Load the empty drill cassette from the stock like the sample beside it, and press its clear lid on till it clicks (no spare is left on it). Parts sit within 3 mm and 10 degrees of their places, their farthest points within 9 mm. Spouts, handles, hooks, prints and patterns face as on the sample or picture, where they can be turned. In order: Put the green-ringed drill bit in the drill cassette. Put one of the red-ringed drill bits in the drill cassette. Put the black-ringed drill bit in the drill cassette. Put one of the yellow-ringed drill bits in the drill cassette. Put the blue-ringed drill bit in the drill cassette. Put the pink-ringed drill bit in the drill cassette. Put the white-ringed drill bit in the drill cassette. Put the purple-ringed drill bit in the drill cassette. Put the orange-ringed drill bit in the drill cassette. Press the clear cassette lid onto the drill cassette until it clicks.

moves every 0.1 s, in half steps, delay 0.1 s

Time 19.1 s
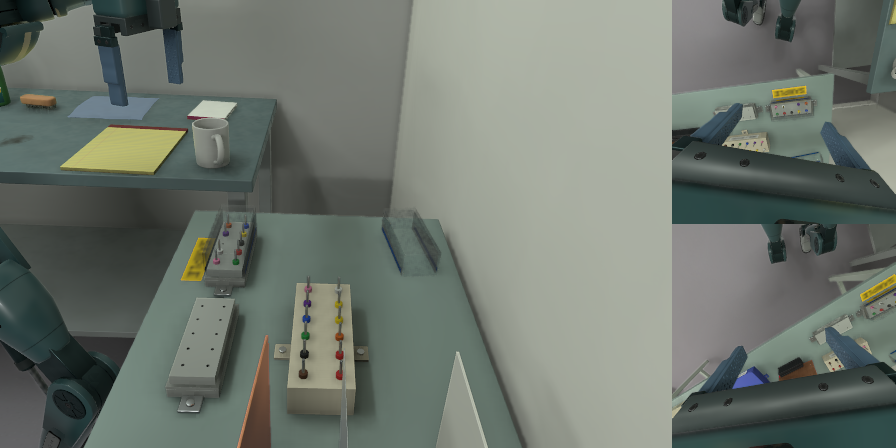C530 R411542350501600501534499594110e356499299 L438553427500600500534500594110e434517500

hold
B505499494
B516496480
B529492462
B540489448
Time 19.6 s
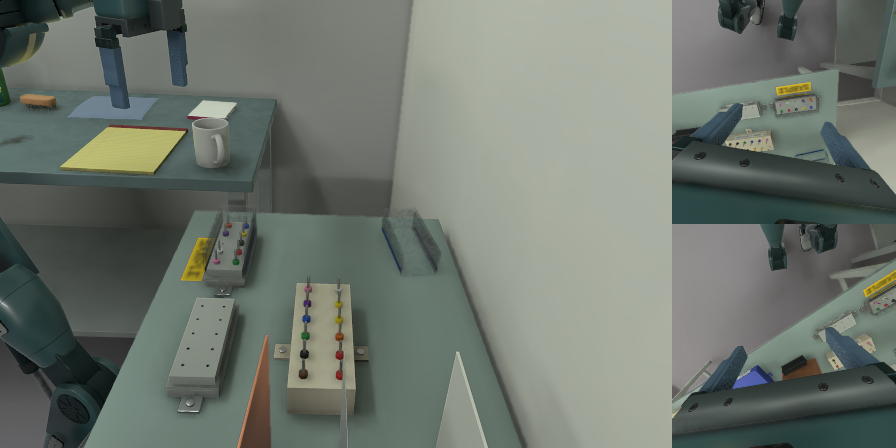C530 R412541342501600500539499592110e355499294 L443553417501600500540500592110e444517490

B545488442
B543488445
B535491456
B522494472
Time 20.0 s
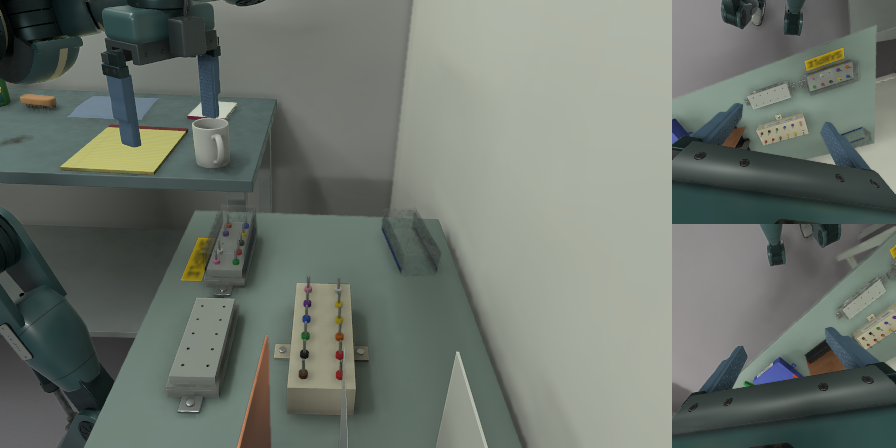C530 R414542318501600501554499584110e349499281 L457554387500600500554500584110e469517460

B508498489
hold
hold
hold
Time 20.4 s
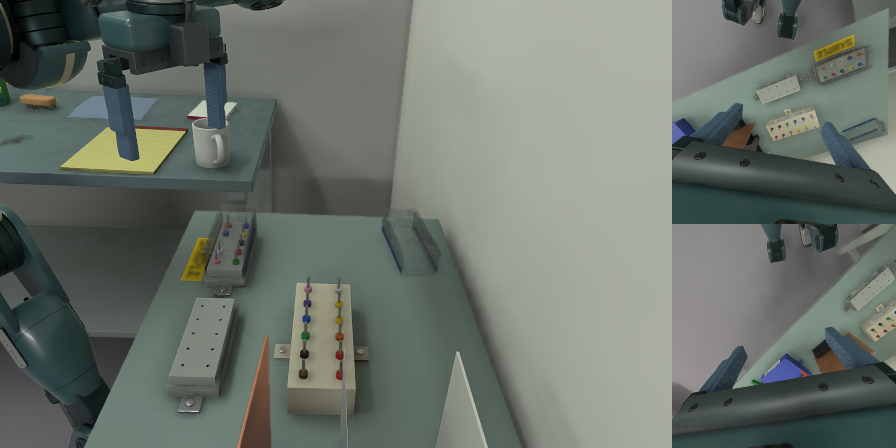C530 R413542316501600500555499583110e348499279 L458553384500600500556500583110e472517456

hold
hold
hold
L509508497500494500460
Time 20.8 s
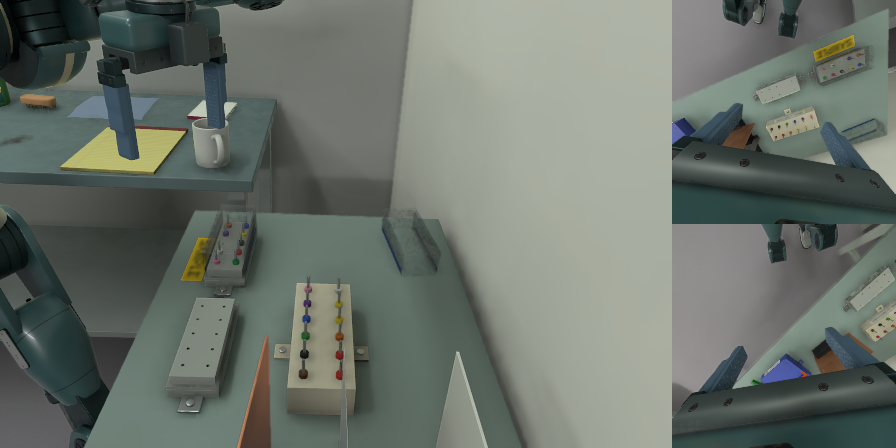C530 R414542316501600500555499583110e348499279 L458553384500600500556500583110e472517456

L523516494500486500460
L540530490500482500460
L555544486500480500460
L568558480500478500460
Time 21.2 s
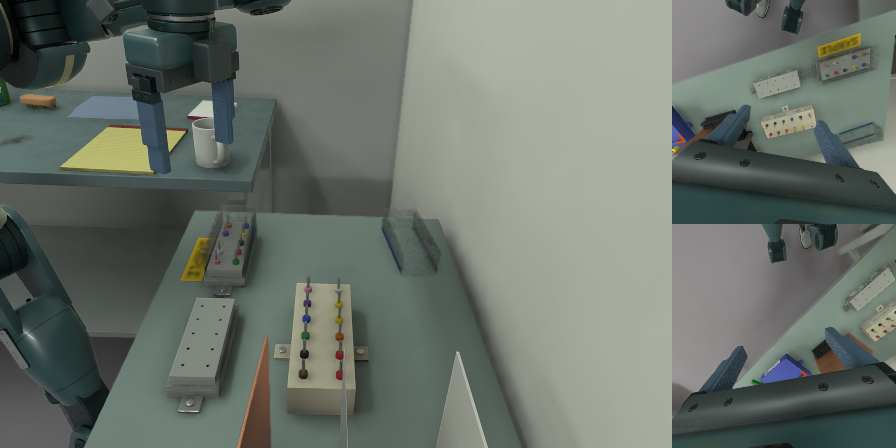C530 R414542316501600500555499583110e348499279 L466560382500600500545500590081e473520455

L576566479500476500460
L578574480500474500460
L575580480498472499460
L568584480498472499464
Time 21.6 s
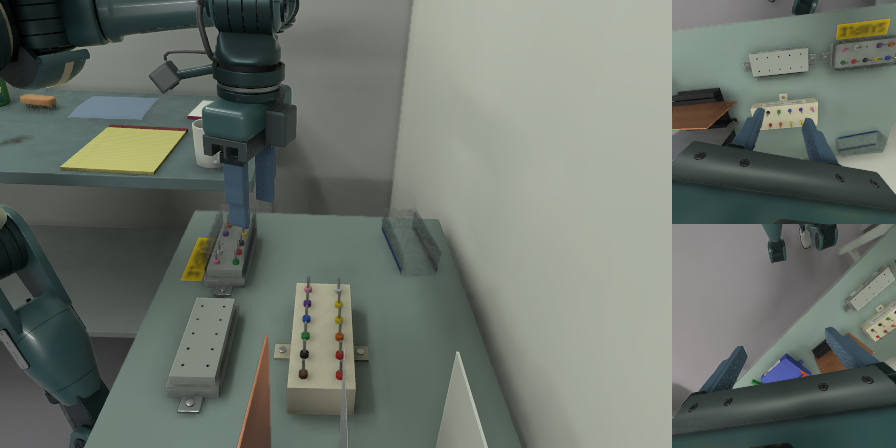C530 R414542316501600500555499583110e348499279 L483576377500600500526500597045e474528452

L562588483500474500500e504528476
L548586486500476500500
L534580489499478497500
L519564493498480499500
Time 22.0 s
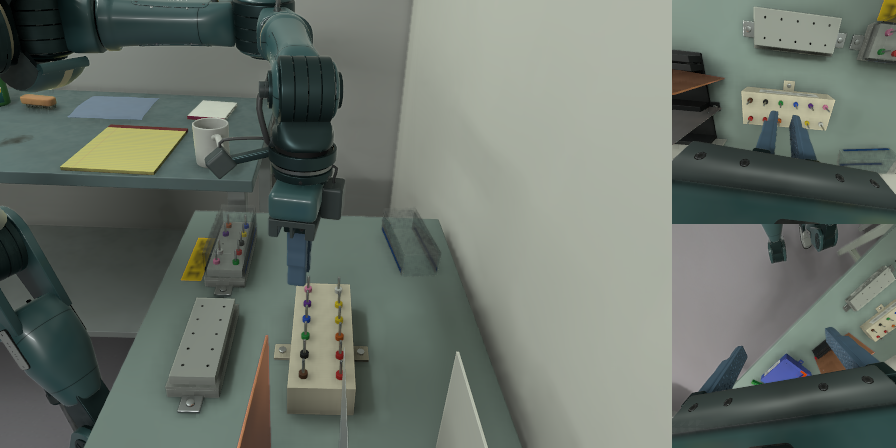C530 R414542316501600500555499583110e348499279 L493593375499600501510500600018e475533448

L509544497498484499500
L506528499498490499500
L502518501500494500500
L500508500
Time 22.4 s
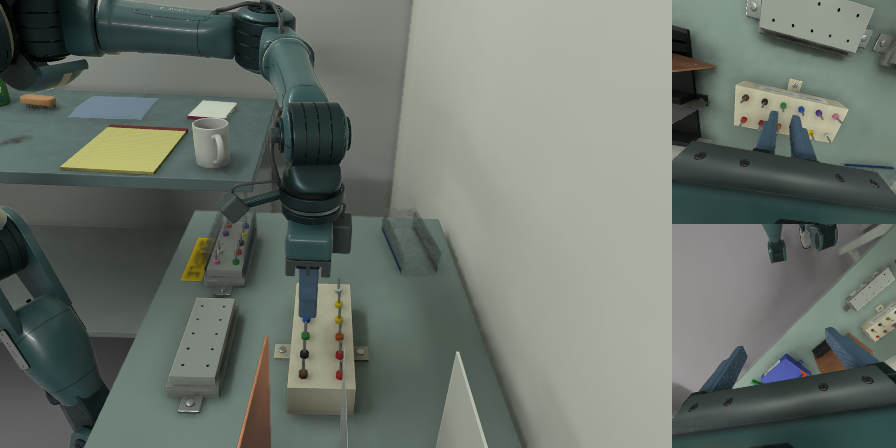C530 R414542316501600500555499583110e348499279 L495602374500600500499500600018e475538446

hold
hold
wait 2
L498508499
L498516496
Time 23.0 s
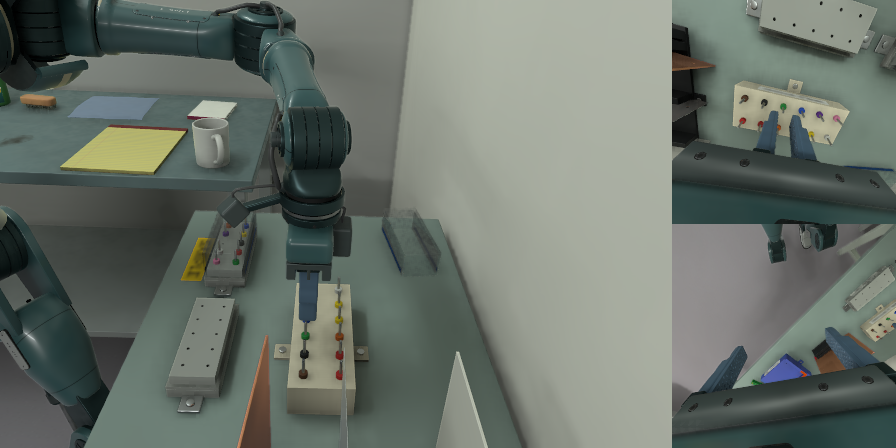C530 R414542316501600500555499583110e348499279 L495603374500600500499500600018e475538446

L498530496501500498500
L499538497
L500534500
L499526502
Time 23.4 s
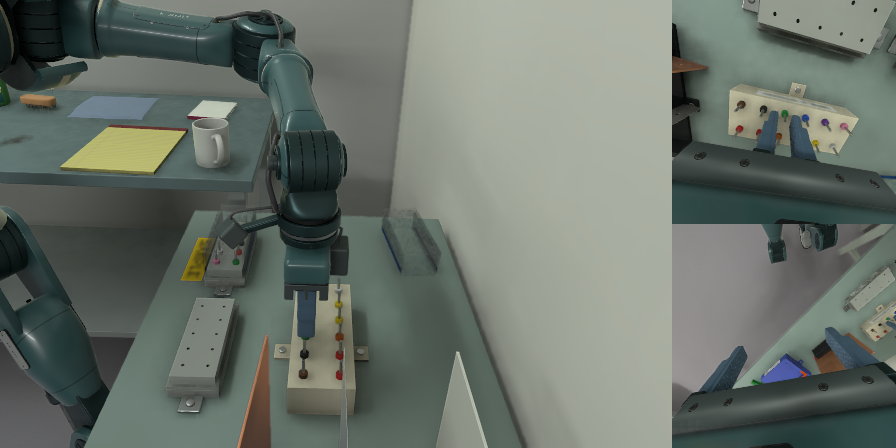C530 R414542316501600500555499583110e348499279 L495610373500600501499499600018e475541445

L500518500
L500512500
L500506500
hold
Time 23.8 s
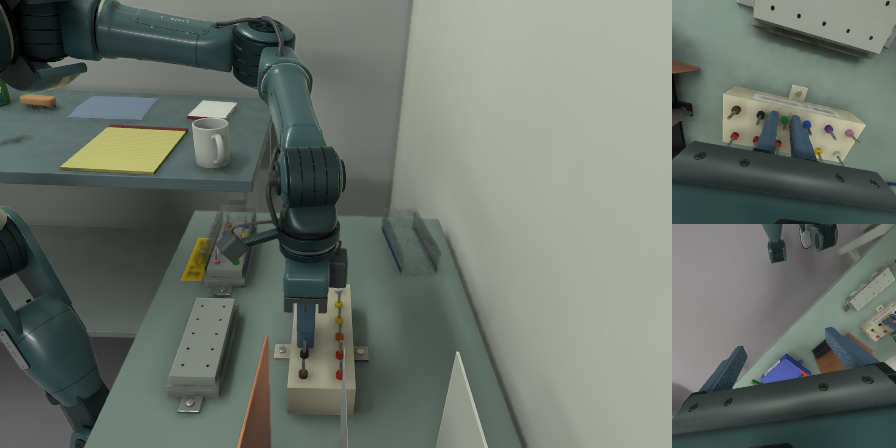C530 R414542316501600500555499583110e348499279 L495613373500600500499500600017e474543444

hold
hold
hold
L500502500500500500489
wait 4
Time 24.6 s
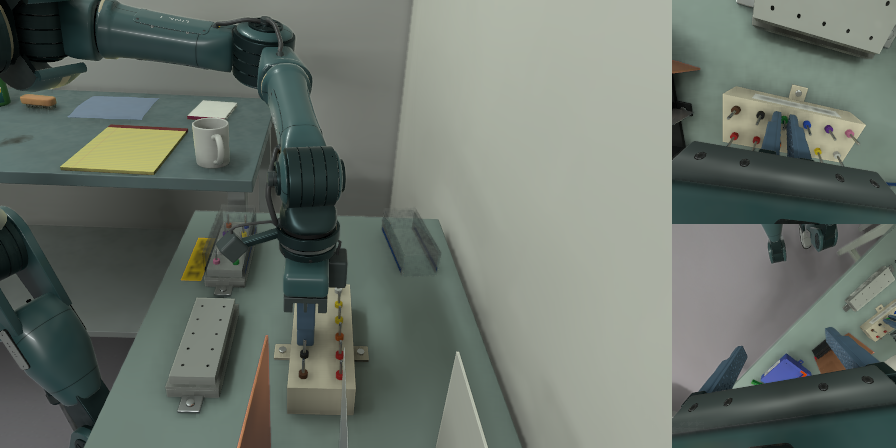C530 R414542316501600500555499583110e348499279 L495613373500600500499500600009e474543444

hold
L500496500
L500484500
L498464499
L492444497
L473442490
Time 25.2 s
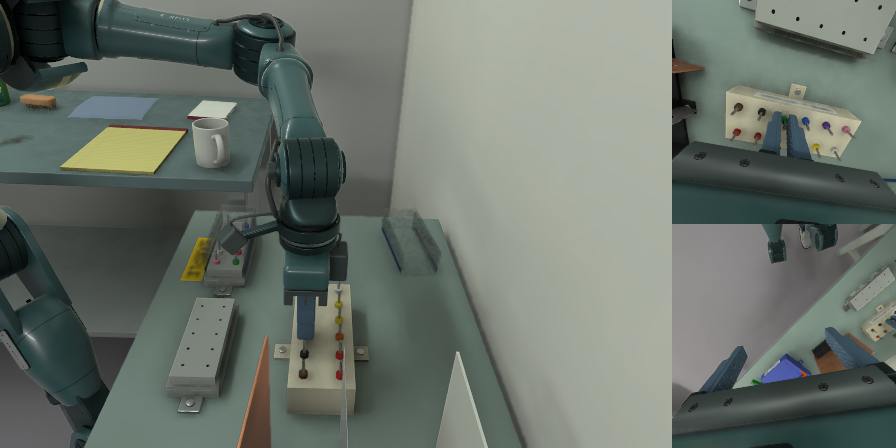C530 R414542316501600500555499583110e348499279 L494607373501600500499500600009e475540445

L442456479
L419476470
L405492466
L408512468
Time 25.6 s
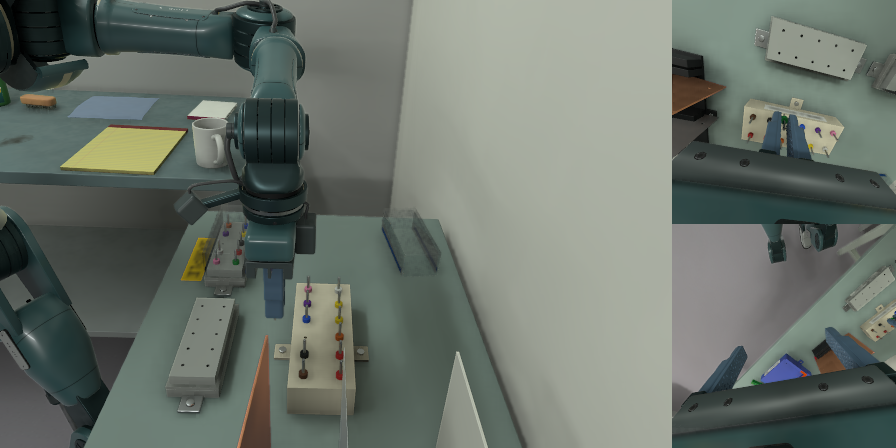C530 R414542316501600500555499583110e348499279 L481599368501600500499500600009e475537442

L424534474
L452544482
L478542493
L494534498
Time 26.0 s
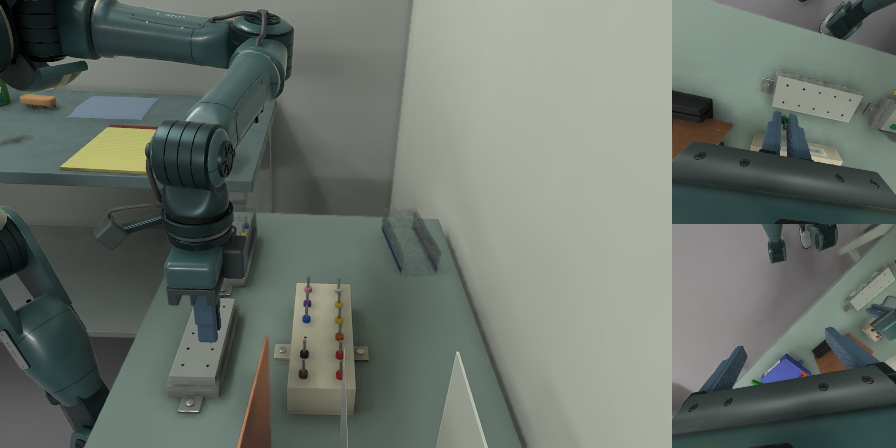C530 R414542316501600500555499583110e348499279 L467606363501600500499500600009e474541437

L500524500
L500512500
hold
L502500501
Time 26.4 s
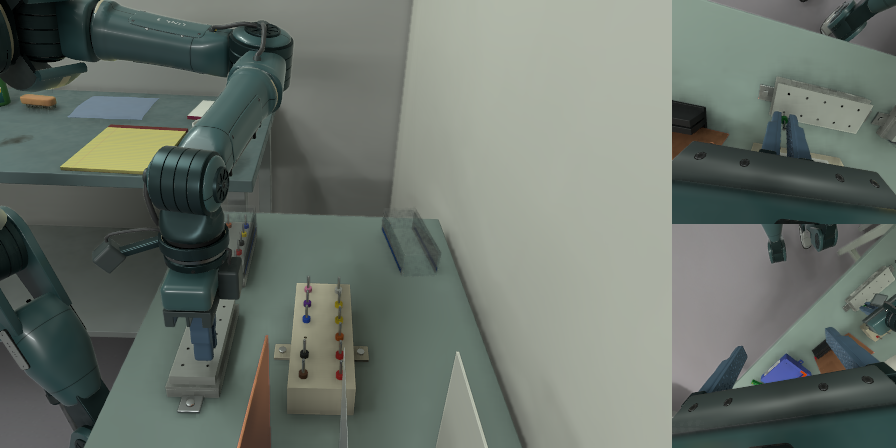C530 R414542316501600500555499583110e348499279 L466611363501600500499500600009e474543437

hold
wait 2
L500504500
L501506498
L501510498
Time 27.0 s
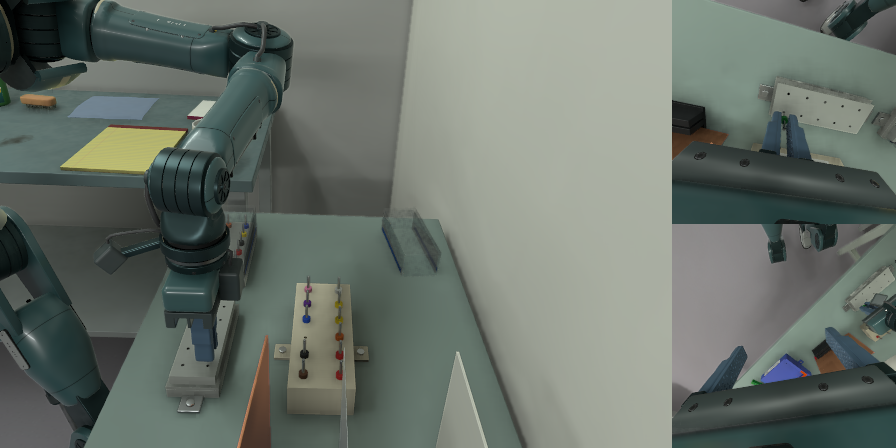C530 R414542316501600500555499583110e348499279 L467611363501600500499500600009e474543437

L502512501
L502514501e499498497
L500516500
L500516500
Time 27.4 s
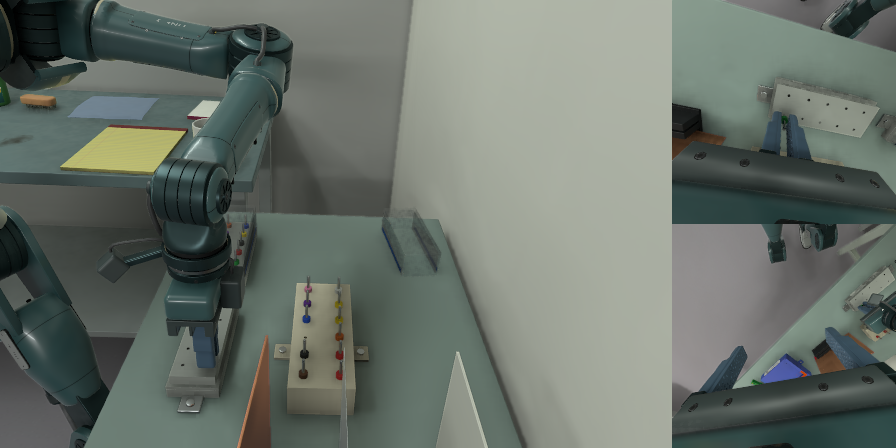C530 R414542316501600500555499583110e348499279 L467614363501600500499500600009e474544437

L500514500
hold
hold
L500500500500500500509
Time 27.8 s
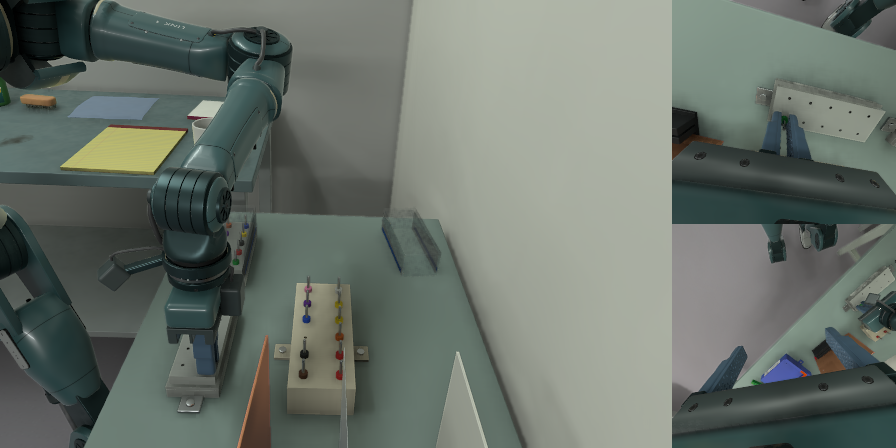C530 R414542316501600500555499583110e348499279 L467616363500600500499500600009e474545437

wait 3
L500500500
hold
hold
L500490500
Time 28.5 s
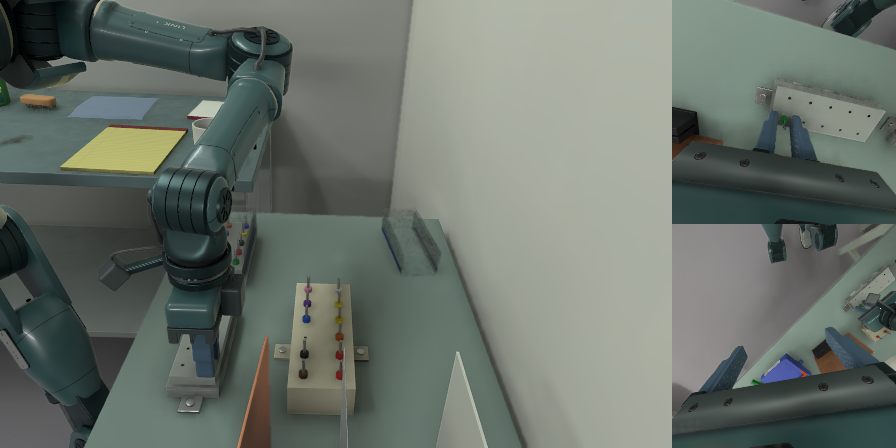C530 R414542316501600500555499583110e348499279 L467616363500600500499500600018e474545437

L502476501
L507456500
L516442501
L544448503
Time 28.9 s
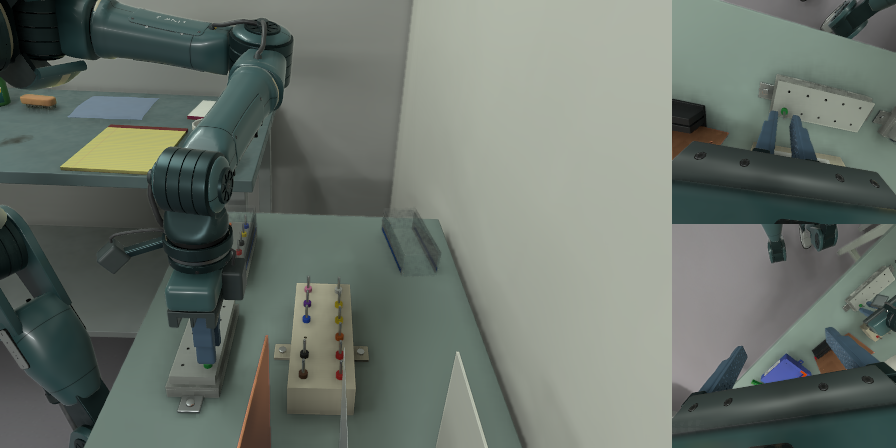C530 R414542316501600500555499583110e348499279 L468607363500600500499500600018e474541438

L574464504
L595484505
L604496506
L604502506
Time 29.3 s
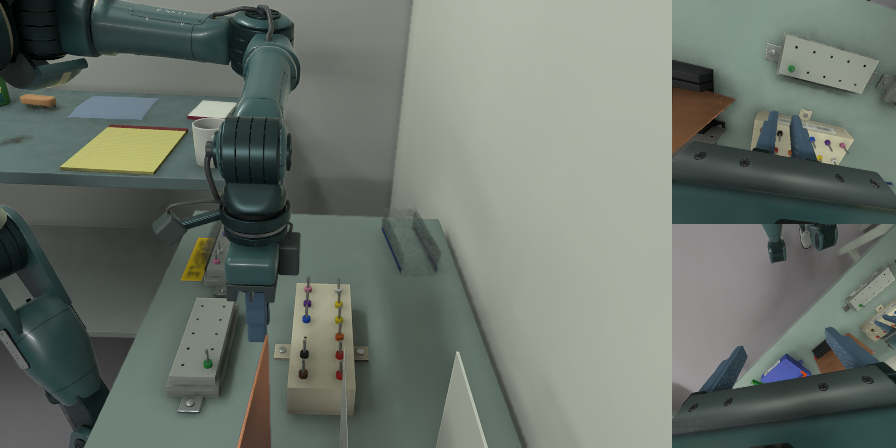C530 R414542316501600500555499583110e348499279 L488602365500600500499500600018e475538438

L599508506
L577522503
L552534501
L526540500
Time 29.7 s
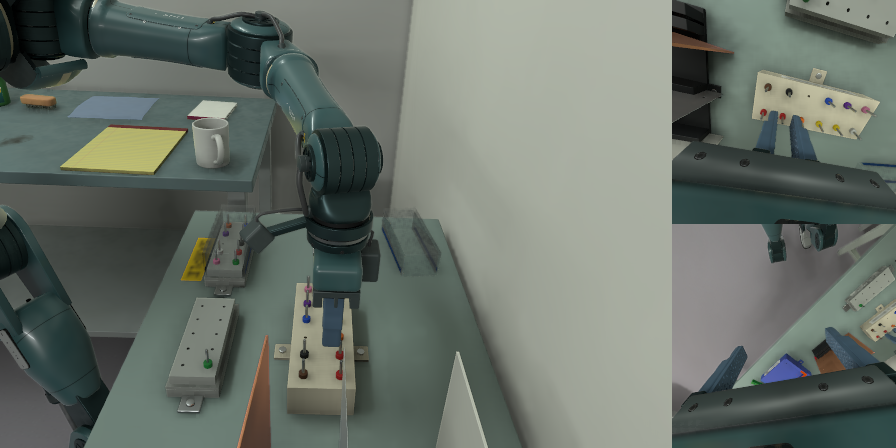C530 R414542316501600500555499583110e348499279 L504605365500600500499500600018e474540435

L509538501
L500528500
L500516500
L500508500
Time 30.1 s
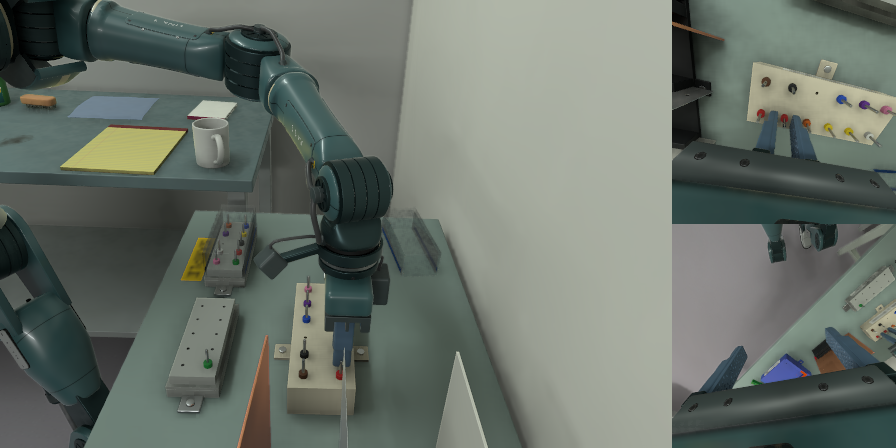C530 R414542316501600500555499583110e348499279 L506612366500600501499499600018e474544432

hold
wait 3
L500502500500500500488
hold
hold
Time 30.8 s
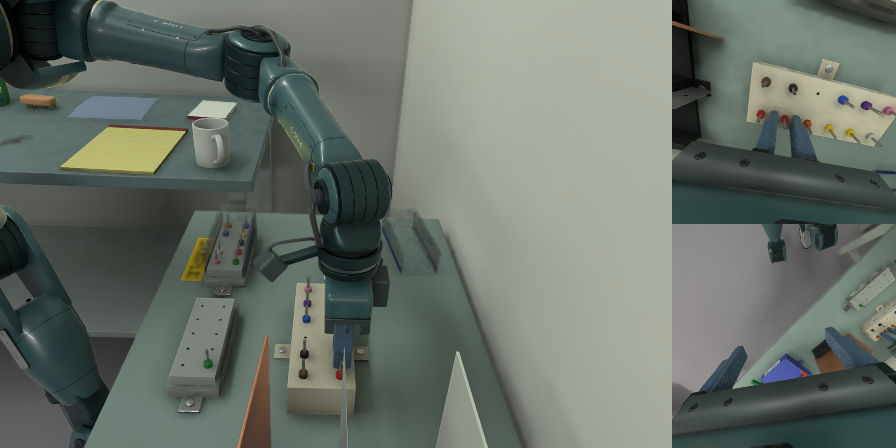C530 R414542316501600500555499583110e348499279 L506613366501600500499500600012e474544432

hold
L498496499
L498486499
L497466501
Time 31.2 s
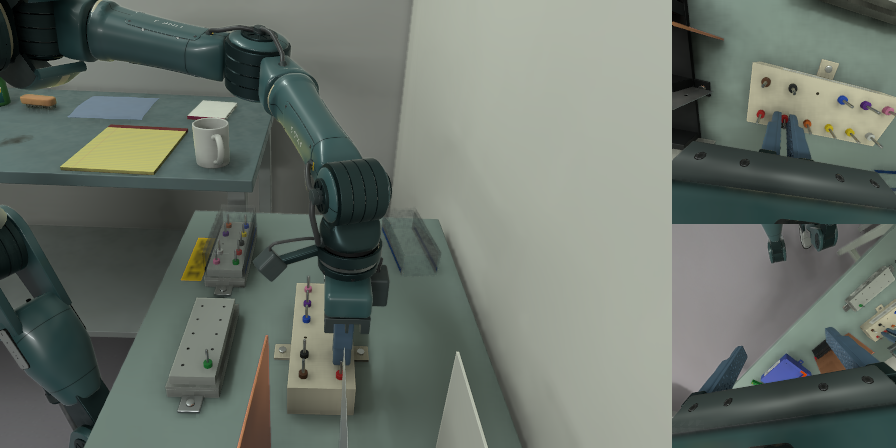C530 R414542316501600500555499583110e348499279 L506611366501600501499499600009e474543433

L493446500
L474444502
L445454507
L420470512
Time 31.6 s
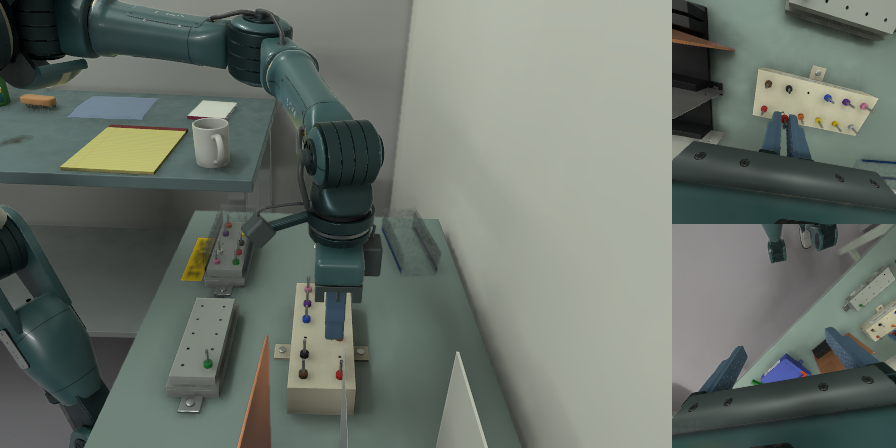C530 R414542316501600501555499583110e348499279 L499601366501600500499500600009e475538437

L406486512
L396500513e501492524
L394506512
L407518510
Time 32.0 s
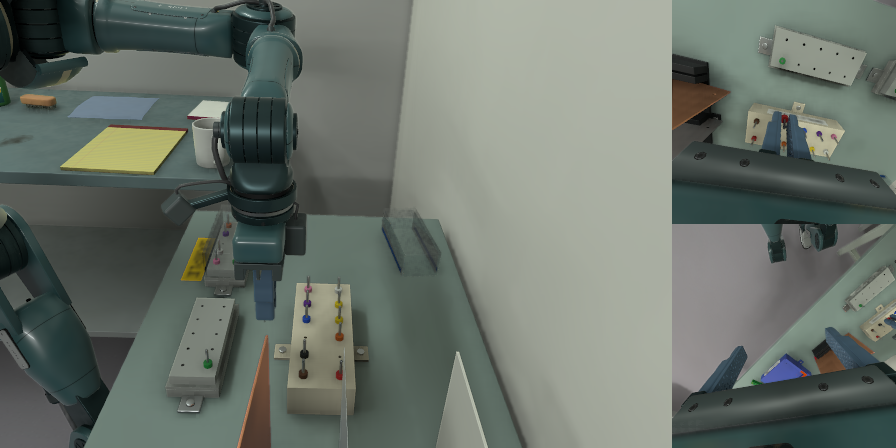C530 R414542316501600501555499583110e348498279 L478599369501600500499500600009e475536444

L428536510
L455544506
L480542501
L496532499
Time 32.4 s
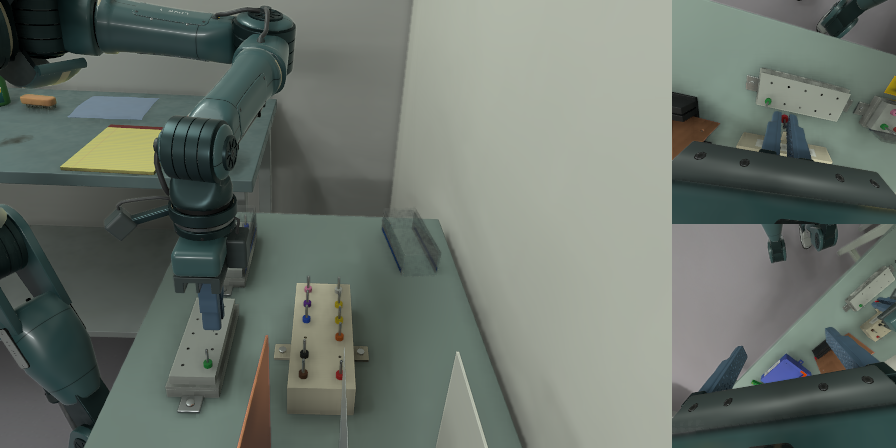C530 R414542316501600501555499583110e348498279 L467607370501600500499500600009e474540444

L500520500
L500512500
L500506500
hold
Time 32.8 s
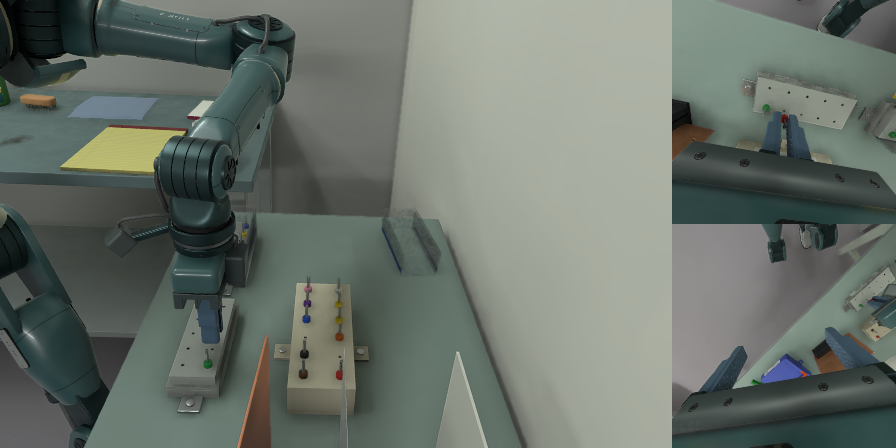C530 R414542316501600500555499583110e348498279 L467611370501600500499500600009e474542444

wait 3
L500502500
L501506498
L500510500
L500512500
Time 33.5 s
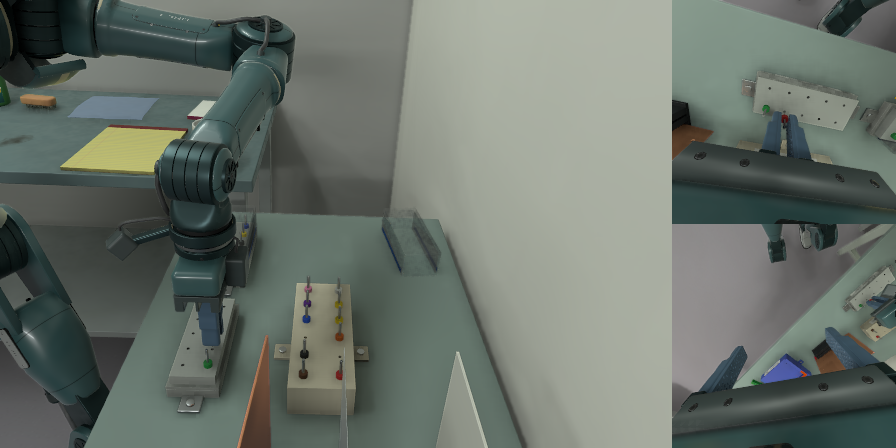C530 R414542316501600500555499583110e348498279 L467612370501600500499500600009e474543444

L500514500
L500516500
L500516500
L500512500
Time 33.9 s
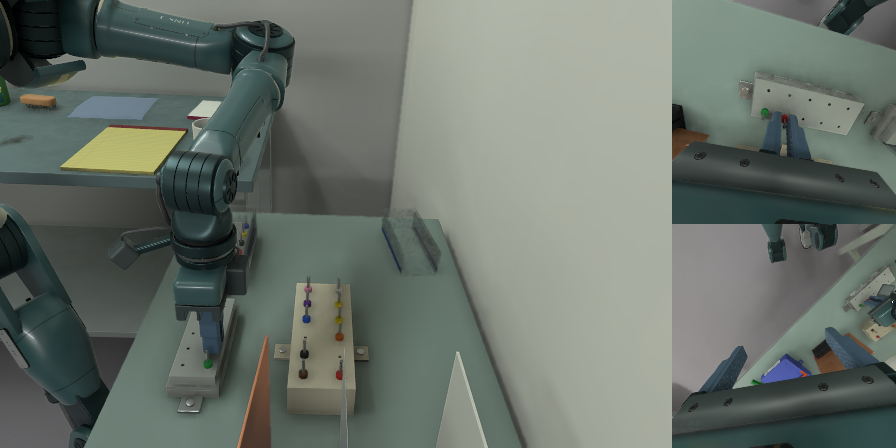C530 R414542316501600500555499583110e348498279 L467615370501600500499500600009e474544444

hold
hold
hold
L500500500500500500510
L500500500500500500509
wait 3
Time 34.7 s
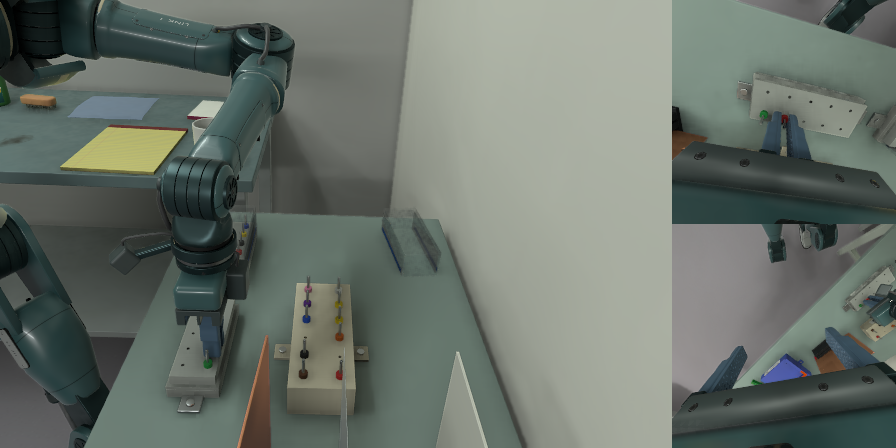C530 R414542316501600500555499583110e348498279 L467616370501600500499500600012e474544443

hold
hold
hold
L500488500
L501474498
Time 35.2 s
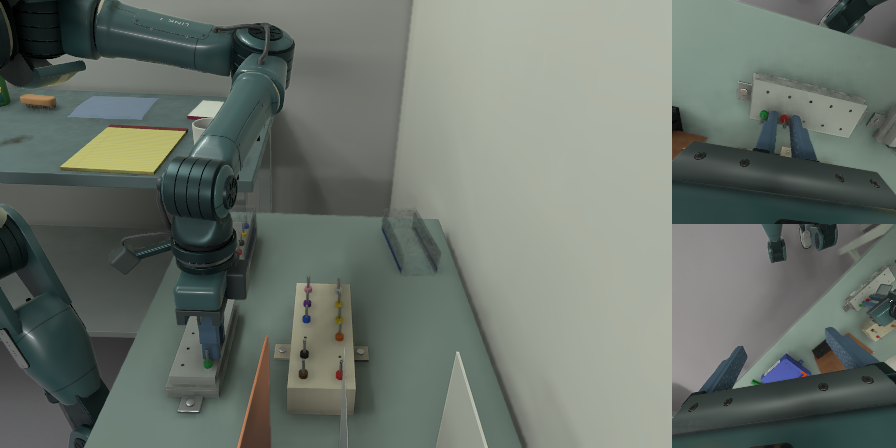C530 R414542316501600500555499583110e348498279 L467615370500600500499500600018e474544444

L506456499
L517444499
L548450493
L578466487
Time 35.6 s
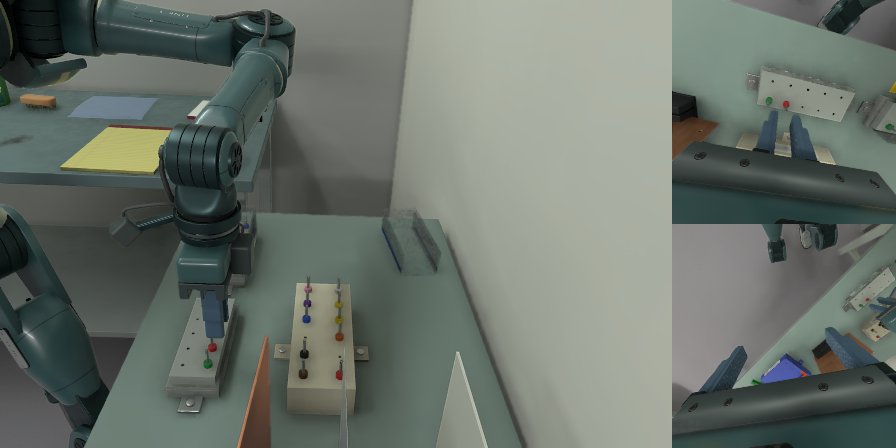C530 R414542316501600500555499583110e348498279 L470605370501600500499500600018e474540444

L595484484
L595502484
L578522487
L554536490
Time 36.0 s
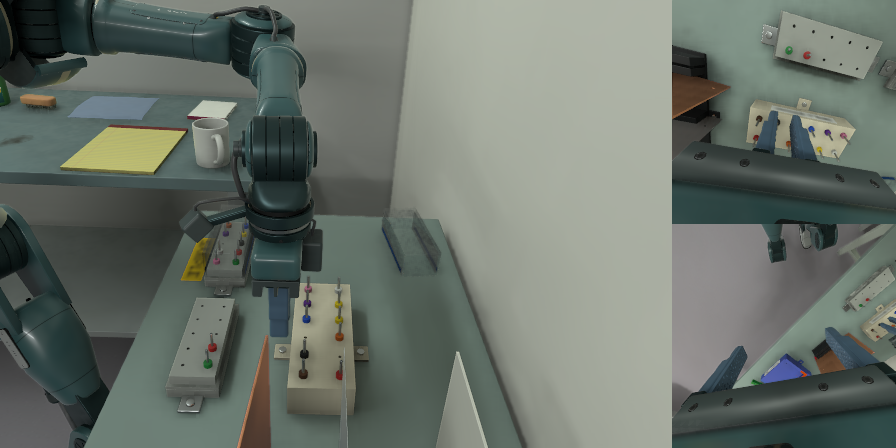C530 R414542316501600500555499583110e348498279 L490603366500600500499500600018e475539440

L527540496
L508536498
L502528501
L500518500
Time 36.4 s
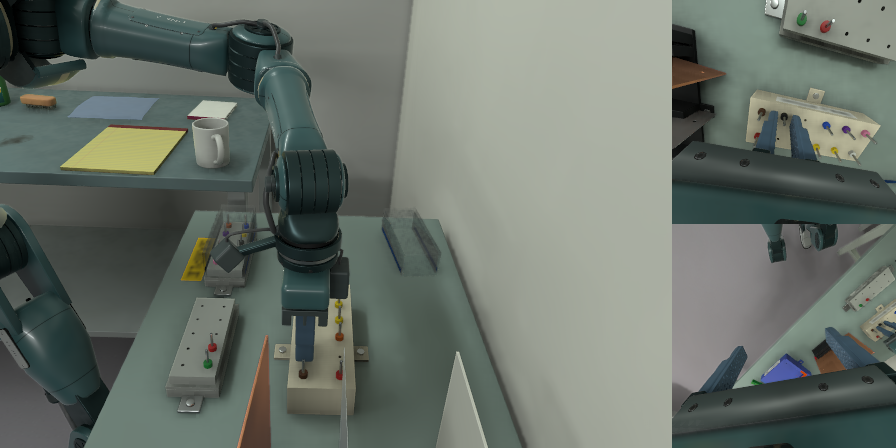C530 R414542316501600500555499583110e348498279 L495612366500600501499499600018e474543437

L500510500
hold
hold
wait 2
L500502500500500500488
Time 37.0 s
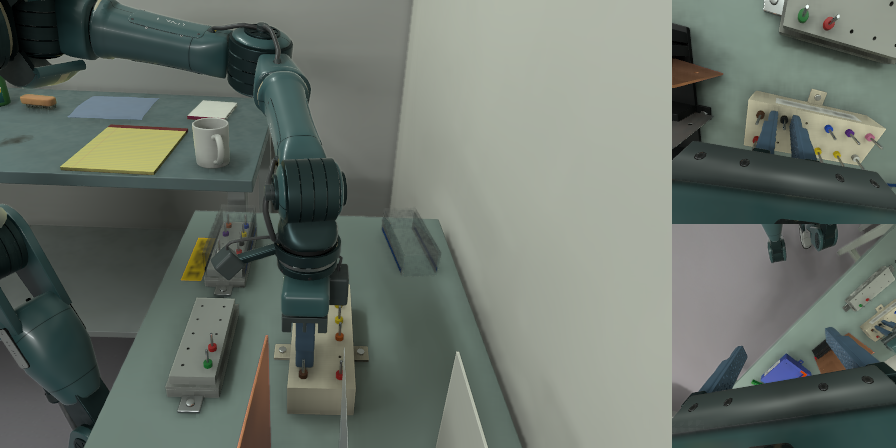C530 R414542316501600500555499583110e348498279 L495613366500600500499500600018e474544437

hold
hold
hold
L500494500
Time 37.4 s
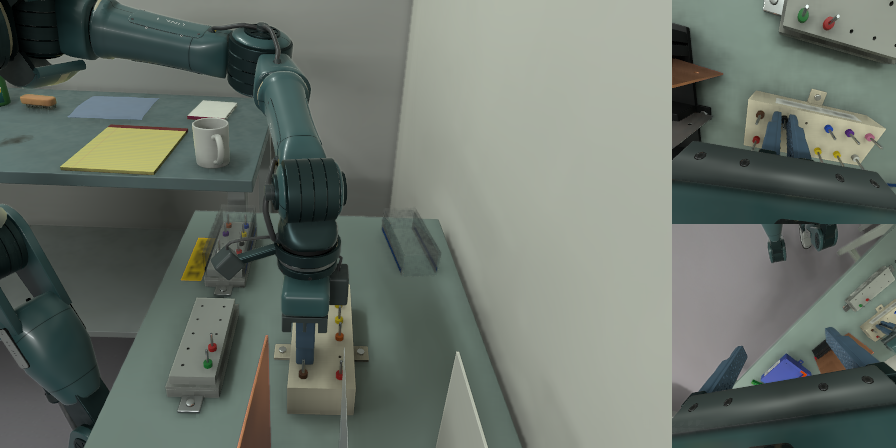C530 R414542316501600500555499583110e348498279 L495613366500600500499500600009e474544437

L500484500
L497464501
L492444502
L472442510500500500504
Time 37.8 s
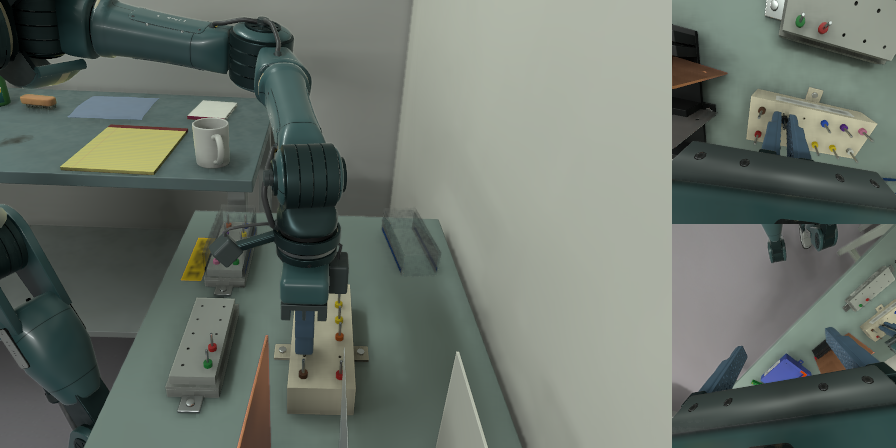C530 R414542316501600501555499583110e348498279 L494607366500600500499500600009e474542437

L441456524e503474535
L417474534e501482546
L404492540e499492549
L410514539e497502537
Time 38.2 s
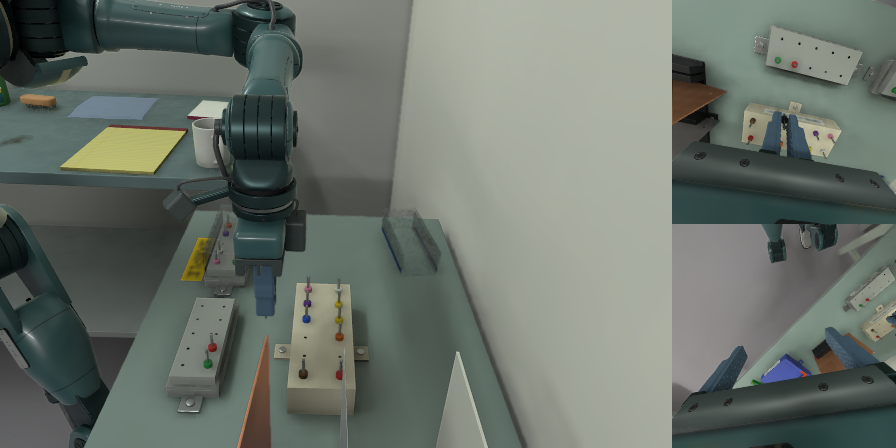C530 R414542316501600501555499583110e348499279 L478599372501600500499500600009e475536448

L427534531
L451544520
L476544508
L494534501
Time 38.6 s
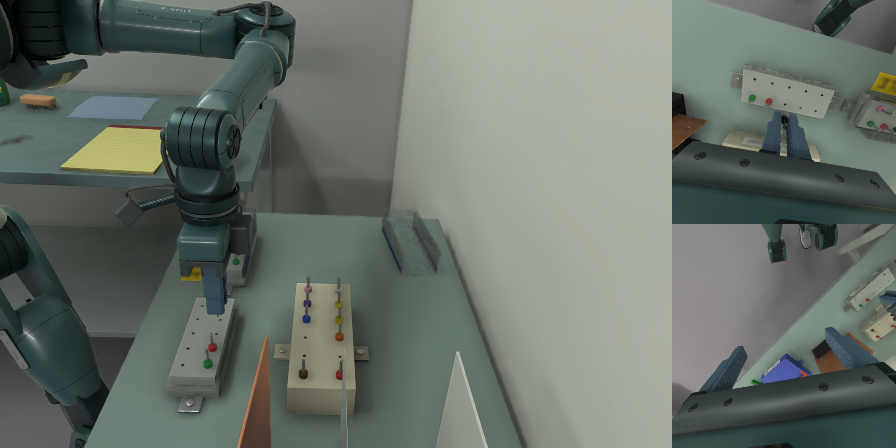C530 R414542316501600500555499583110e348499279 L467607377501600500499500600009e474540451

L500524500
L500514500
hold
hold
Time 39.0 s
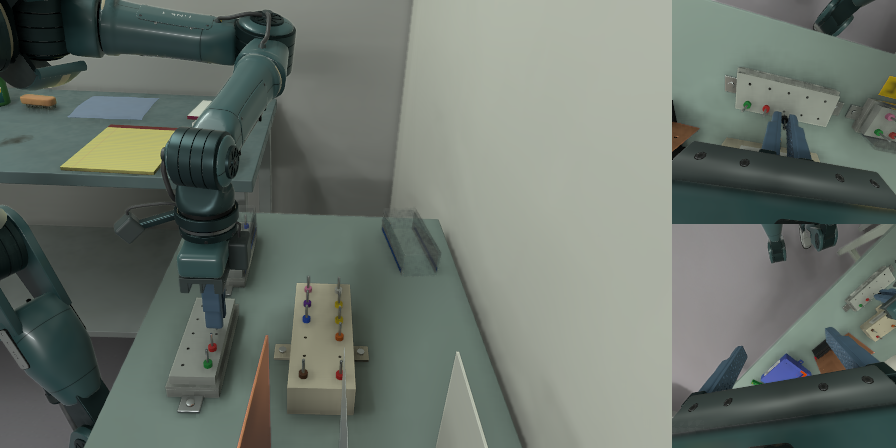C530 R414542316501600500555499583110e348499279 L466611377501600500499500600009e474541451

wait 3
L500502500
L500506500
L500510500
L500512500
L500514500
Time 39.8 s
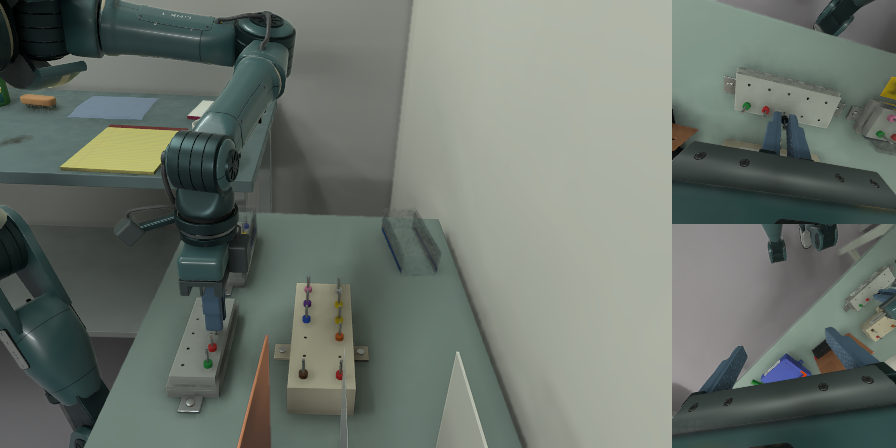C530 R414542316501600500555499583110e348499279 L466612377500600500499500600009e474542451

L500516500
L500514500
L500512500
hold
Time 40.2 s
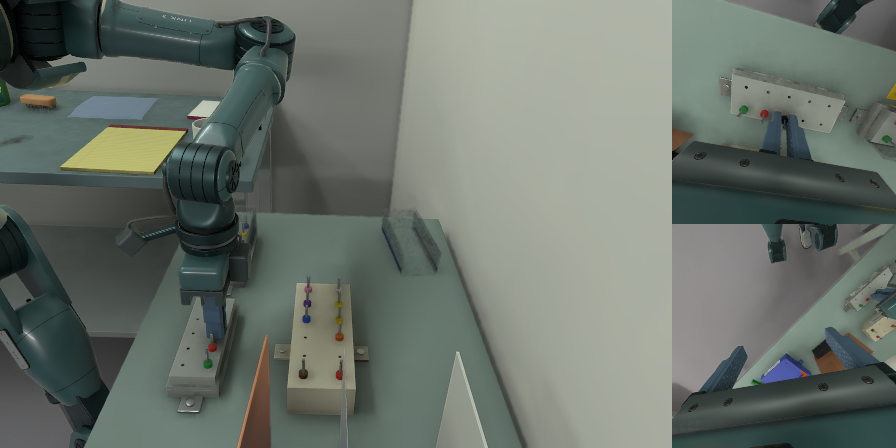C530 R414542316501600500555499583110e348499279 L466615377501600500499500600009e474544450

hold
L500500500
hold
L500500500500500500510
L500500500500500500509
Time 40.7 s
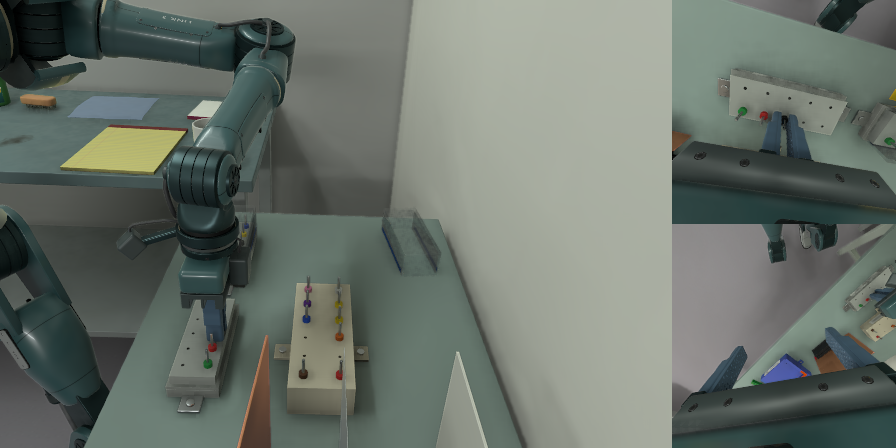C530 R414542316501600500555499583110e348499279 L466616377501600500499500600011e474544450

hold
hold
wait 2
L500488500
L500474500
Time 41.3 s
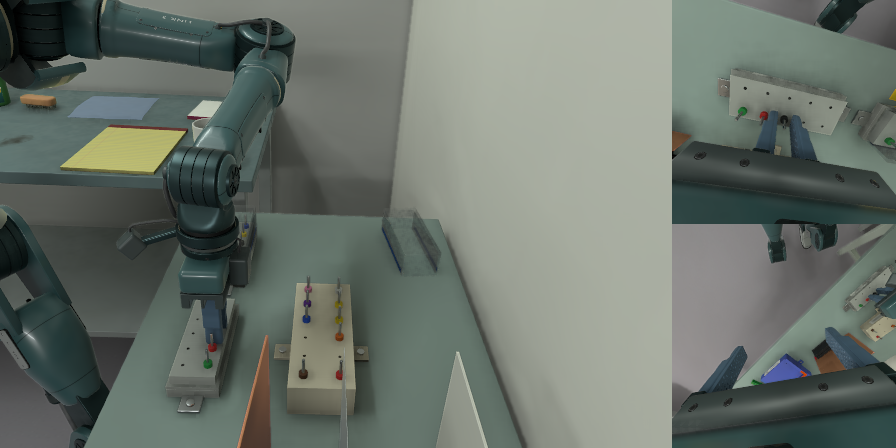C530 R414542316501600500555499583110e348499279 L466616377500600500499500600018e474543450

L504456501
L518444502
L547450505
L575466509
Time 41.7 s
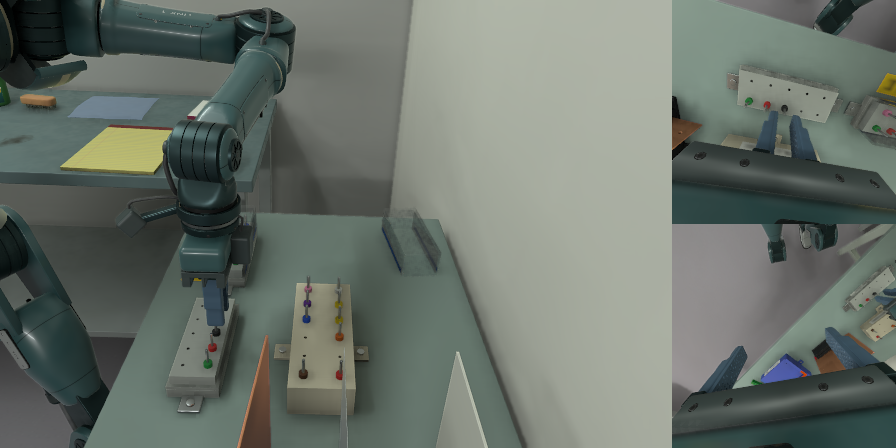C530 R414542316501600500555499583110e348499279 L468607377501600500499500600018e474540452

L593482511
L602494512
L605502512
L599508510
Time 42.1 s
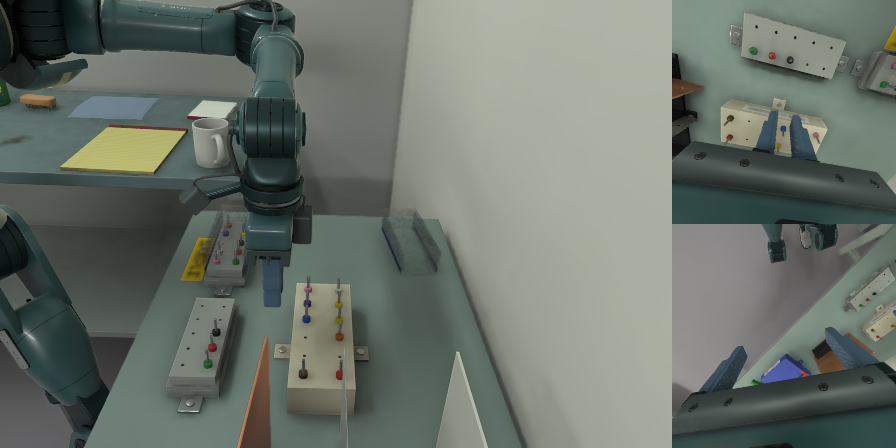C530 R414542316501600500555499583110e348499279 L490602380500600500499500600018e474538453

L577522507
L552536505
L527540503
L507536500
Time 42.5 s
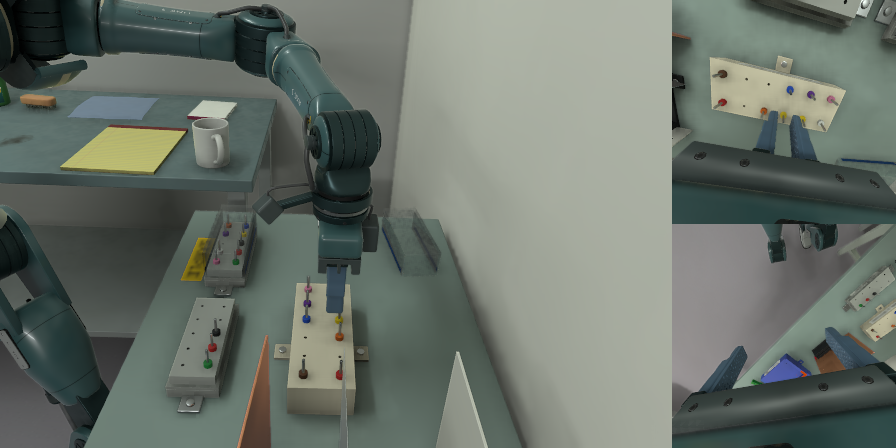C530 R414542316501600500555499583110e348499279 L505608382500600500499500600018e474541449

L500528500
L500518500
hold
L498502499
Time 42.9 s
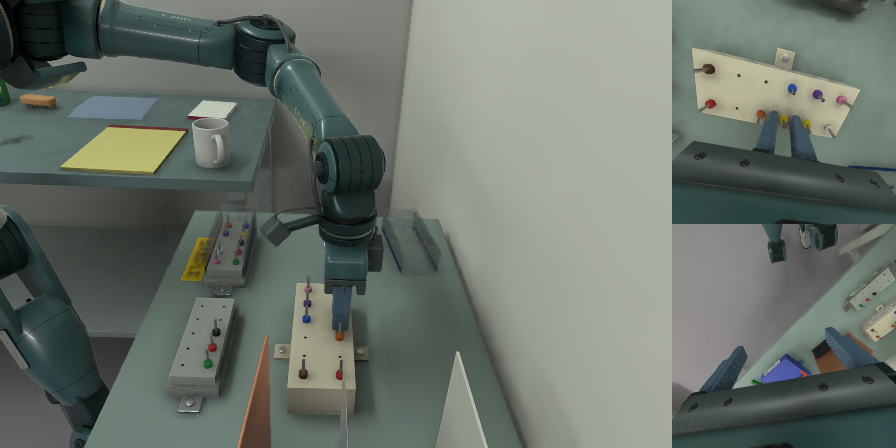C530 R414542316501600500555499583110e348499279 L505613382500600500499500600018e474543449

hold
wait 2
L498502499500500500488
hold
hold
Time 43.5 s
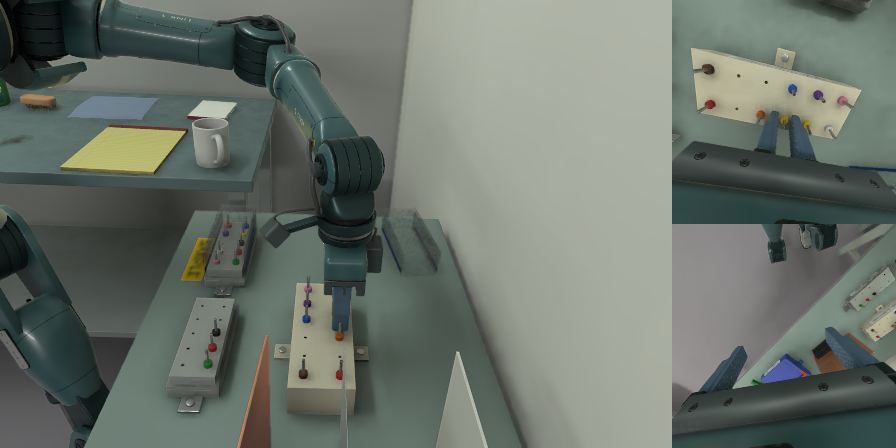C530 R414542316501600500555499583110e348499279 L505613382501600500499500600010e474543449

L500502500
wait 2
L500496500
L500484500e502484501
L499466502
L494446501
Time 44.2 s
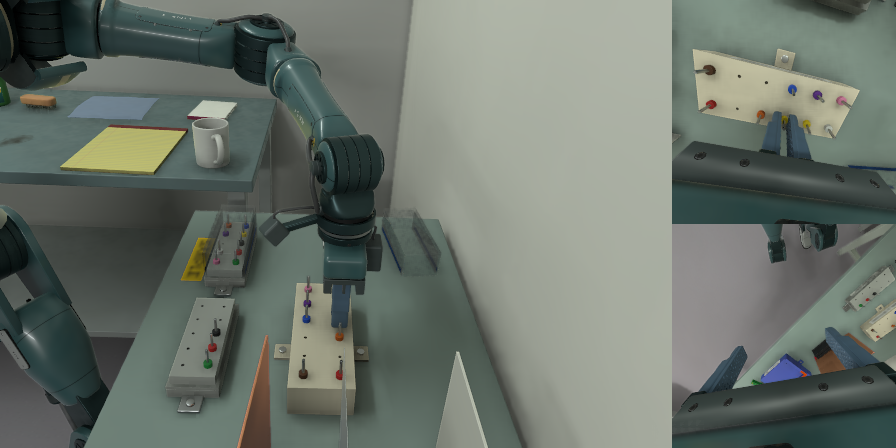C530 R414542316501600500555499583110e348499279 L505610381501600500499500600009e474540449

L476444501
L446454502
L420472505
L405488506
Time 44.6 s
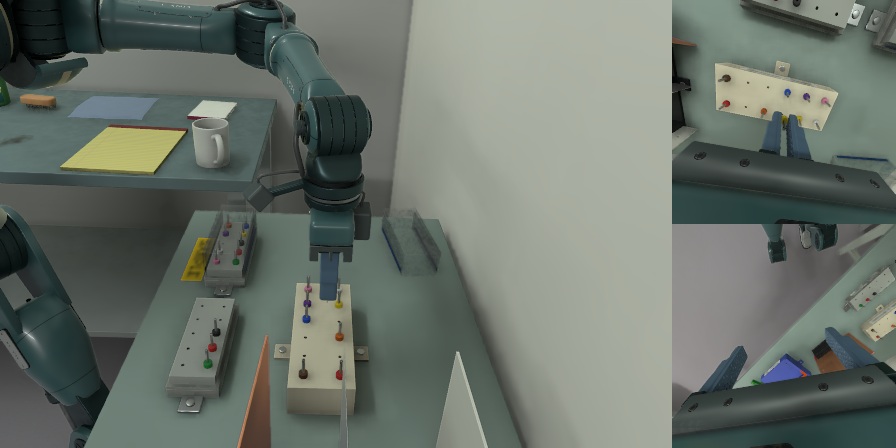C530 R414542316501600501555499583110e348499279 L497600382501600500499500600009e474536454

L397498507
L395504507
L407518506
L430536504
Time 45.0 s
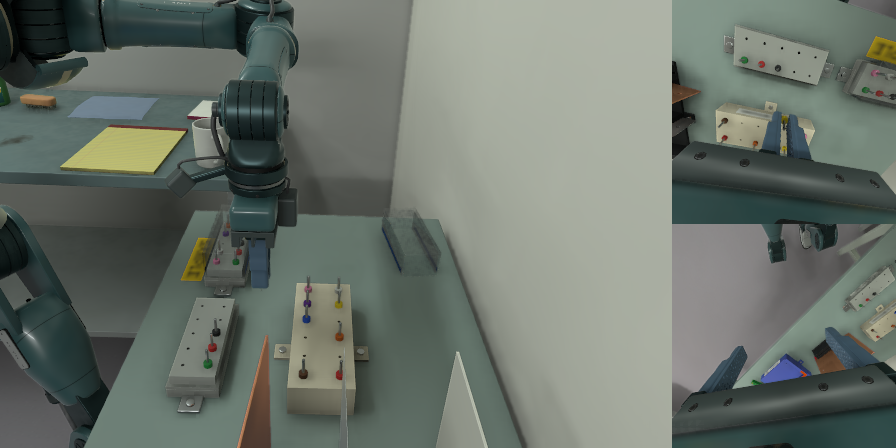C530 R414542316501600501555499583110e348499279 L474600383501600500499500600009e473537459

L456544502
L480542501
L494532501
L500520500
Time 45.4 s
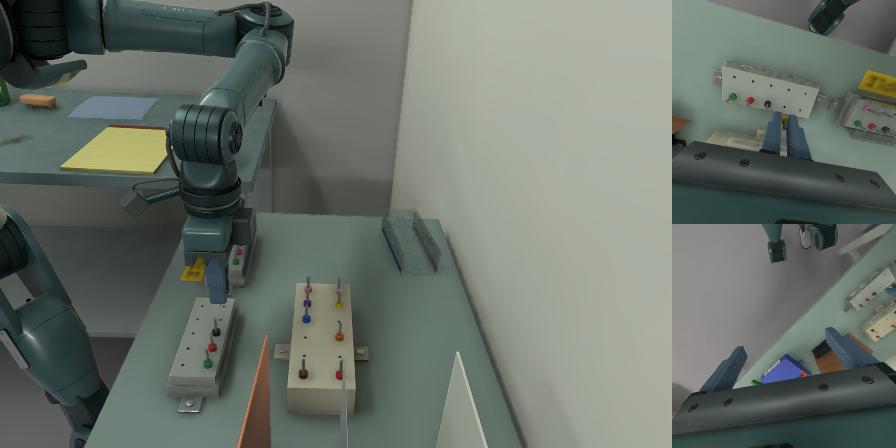C530 R414542316501600501555499583110e348499279 L467608384501600500499500600009e473541458

L500512500
hold
hold
hold
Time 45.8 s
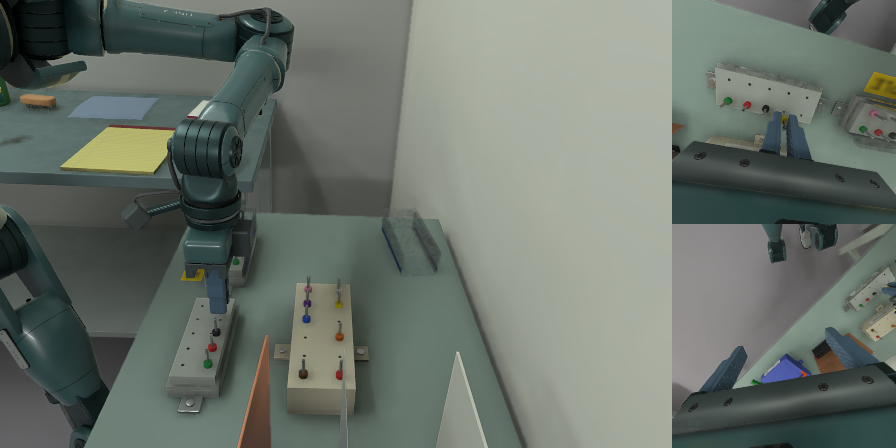C530 R414542316501600500555499583110e348499279 L466611384501600500499500600009e473542458

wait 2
L501504498
L501506498
L500510500
L500512500
L500514500
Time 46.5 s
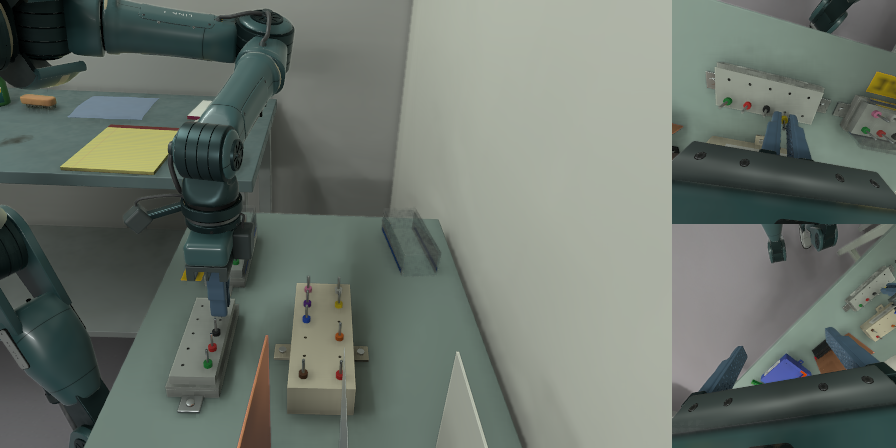C530 R414542316501600500555499583110e348499279 L467612384501600500499500600009e473542458

L500516500
L500516500
L500512500
L500506500500500500500
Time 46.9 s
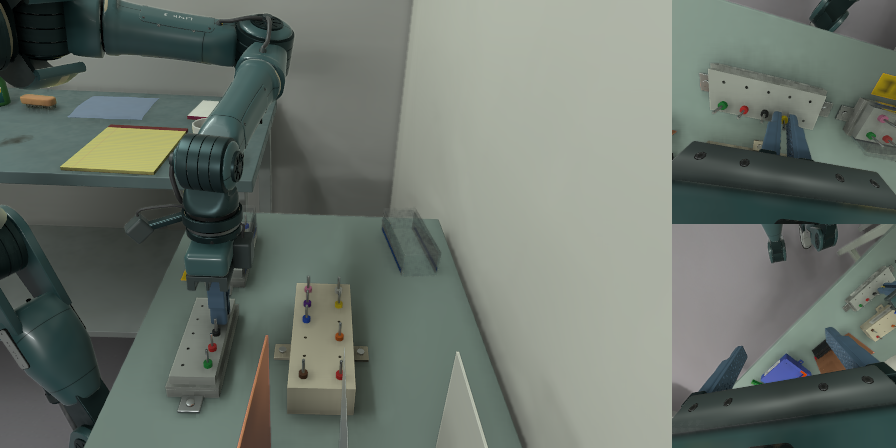C530 R414542316501600500555499583110e348499279 L466615384501600500499500600009e473544457

hold
hold
L500500500500500500509
hold
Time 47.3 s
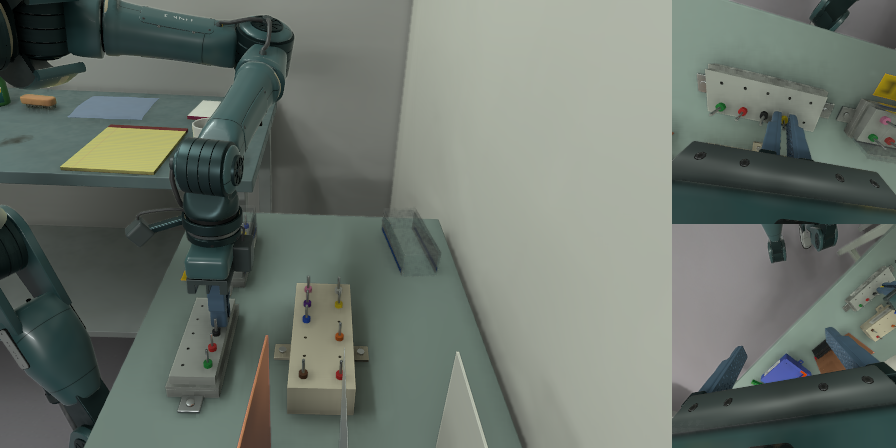C530 R414542316501600500555499583110e348499279 L466616384500600500499500600009e473544457

hold
hold
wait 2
L500488500e502488501
L503474499
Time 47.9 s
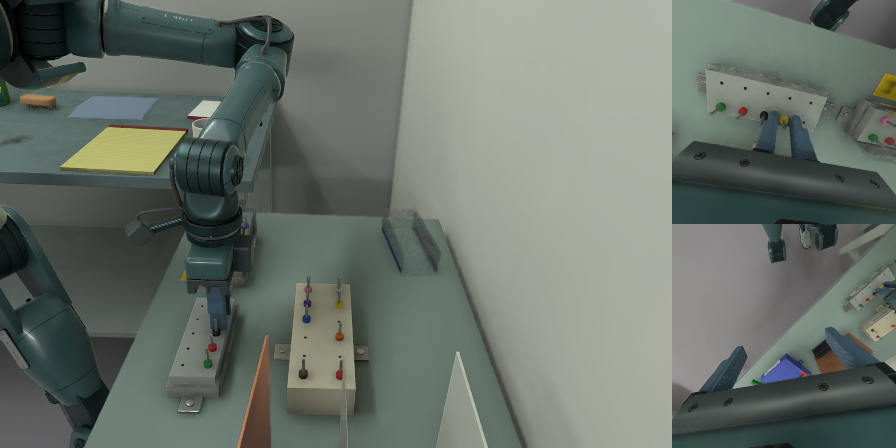C530 R414542316501600500555499583110e348499279 L466616384500600500499500600018e473544457

L507456500
L517442499
L547448495
L577466493
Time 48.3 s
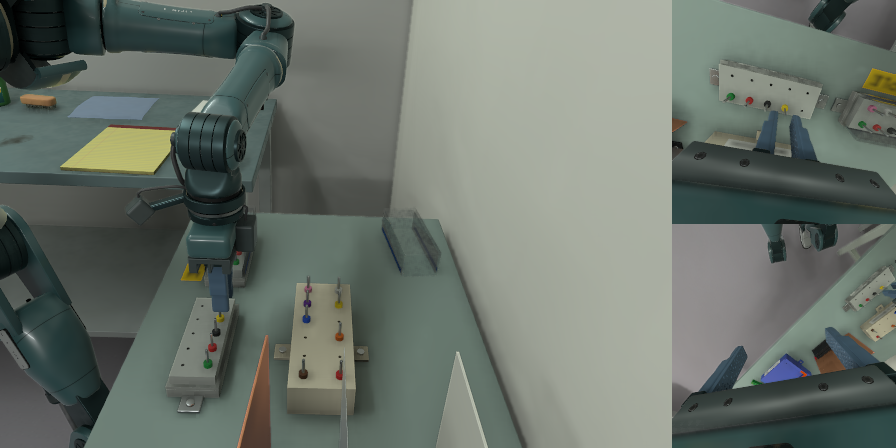C530 R414542316501600500555499583110e348499279 L470605384501600500499500600018e473538458

L595486491
L596502492
L579520492
L555534496
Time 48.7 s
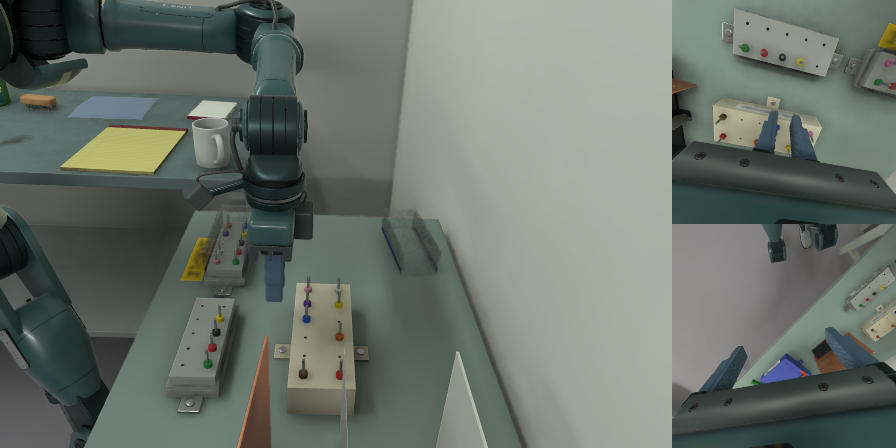C530 R414542316501600500555499583110e348499279 L489603382500600501499499600018e474539454

L528540497
L510538499
L500528500
L500518500
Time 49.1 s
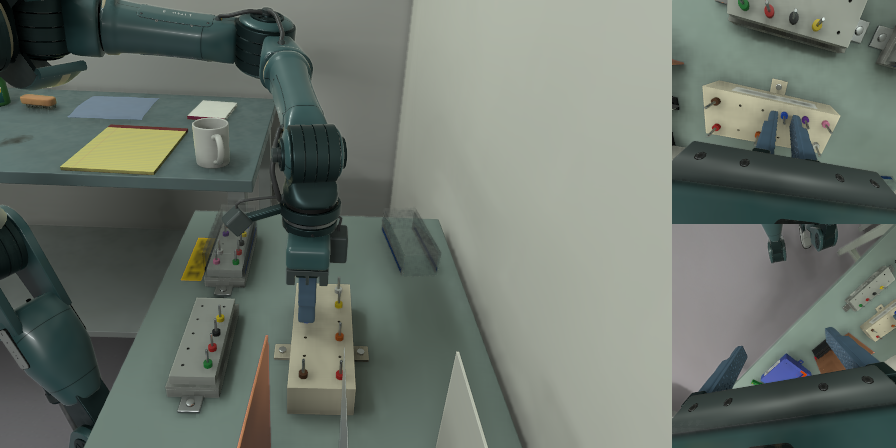C530 R414542316501600500555499583110e348499279 L495611381500600501499499600018e474542452

L500508500
hold
hold
hold
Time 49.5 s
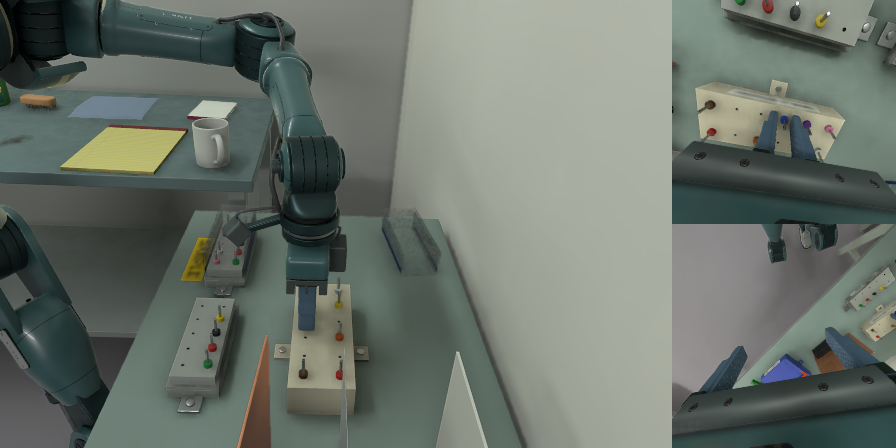C530 R414542316501600500555499583110e348499279 L495613381500600500499500600018e474542452

hold
hold
L500500500500500500488
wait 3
L500498500
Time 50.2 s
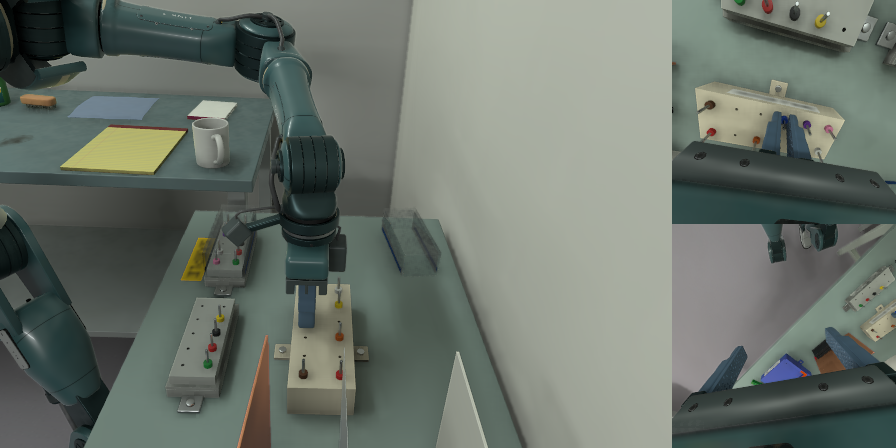C530 R414542316501600500555499583110e348499279 L495613381500600501499499600009e474542452

L500488500
L499474502
L494456501e501474510
L485442504
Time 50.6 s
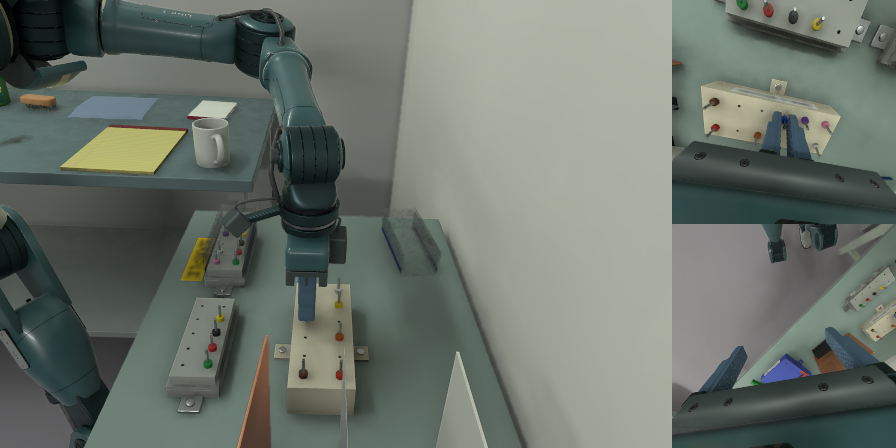C530 R414542316501600500555499583110e348499279 L494607382500600500499500600009e474539453

L458448513
L430464523
L410484531
L403502531
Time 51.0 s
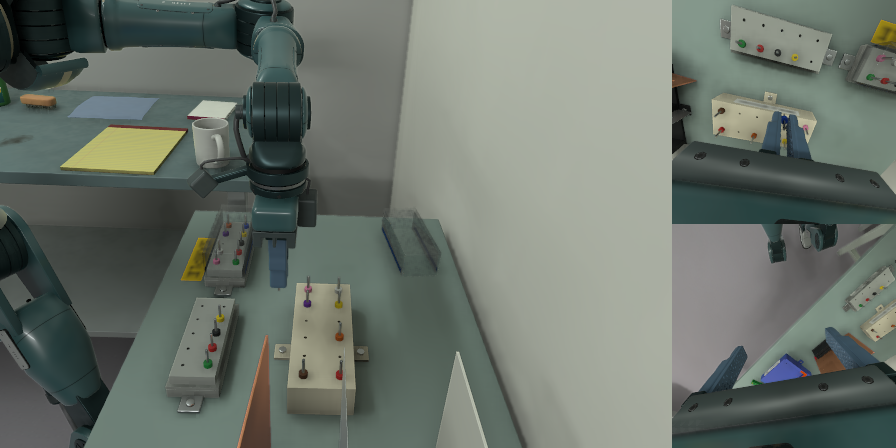C530 R414542316501600501555499583110e348499279 L481599386501600500499500600009e473536461

L415526528
L436542520
L466544511
L488540504
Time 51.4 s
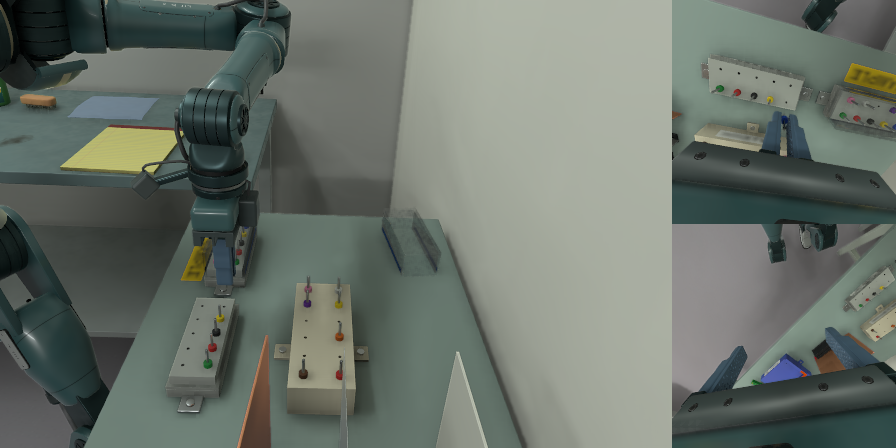C530 R414542316501600501555499583110e348499279 L467606391501600500499500600009e471539465

L497530501
L500518500
hold
hold
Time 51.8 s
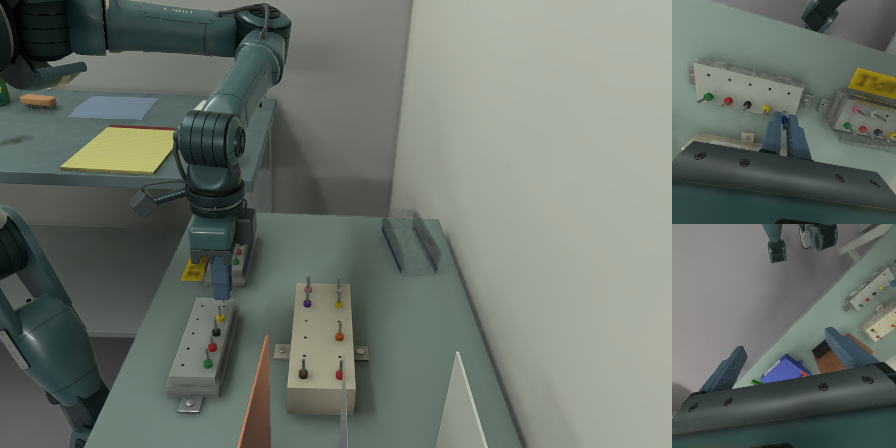C530 R414542316501600500555499583110e348499279 L466611391500600500499500600009e471541465

hold
hold
L500500500
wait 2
L500504500
L500506500
L500508500
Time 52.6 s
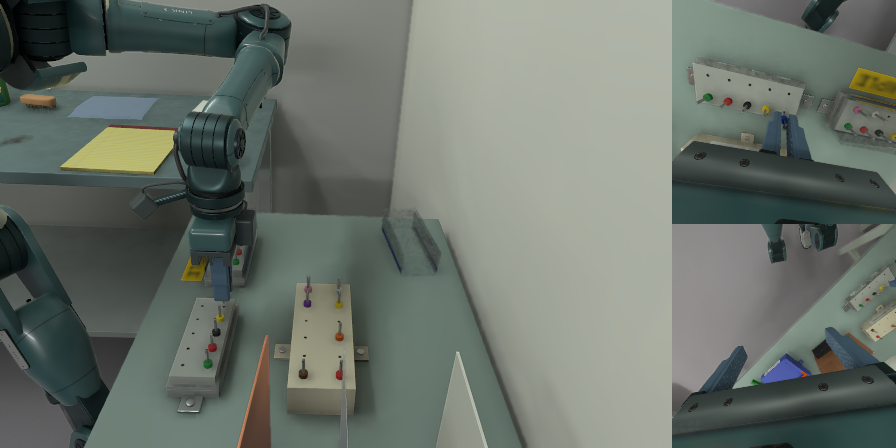C530 R414542316501600500555499583110e348499279 L466611391500600500499500600009e471541464

L500512500
L500516500
L500516500
L500514500
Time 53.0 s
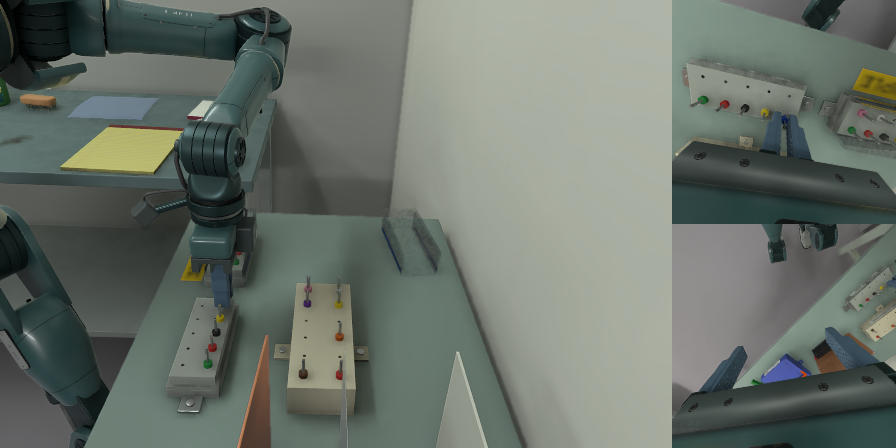C530 R414542316501600500555499583110e348499279 L466614391500600500499500600009e471543464

L500512500e501500496
Le501494498
L500502500
hold
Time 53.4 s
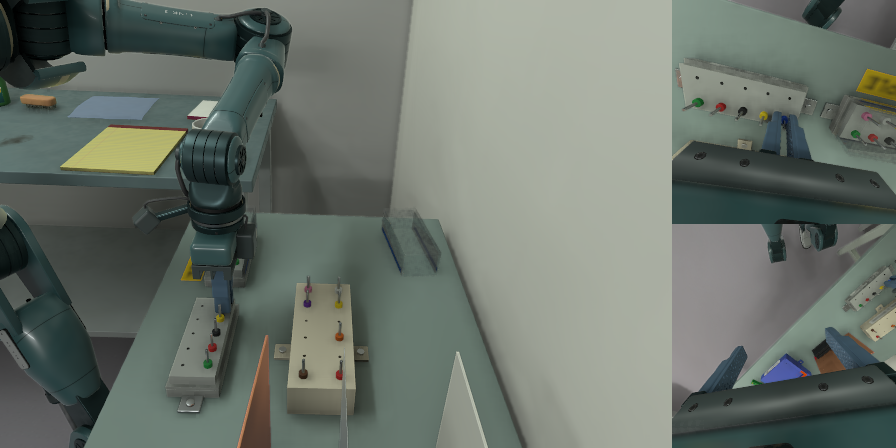C530 R414542316501600500555499583110e348499279 L466616391501600500499500600009e471542464

L500500500
L500500500500500500509
hold
hold
hold
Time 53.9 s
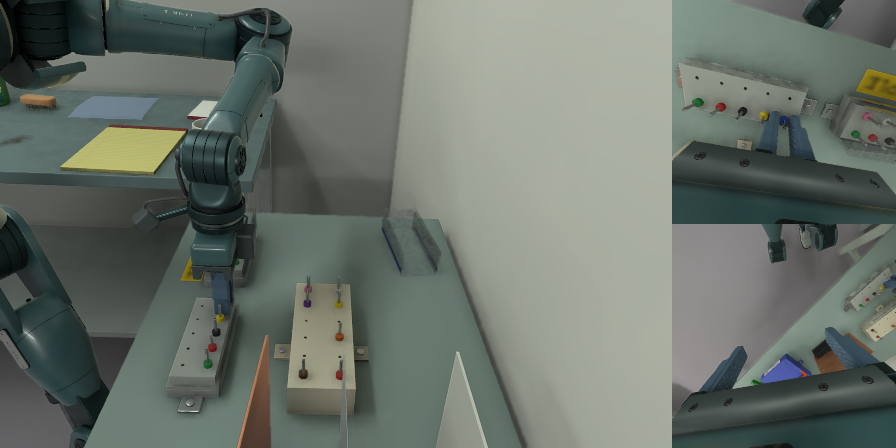C530 R414542316501600500555499583110e348499279 L466616391501600500499500600018e471542464

hold
hold
L500488500
L502474501
L506454502
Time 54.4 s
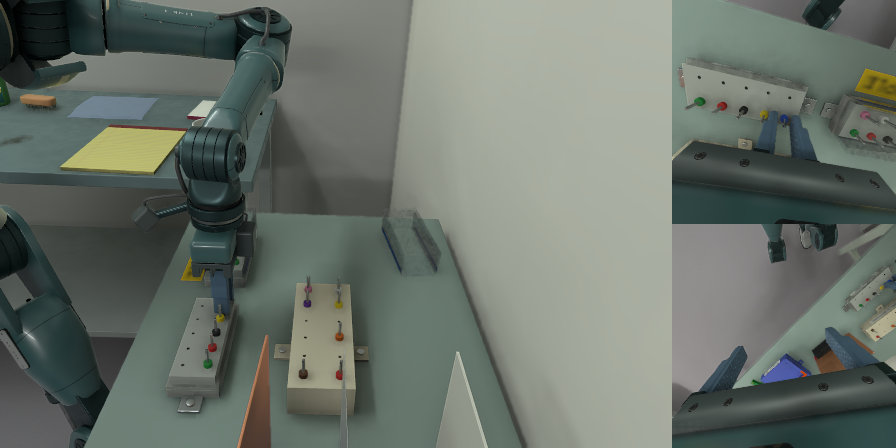C530 R414542316501600500555499583110e348499279 L466613391500600500499500600018e471541464

L519442503
L547448509
L576464516
L593486523
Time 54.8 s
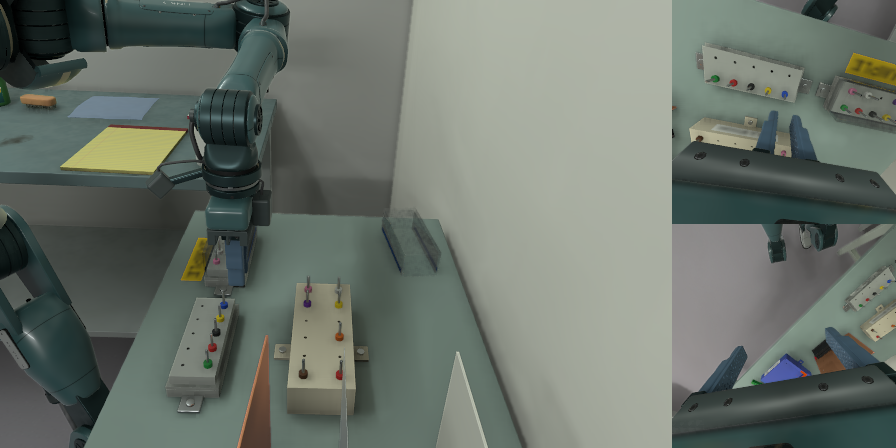C530 R414542316501600500555499583110e348499279 L476603393500600500499500600018e471537467

L597502523
L581520520
L556534513
L527540506
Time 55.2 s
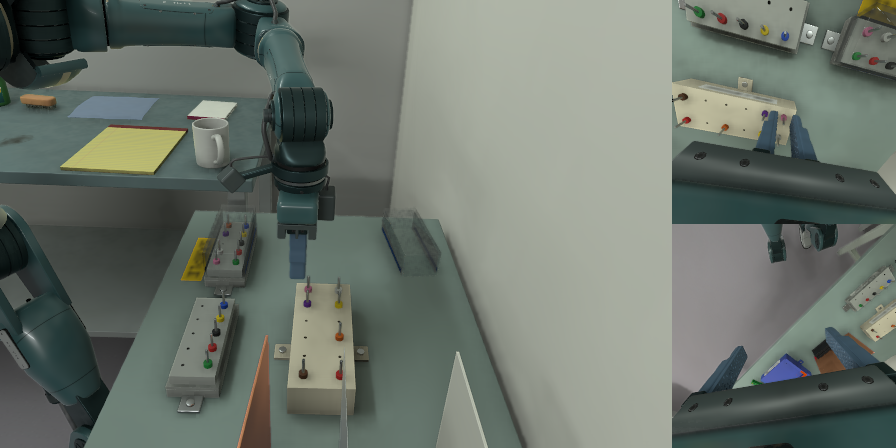C530 R414542316501600500555499583110e348499279 L493606397500600500499500600018e470538468

L508538503
L501528498
L498518499
L498508499
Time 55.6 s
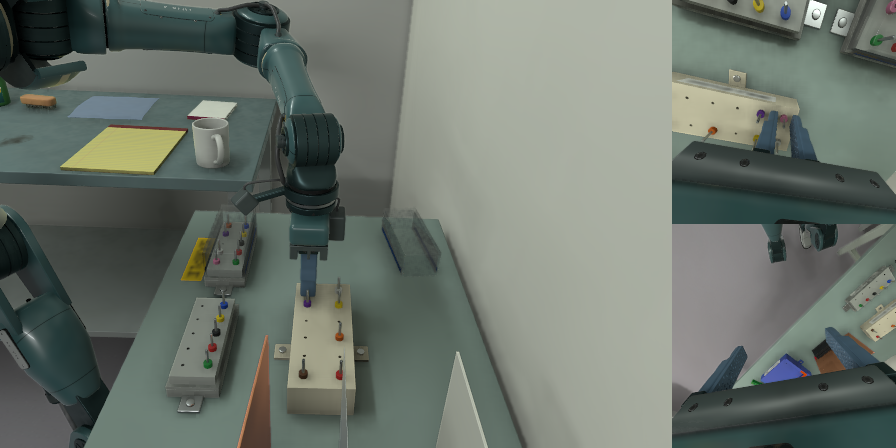C530 R414542316501600500555499583110e348499279 L494612397500600501499499600018e471541467

L500502500
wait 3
L500500500500500500488
hold
hold
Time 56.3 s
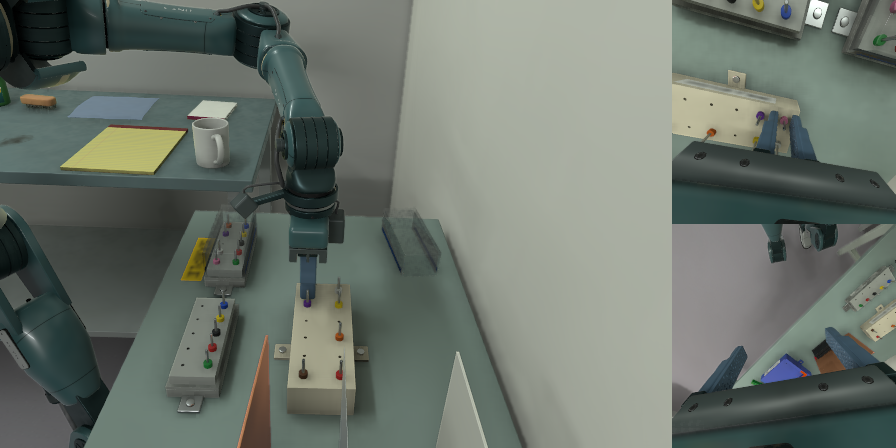C530 R414542316501600500555499583110e348499279 L494613397500600500499500600010e471541467

hold
L500494500
L500484500
L498468499
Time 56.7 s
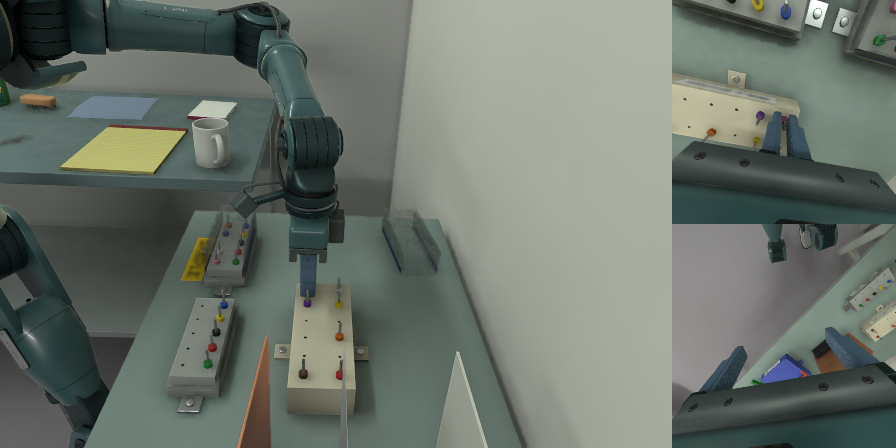C530 R414542316501600500555499583110e348499279 L494612397500600501499499600009e470540467

L496448495
L482444483e503474495
L464454464
L444472446
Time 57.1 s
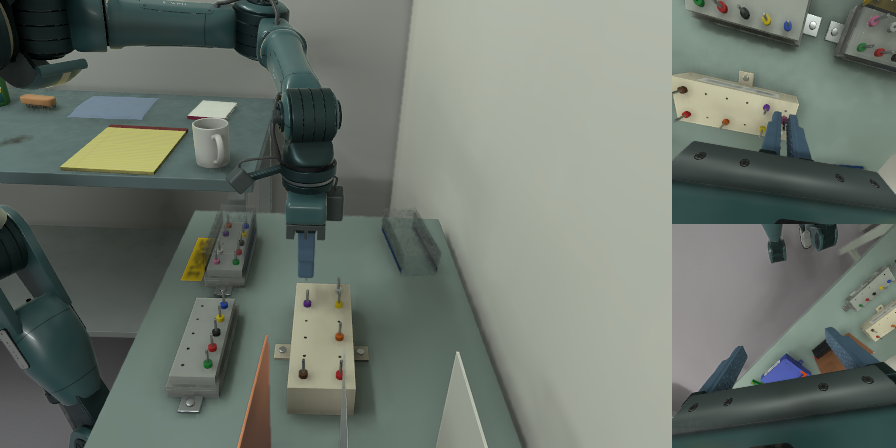C530 R414542316501600500555499583110e348499279 L492601395501600500499500600009e471536466

L431488433
L426496427
L425500429
L425502429
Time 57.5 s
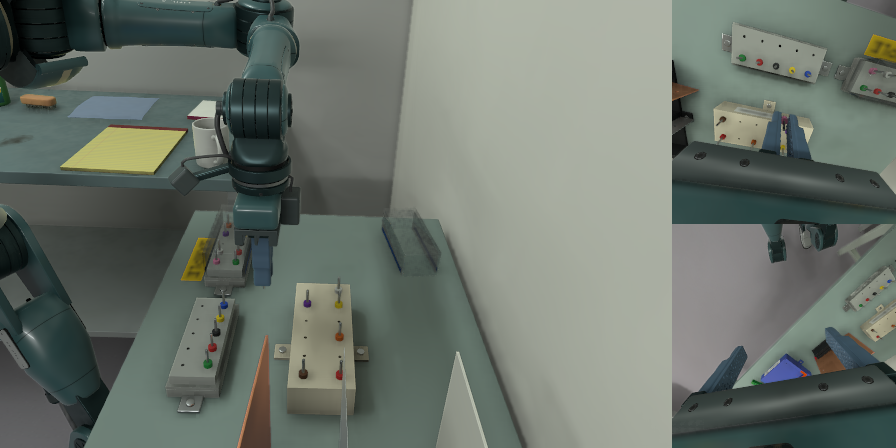C530 R414542316501600500555499583110e348499279 L477599380501600501499499600009e474536453

L425506429e506502425
L435518438e502504432
L452534454
L471544471
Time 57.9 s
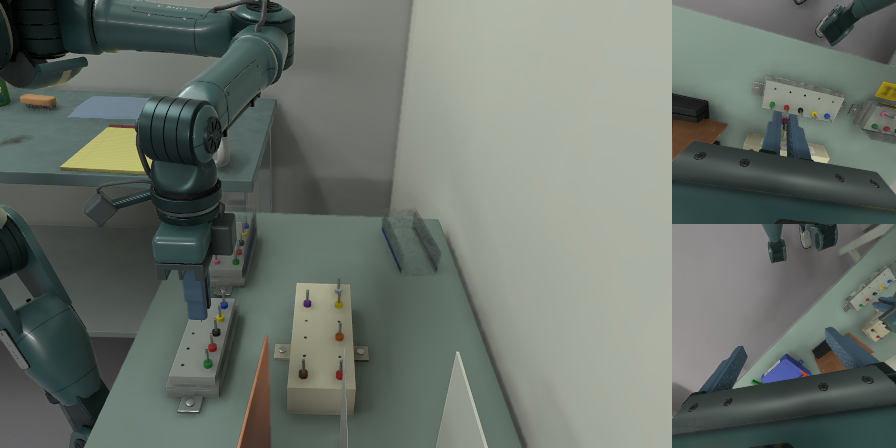C530 R414541316501600500555499583110e348498279 L462601366501600501499499600009e475538438

L489542488
L497530498
L500520500
L502512501
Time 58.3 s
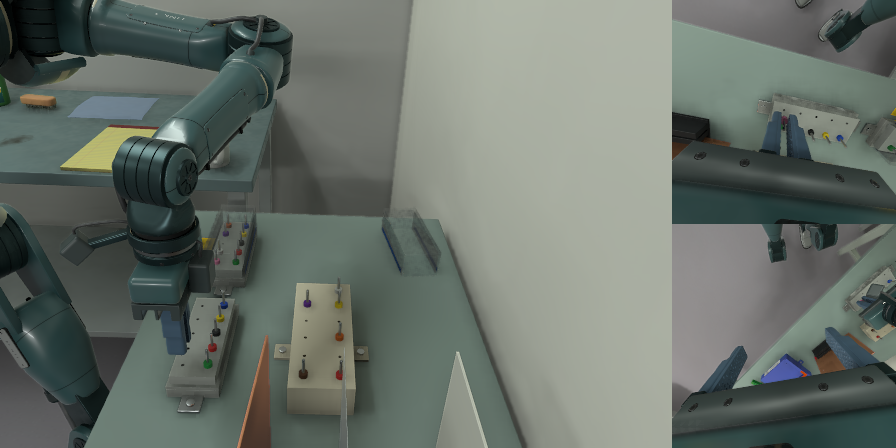C530 R414542316501600500555499583110e348498279 L459609363500600500499500600009e474542436

hold
L500500500
hold
hold
L500500500
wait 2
L498504499
L498506499
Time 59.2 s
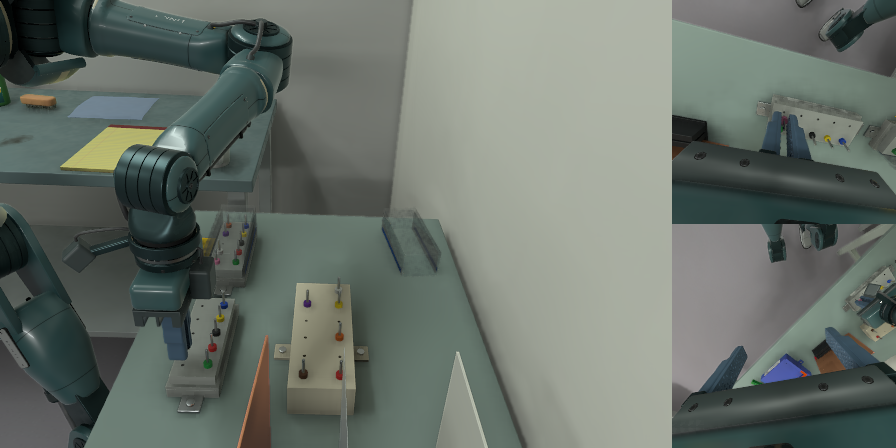C530 R414542316501600500555499583110e348498279 L459611363501600500499500600009e474542436

L500508500
L500512500
L500516500
L500516500
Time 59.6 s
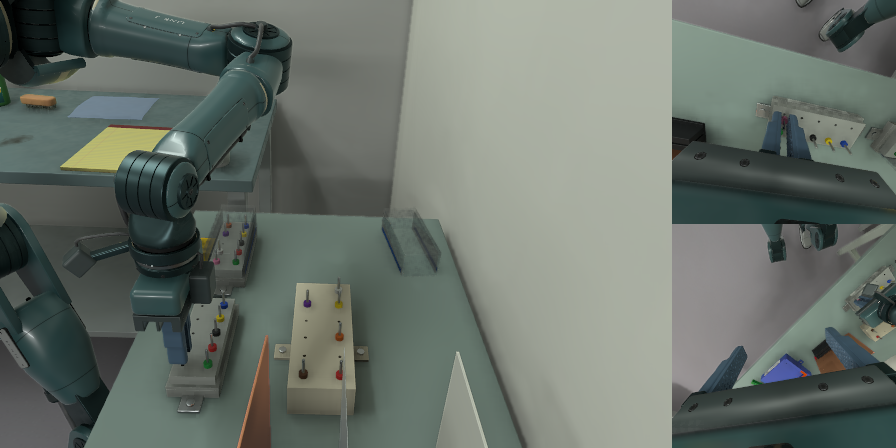C530 R414542316501600500555499583110e348498279 L459613363500600500499500600009e474543435

L500514500
L500510500
L500506500
hold
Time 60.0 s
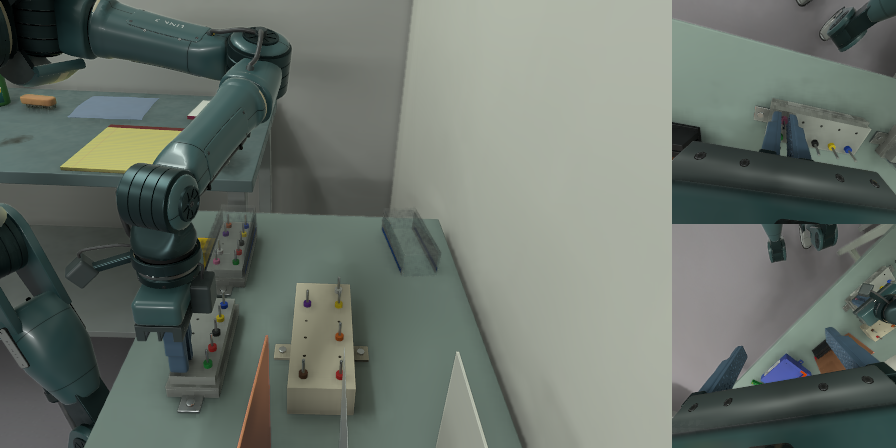C530 R414542316501600500555499583110e348498279 L459616363501600500499500600009e474545435

hold
hold
L500500500500500500510
L500500500500500500509
hold
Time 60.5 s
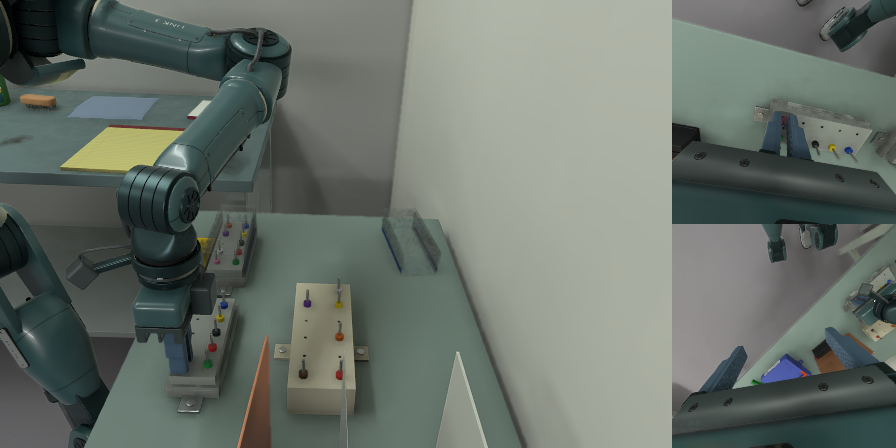C530 R414542316501600500555499583110e348498279 L459616363501600500499500600014e474545435

hold
hold
hold
L500490500
L500476500
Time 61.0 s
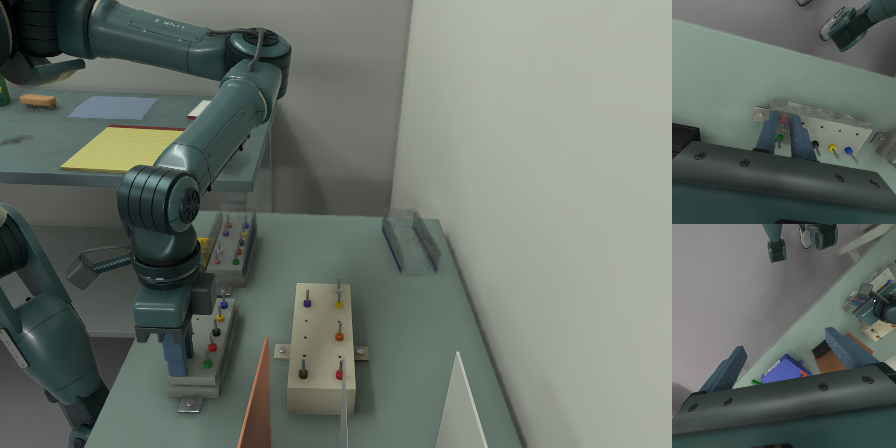C530 R414542316501600500555499583110e348498279 L459616363501600500499500600018e474545435

L503458502
L509446508
L531450523
L555462541
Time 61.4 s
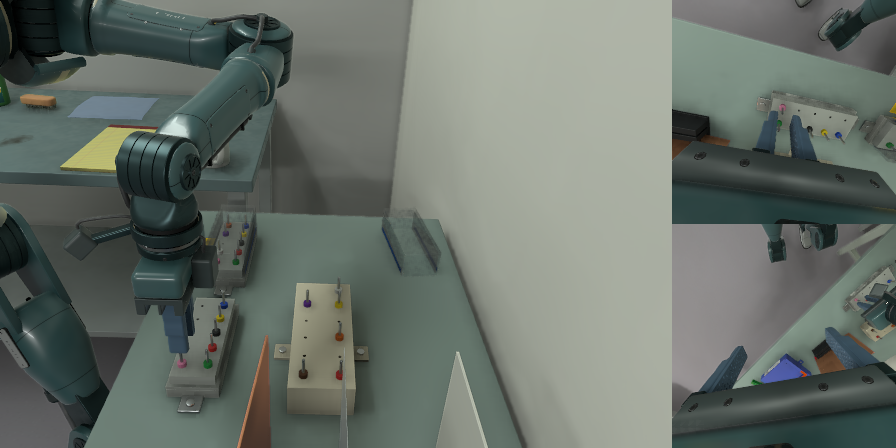C530 R414542316501600501555499583110e348498279 L462605365501600500499500600018e475539439

L570478554
L578494559
L583500560
L583500560
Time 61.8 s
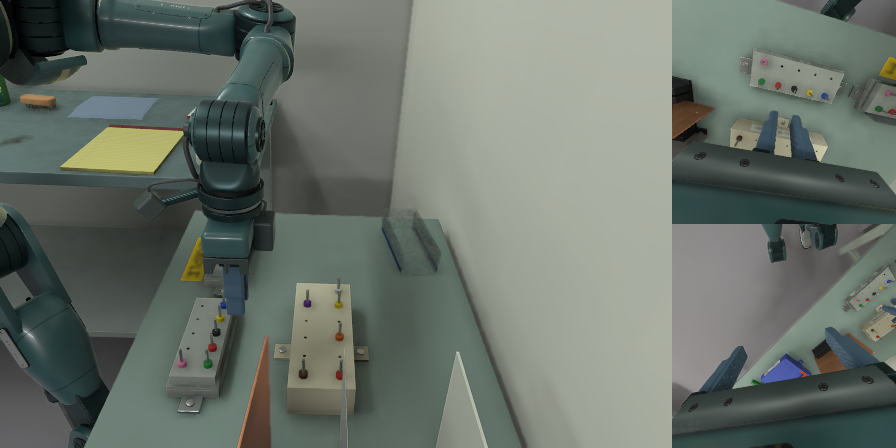C530 R414542316501600501555499583110e348498279 L476602376500600500499500600018e474538449

L582500561
L580502560
L580504557
L575510554e495494523
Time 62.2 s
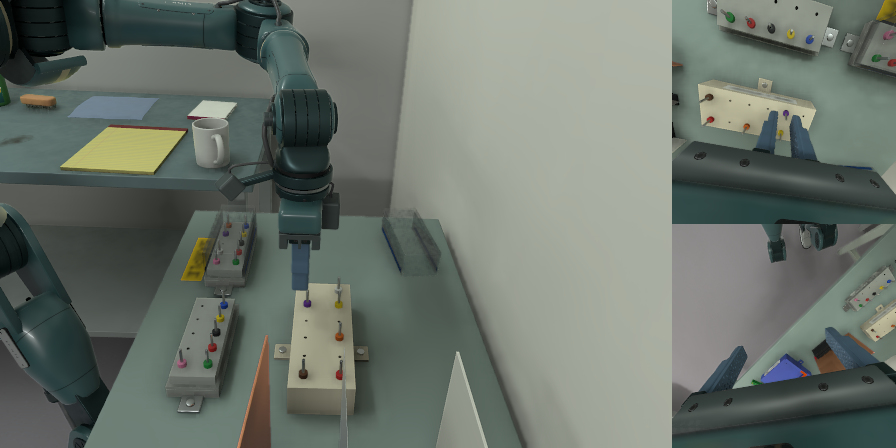C530 R414542316501600501555499583110e348498279 L497602391500600500499500600018e472537462

L555524541
L534536525
L516538513
L505534503
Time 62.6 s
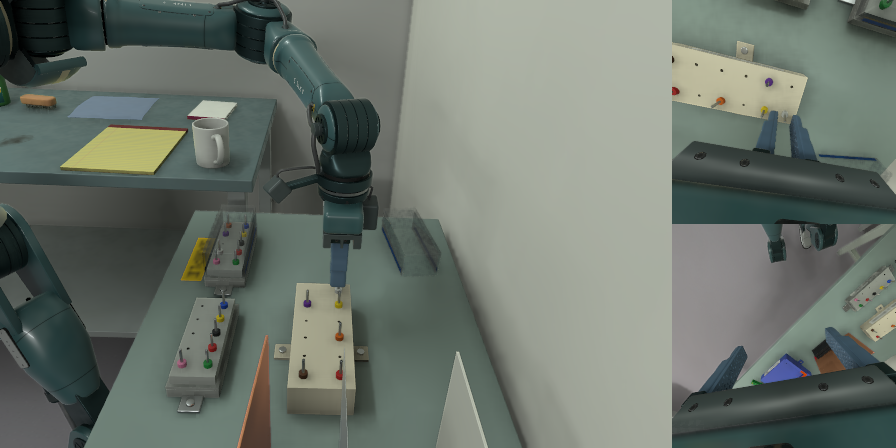C530 R414542316501600501555499583110e348498279 L505608398500600500499500600018e472538463

L501524498
L498516499
hold
hold
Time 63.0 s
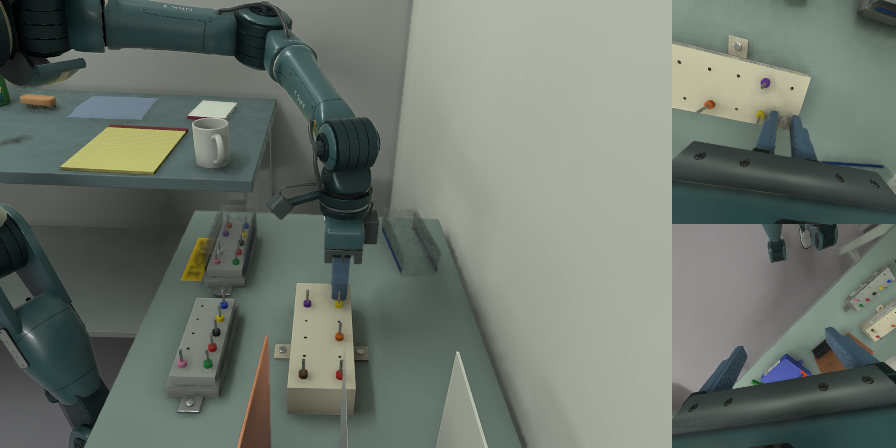C530 R414542316501600500555499583110e348498279 L505613398500600501499499600018e472540463

hold
hold
hold
L500500500500500500488
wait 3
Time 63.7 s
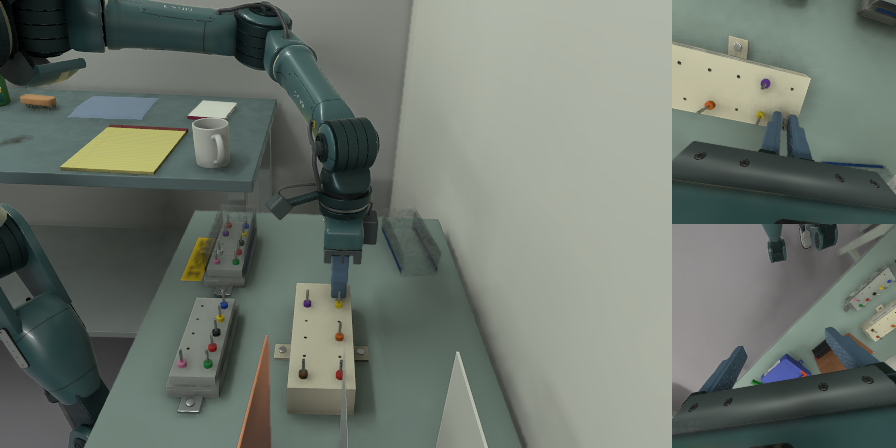C530 R414542316501600500555499583110e348498279 L505613398500600501499499600009e472540463

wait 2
L500494500
L500484500
L498464499
L495446497
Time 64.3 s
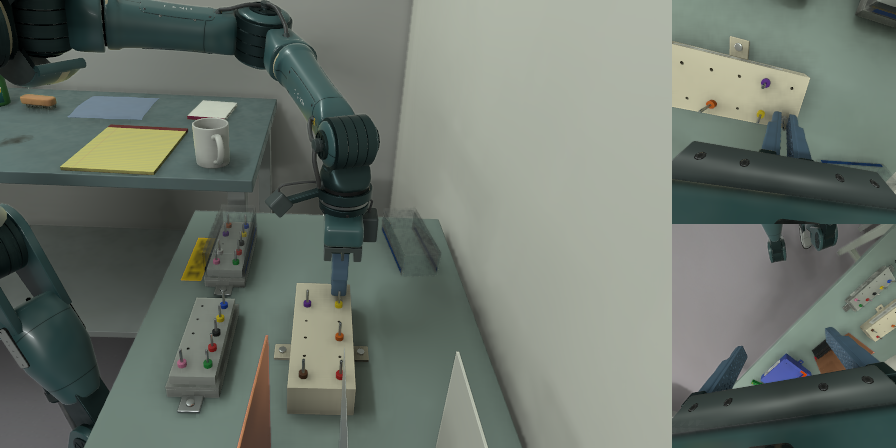C530 R414542316501600500555499583110e348498279 L505610398500600501499499600009e472539463

L477444485
L449456469
L424472455
L412488449
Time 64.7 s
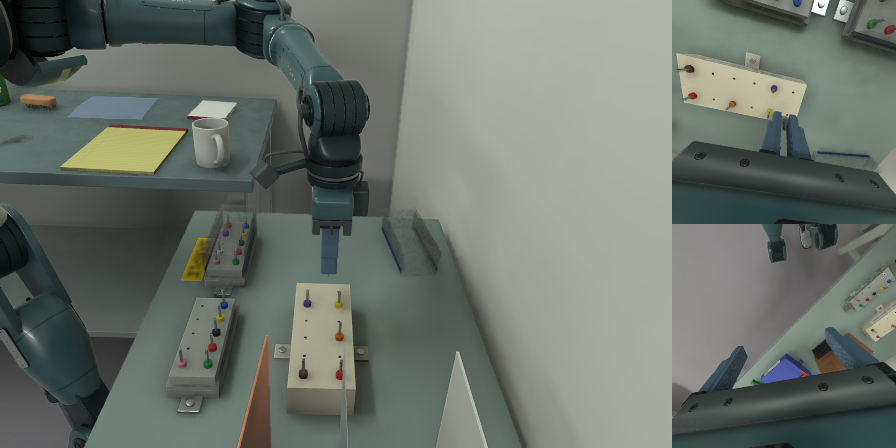C530 R414542316501600500555499583110e348498279 L497599393501600500499500600009e472536463

L409498445
L408502444
L405502444e509498453
L407504445e508498441
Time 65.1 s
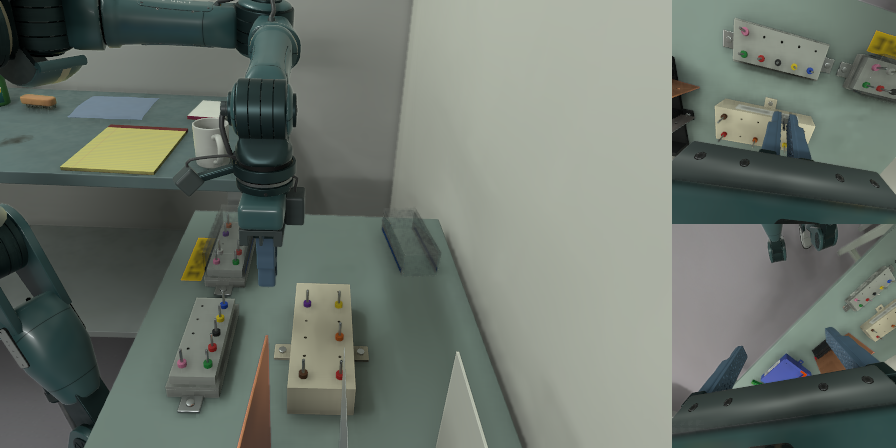C530 R414542316501600500555499583110e348498279 L477599380501600501499499600009e474536454

L418516450
L434534461
L456544476
L482542488
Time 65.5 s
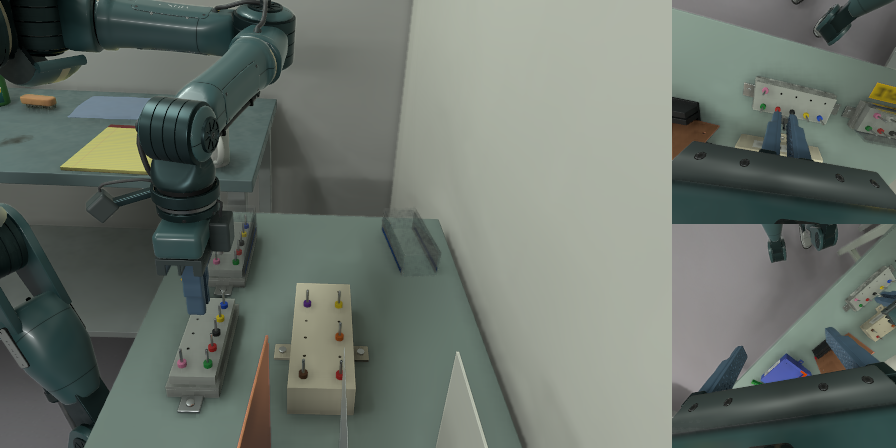C530 R414542316501600500555499583110e348498279 L460604371501600501499499600009e475539443

L497534498
L500522500
L500512500
hold
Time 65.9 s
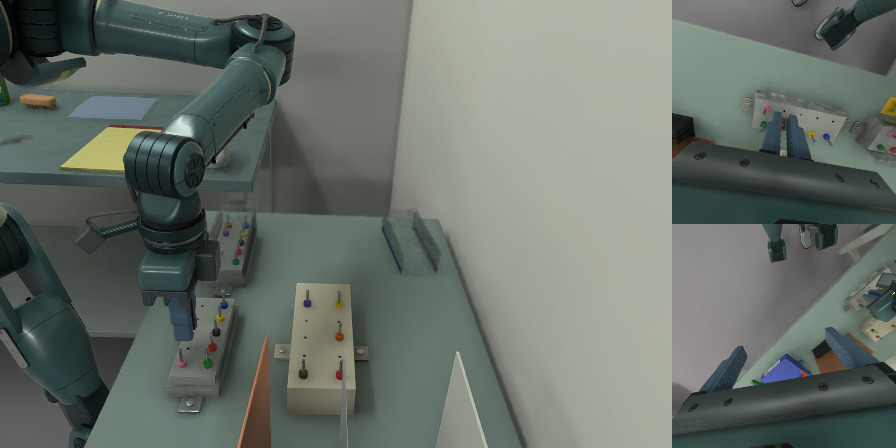C530 R414542316501600500555499583110e348498279 L459610370500600500499500600009e474542442

L502502501
hold
L500500500
hold
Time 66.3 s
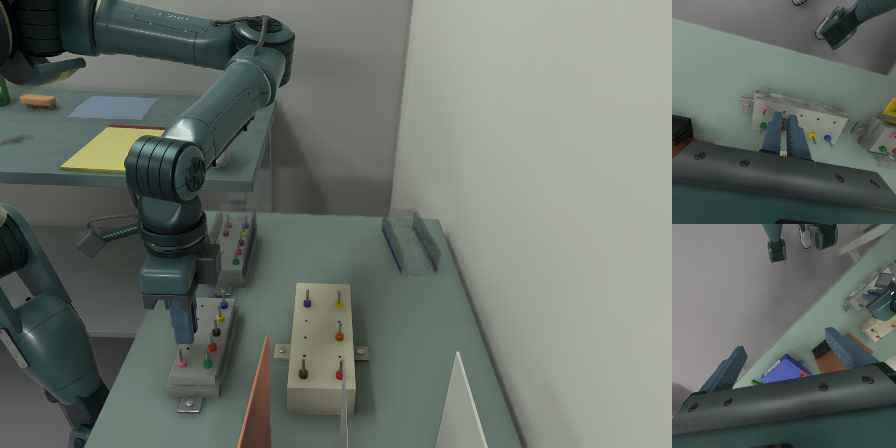C530 R414542316501600500555499583110e348498279 L459611370501600500499500600009e474542442

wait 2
L500502500
L500506500
L498510499
L498512499
L499514502
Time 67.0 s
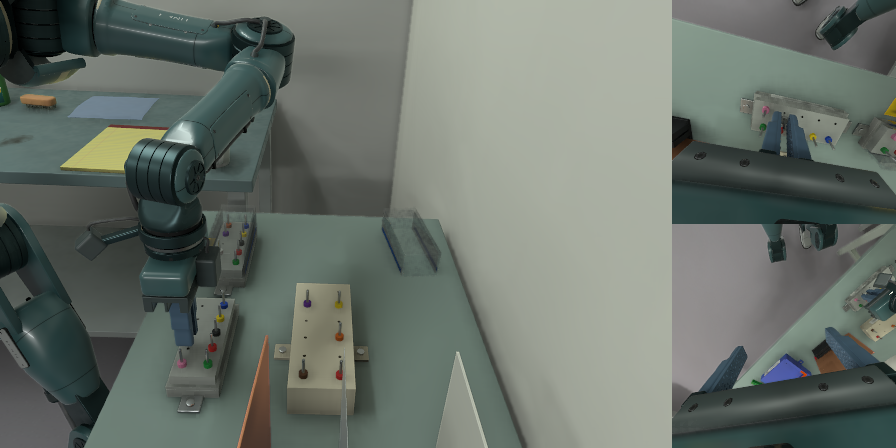C530 R414542316501600500555499583110e348498279 L459612370501600500499500600009e474543442

L501516503
L502514501
L501510498
L500506500
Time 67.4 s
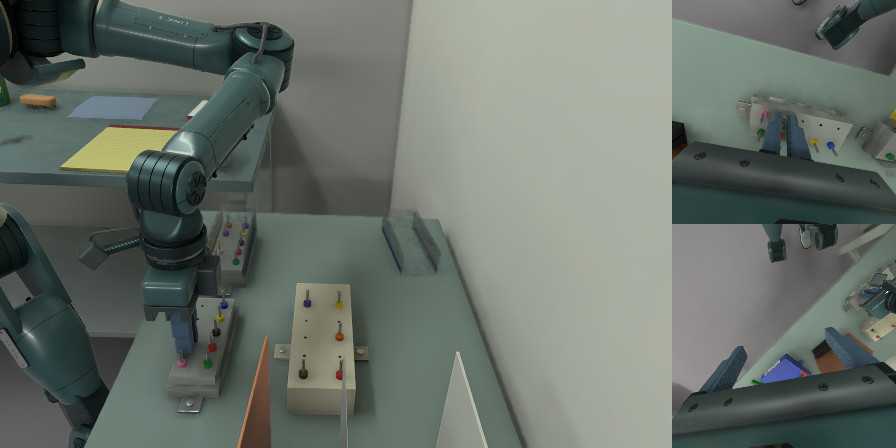C530 R414542316501600500555499583110e348498279 L459615370501600500499500600009e474544442

hold
hold
hold
L500500500500500500510
L500500500500500500509
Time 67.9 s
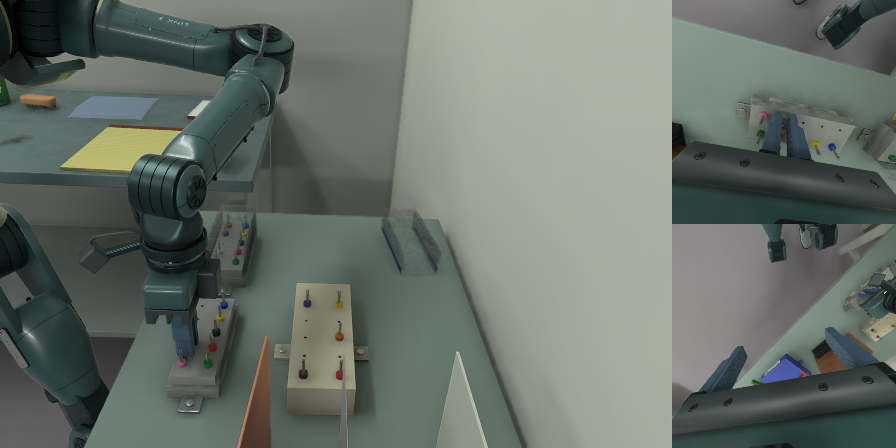C530 R414542316501600500555499583110e348498279 L459616370501600500499500600009e474544442

hold
hold
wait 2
L500488500
L500474500
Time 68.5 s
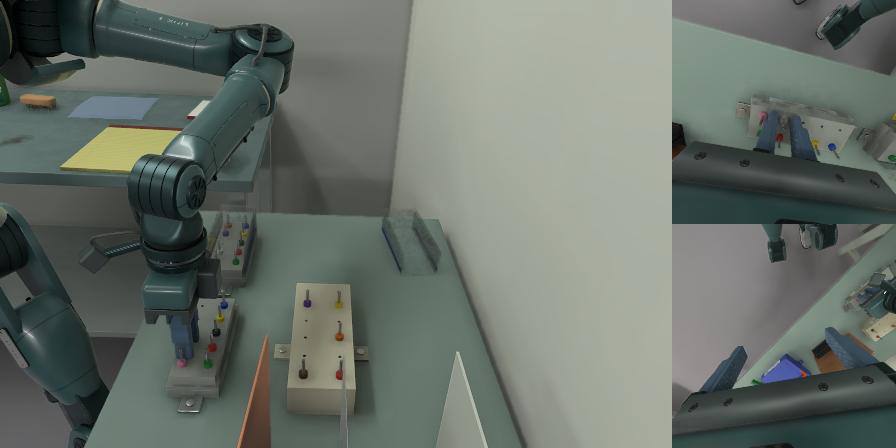C530 R414542316501600500555499583110e348498279 L459616370501600500499500600018e474544442

L506454502
L516442508
L542450523
L568466538
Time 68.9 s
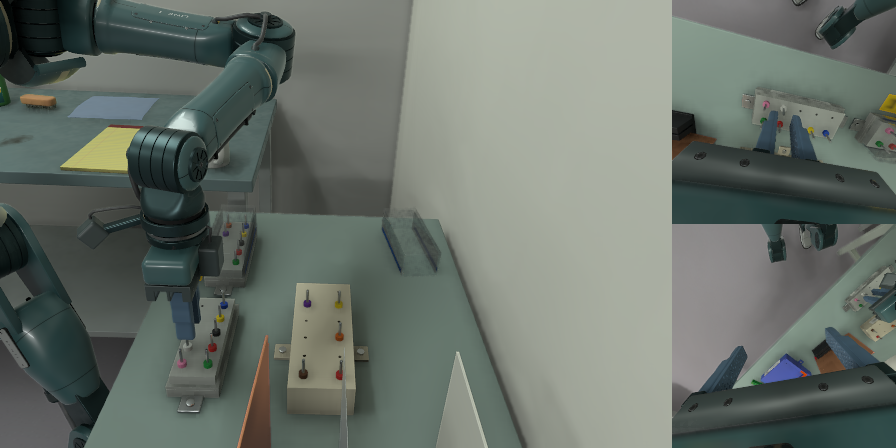C530 R414542316501600501555499583110e348498279 L461605371501600500499500600018e474539446

L586482547
L592496549
L594502550
L589508547e495492530
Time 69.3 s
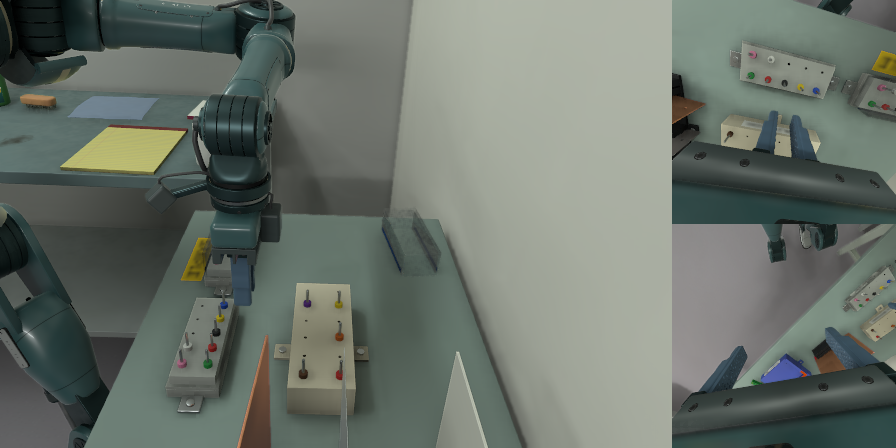C530 R414542316501600501555499583110e348498279 L481602382500600500499500600018e473537457

L571522537
L549534528
L524540514
L508536503
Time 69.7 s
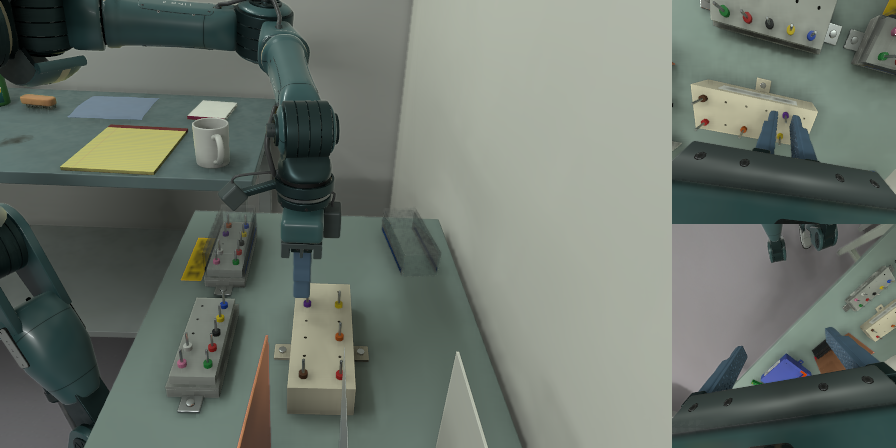C530 R414542316501600501555499583110e348498279 L495607389500600500499500600018e473539460

L500528500
L498518499
L498508499
hold
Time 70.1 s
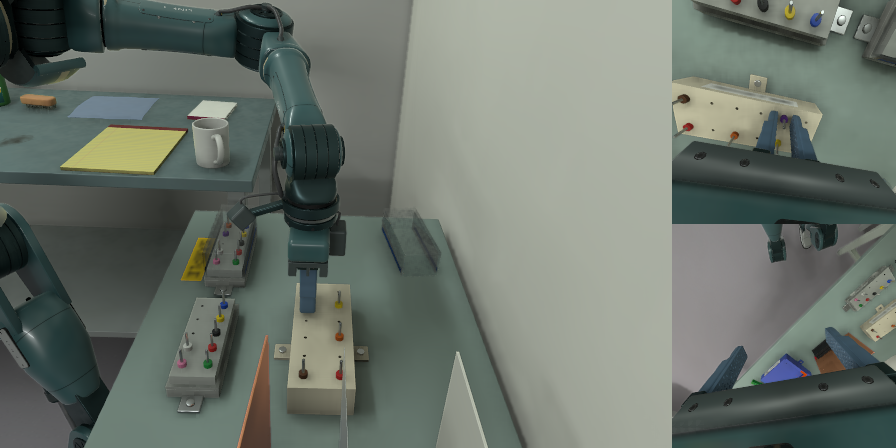C530 R414542316501600500555499583110e348498279 L495613389500600500499500600018e473540459

hold
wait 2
L500500500500500500488
hold
hold
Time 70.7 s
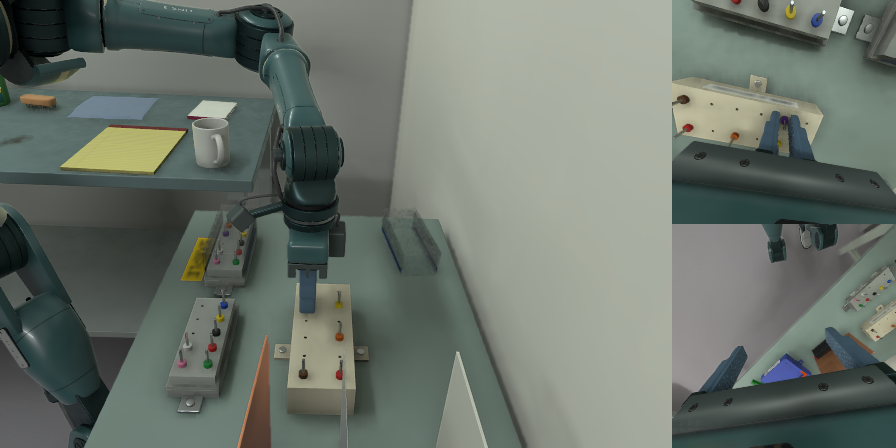C530 R414542316501600500555499583110e348498279 L495613389501600500499500600010e473540459

hold
L500496500
L500486500
L498468499500500500504
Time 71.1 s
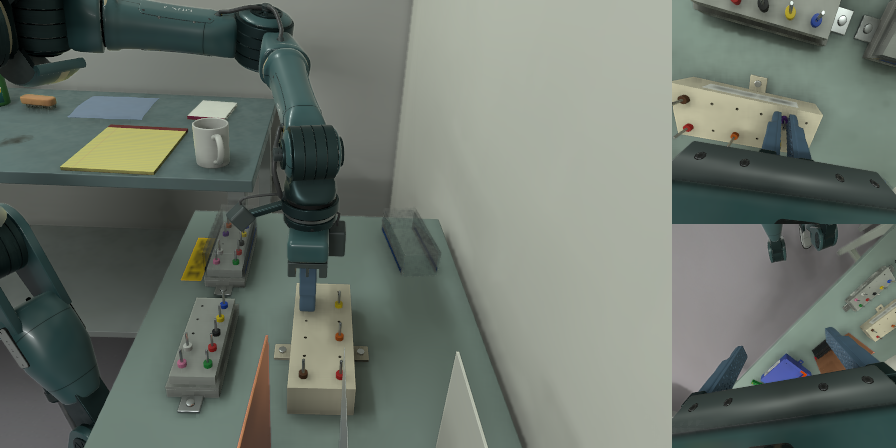C530 R414542316501600500555499583110e348498279 L495611389501600500499500600009e473540460

L496448499
L478444497
L452454492
L426470489
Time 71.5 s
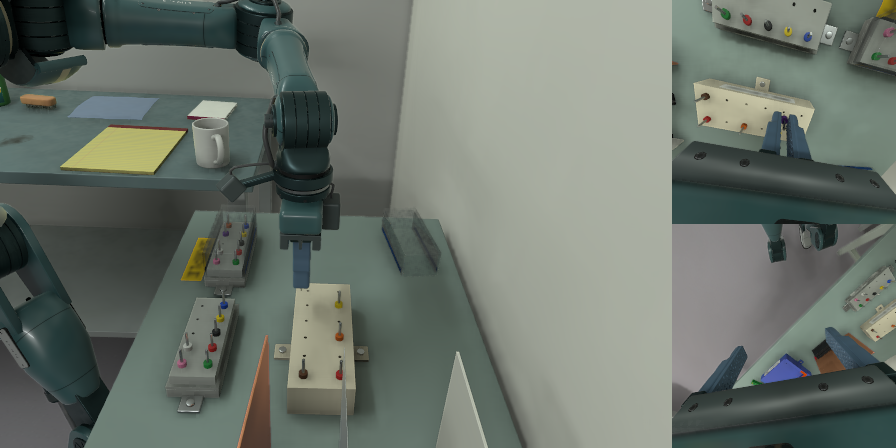C530 R414542316501600500555499583110e348498279 L489601389501600500499500600009e472536461

L409486485
L402498485
L400506484
L413520486
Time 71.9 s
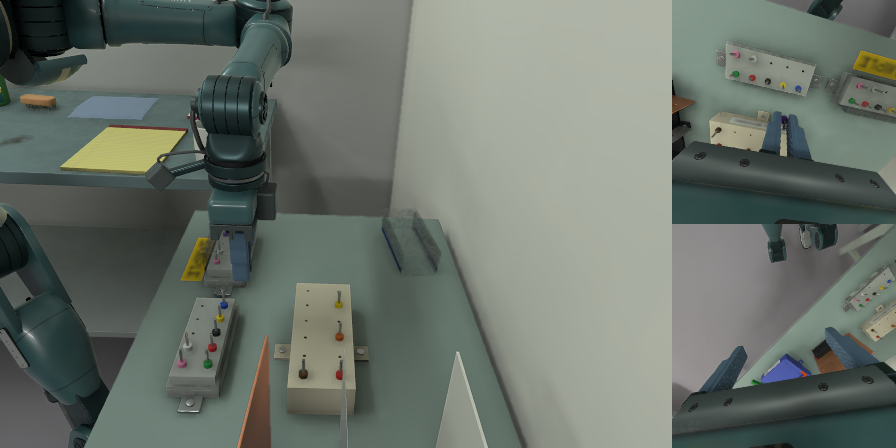C530 R414542316501600500555499583110e348498279 L468599385501600500499500600009e473536460

L436538491e504512476
L463544495
L485538497
L496530499
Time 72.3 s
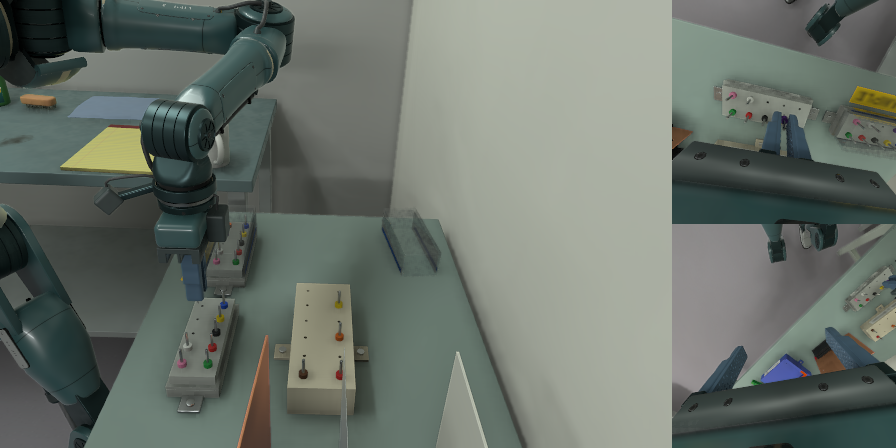C530 R414542316501600501555499583110e348498279 L459608384501600500499500600009e473539456

L500520500
L500512500
hold
hold
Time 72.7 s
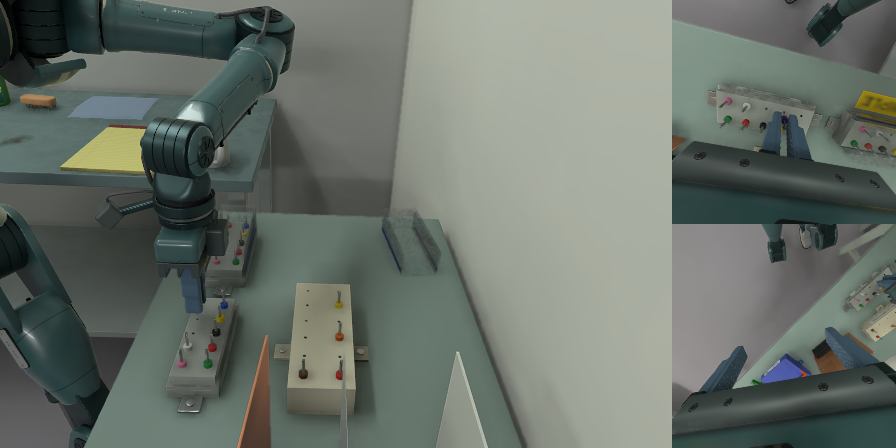C530 R414542316501600500555499583110e348498279 L459611384501600500499500600009e473541456

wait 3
L503502499
L503506499
L500510500
L500512500
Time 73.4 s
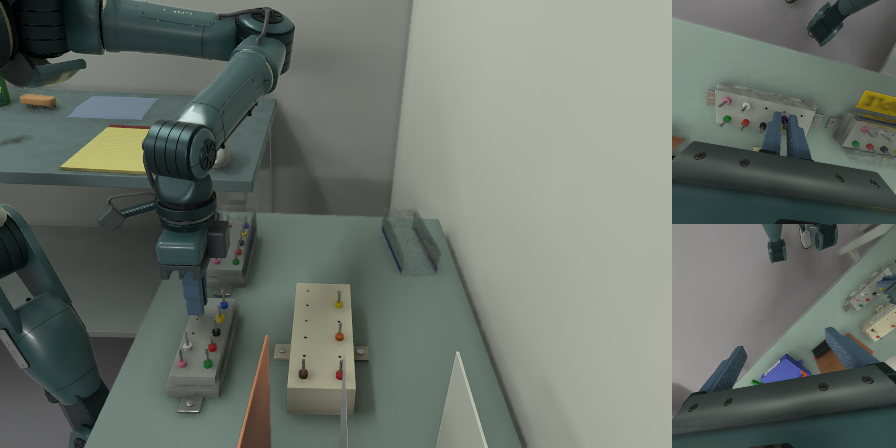C530 R414542316501600500555499583110e348498279 L459612384501600500499500600009e473541456

L500514500
L500516500
L500514500
L500512500
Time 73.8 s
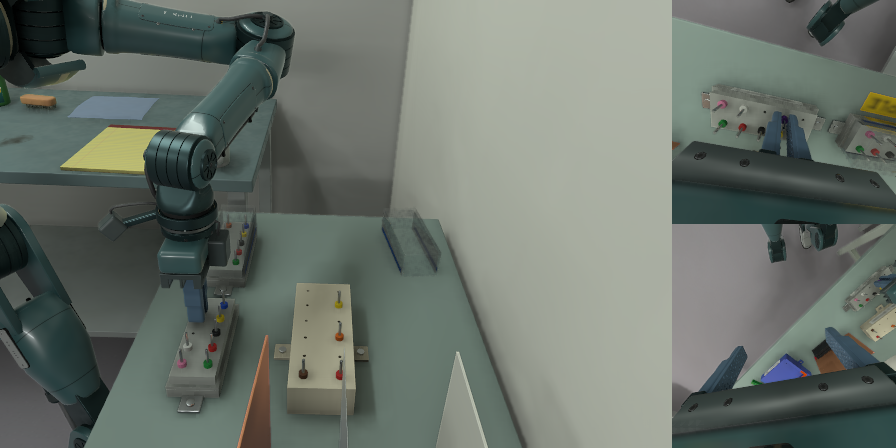C530 R414542316501600500555499583110e348498279 L459615384500600500499500600009e473543456

hold
hold
hold
L501500498500500500510
L501500498500500500509
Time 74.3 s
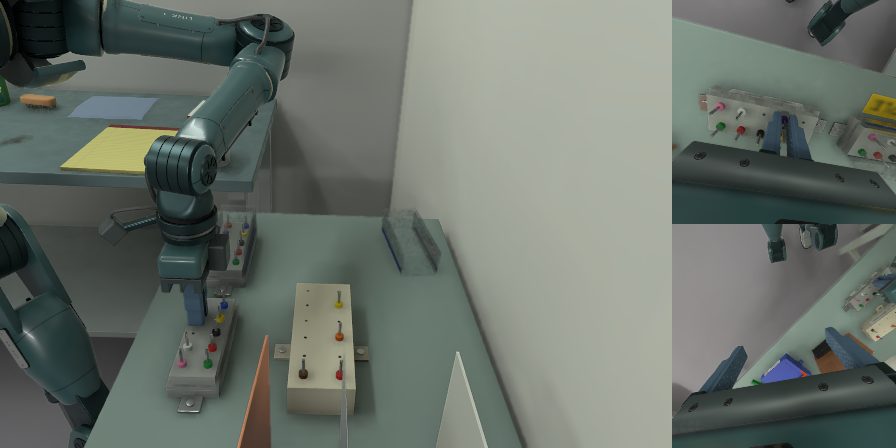C530 R414542316501600500555499583110e348498279 L459616384500600500499500600009e473543456

hold
hold
L499500502
hold
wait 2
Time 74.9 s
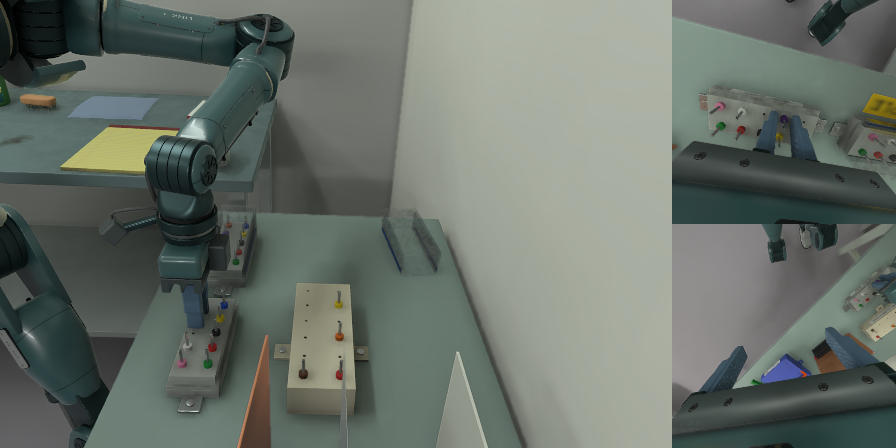C530 R414542316501600500555499583110e348498279 L459616384500600500499500600018e473543456

L500490500
L500476500
L506458499
L514444497
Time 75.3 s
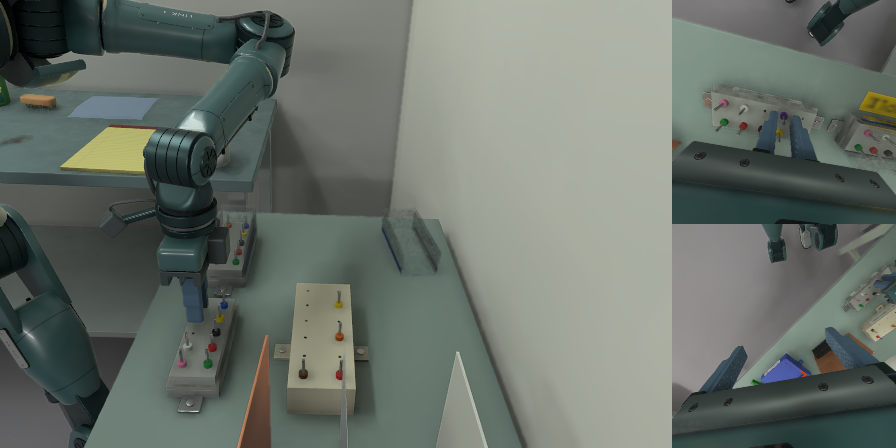C530 R414542316501600500555499583110e348498279 L460611384500600500499500600018e473541456

L540448490
L568462485
L587480481
L596494477
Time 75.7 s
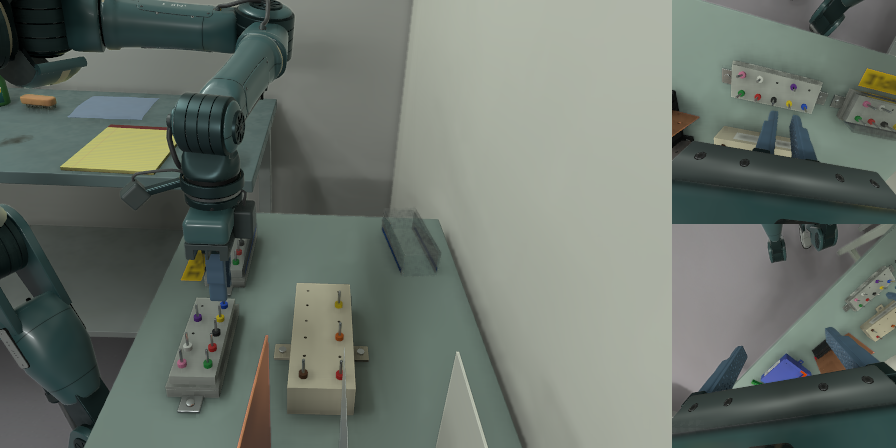C530 R414542316501600500555499583110e348498279 L473602381500600500499500600018e474537456

L601500478
L601502478e504496464
L598504479e504498457
L593510480499500497500e504500454
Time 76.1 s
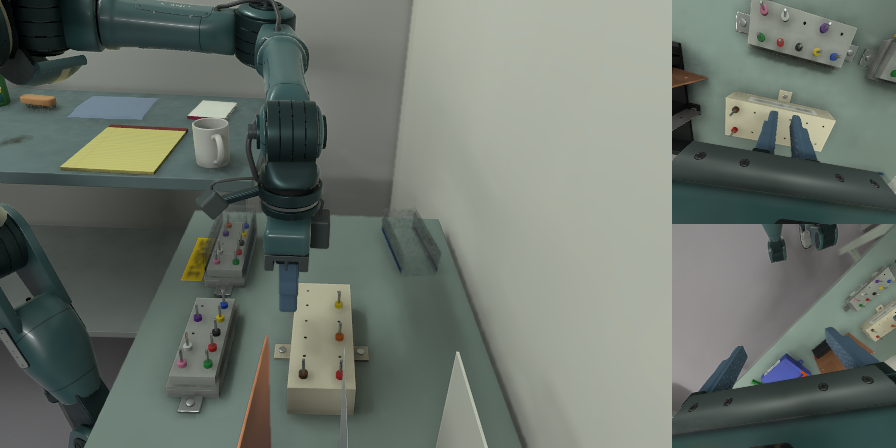C530 R414542316501600500555499583110e348498279 L492602377500600501499499600018e474537450

L570526484e501510462
L545536489e499516473
L522540495e499522480
L506536499e498518492
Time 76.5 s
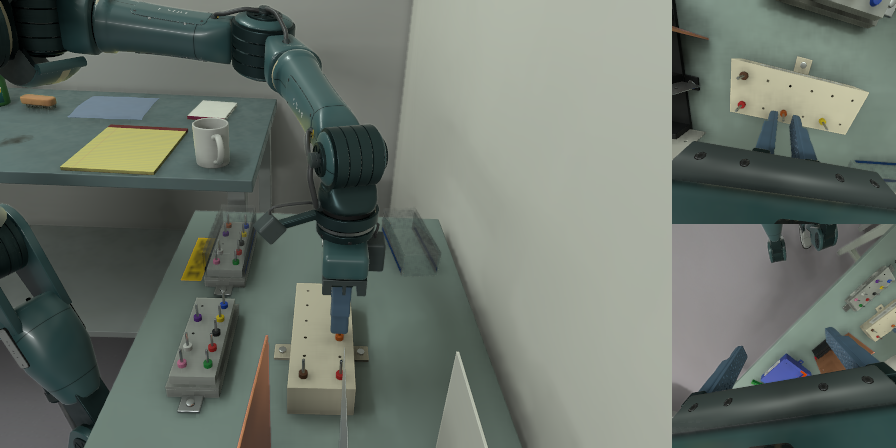C530 R414542316501600500555499583110e348498279 L506609374500600501499499600018e474540441

L500526500
L497516501
L498506499
hold
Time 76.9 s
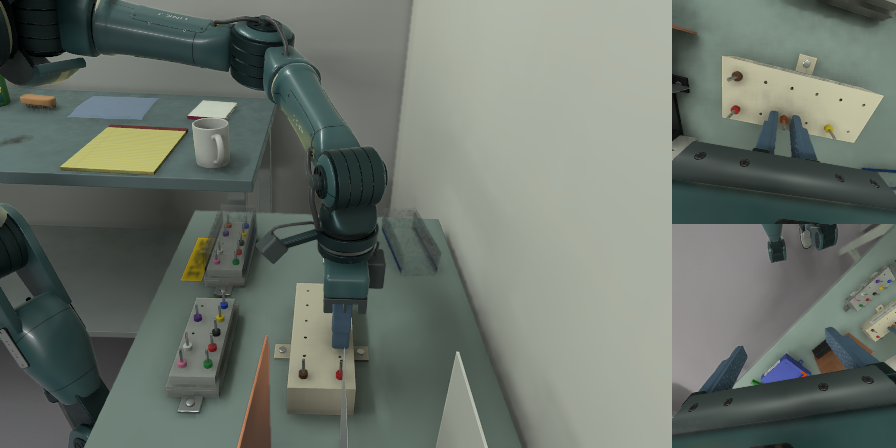C530 R414542316501600500555499583110e348498279 L505613374501600500499500600018e474542441

hold
hold
hold
L500502500500500500489
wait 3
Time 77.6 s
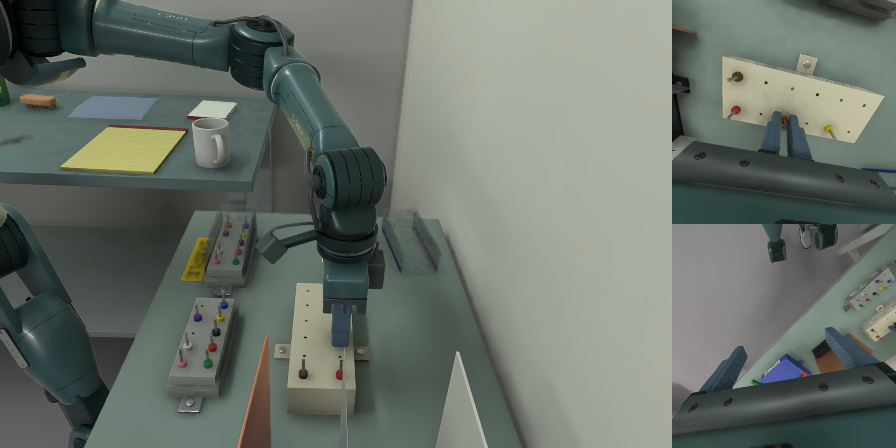C530 R414542316501600500555499583110e348498279 L505613374501600500499500600009e474542441

L500496500
L500486500500500500497
L500466500
L496446502
L477444509
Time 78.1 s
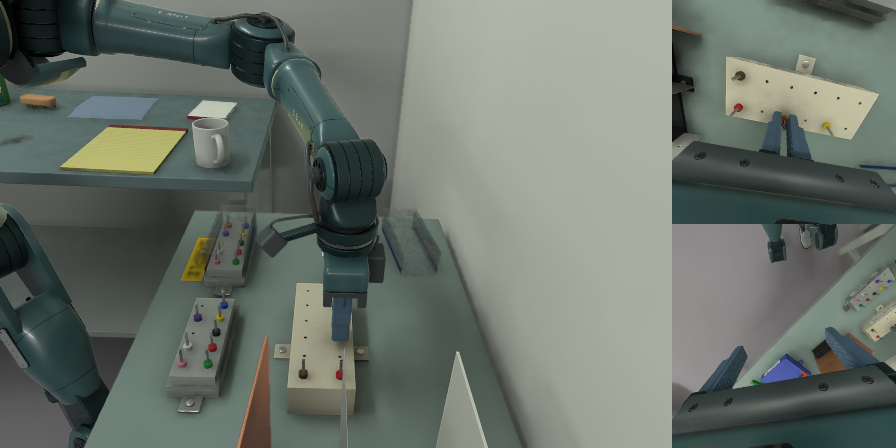C530 R414542316501600501555499583110e348498279 L505607374501600500499500600009e475539442

L450454517
L426470528
L410486534
L402496536
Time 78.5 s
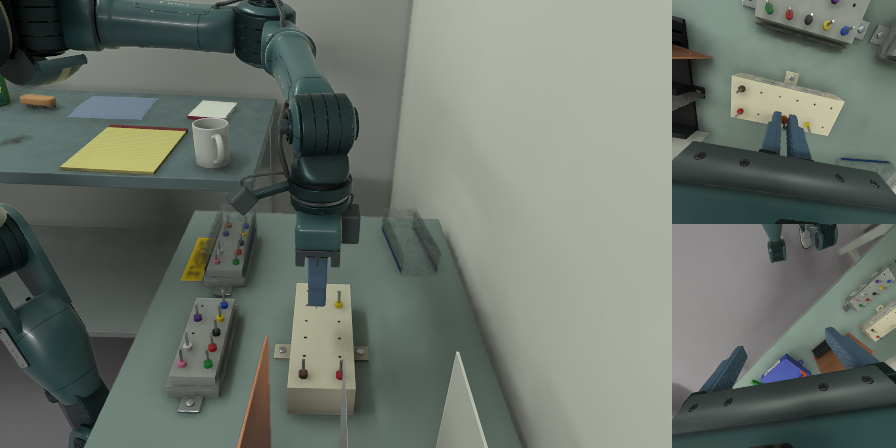C530 R414542316501600501555499583110e348498279 L493599378501600500499500600009e474535453

L402500536
L402504536
L401508538
L411518533e493502524
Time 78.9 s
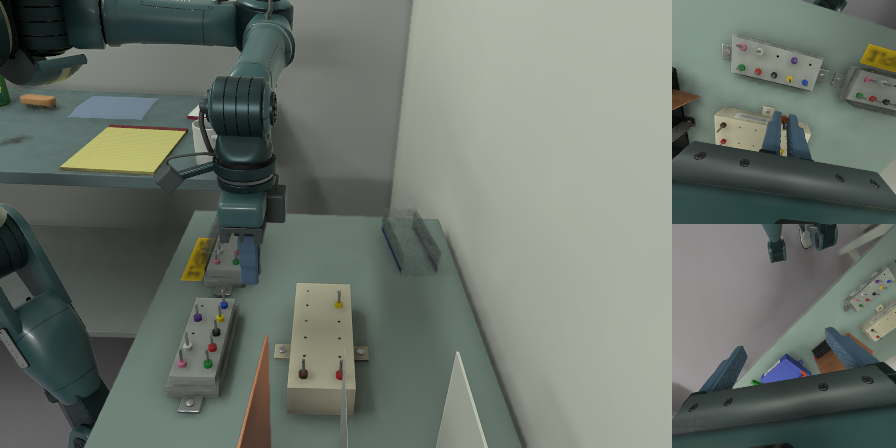C530 R414542316501600501555499583110e348498279 L472599386502600500499500600009e472536462

L434536524
L461544512
L484542506
L496532502
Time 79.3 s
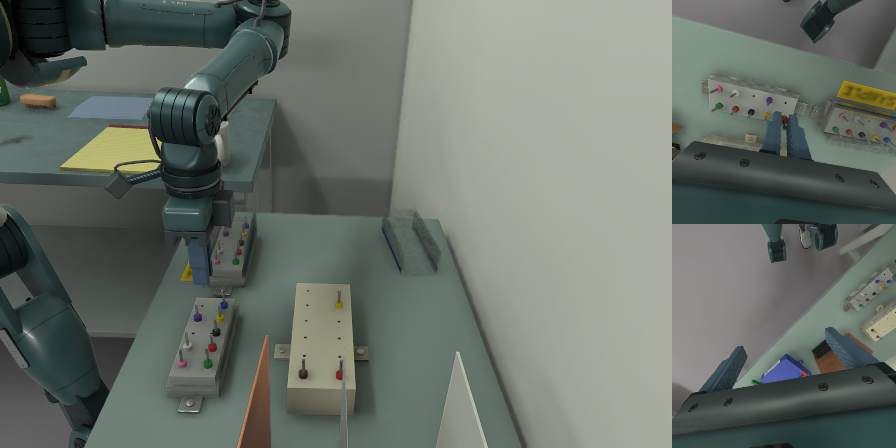C530 R414542316501600501555499583110e348498279 L459606391501600500499500600009e472539464

L500522500
L500512500
L500504500
hold
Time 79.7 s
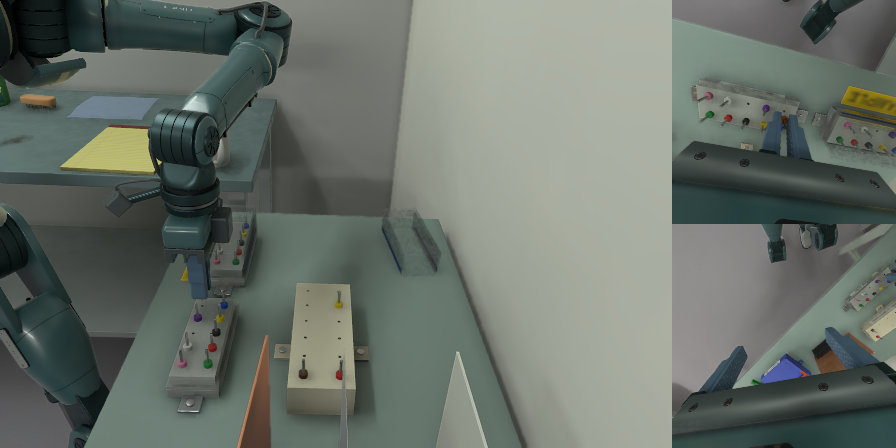C530 R414542316501600500555499583110e348498279 L459610391501600500499500600009e472540463

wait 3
L500502500
L500506500
L500510500
L500512500
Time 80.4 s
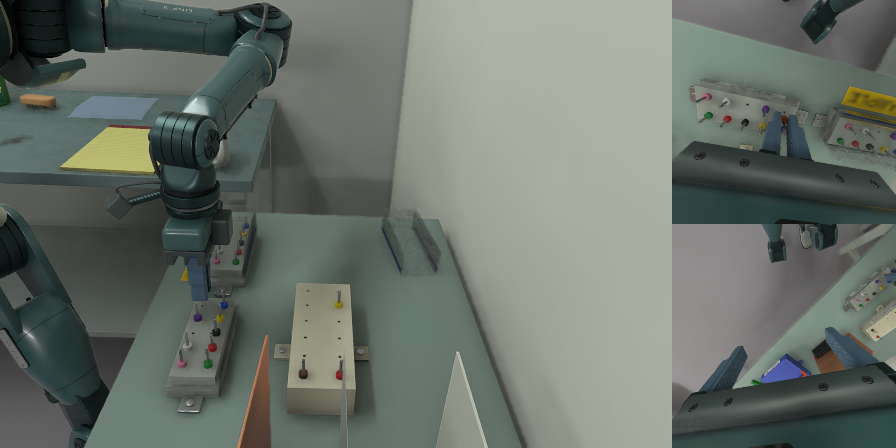C530 R414542316501600500555499583110e348498279 L459611391501600500499500600009e471540463

L500516500
L498518499
L498516499
L500512500
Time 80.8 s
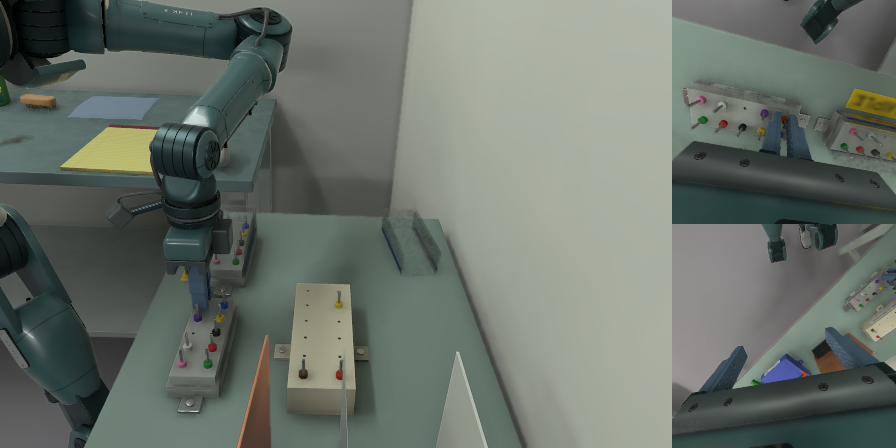C530 R414542316501600500555499583110e348498279 L459615391501600500499500600009e471542463

hold
L500502500
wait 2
L500500500500500500509
hold
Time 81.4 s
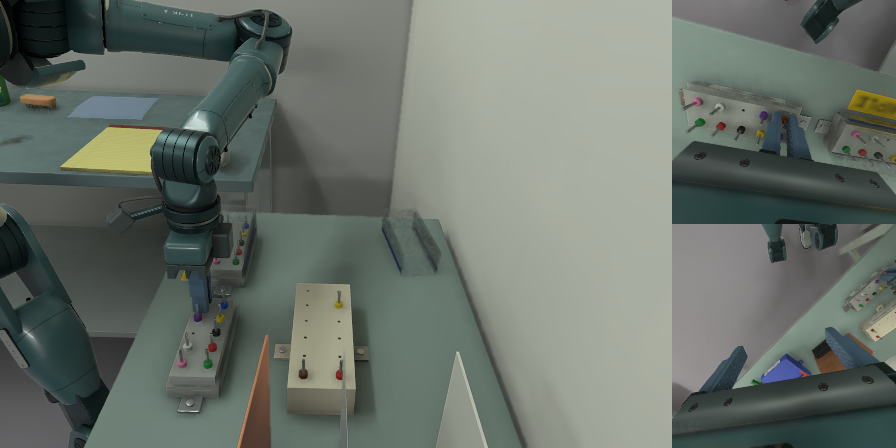C530 R414542316501600500555499583110e348498279 L459616391501600500499500600010e471543463

hold
hold
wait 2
L500490500
L500474500
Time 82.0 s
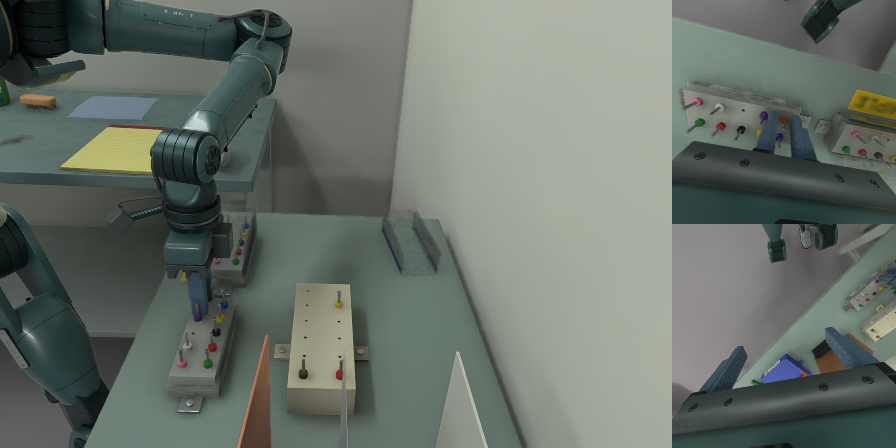C530 R414542316501600500555499583110e348498279 L459616391501600500499500600018e471543463

L502454501
L507440504500498500500
L526442515502486501500
L543454526502476501540
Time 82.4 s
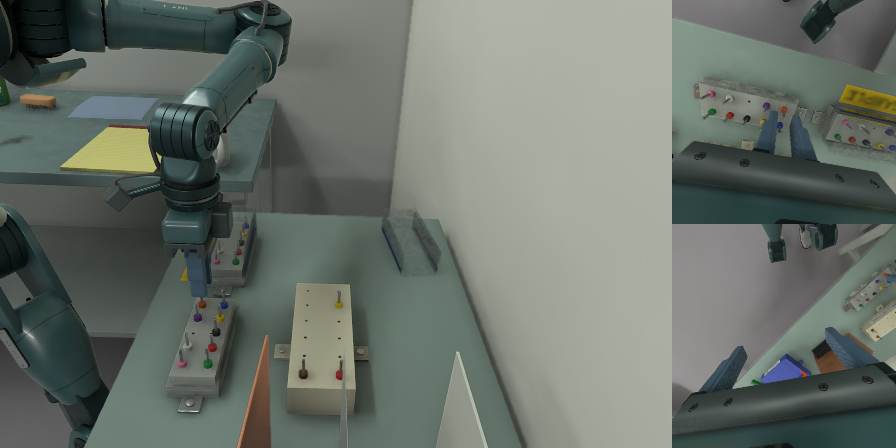C530 R414542316501600501555499583110e348498279 L460605392501600500497500600018e471538466

L556474532500470500540
L562488536500468500540
L566496539500466500540e485492538
L566500539500466500540e486490532
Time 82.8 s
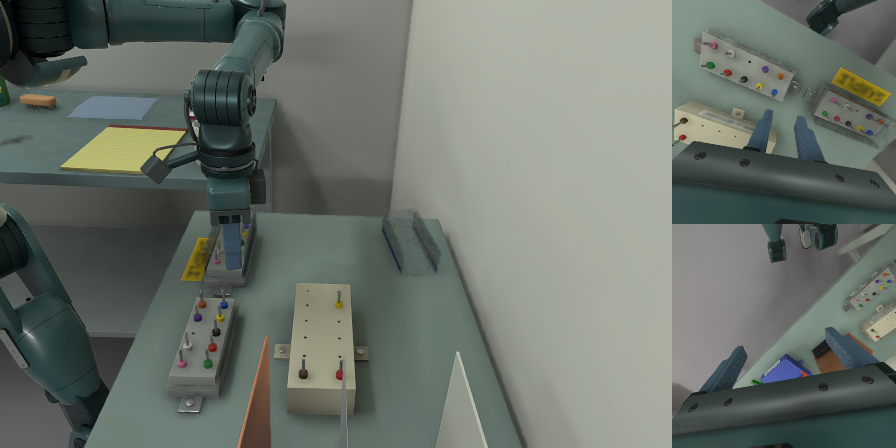C530 R414542316501600501555499583110e348498279 L473600399500600501474499597040e468535474

L566502539500466500540
L566502539500466500533
L566500539501466498500
L564500537501466498500
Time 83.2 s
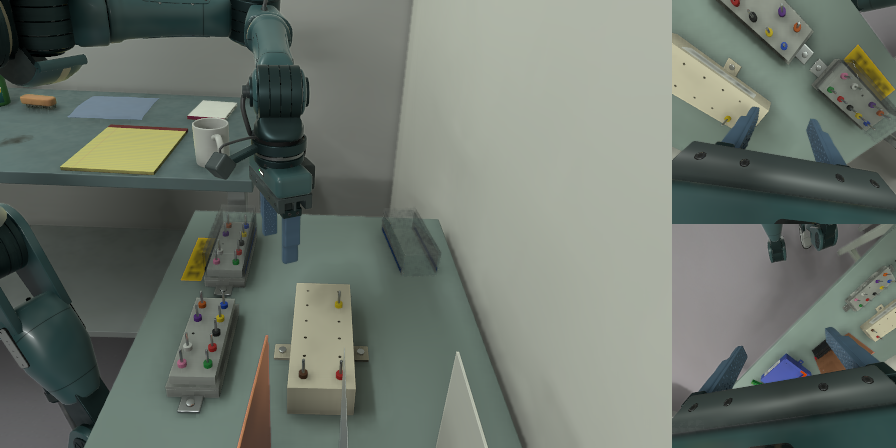C530 R414542316501600500555499583110e348498279 L487600408500600500450500587076e465535479

L565500540500464500500
L565500540500464500500
L566500539500464500500
L566500539501464498500
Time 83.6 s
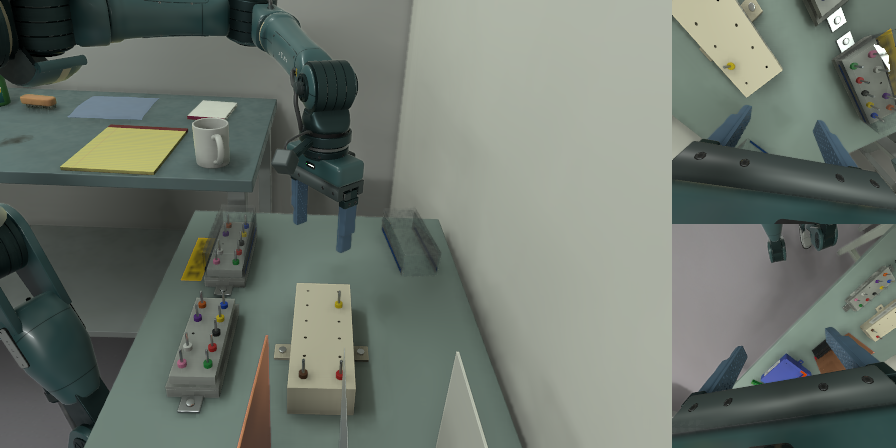C530 R414542316501600500555499583110e348498279 L502600416500600500428499570087e464535481

L566500539501464498500
L564500537500464500500
L564500537500464500500
L567500537501464498500
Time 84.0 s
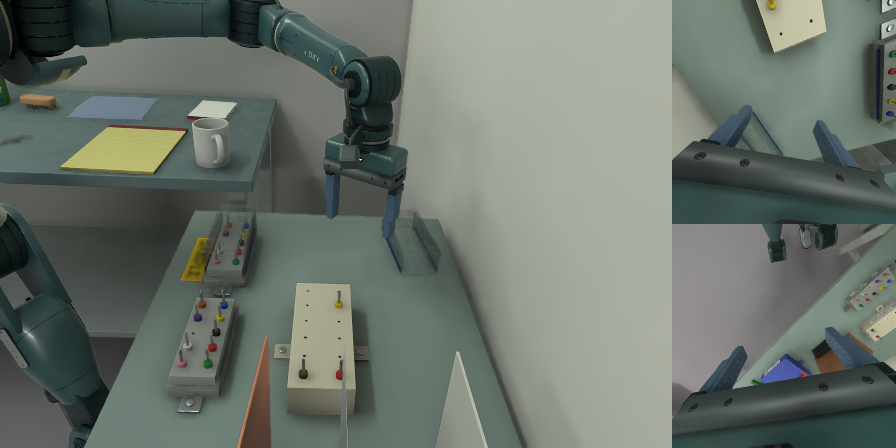C530 R414542316501600500555499583110e348498279 L516600425499600500412499547087e466536479

L567502537501464498500e514494476
L564504537500466500500
L564508537501466498500
L558516536501466498500
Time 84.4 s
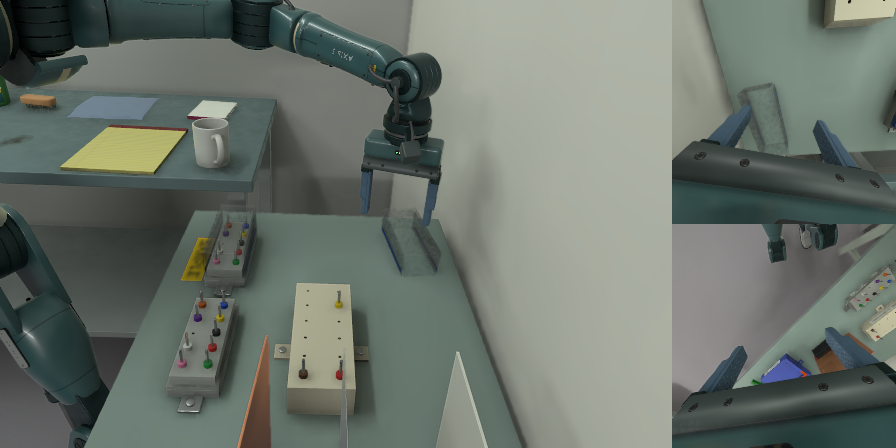C530 R414542316501600500555499583110e348498279 L531600433499600501402499522087e469536472

L543522526501468498500
L526526515500468500500
L513522506500468500500
L505516503501472498500
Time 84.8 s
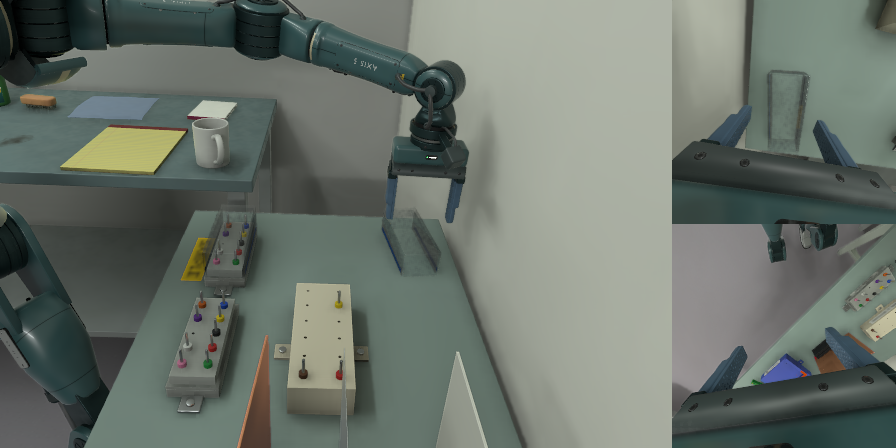C530 R414542316501600500555499583110e348498279 L538605438499600501400499500087e471538467

L502508501501484498500
hold
hold
hold
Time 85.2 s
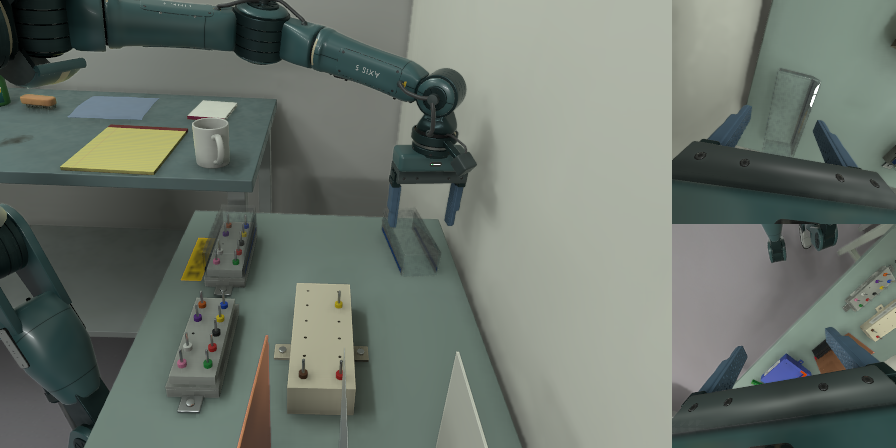C530 R414542316501600500555499583110e348498279 L539607438499600501401500486087e471539466

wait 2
L497504505
L493512510
L489524517
L486534517
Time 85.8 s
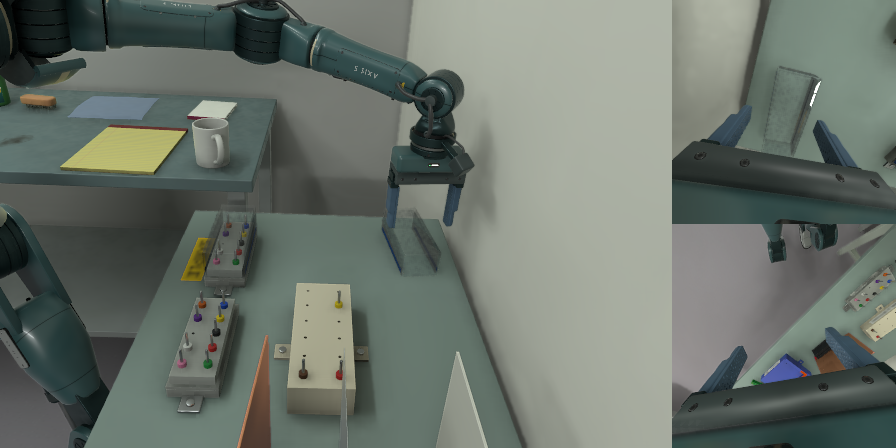C530 R414542316501600500555499583110e348498279 L538609440500600501401500486087e470540469

L491538513
L498536503
L500528500
L500520500
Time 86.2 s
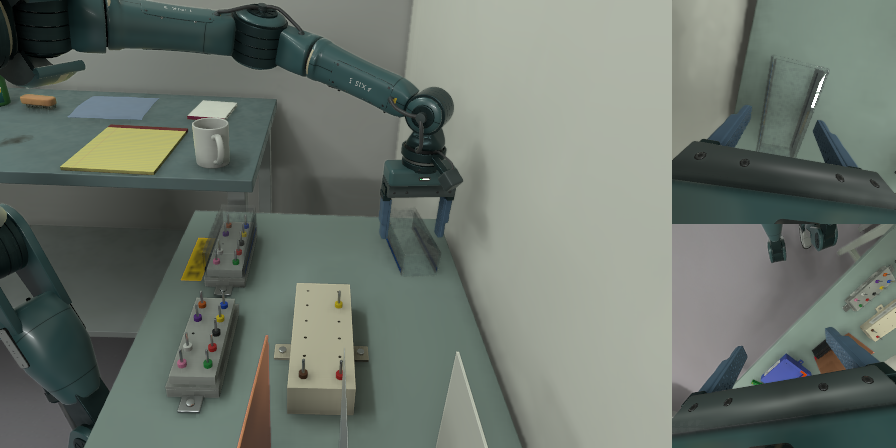C530 R414542316501600500555499583110e348498279 L536617442499600501401499486087e469543469

hold
L500502500
hold
L500500500500500500465
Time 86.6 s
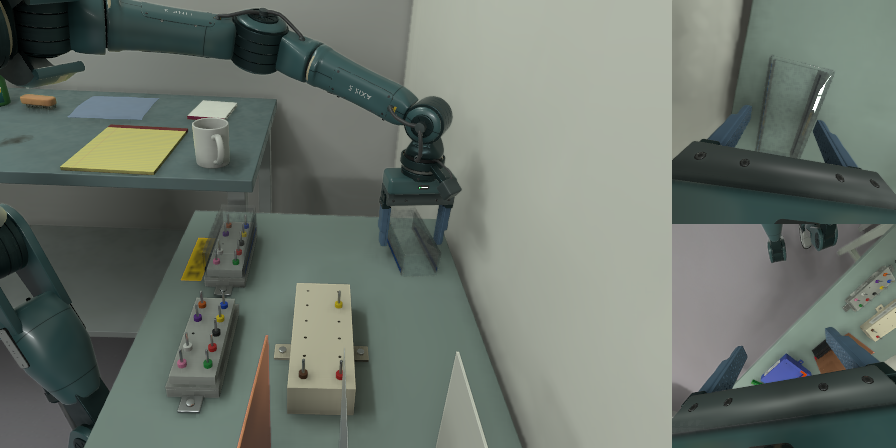C530 R414542316501600500555499583110e348498279 L536618442499600501401500486087e469543469

hold
hold
hold
hold
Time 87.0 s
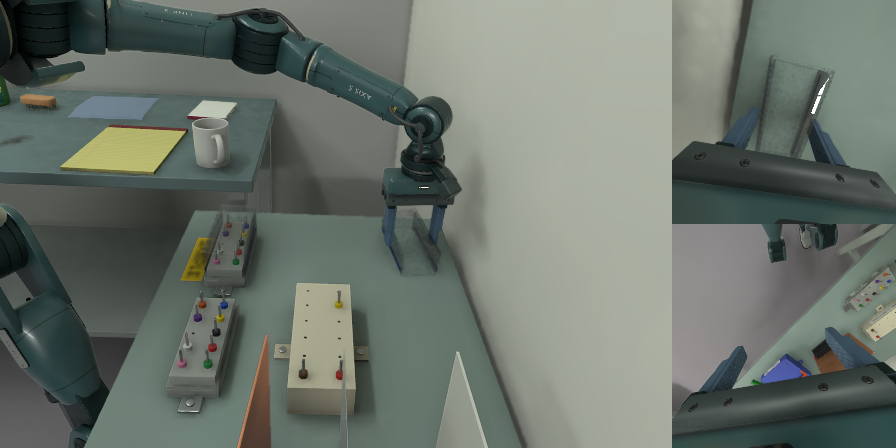C530 R414542316501600500555499583110e348498279 L536618442499600501401499486061e469543469

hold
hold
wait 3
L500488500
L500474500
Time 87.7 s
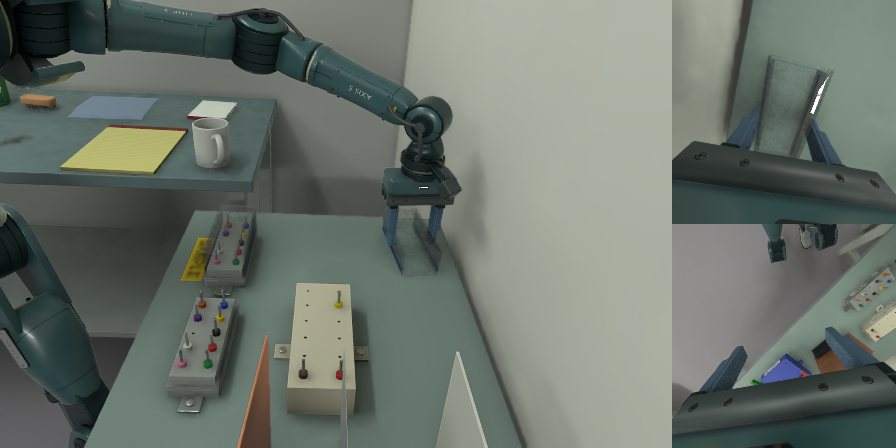C530 R414542316501600500555499583110e348498279 L536618442499600501401499486061e469543469

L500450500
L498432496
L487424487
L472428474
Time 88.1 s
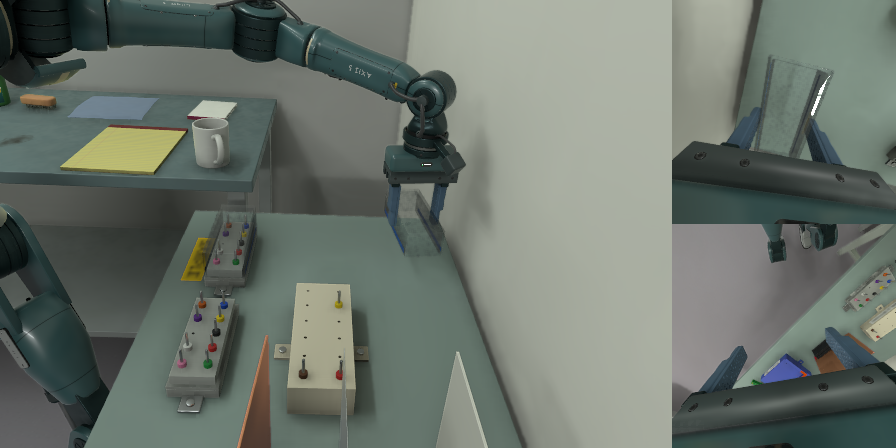C530 R414542316501600500555499583110e348498279 L535604441500600501401500486061e468537473

L449450457
L430474439499502502500
L421490431499504502500
L420498428500504500500
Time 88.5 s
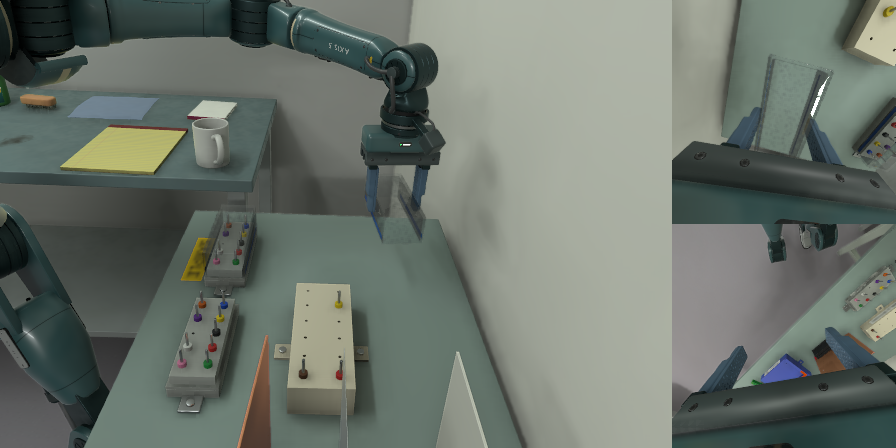C530 R414542316501600500555499583110e348498279 L522597429500600501401500488061e466535479

L419502427500504500500e499496502
L419500427499504502500e504494493
L419500427499504502500e508498484
L420500428501504503500e510498481
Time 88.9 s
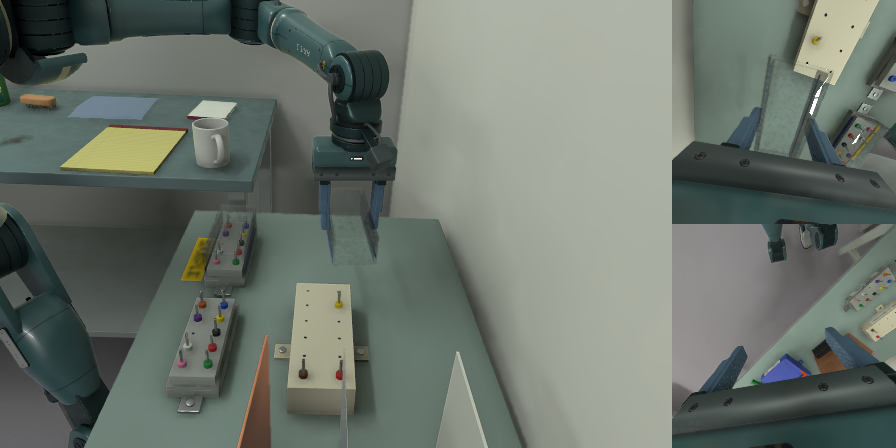C530 R414542316501600500555499583110e348498279 L504597413500600501400500491061e466534477

L420500428499504502500
L419500427499504502500
L418500429500506500500
L420500428
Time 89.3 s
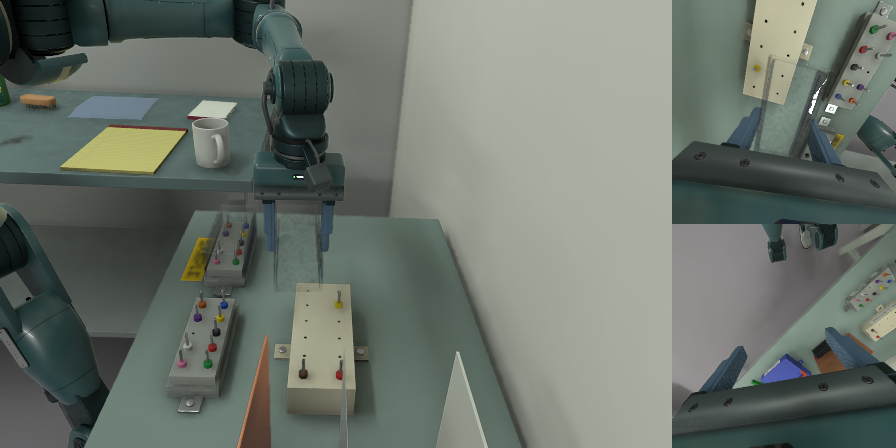C530 R414542316501600500555499583110e348498279 L486597397500600501400500494061e470534470

L422500429500504500500
L422500429499504502500
L428504435499504502500e515502438
L440512446499504502500e511500440
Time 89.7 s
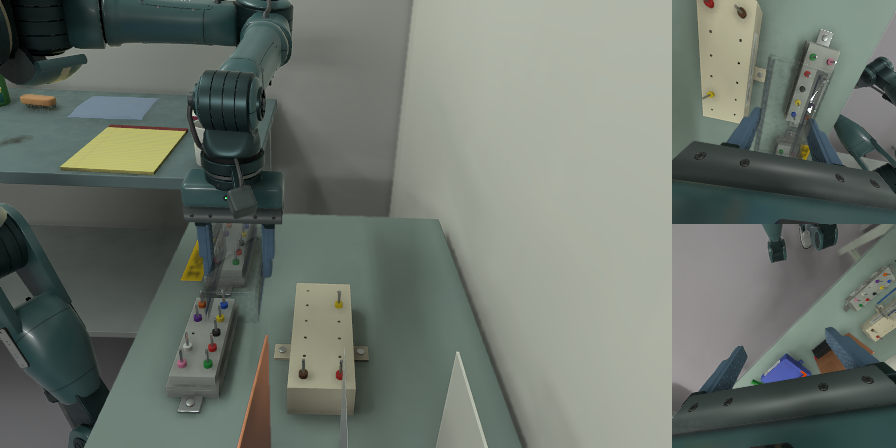C530 R414542316501600500555499583110e348498279 L469598382500600501400500497061e474535456

L459518464500504500500e506508458
L477522480e502514475
L489522491e501510491
L497516498
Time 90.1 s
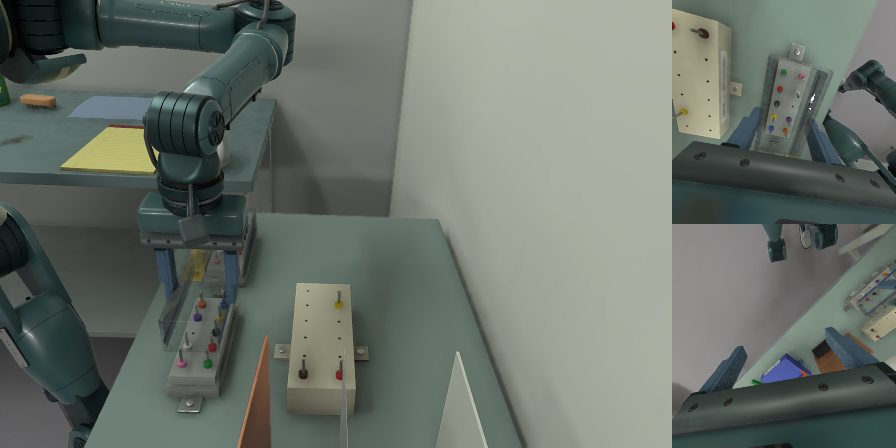C530 R414542316501600500555499583110e348498279 L463602376500600501400500499061e474537450

L500506500
hold
hold
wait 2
L500508500
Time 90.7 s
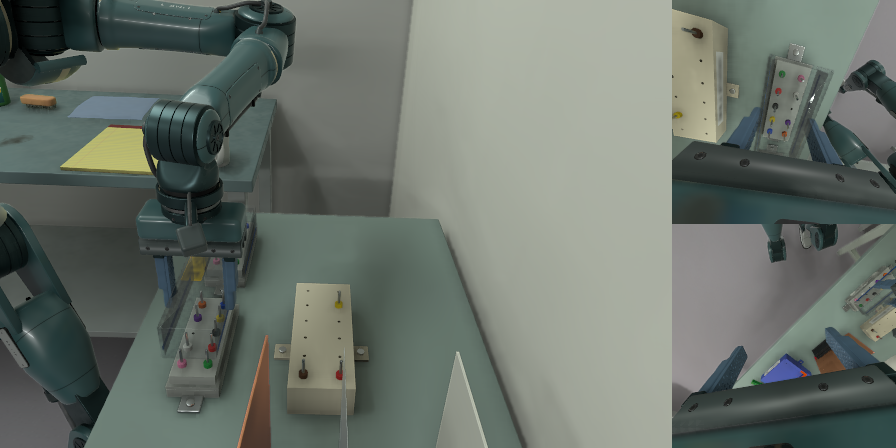C530 R414542316501600500555499583110e348498279 L463603376500600501400500499061e474538450

L500516500
L500526500
L500530500
L500528500
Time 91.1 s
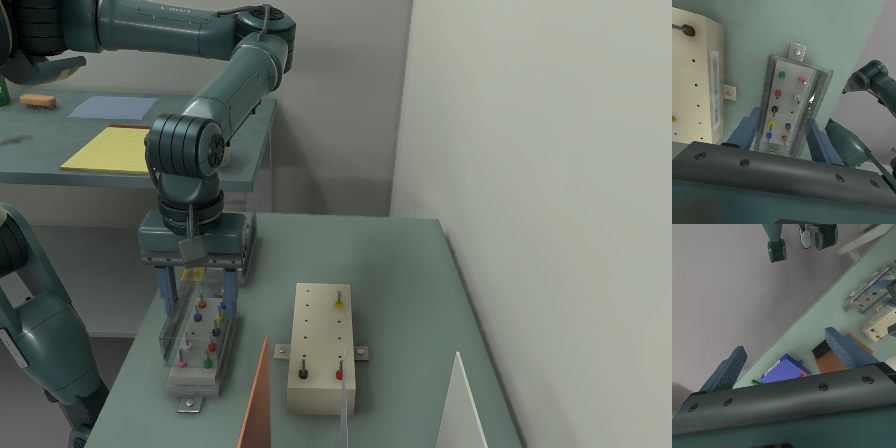C530 R414542316501600500555499583110e348498279 L463608376500600501400500499061e474540449

L499522502
L500518500
L500516500
L500514500
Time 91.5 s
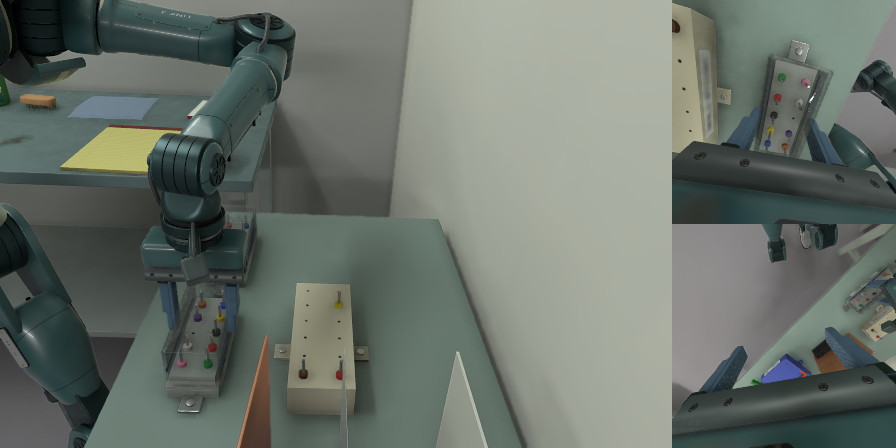C530 R414542316501600500555499583110e348498279 L463613376500600501400500499061e474542449

L500514500
L500516500
L500520500
L500526500
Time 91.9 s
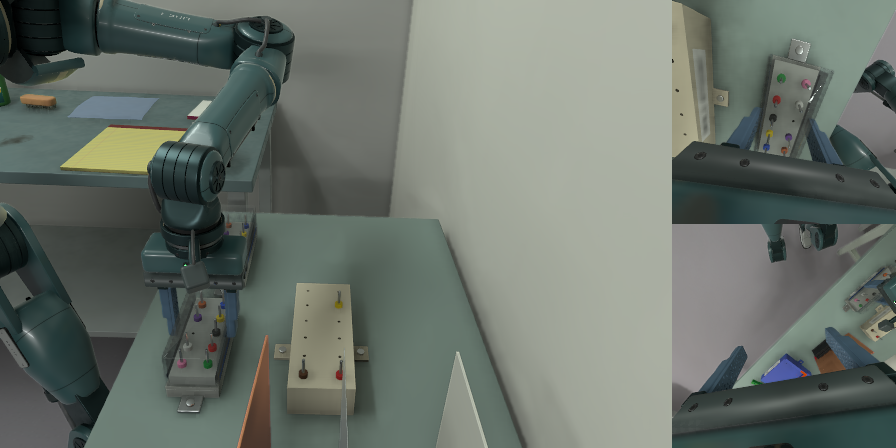C530 R413542316501600500555499583110e348498279 L463614376500600501400500499061e474543448

L500532500
L500538500
L502540501
L502542501
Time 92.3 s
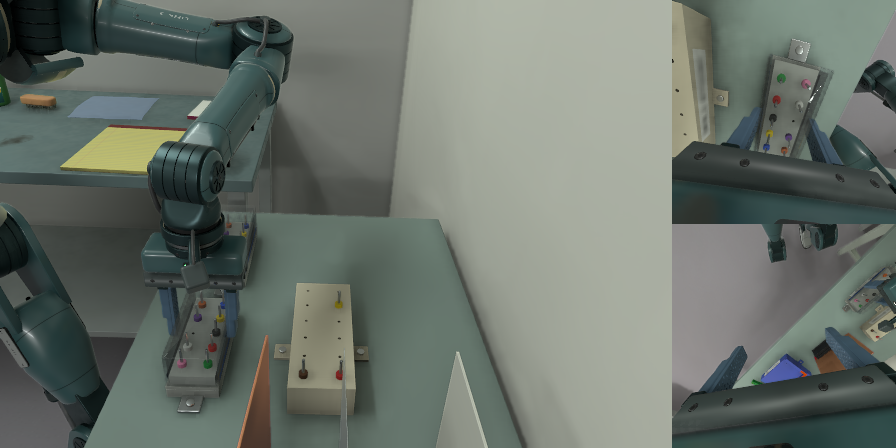C530 R413542316501600500555499583110e348498279 L463614376500600501400500499061e474543448

hold
hold
R507502497 L504502498
hold
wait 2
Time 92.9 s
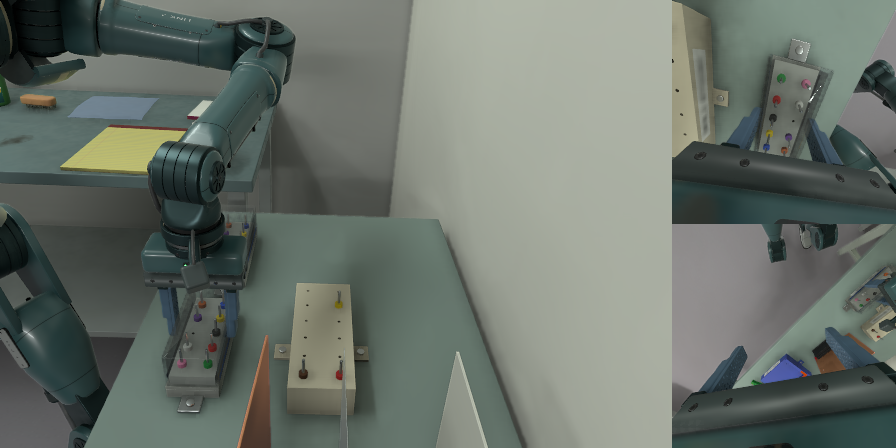C530 R414542316501600501555499583110e348498279 L463614376500600501400500499061e474543449

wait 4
L504500498
hold
hold
hold
L504502498500500500516
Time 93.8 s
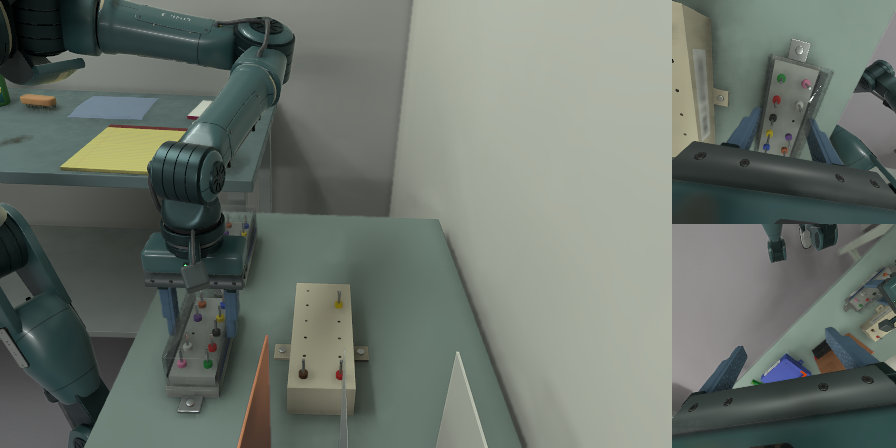C530 R414542316501600500555499583110e348498279 L463614376500600501400500499061e474543449

L504504498
hold
hold
L498492499
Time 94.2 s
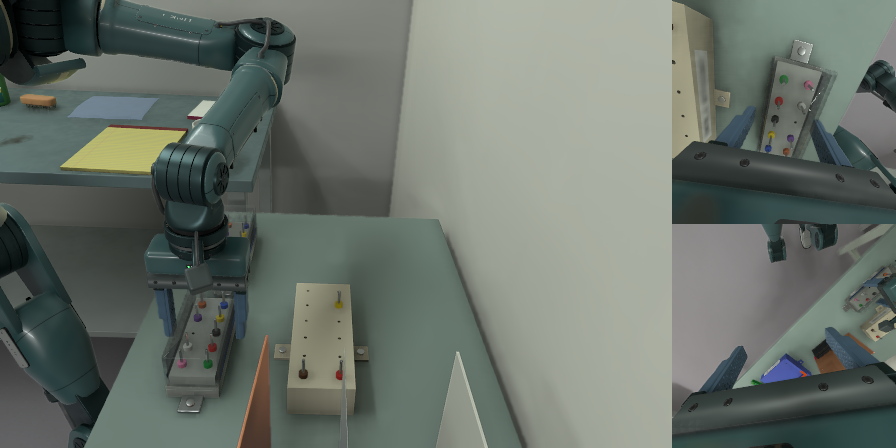C530 R414542316501600500555499583110e348498279 L463615376500600501400500499077e474543448

L500482500
L502464501
L502450501
L500434500
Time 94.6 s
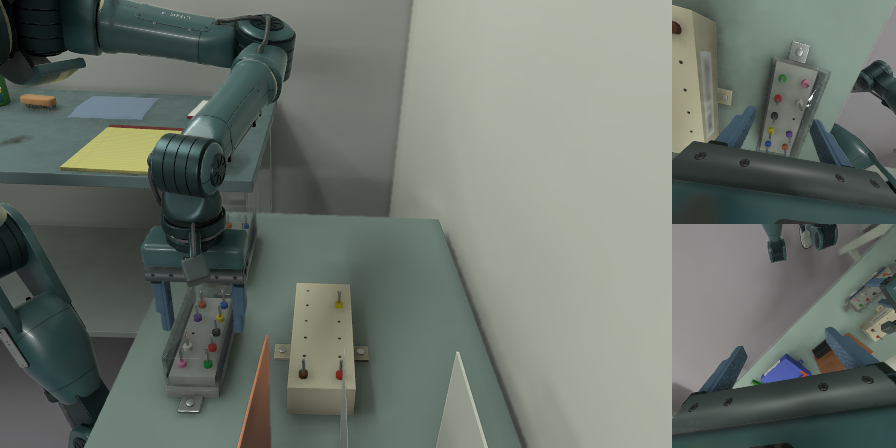C530 R414542316501600500555499583110e348498279 L463609376500600501400500499077e474540449

L500424500
L500428500
L500438500
L500452500
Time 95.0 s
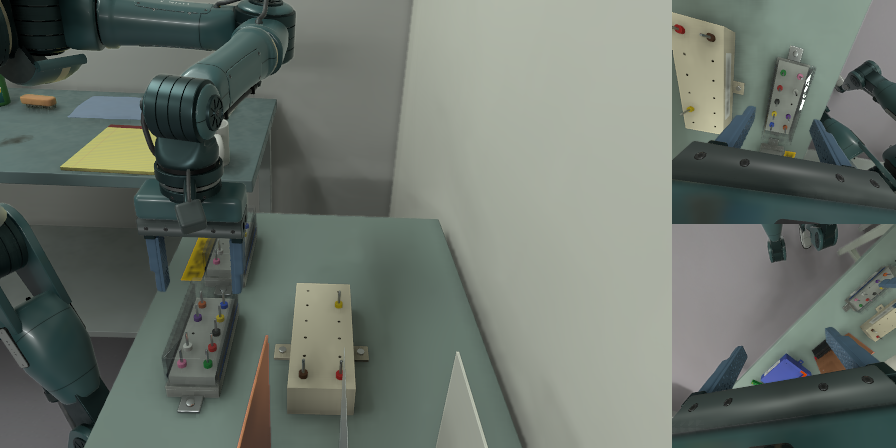C530 R414542316501600500555499583110e348498279 L463595376500600500400500499077e474535450

L500468500
L500484500
hold
hold
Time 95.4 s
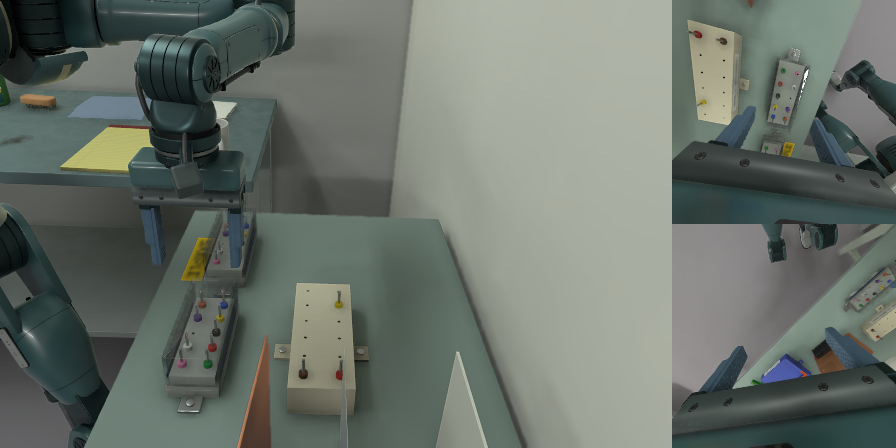C530 R414542316501600500555499583110e348498279 L463587376500600501400500499077e474532450

hold
hold
hold
L500500500
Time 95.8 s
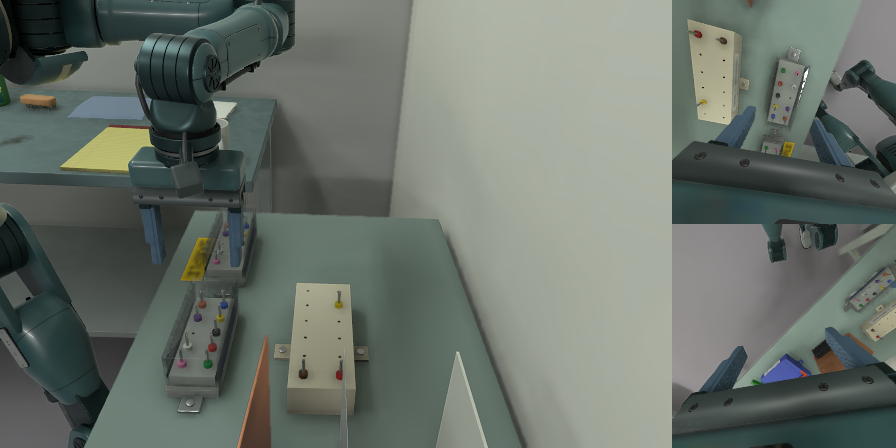C530 R414542316501600500555499583110e348498279 L463587376500600501400500499077e474532450

hold
hold
hold
hold
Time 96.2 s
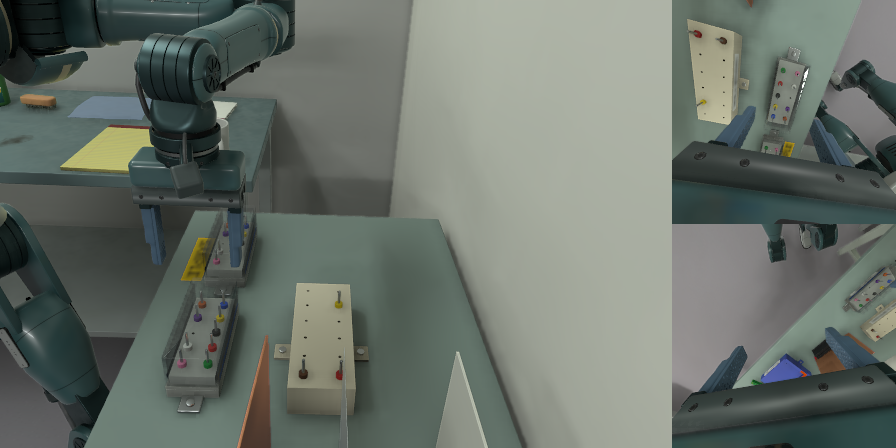C530 R414542316501600500555499583110e348498279 L463587376500600501400500499077e474532450

done
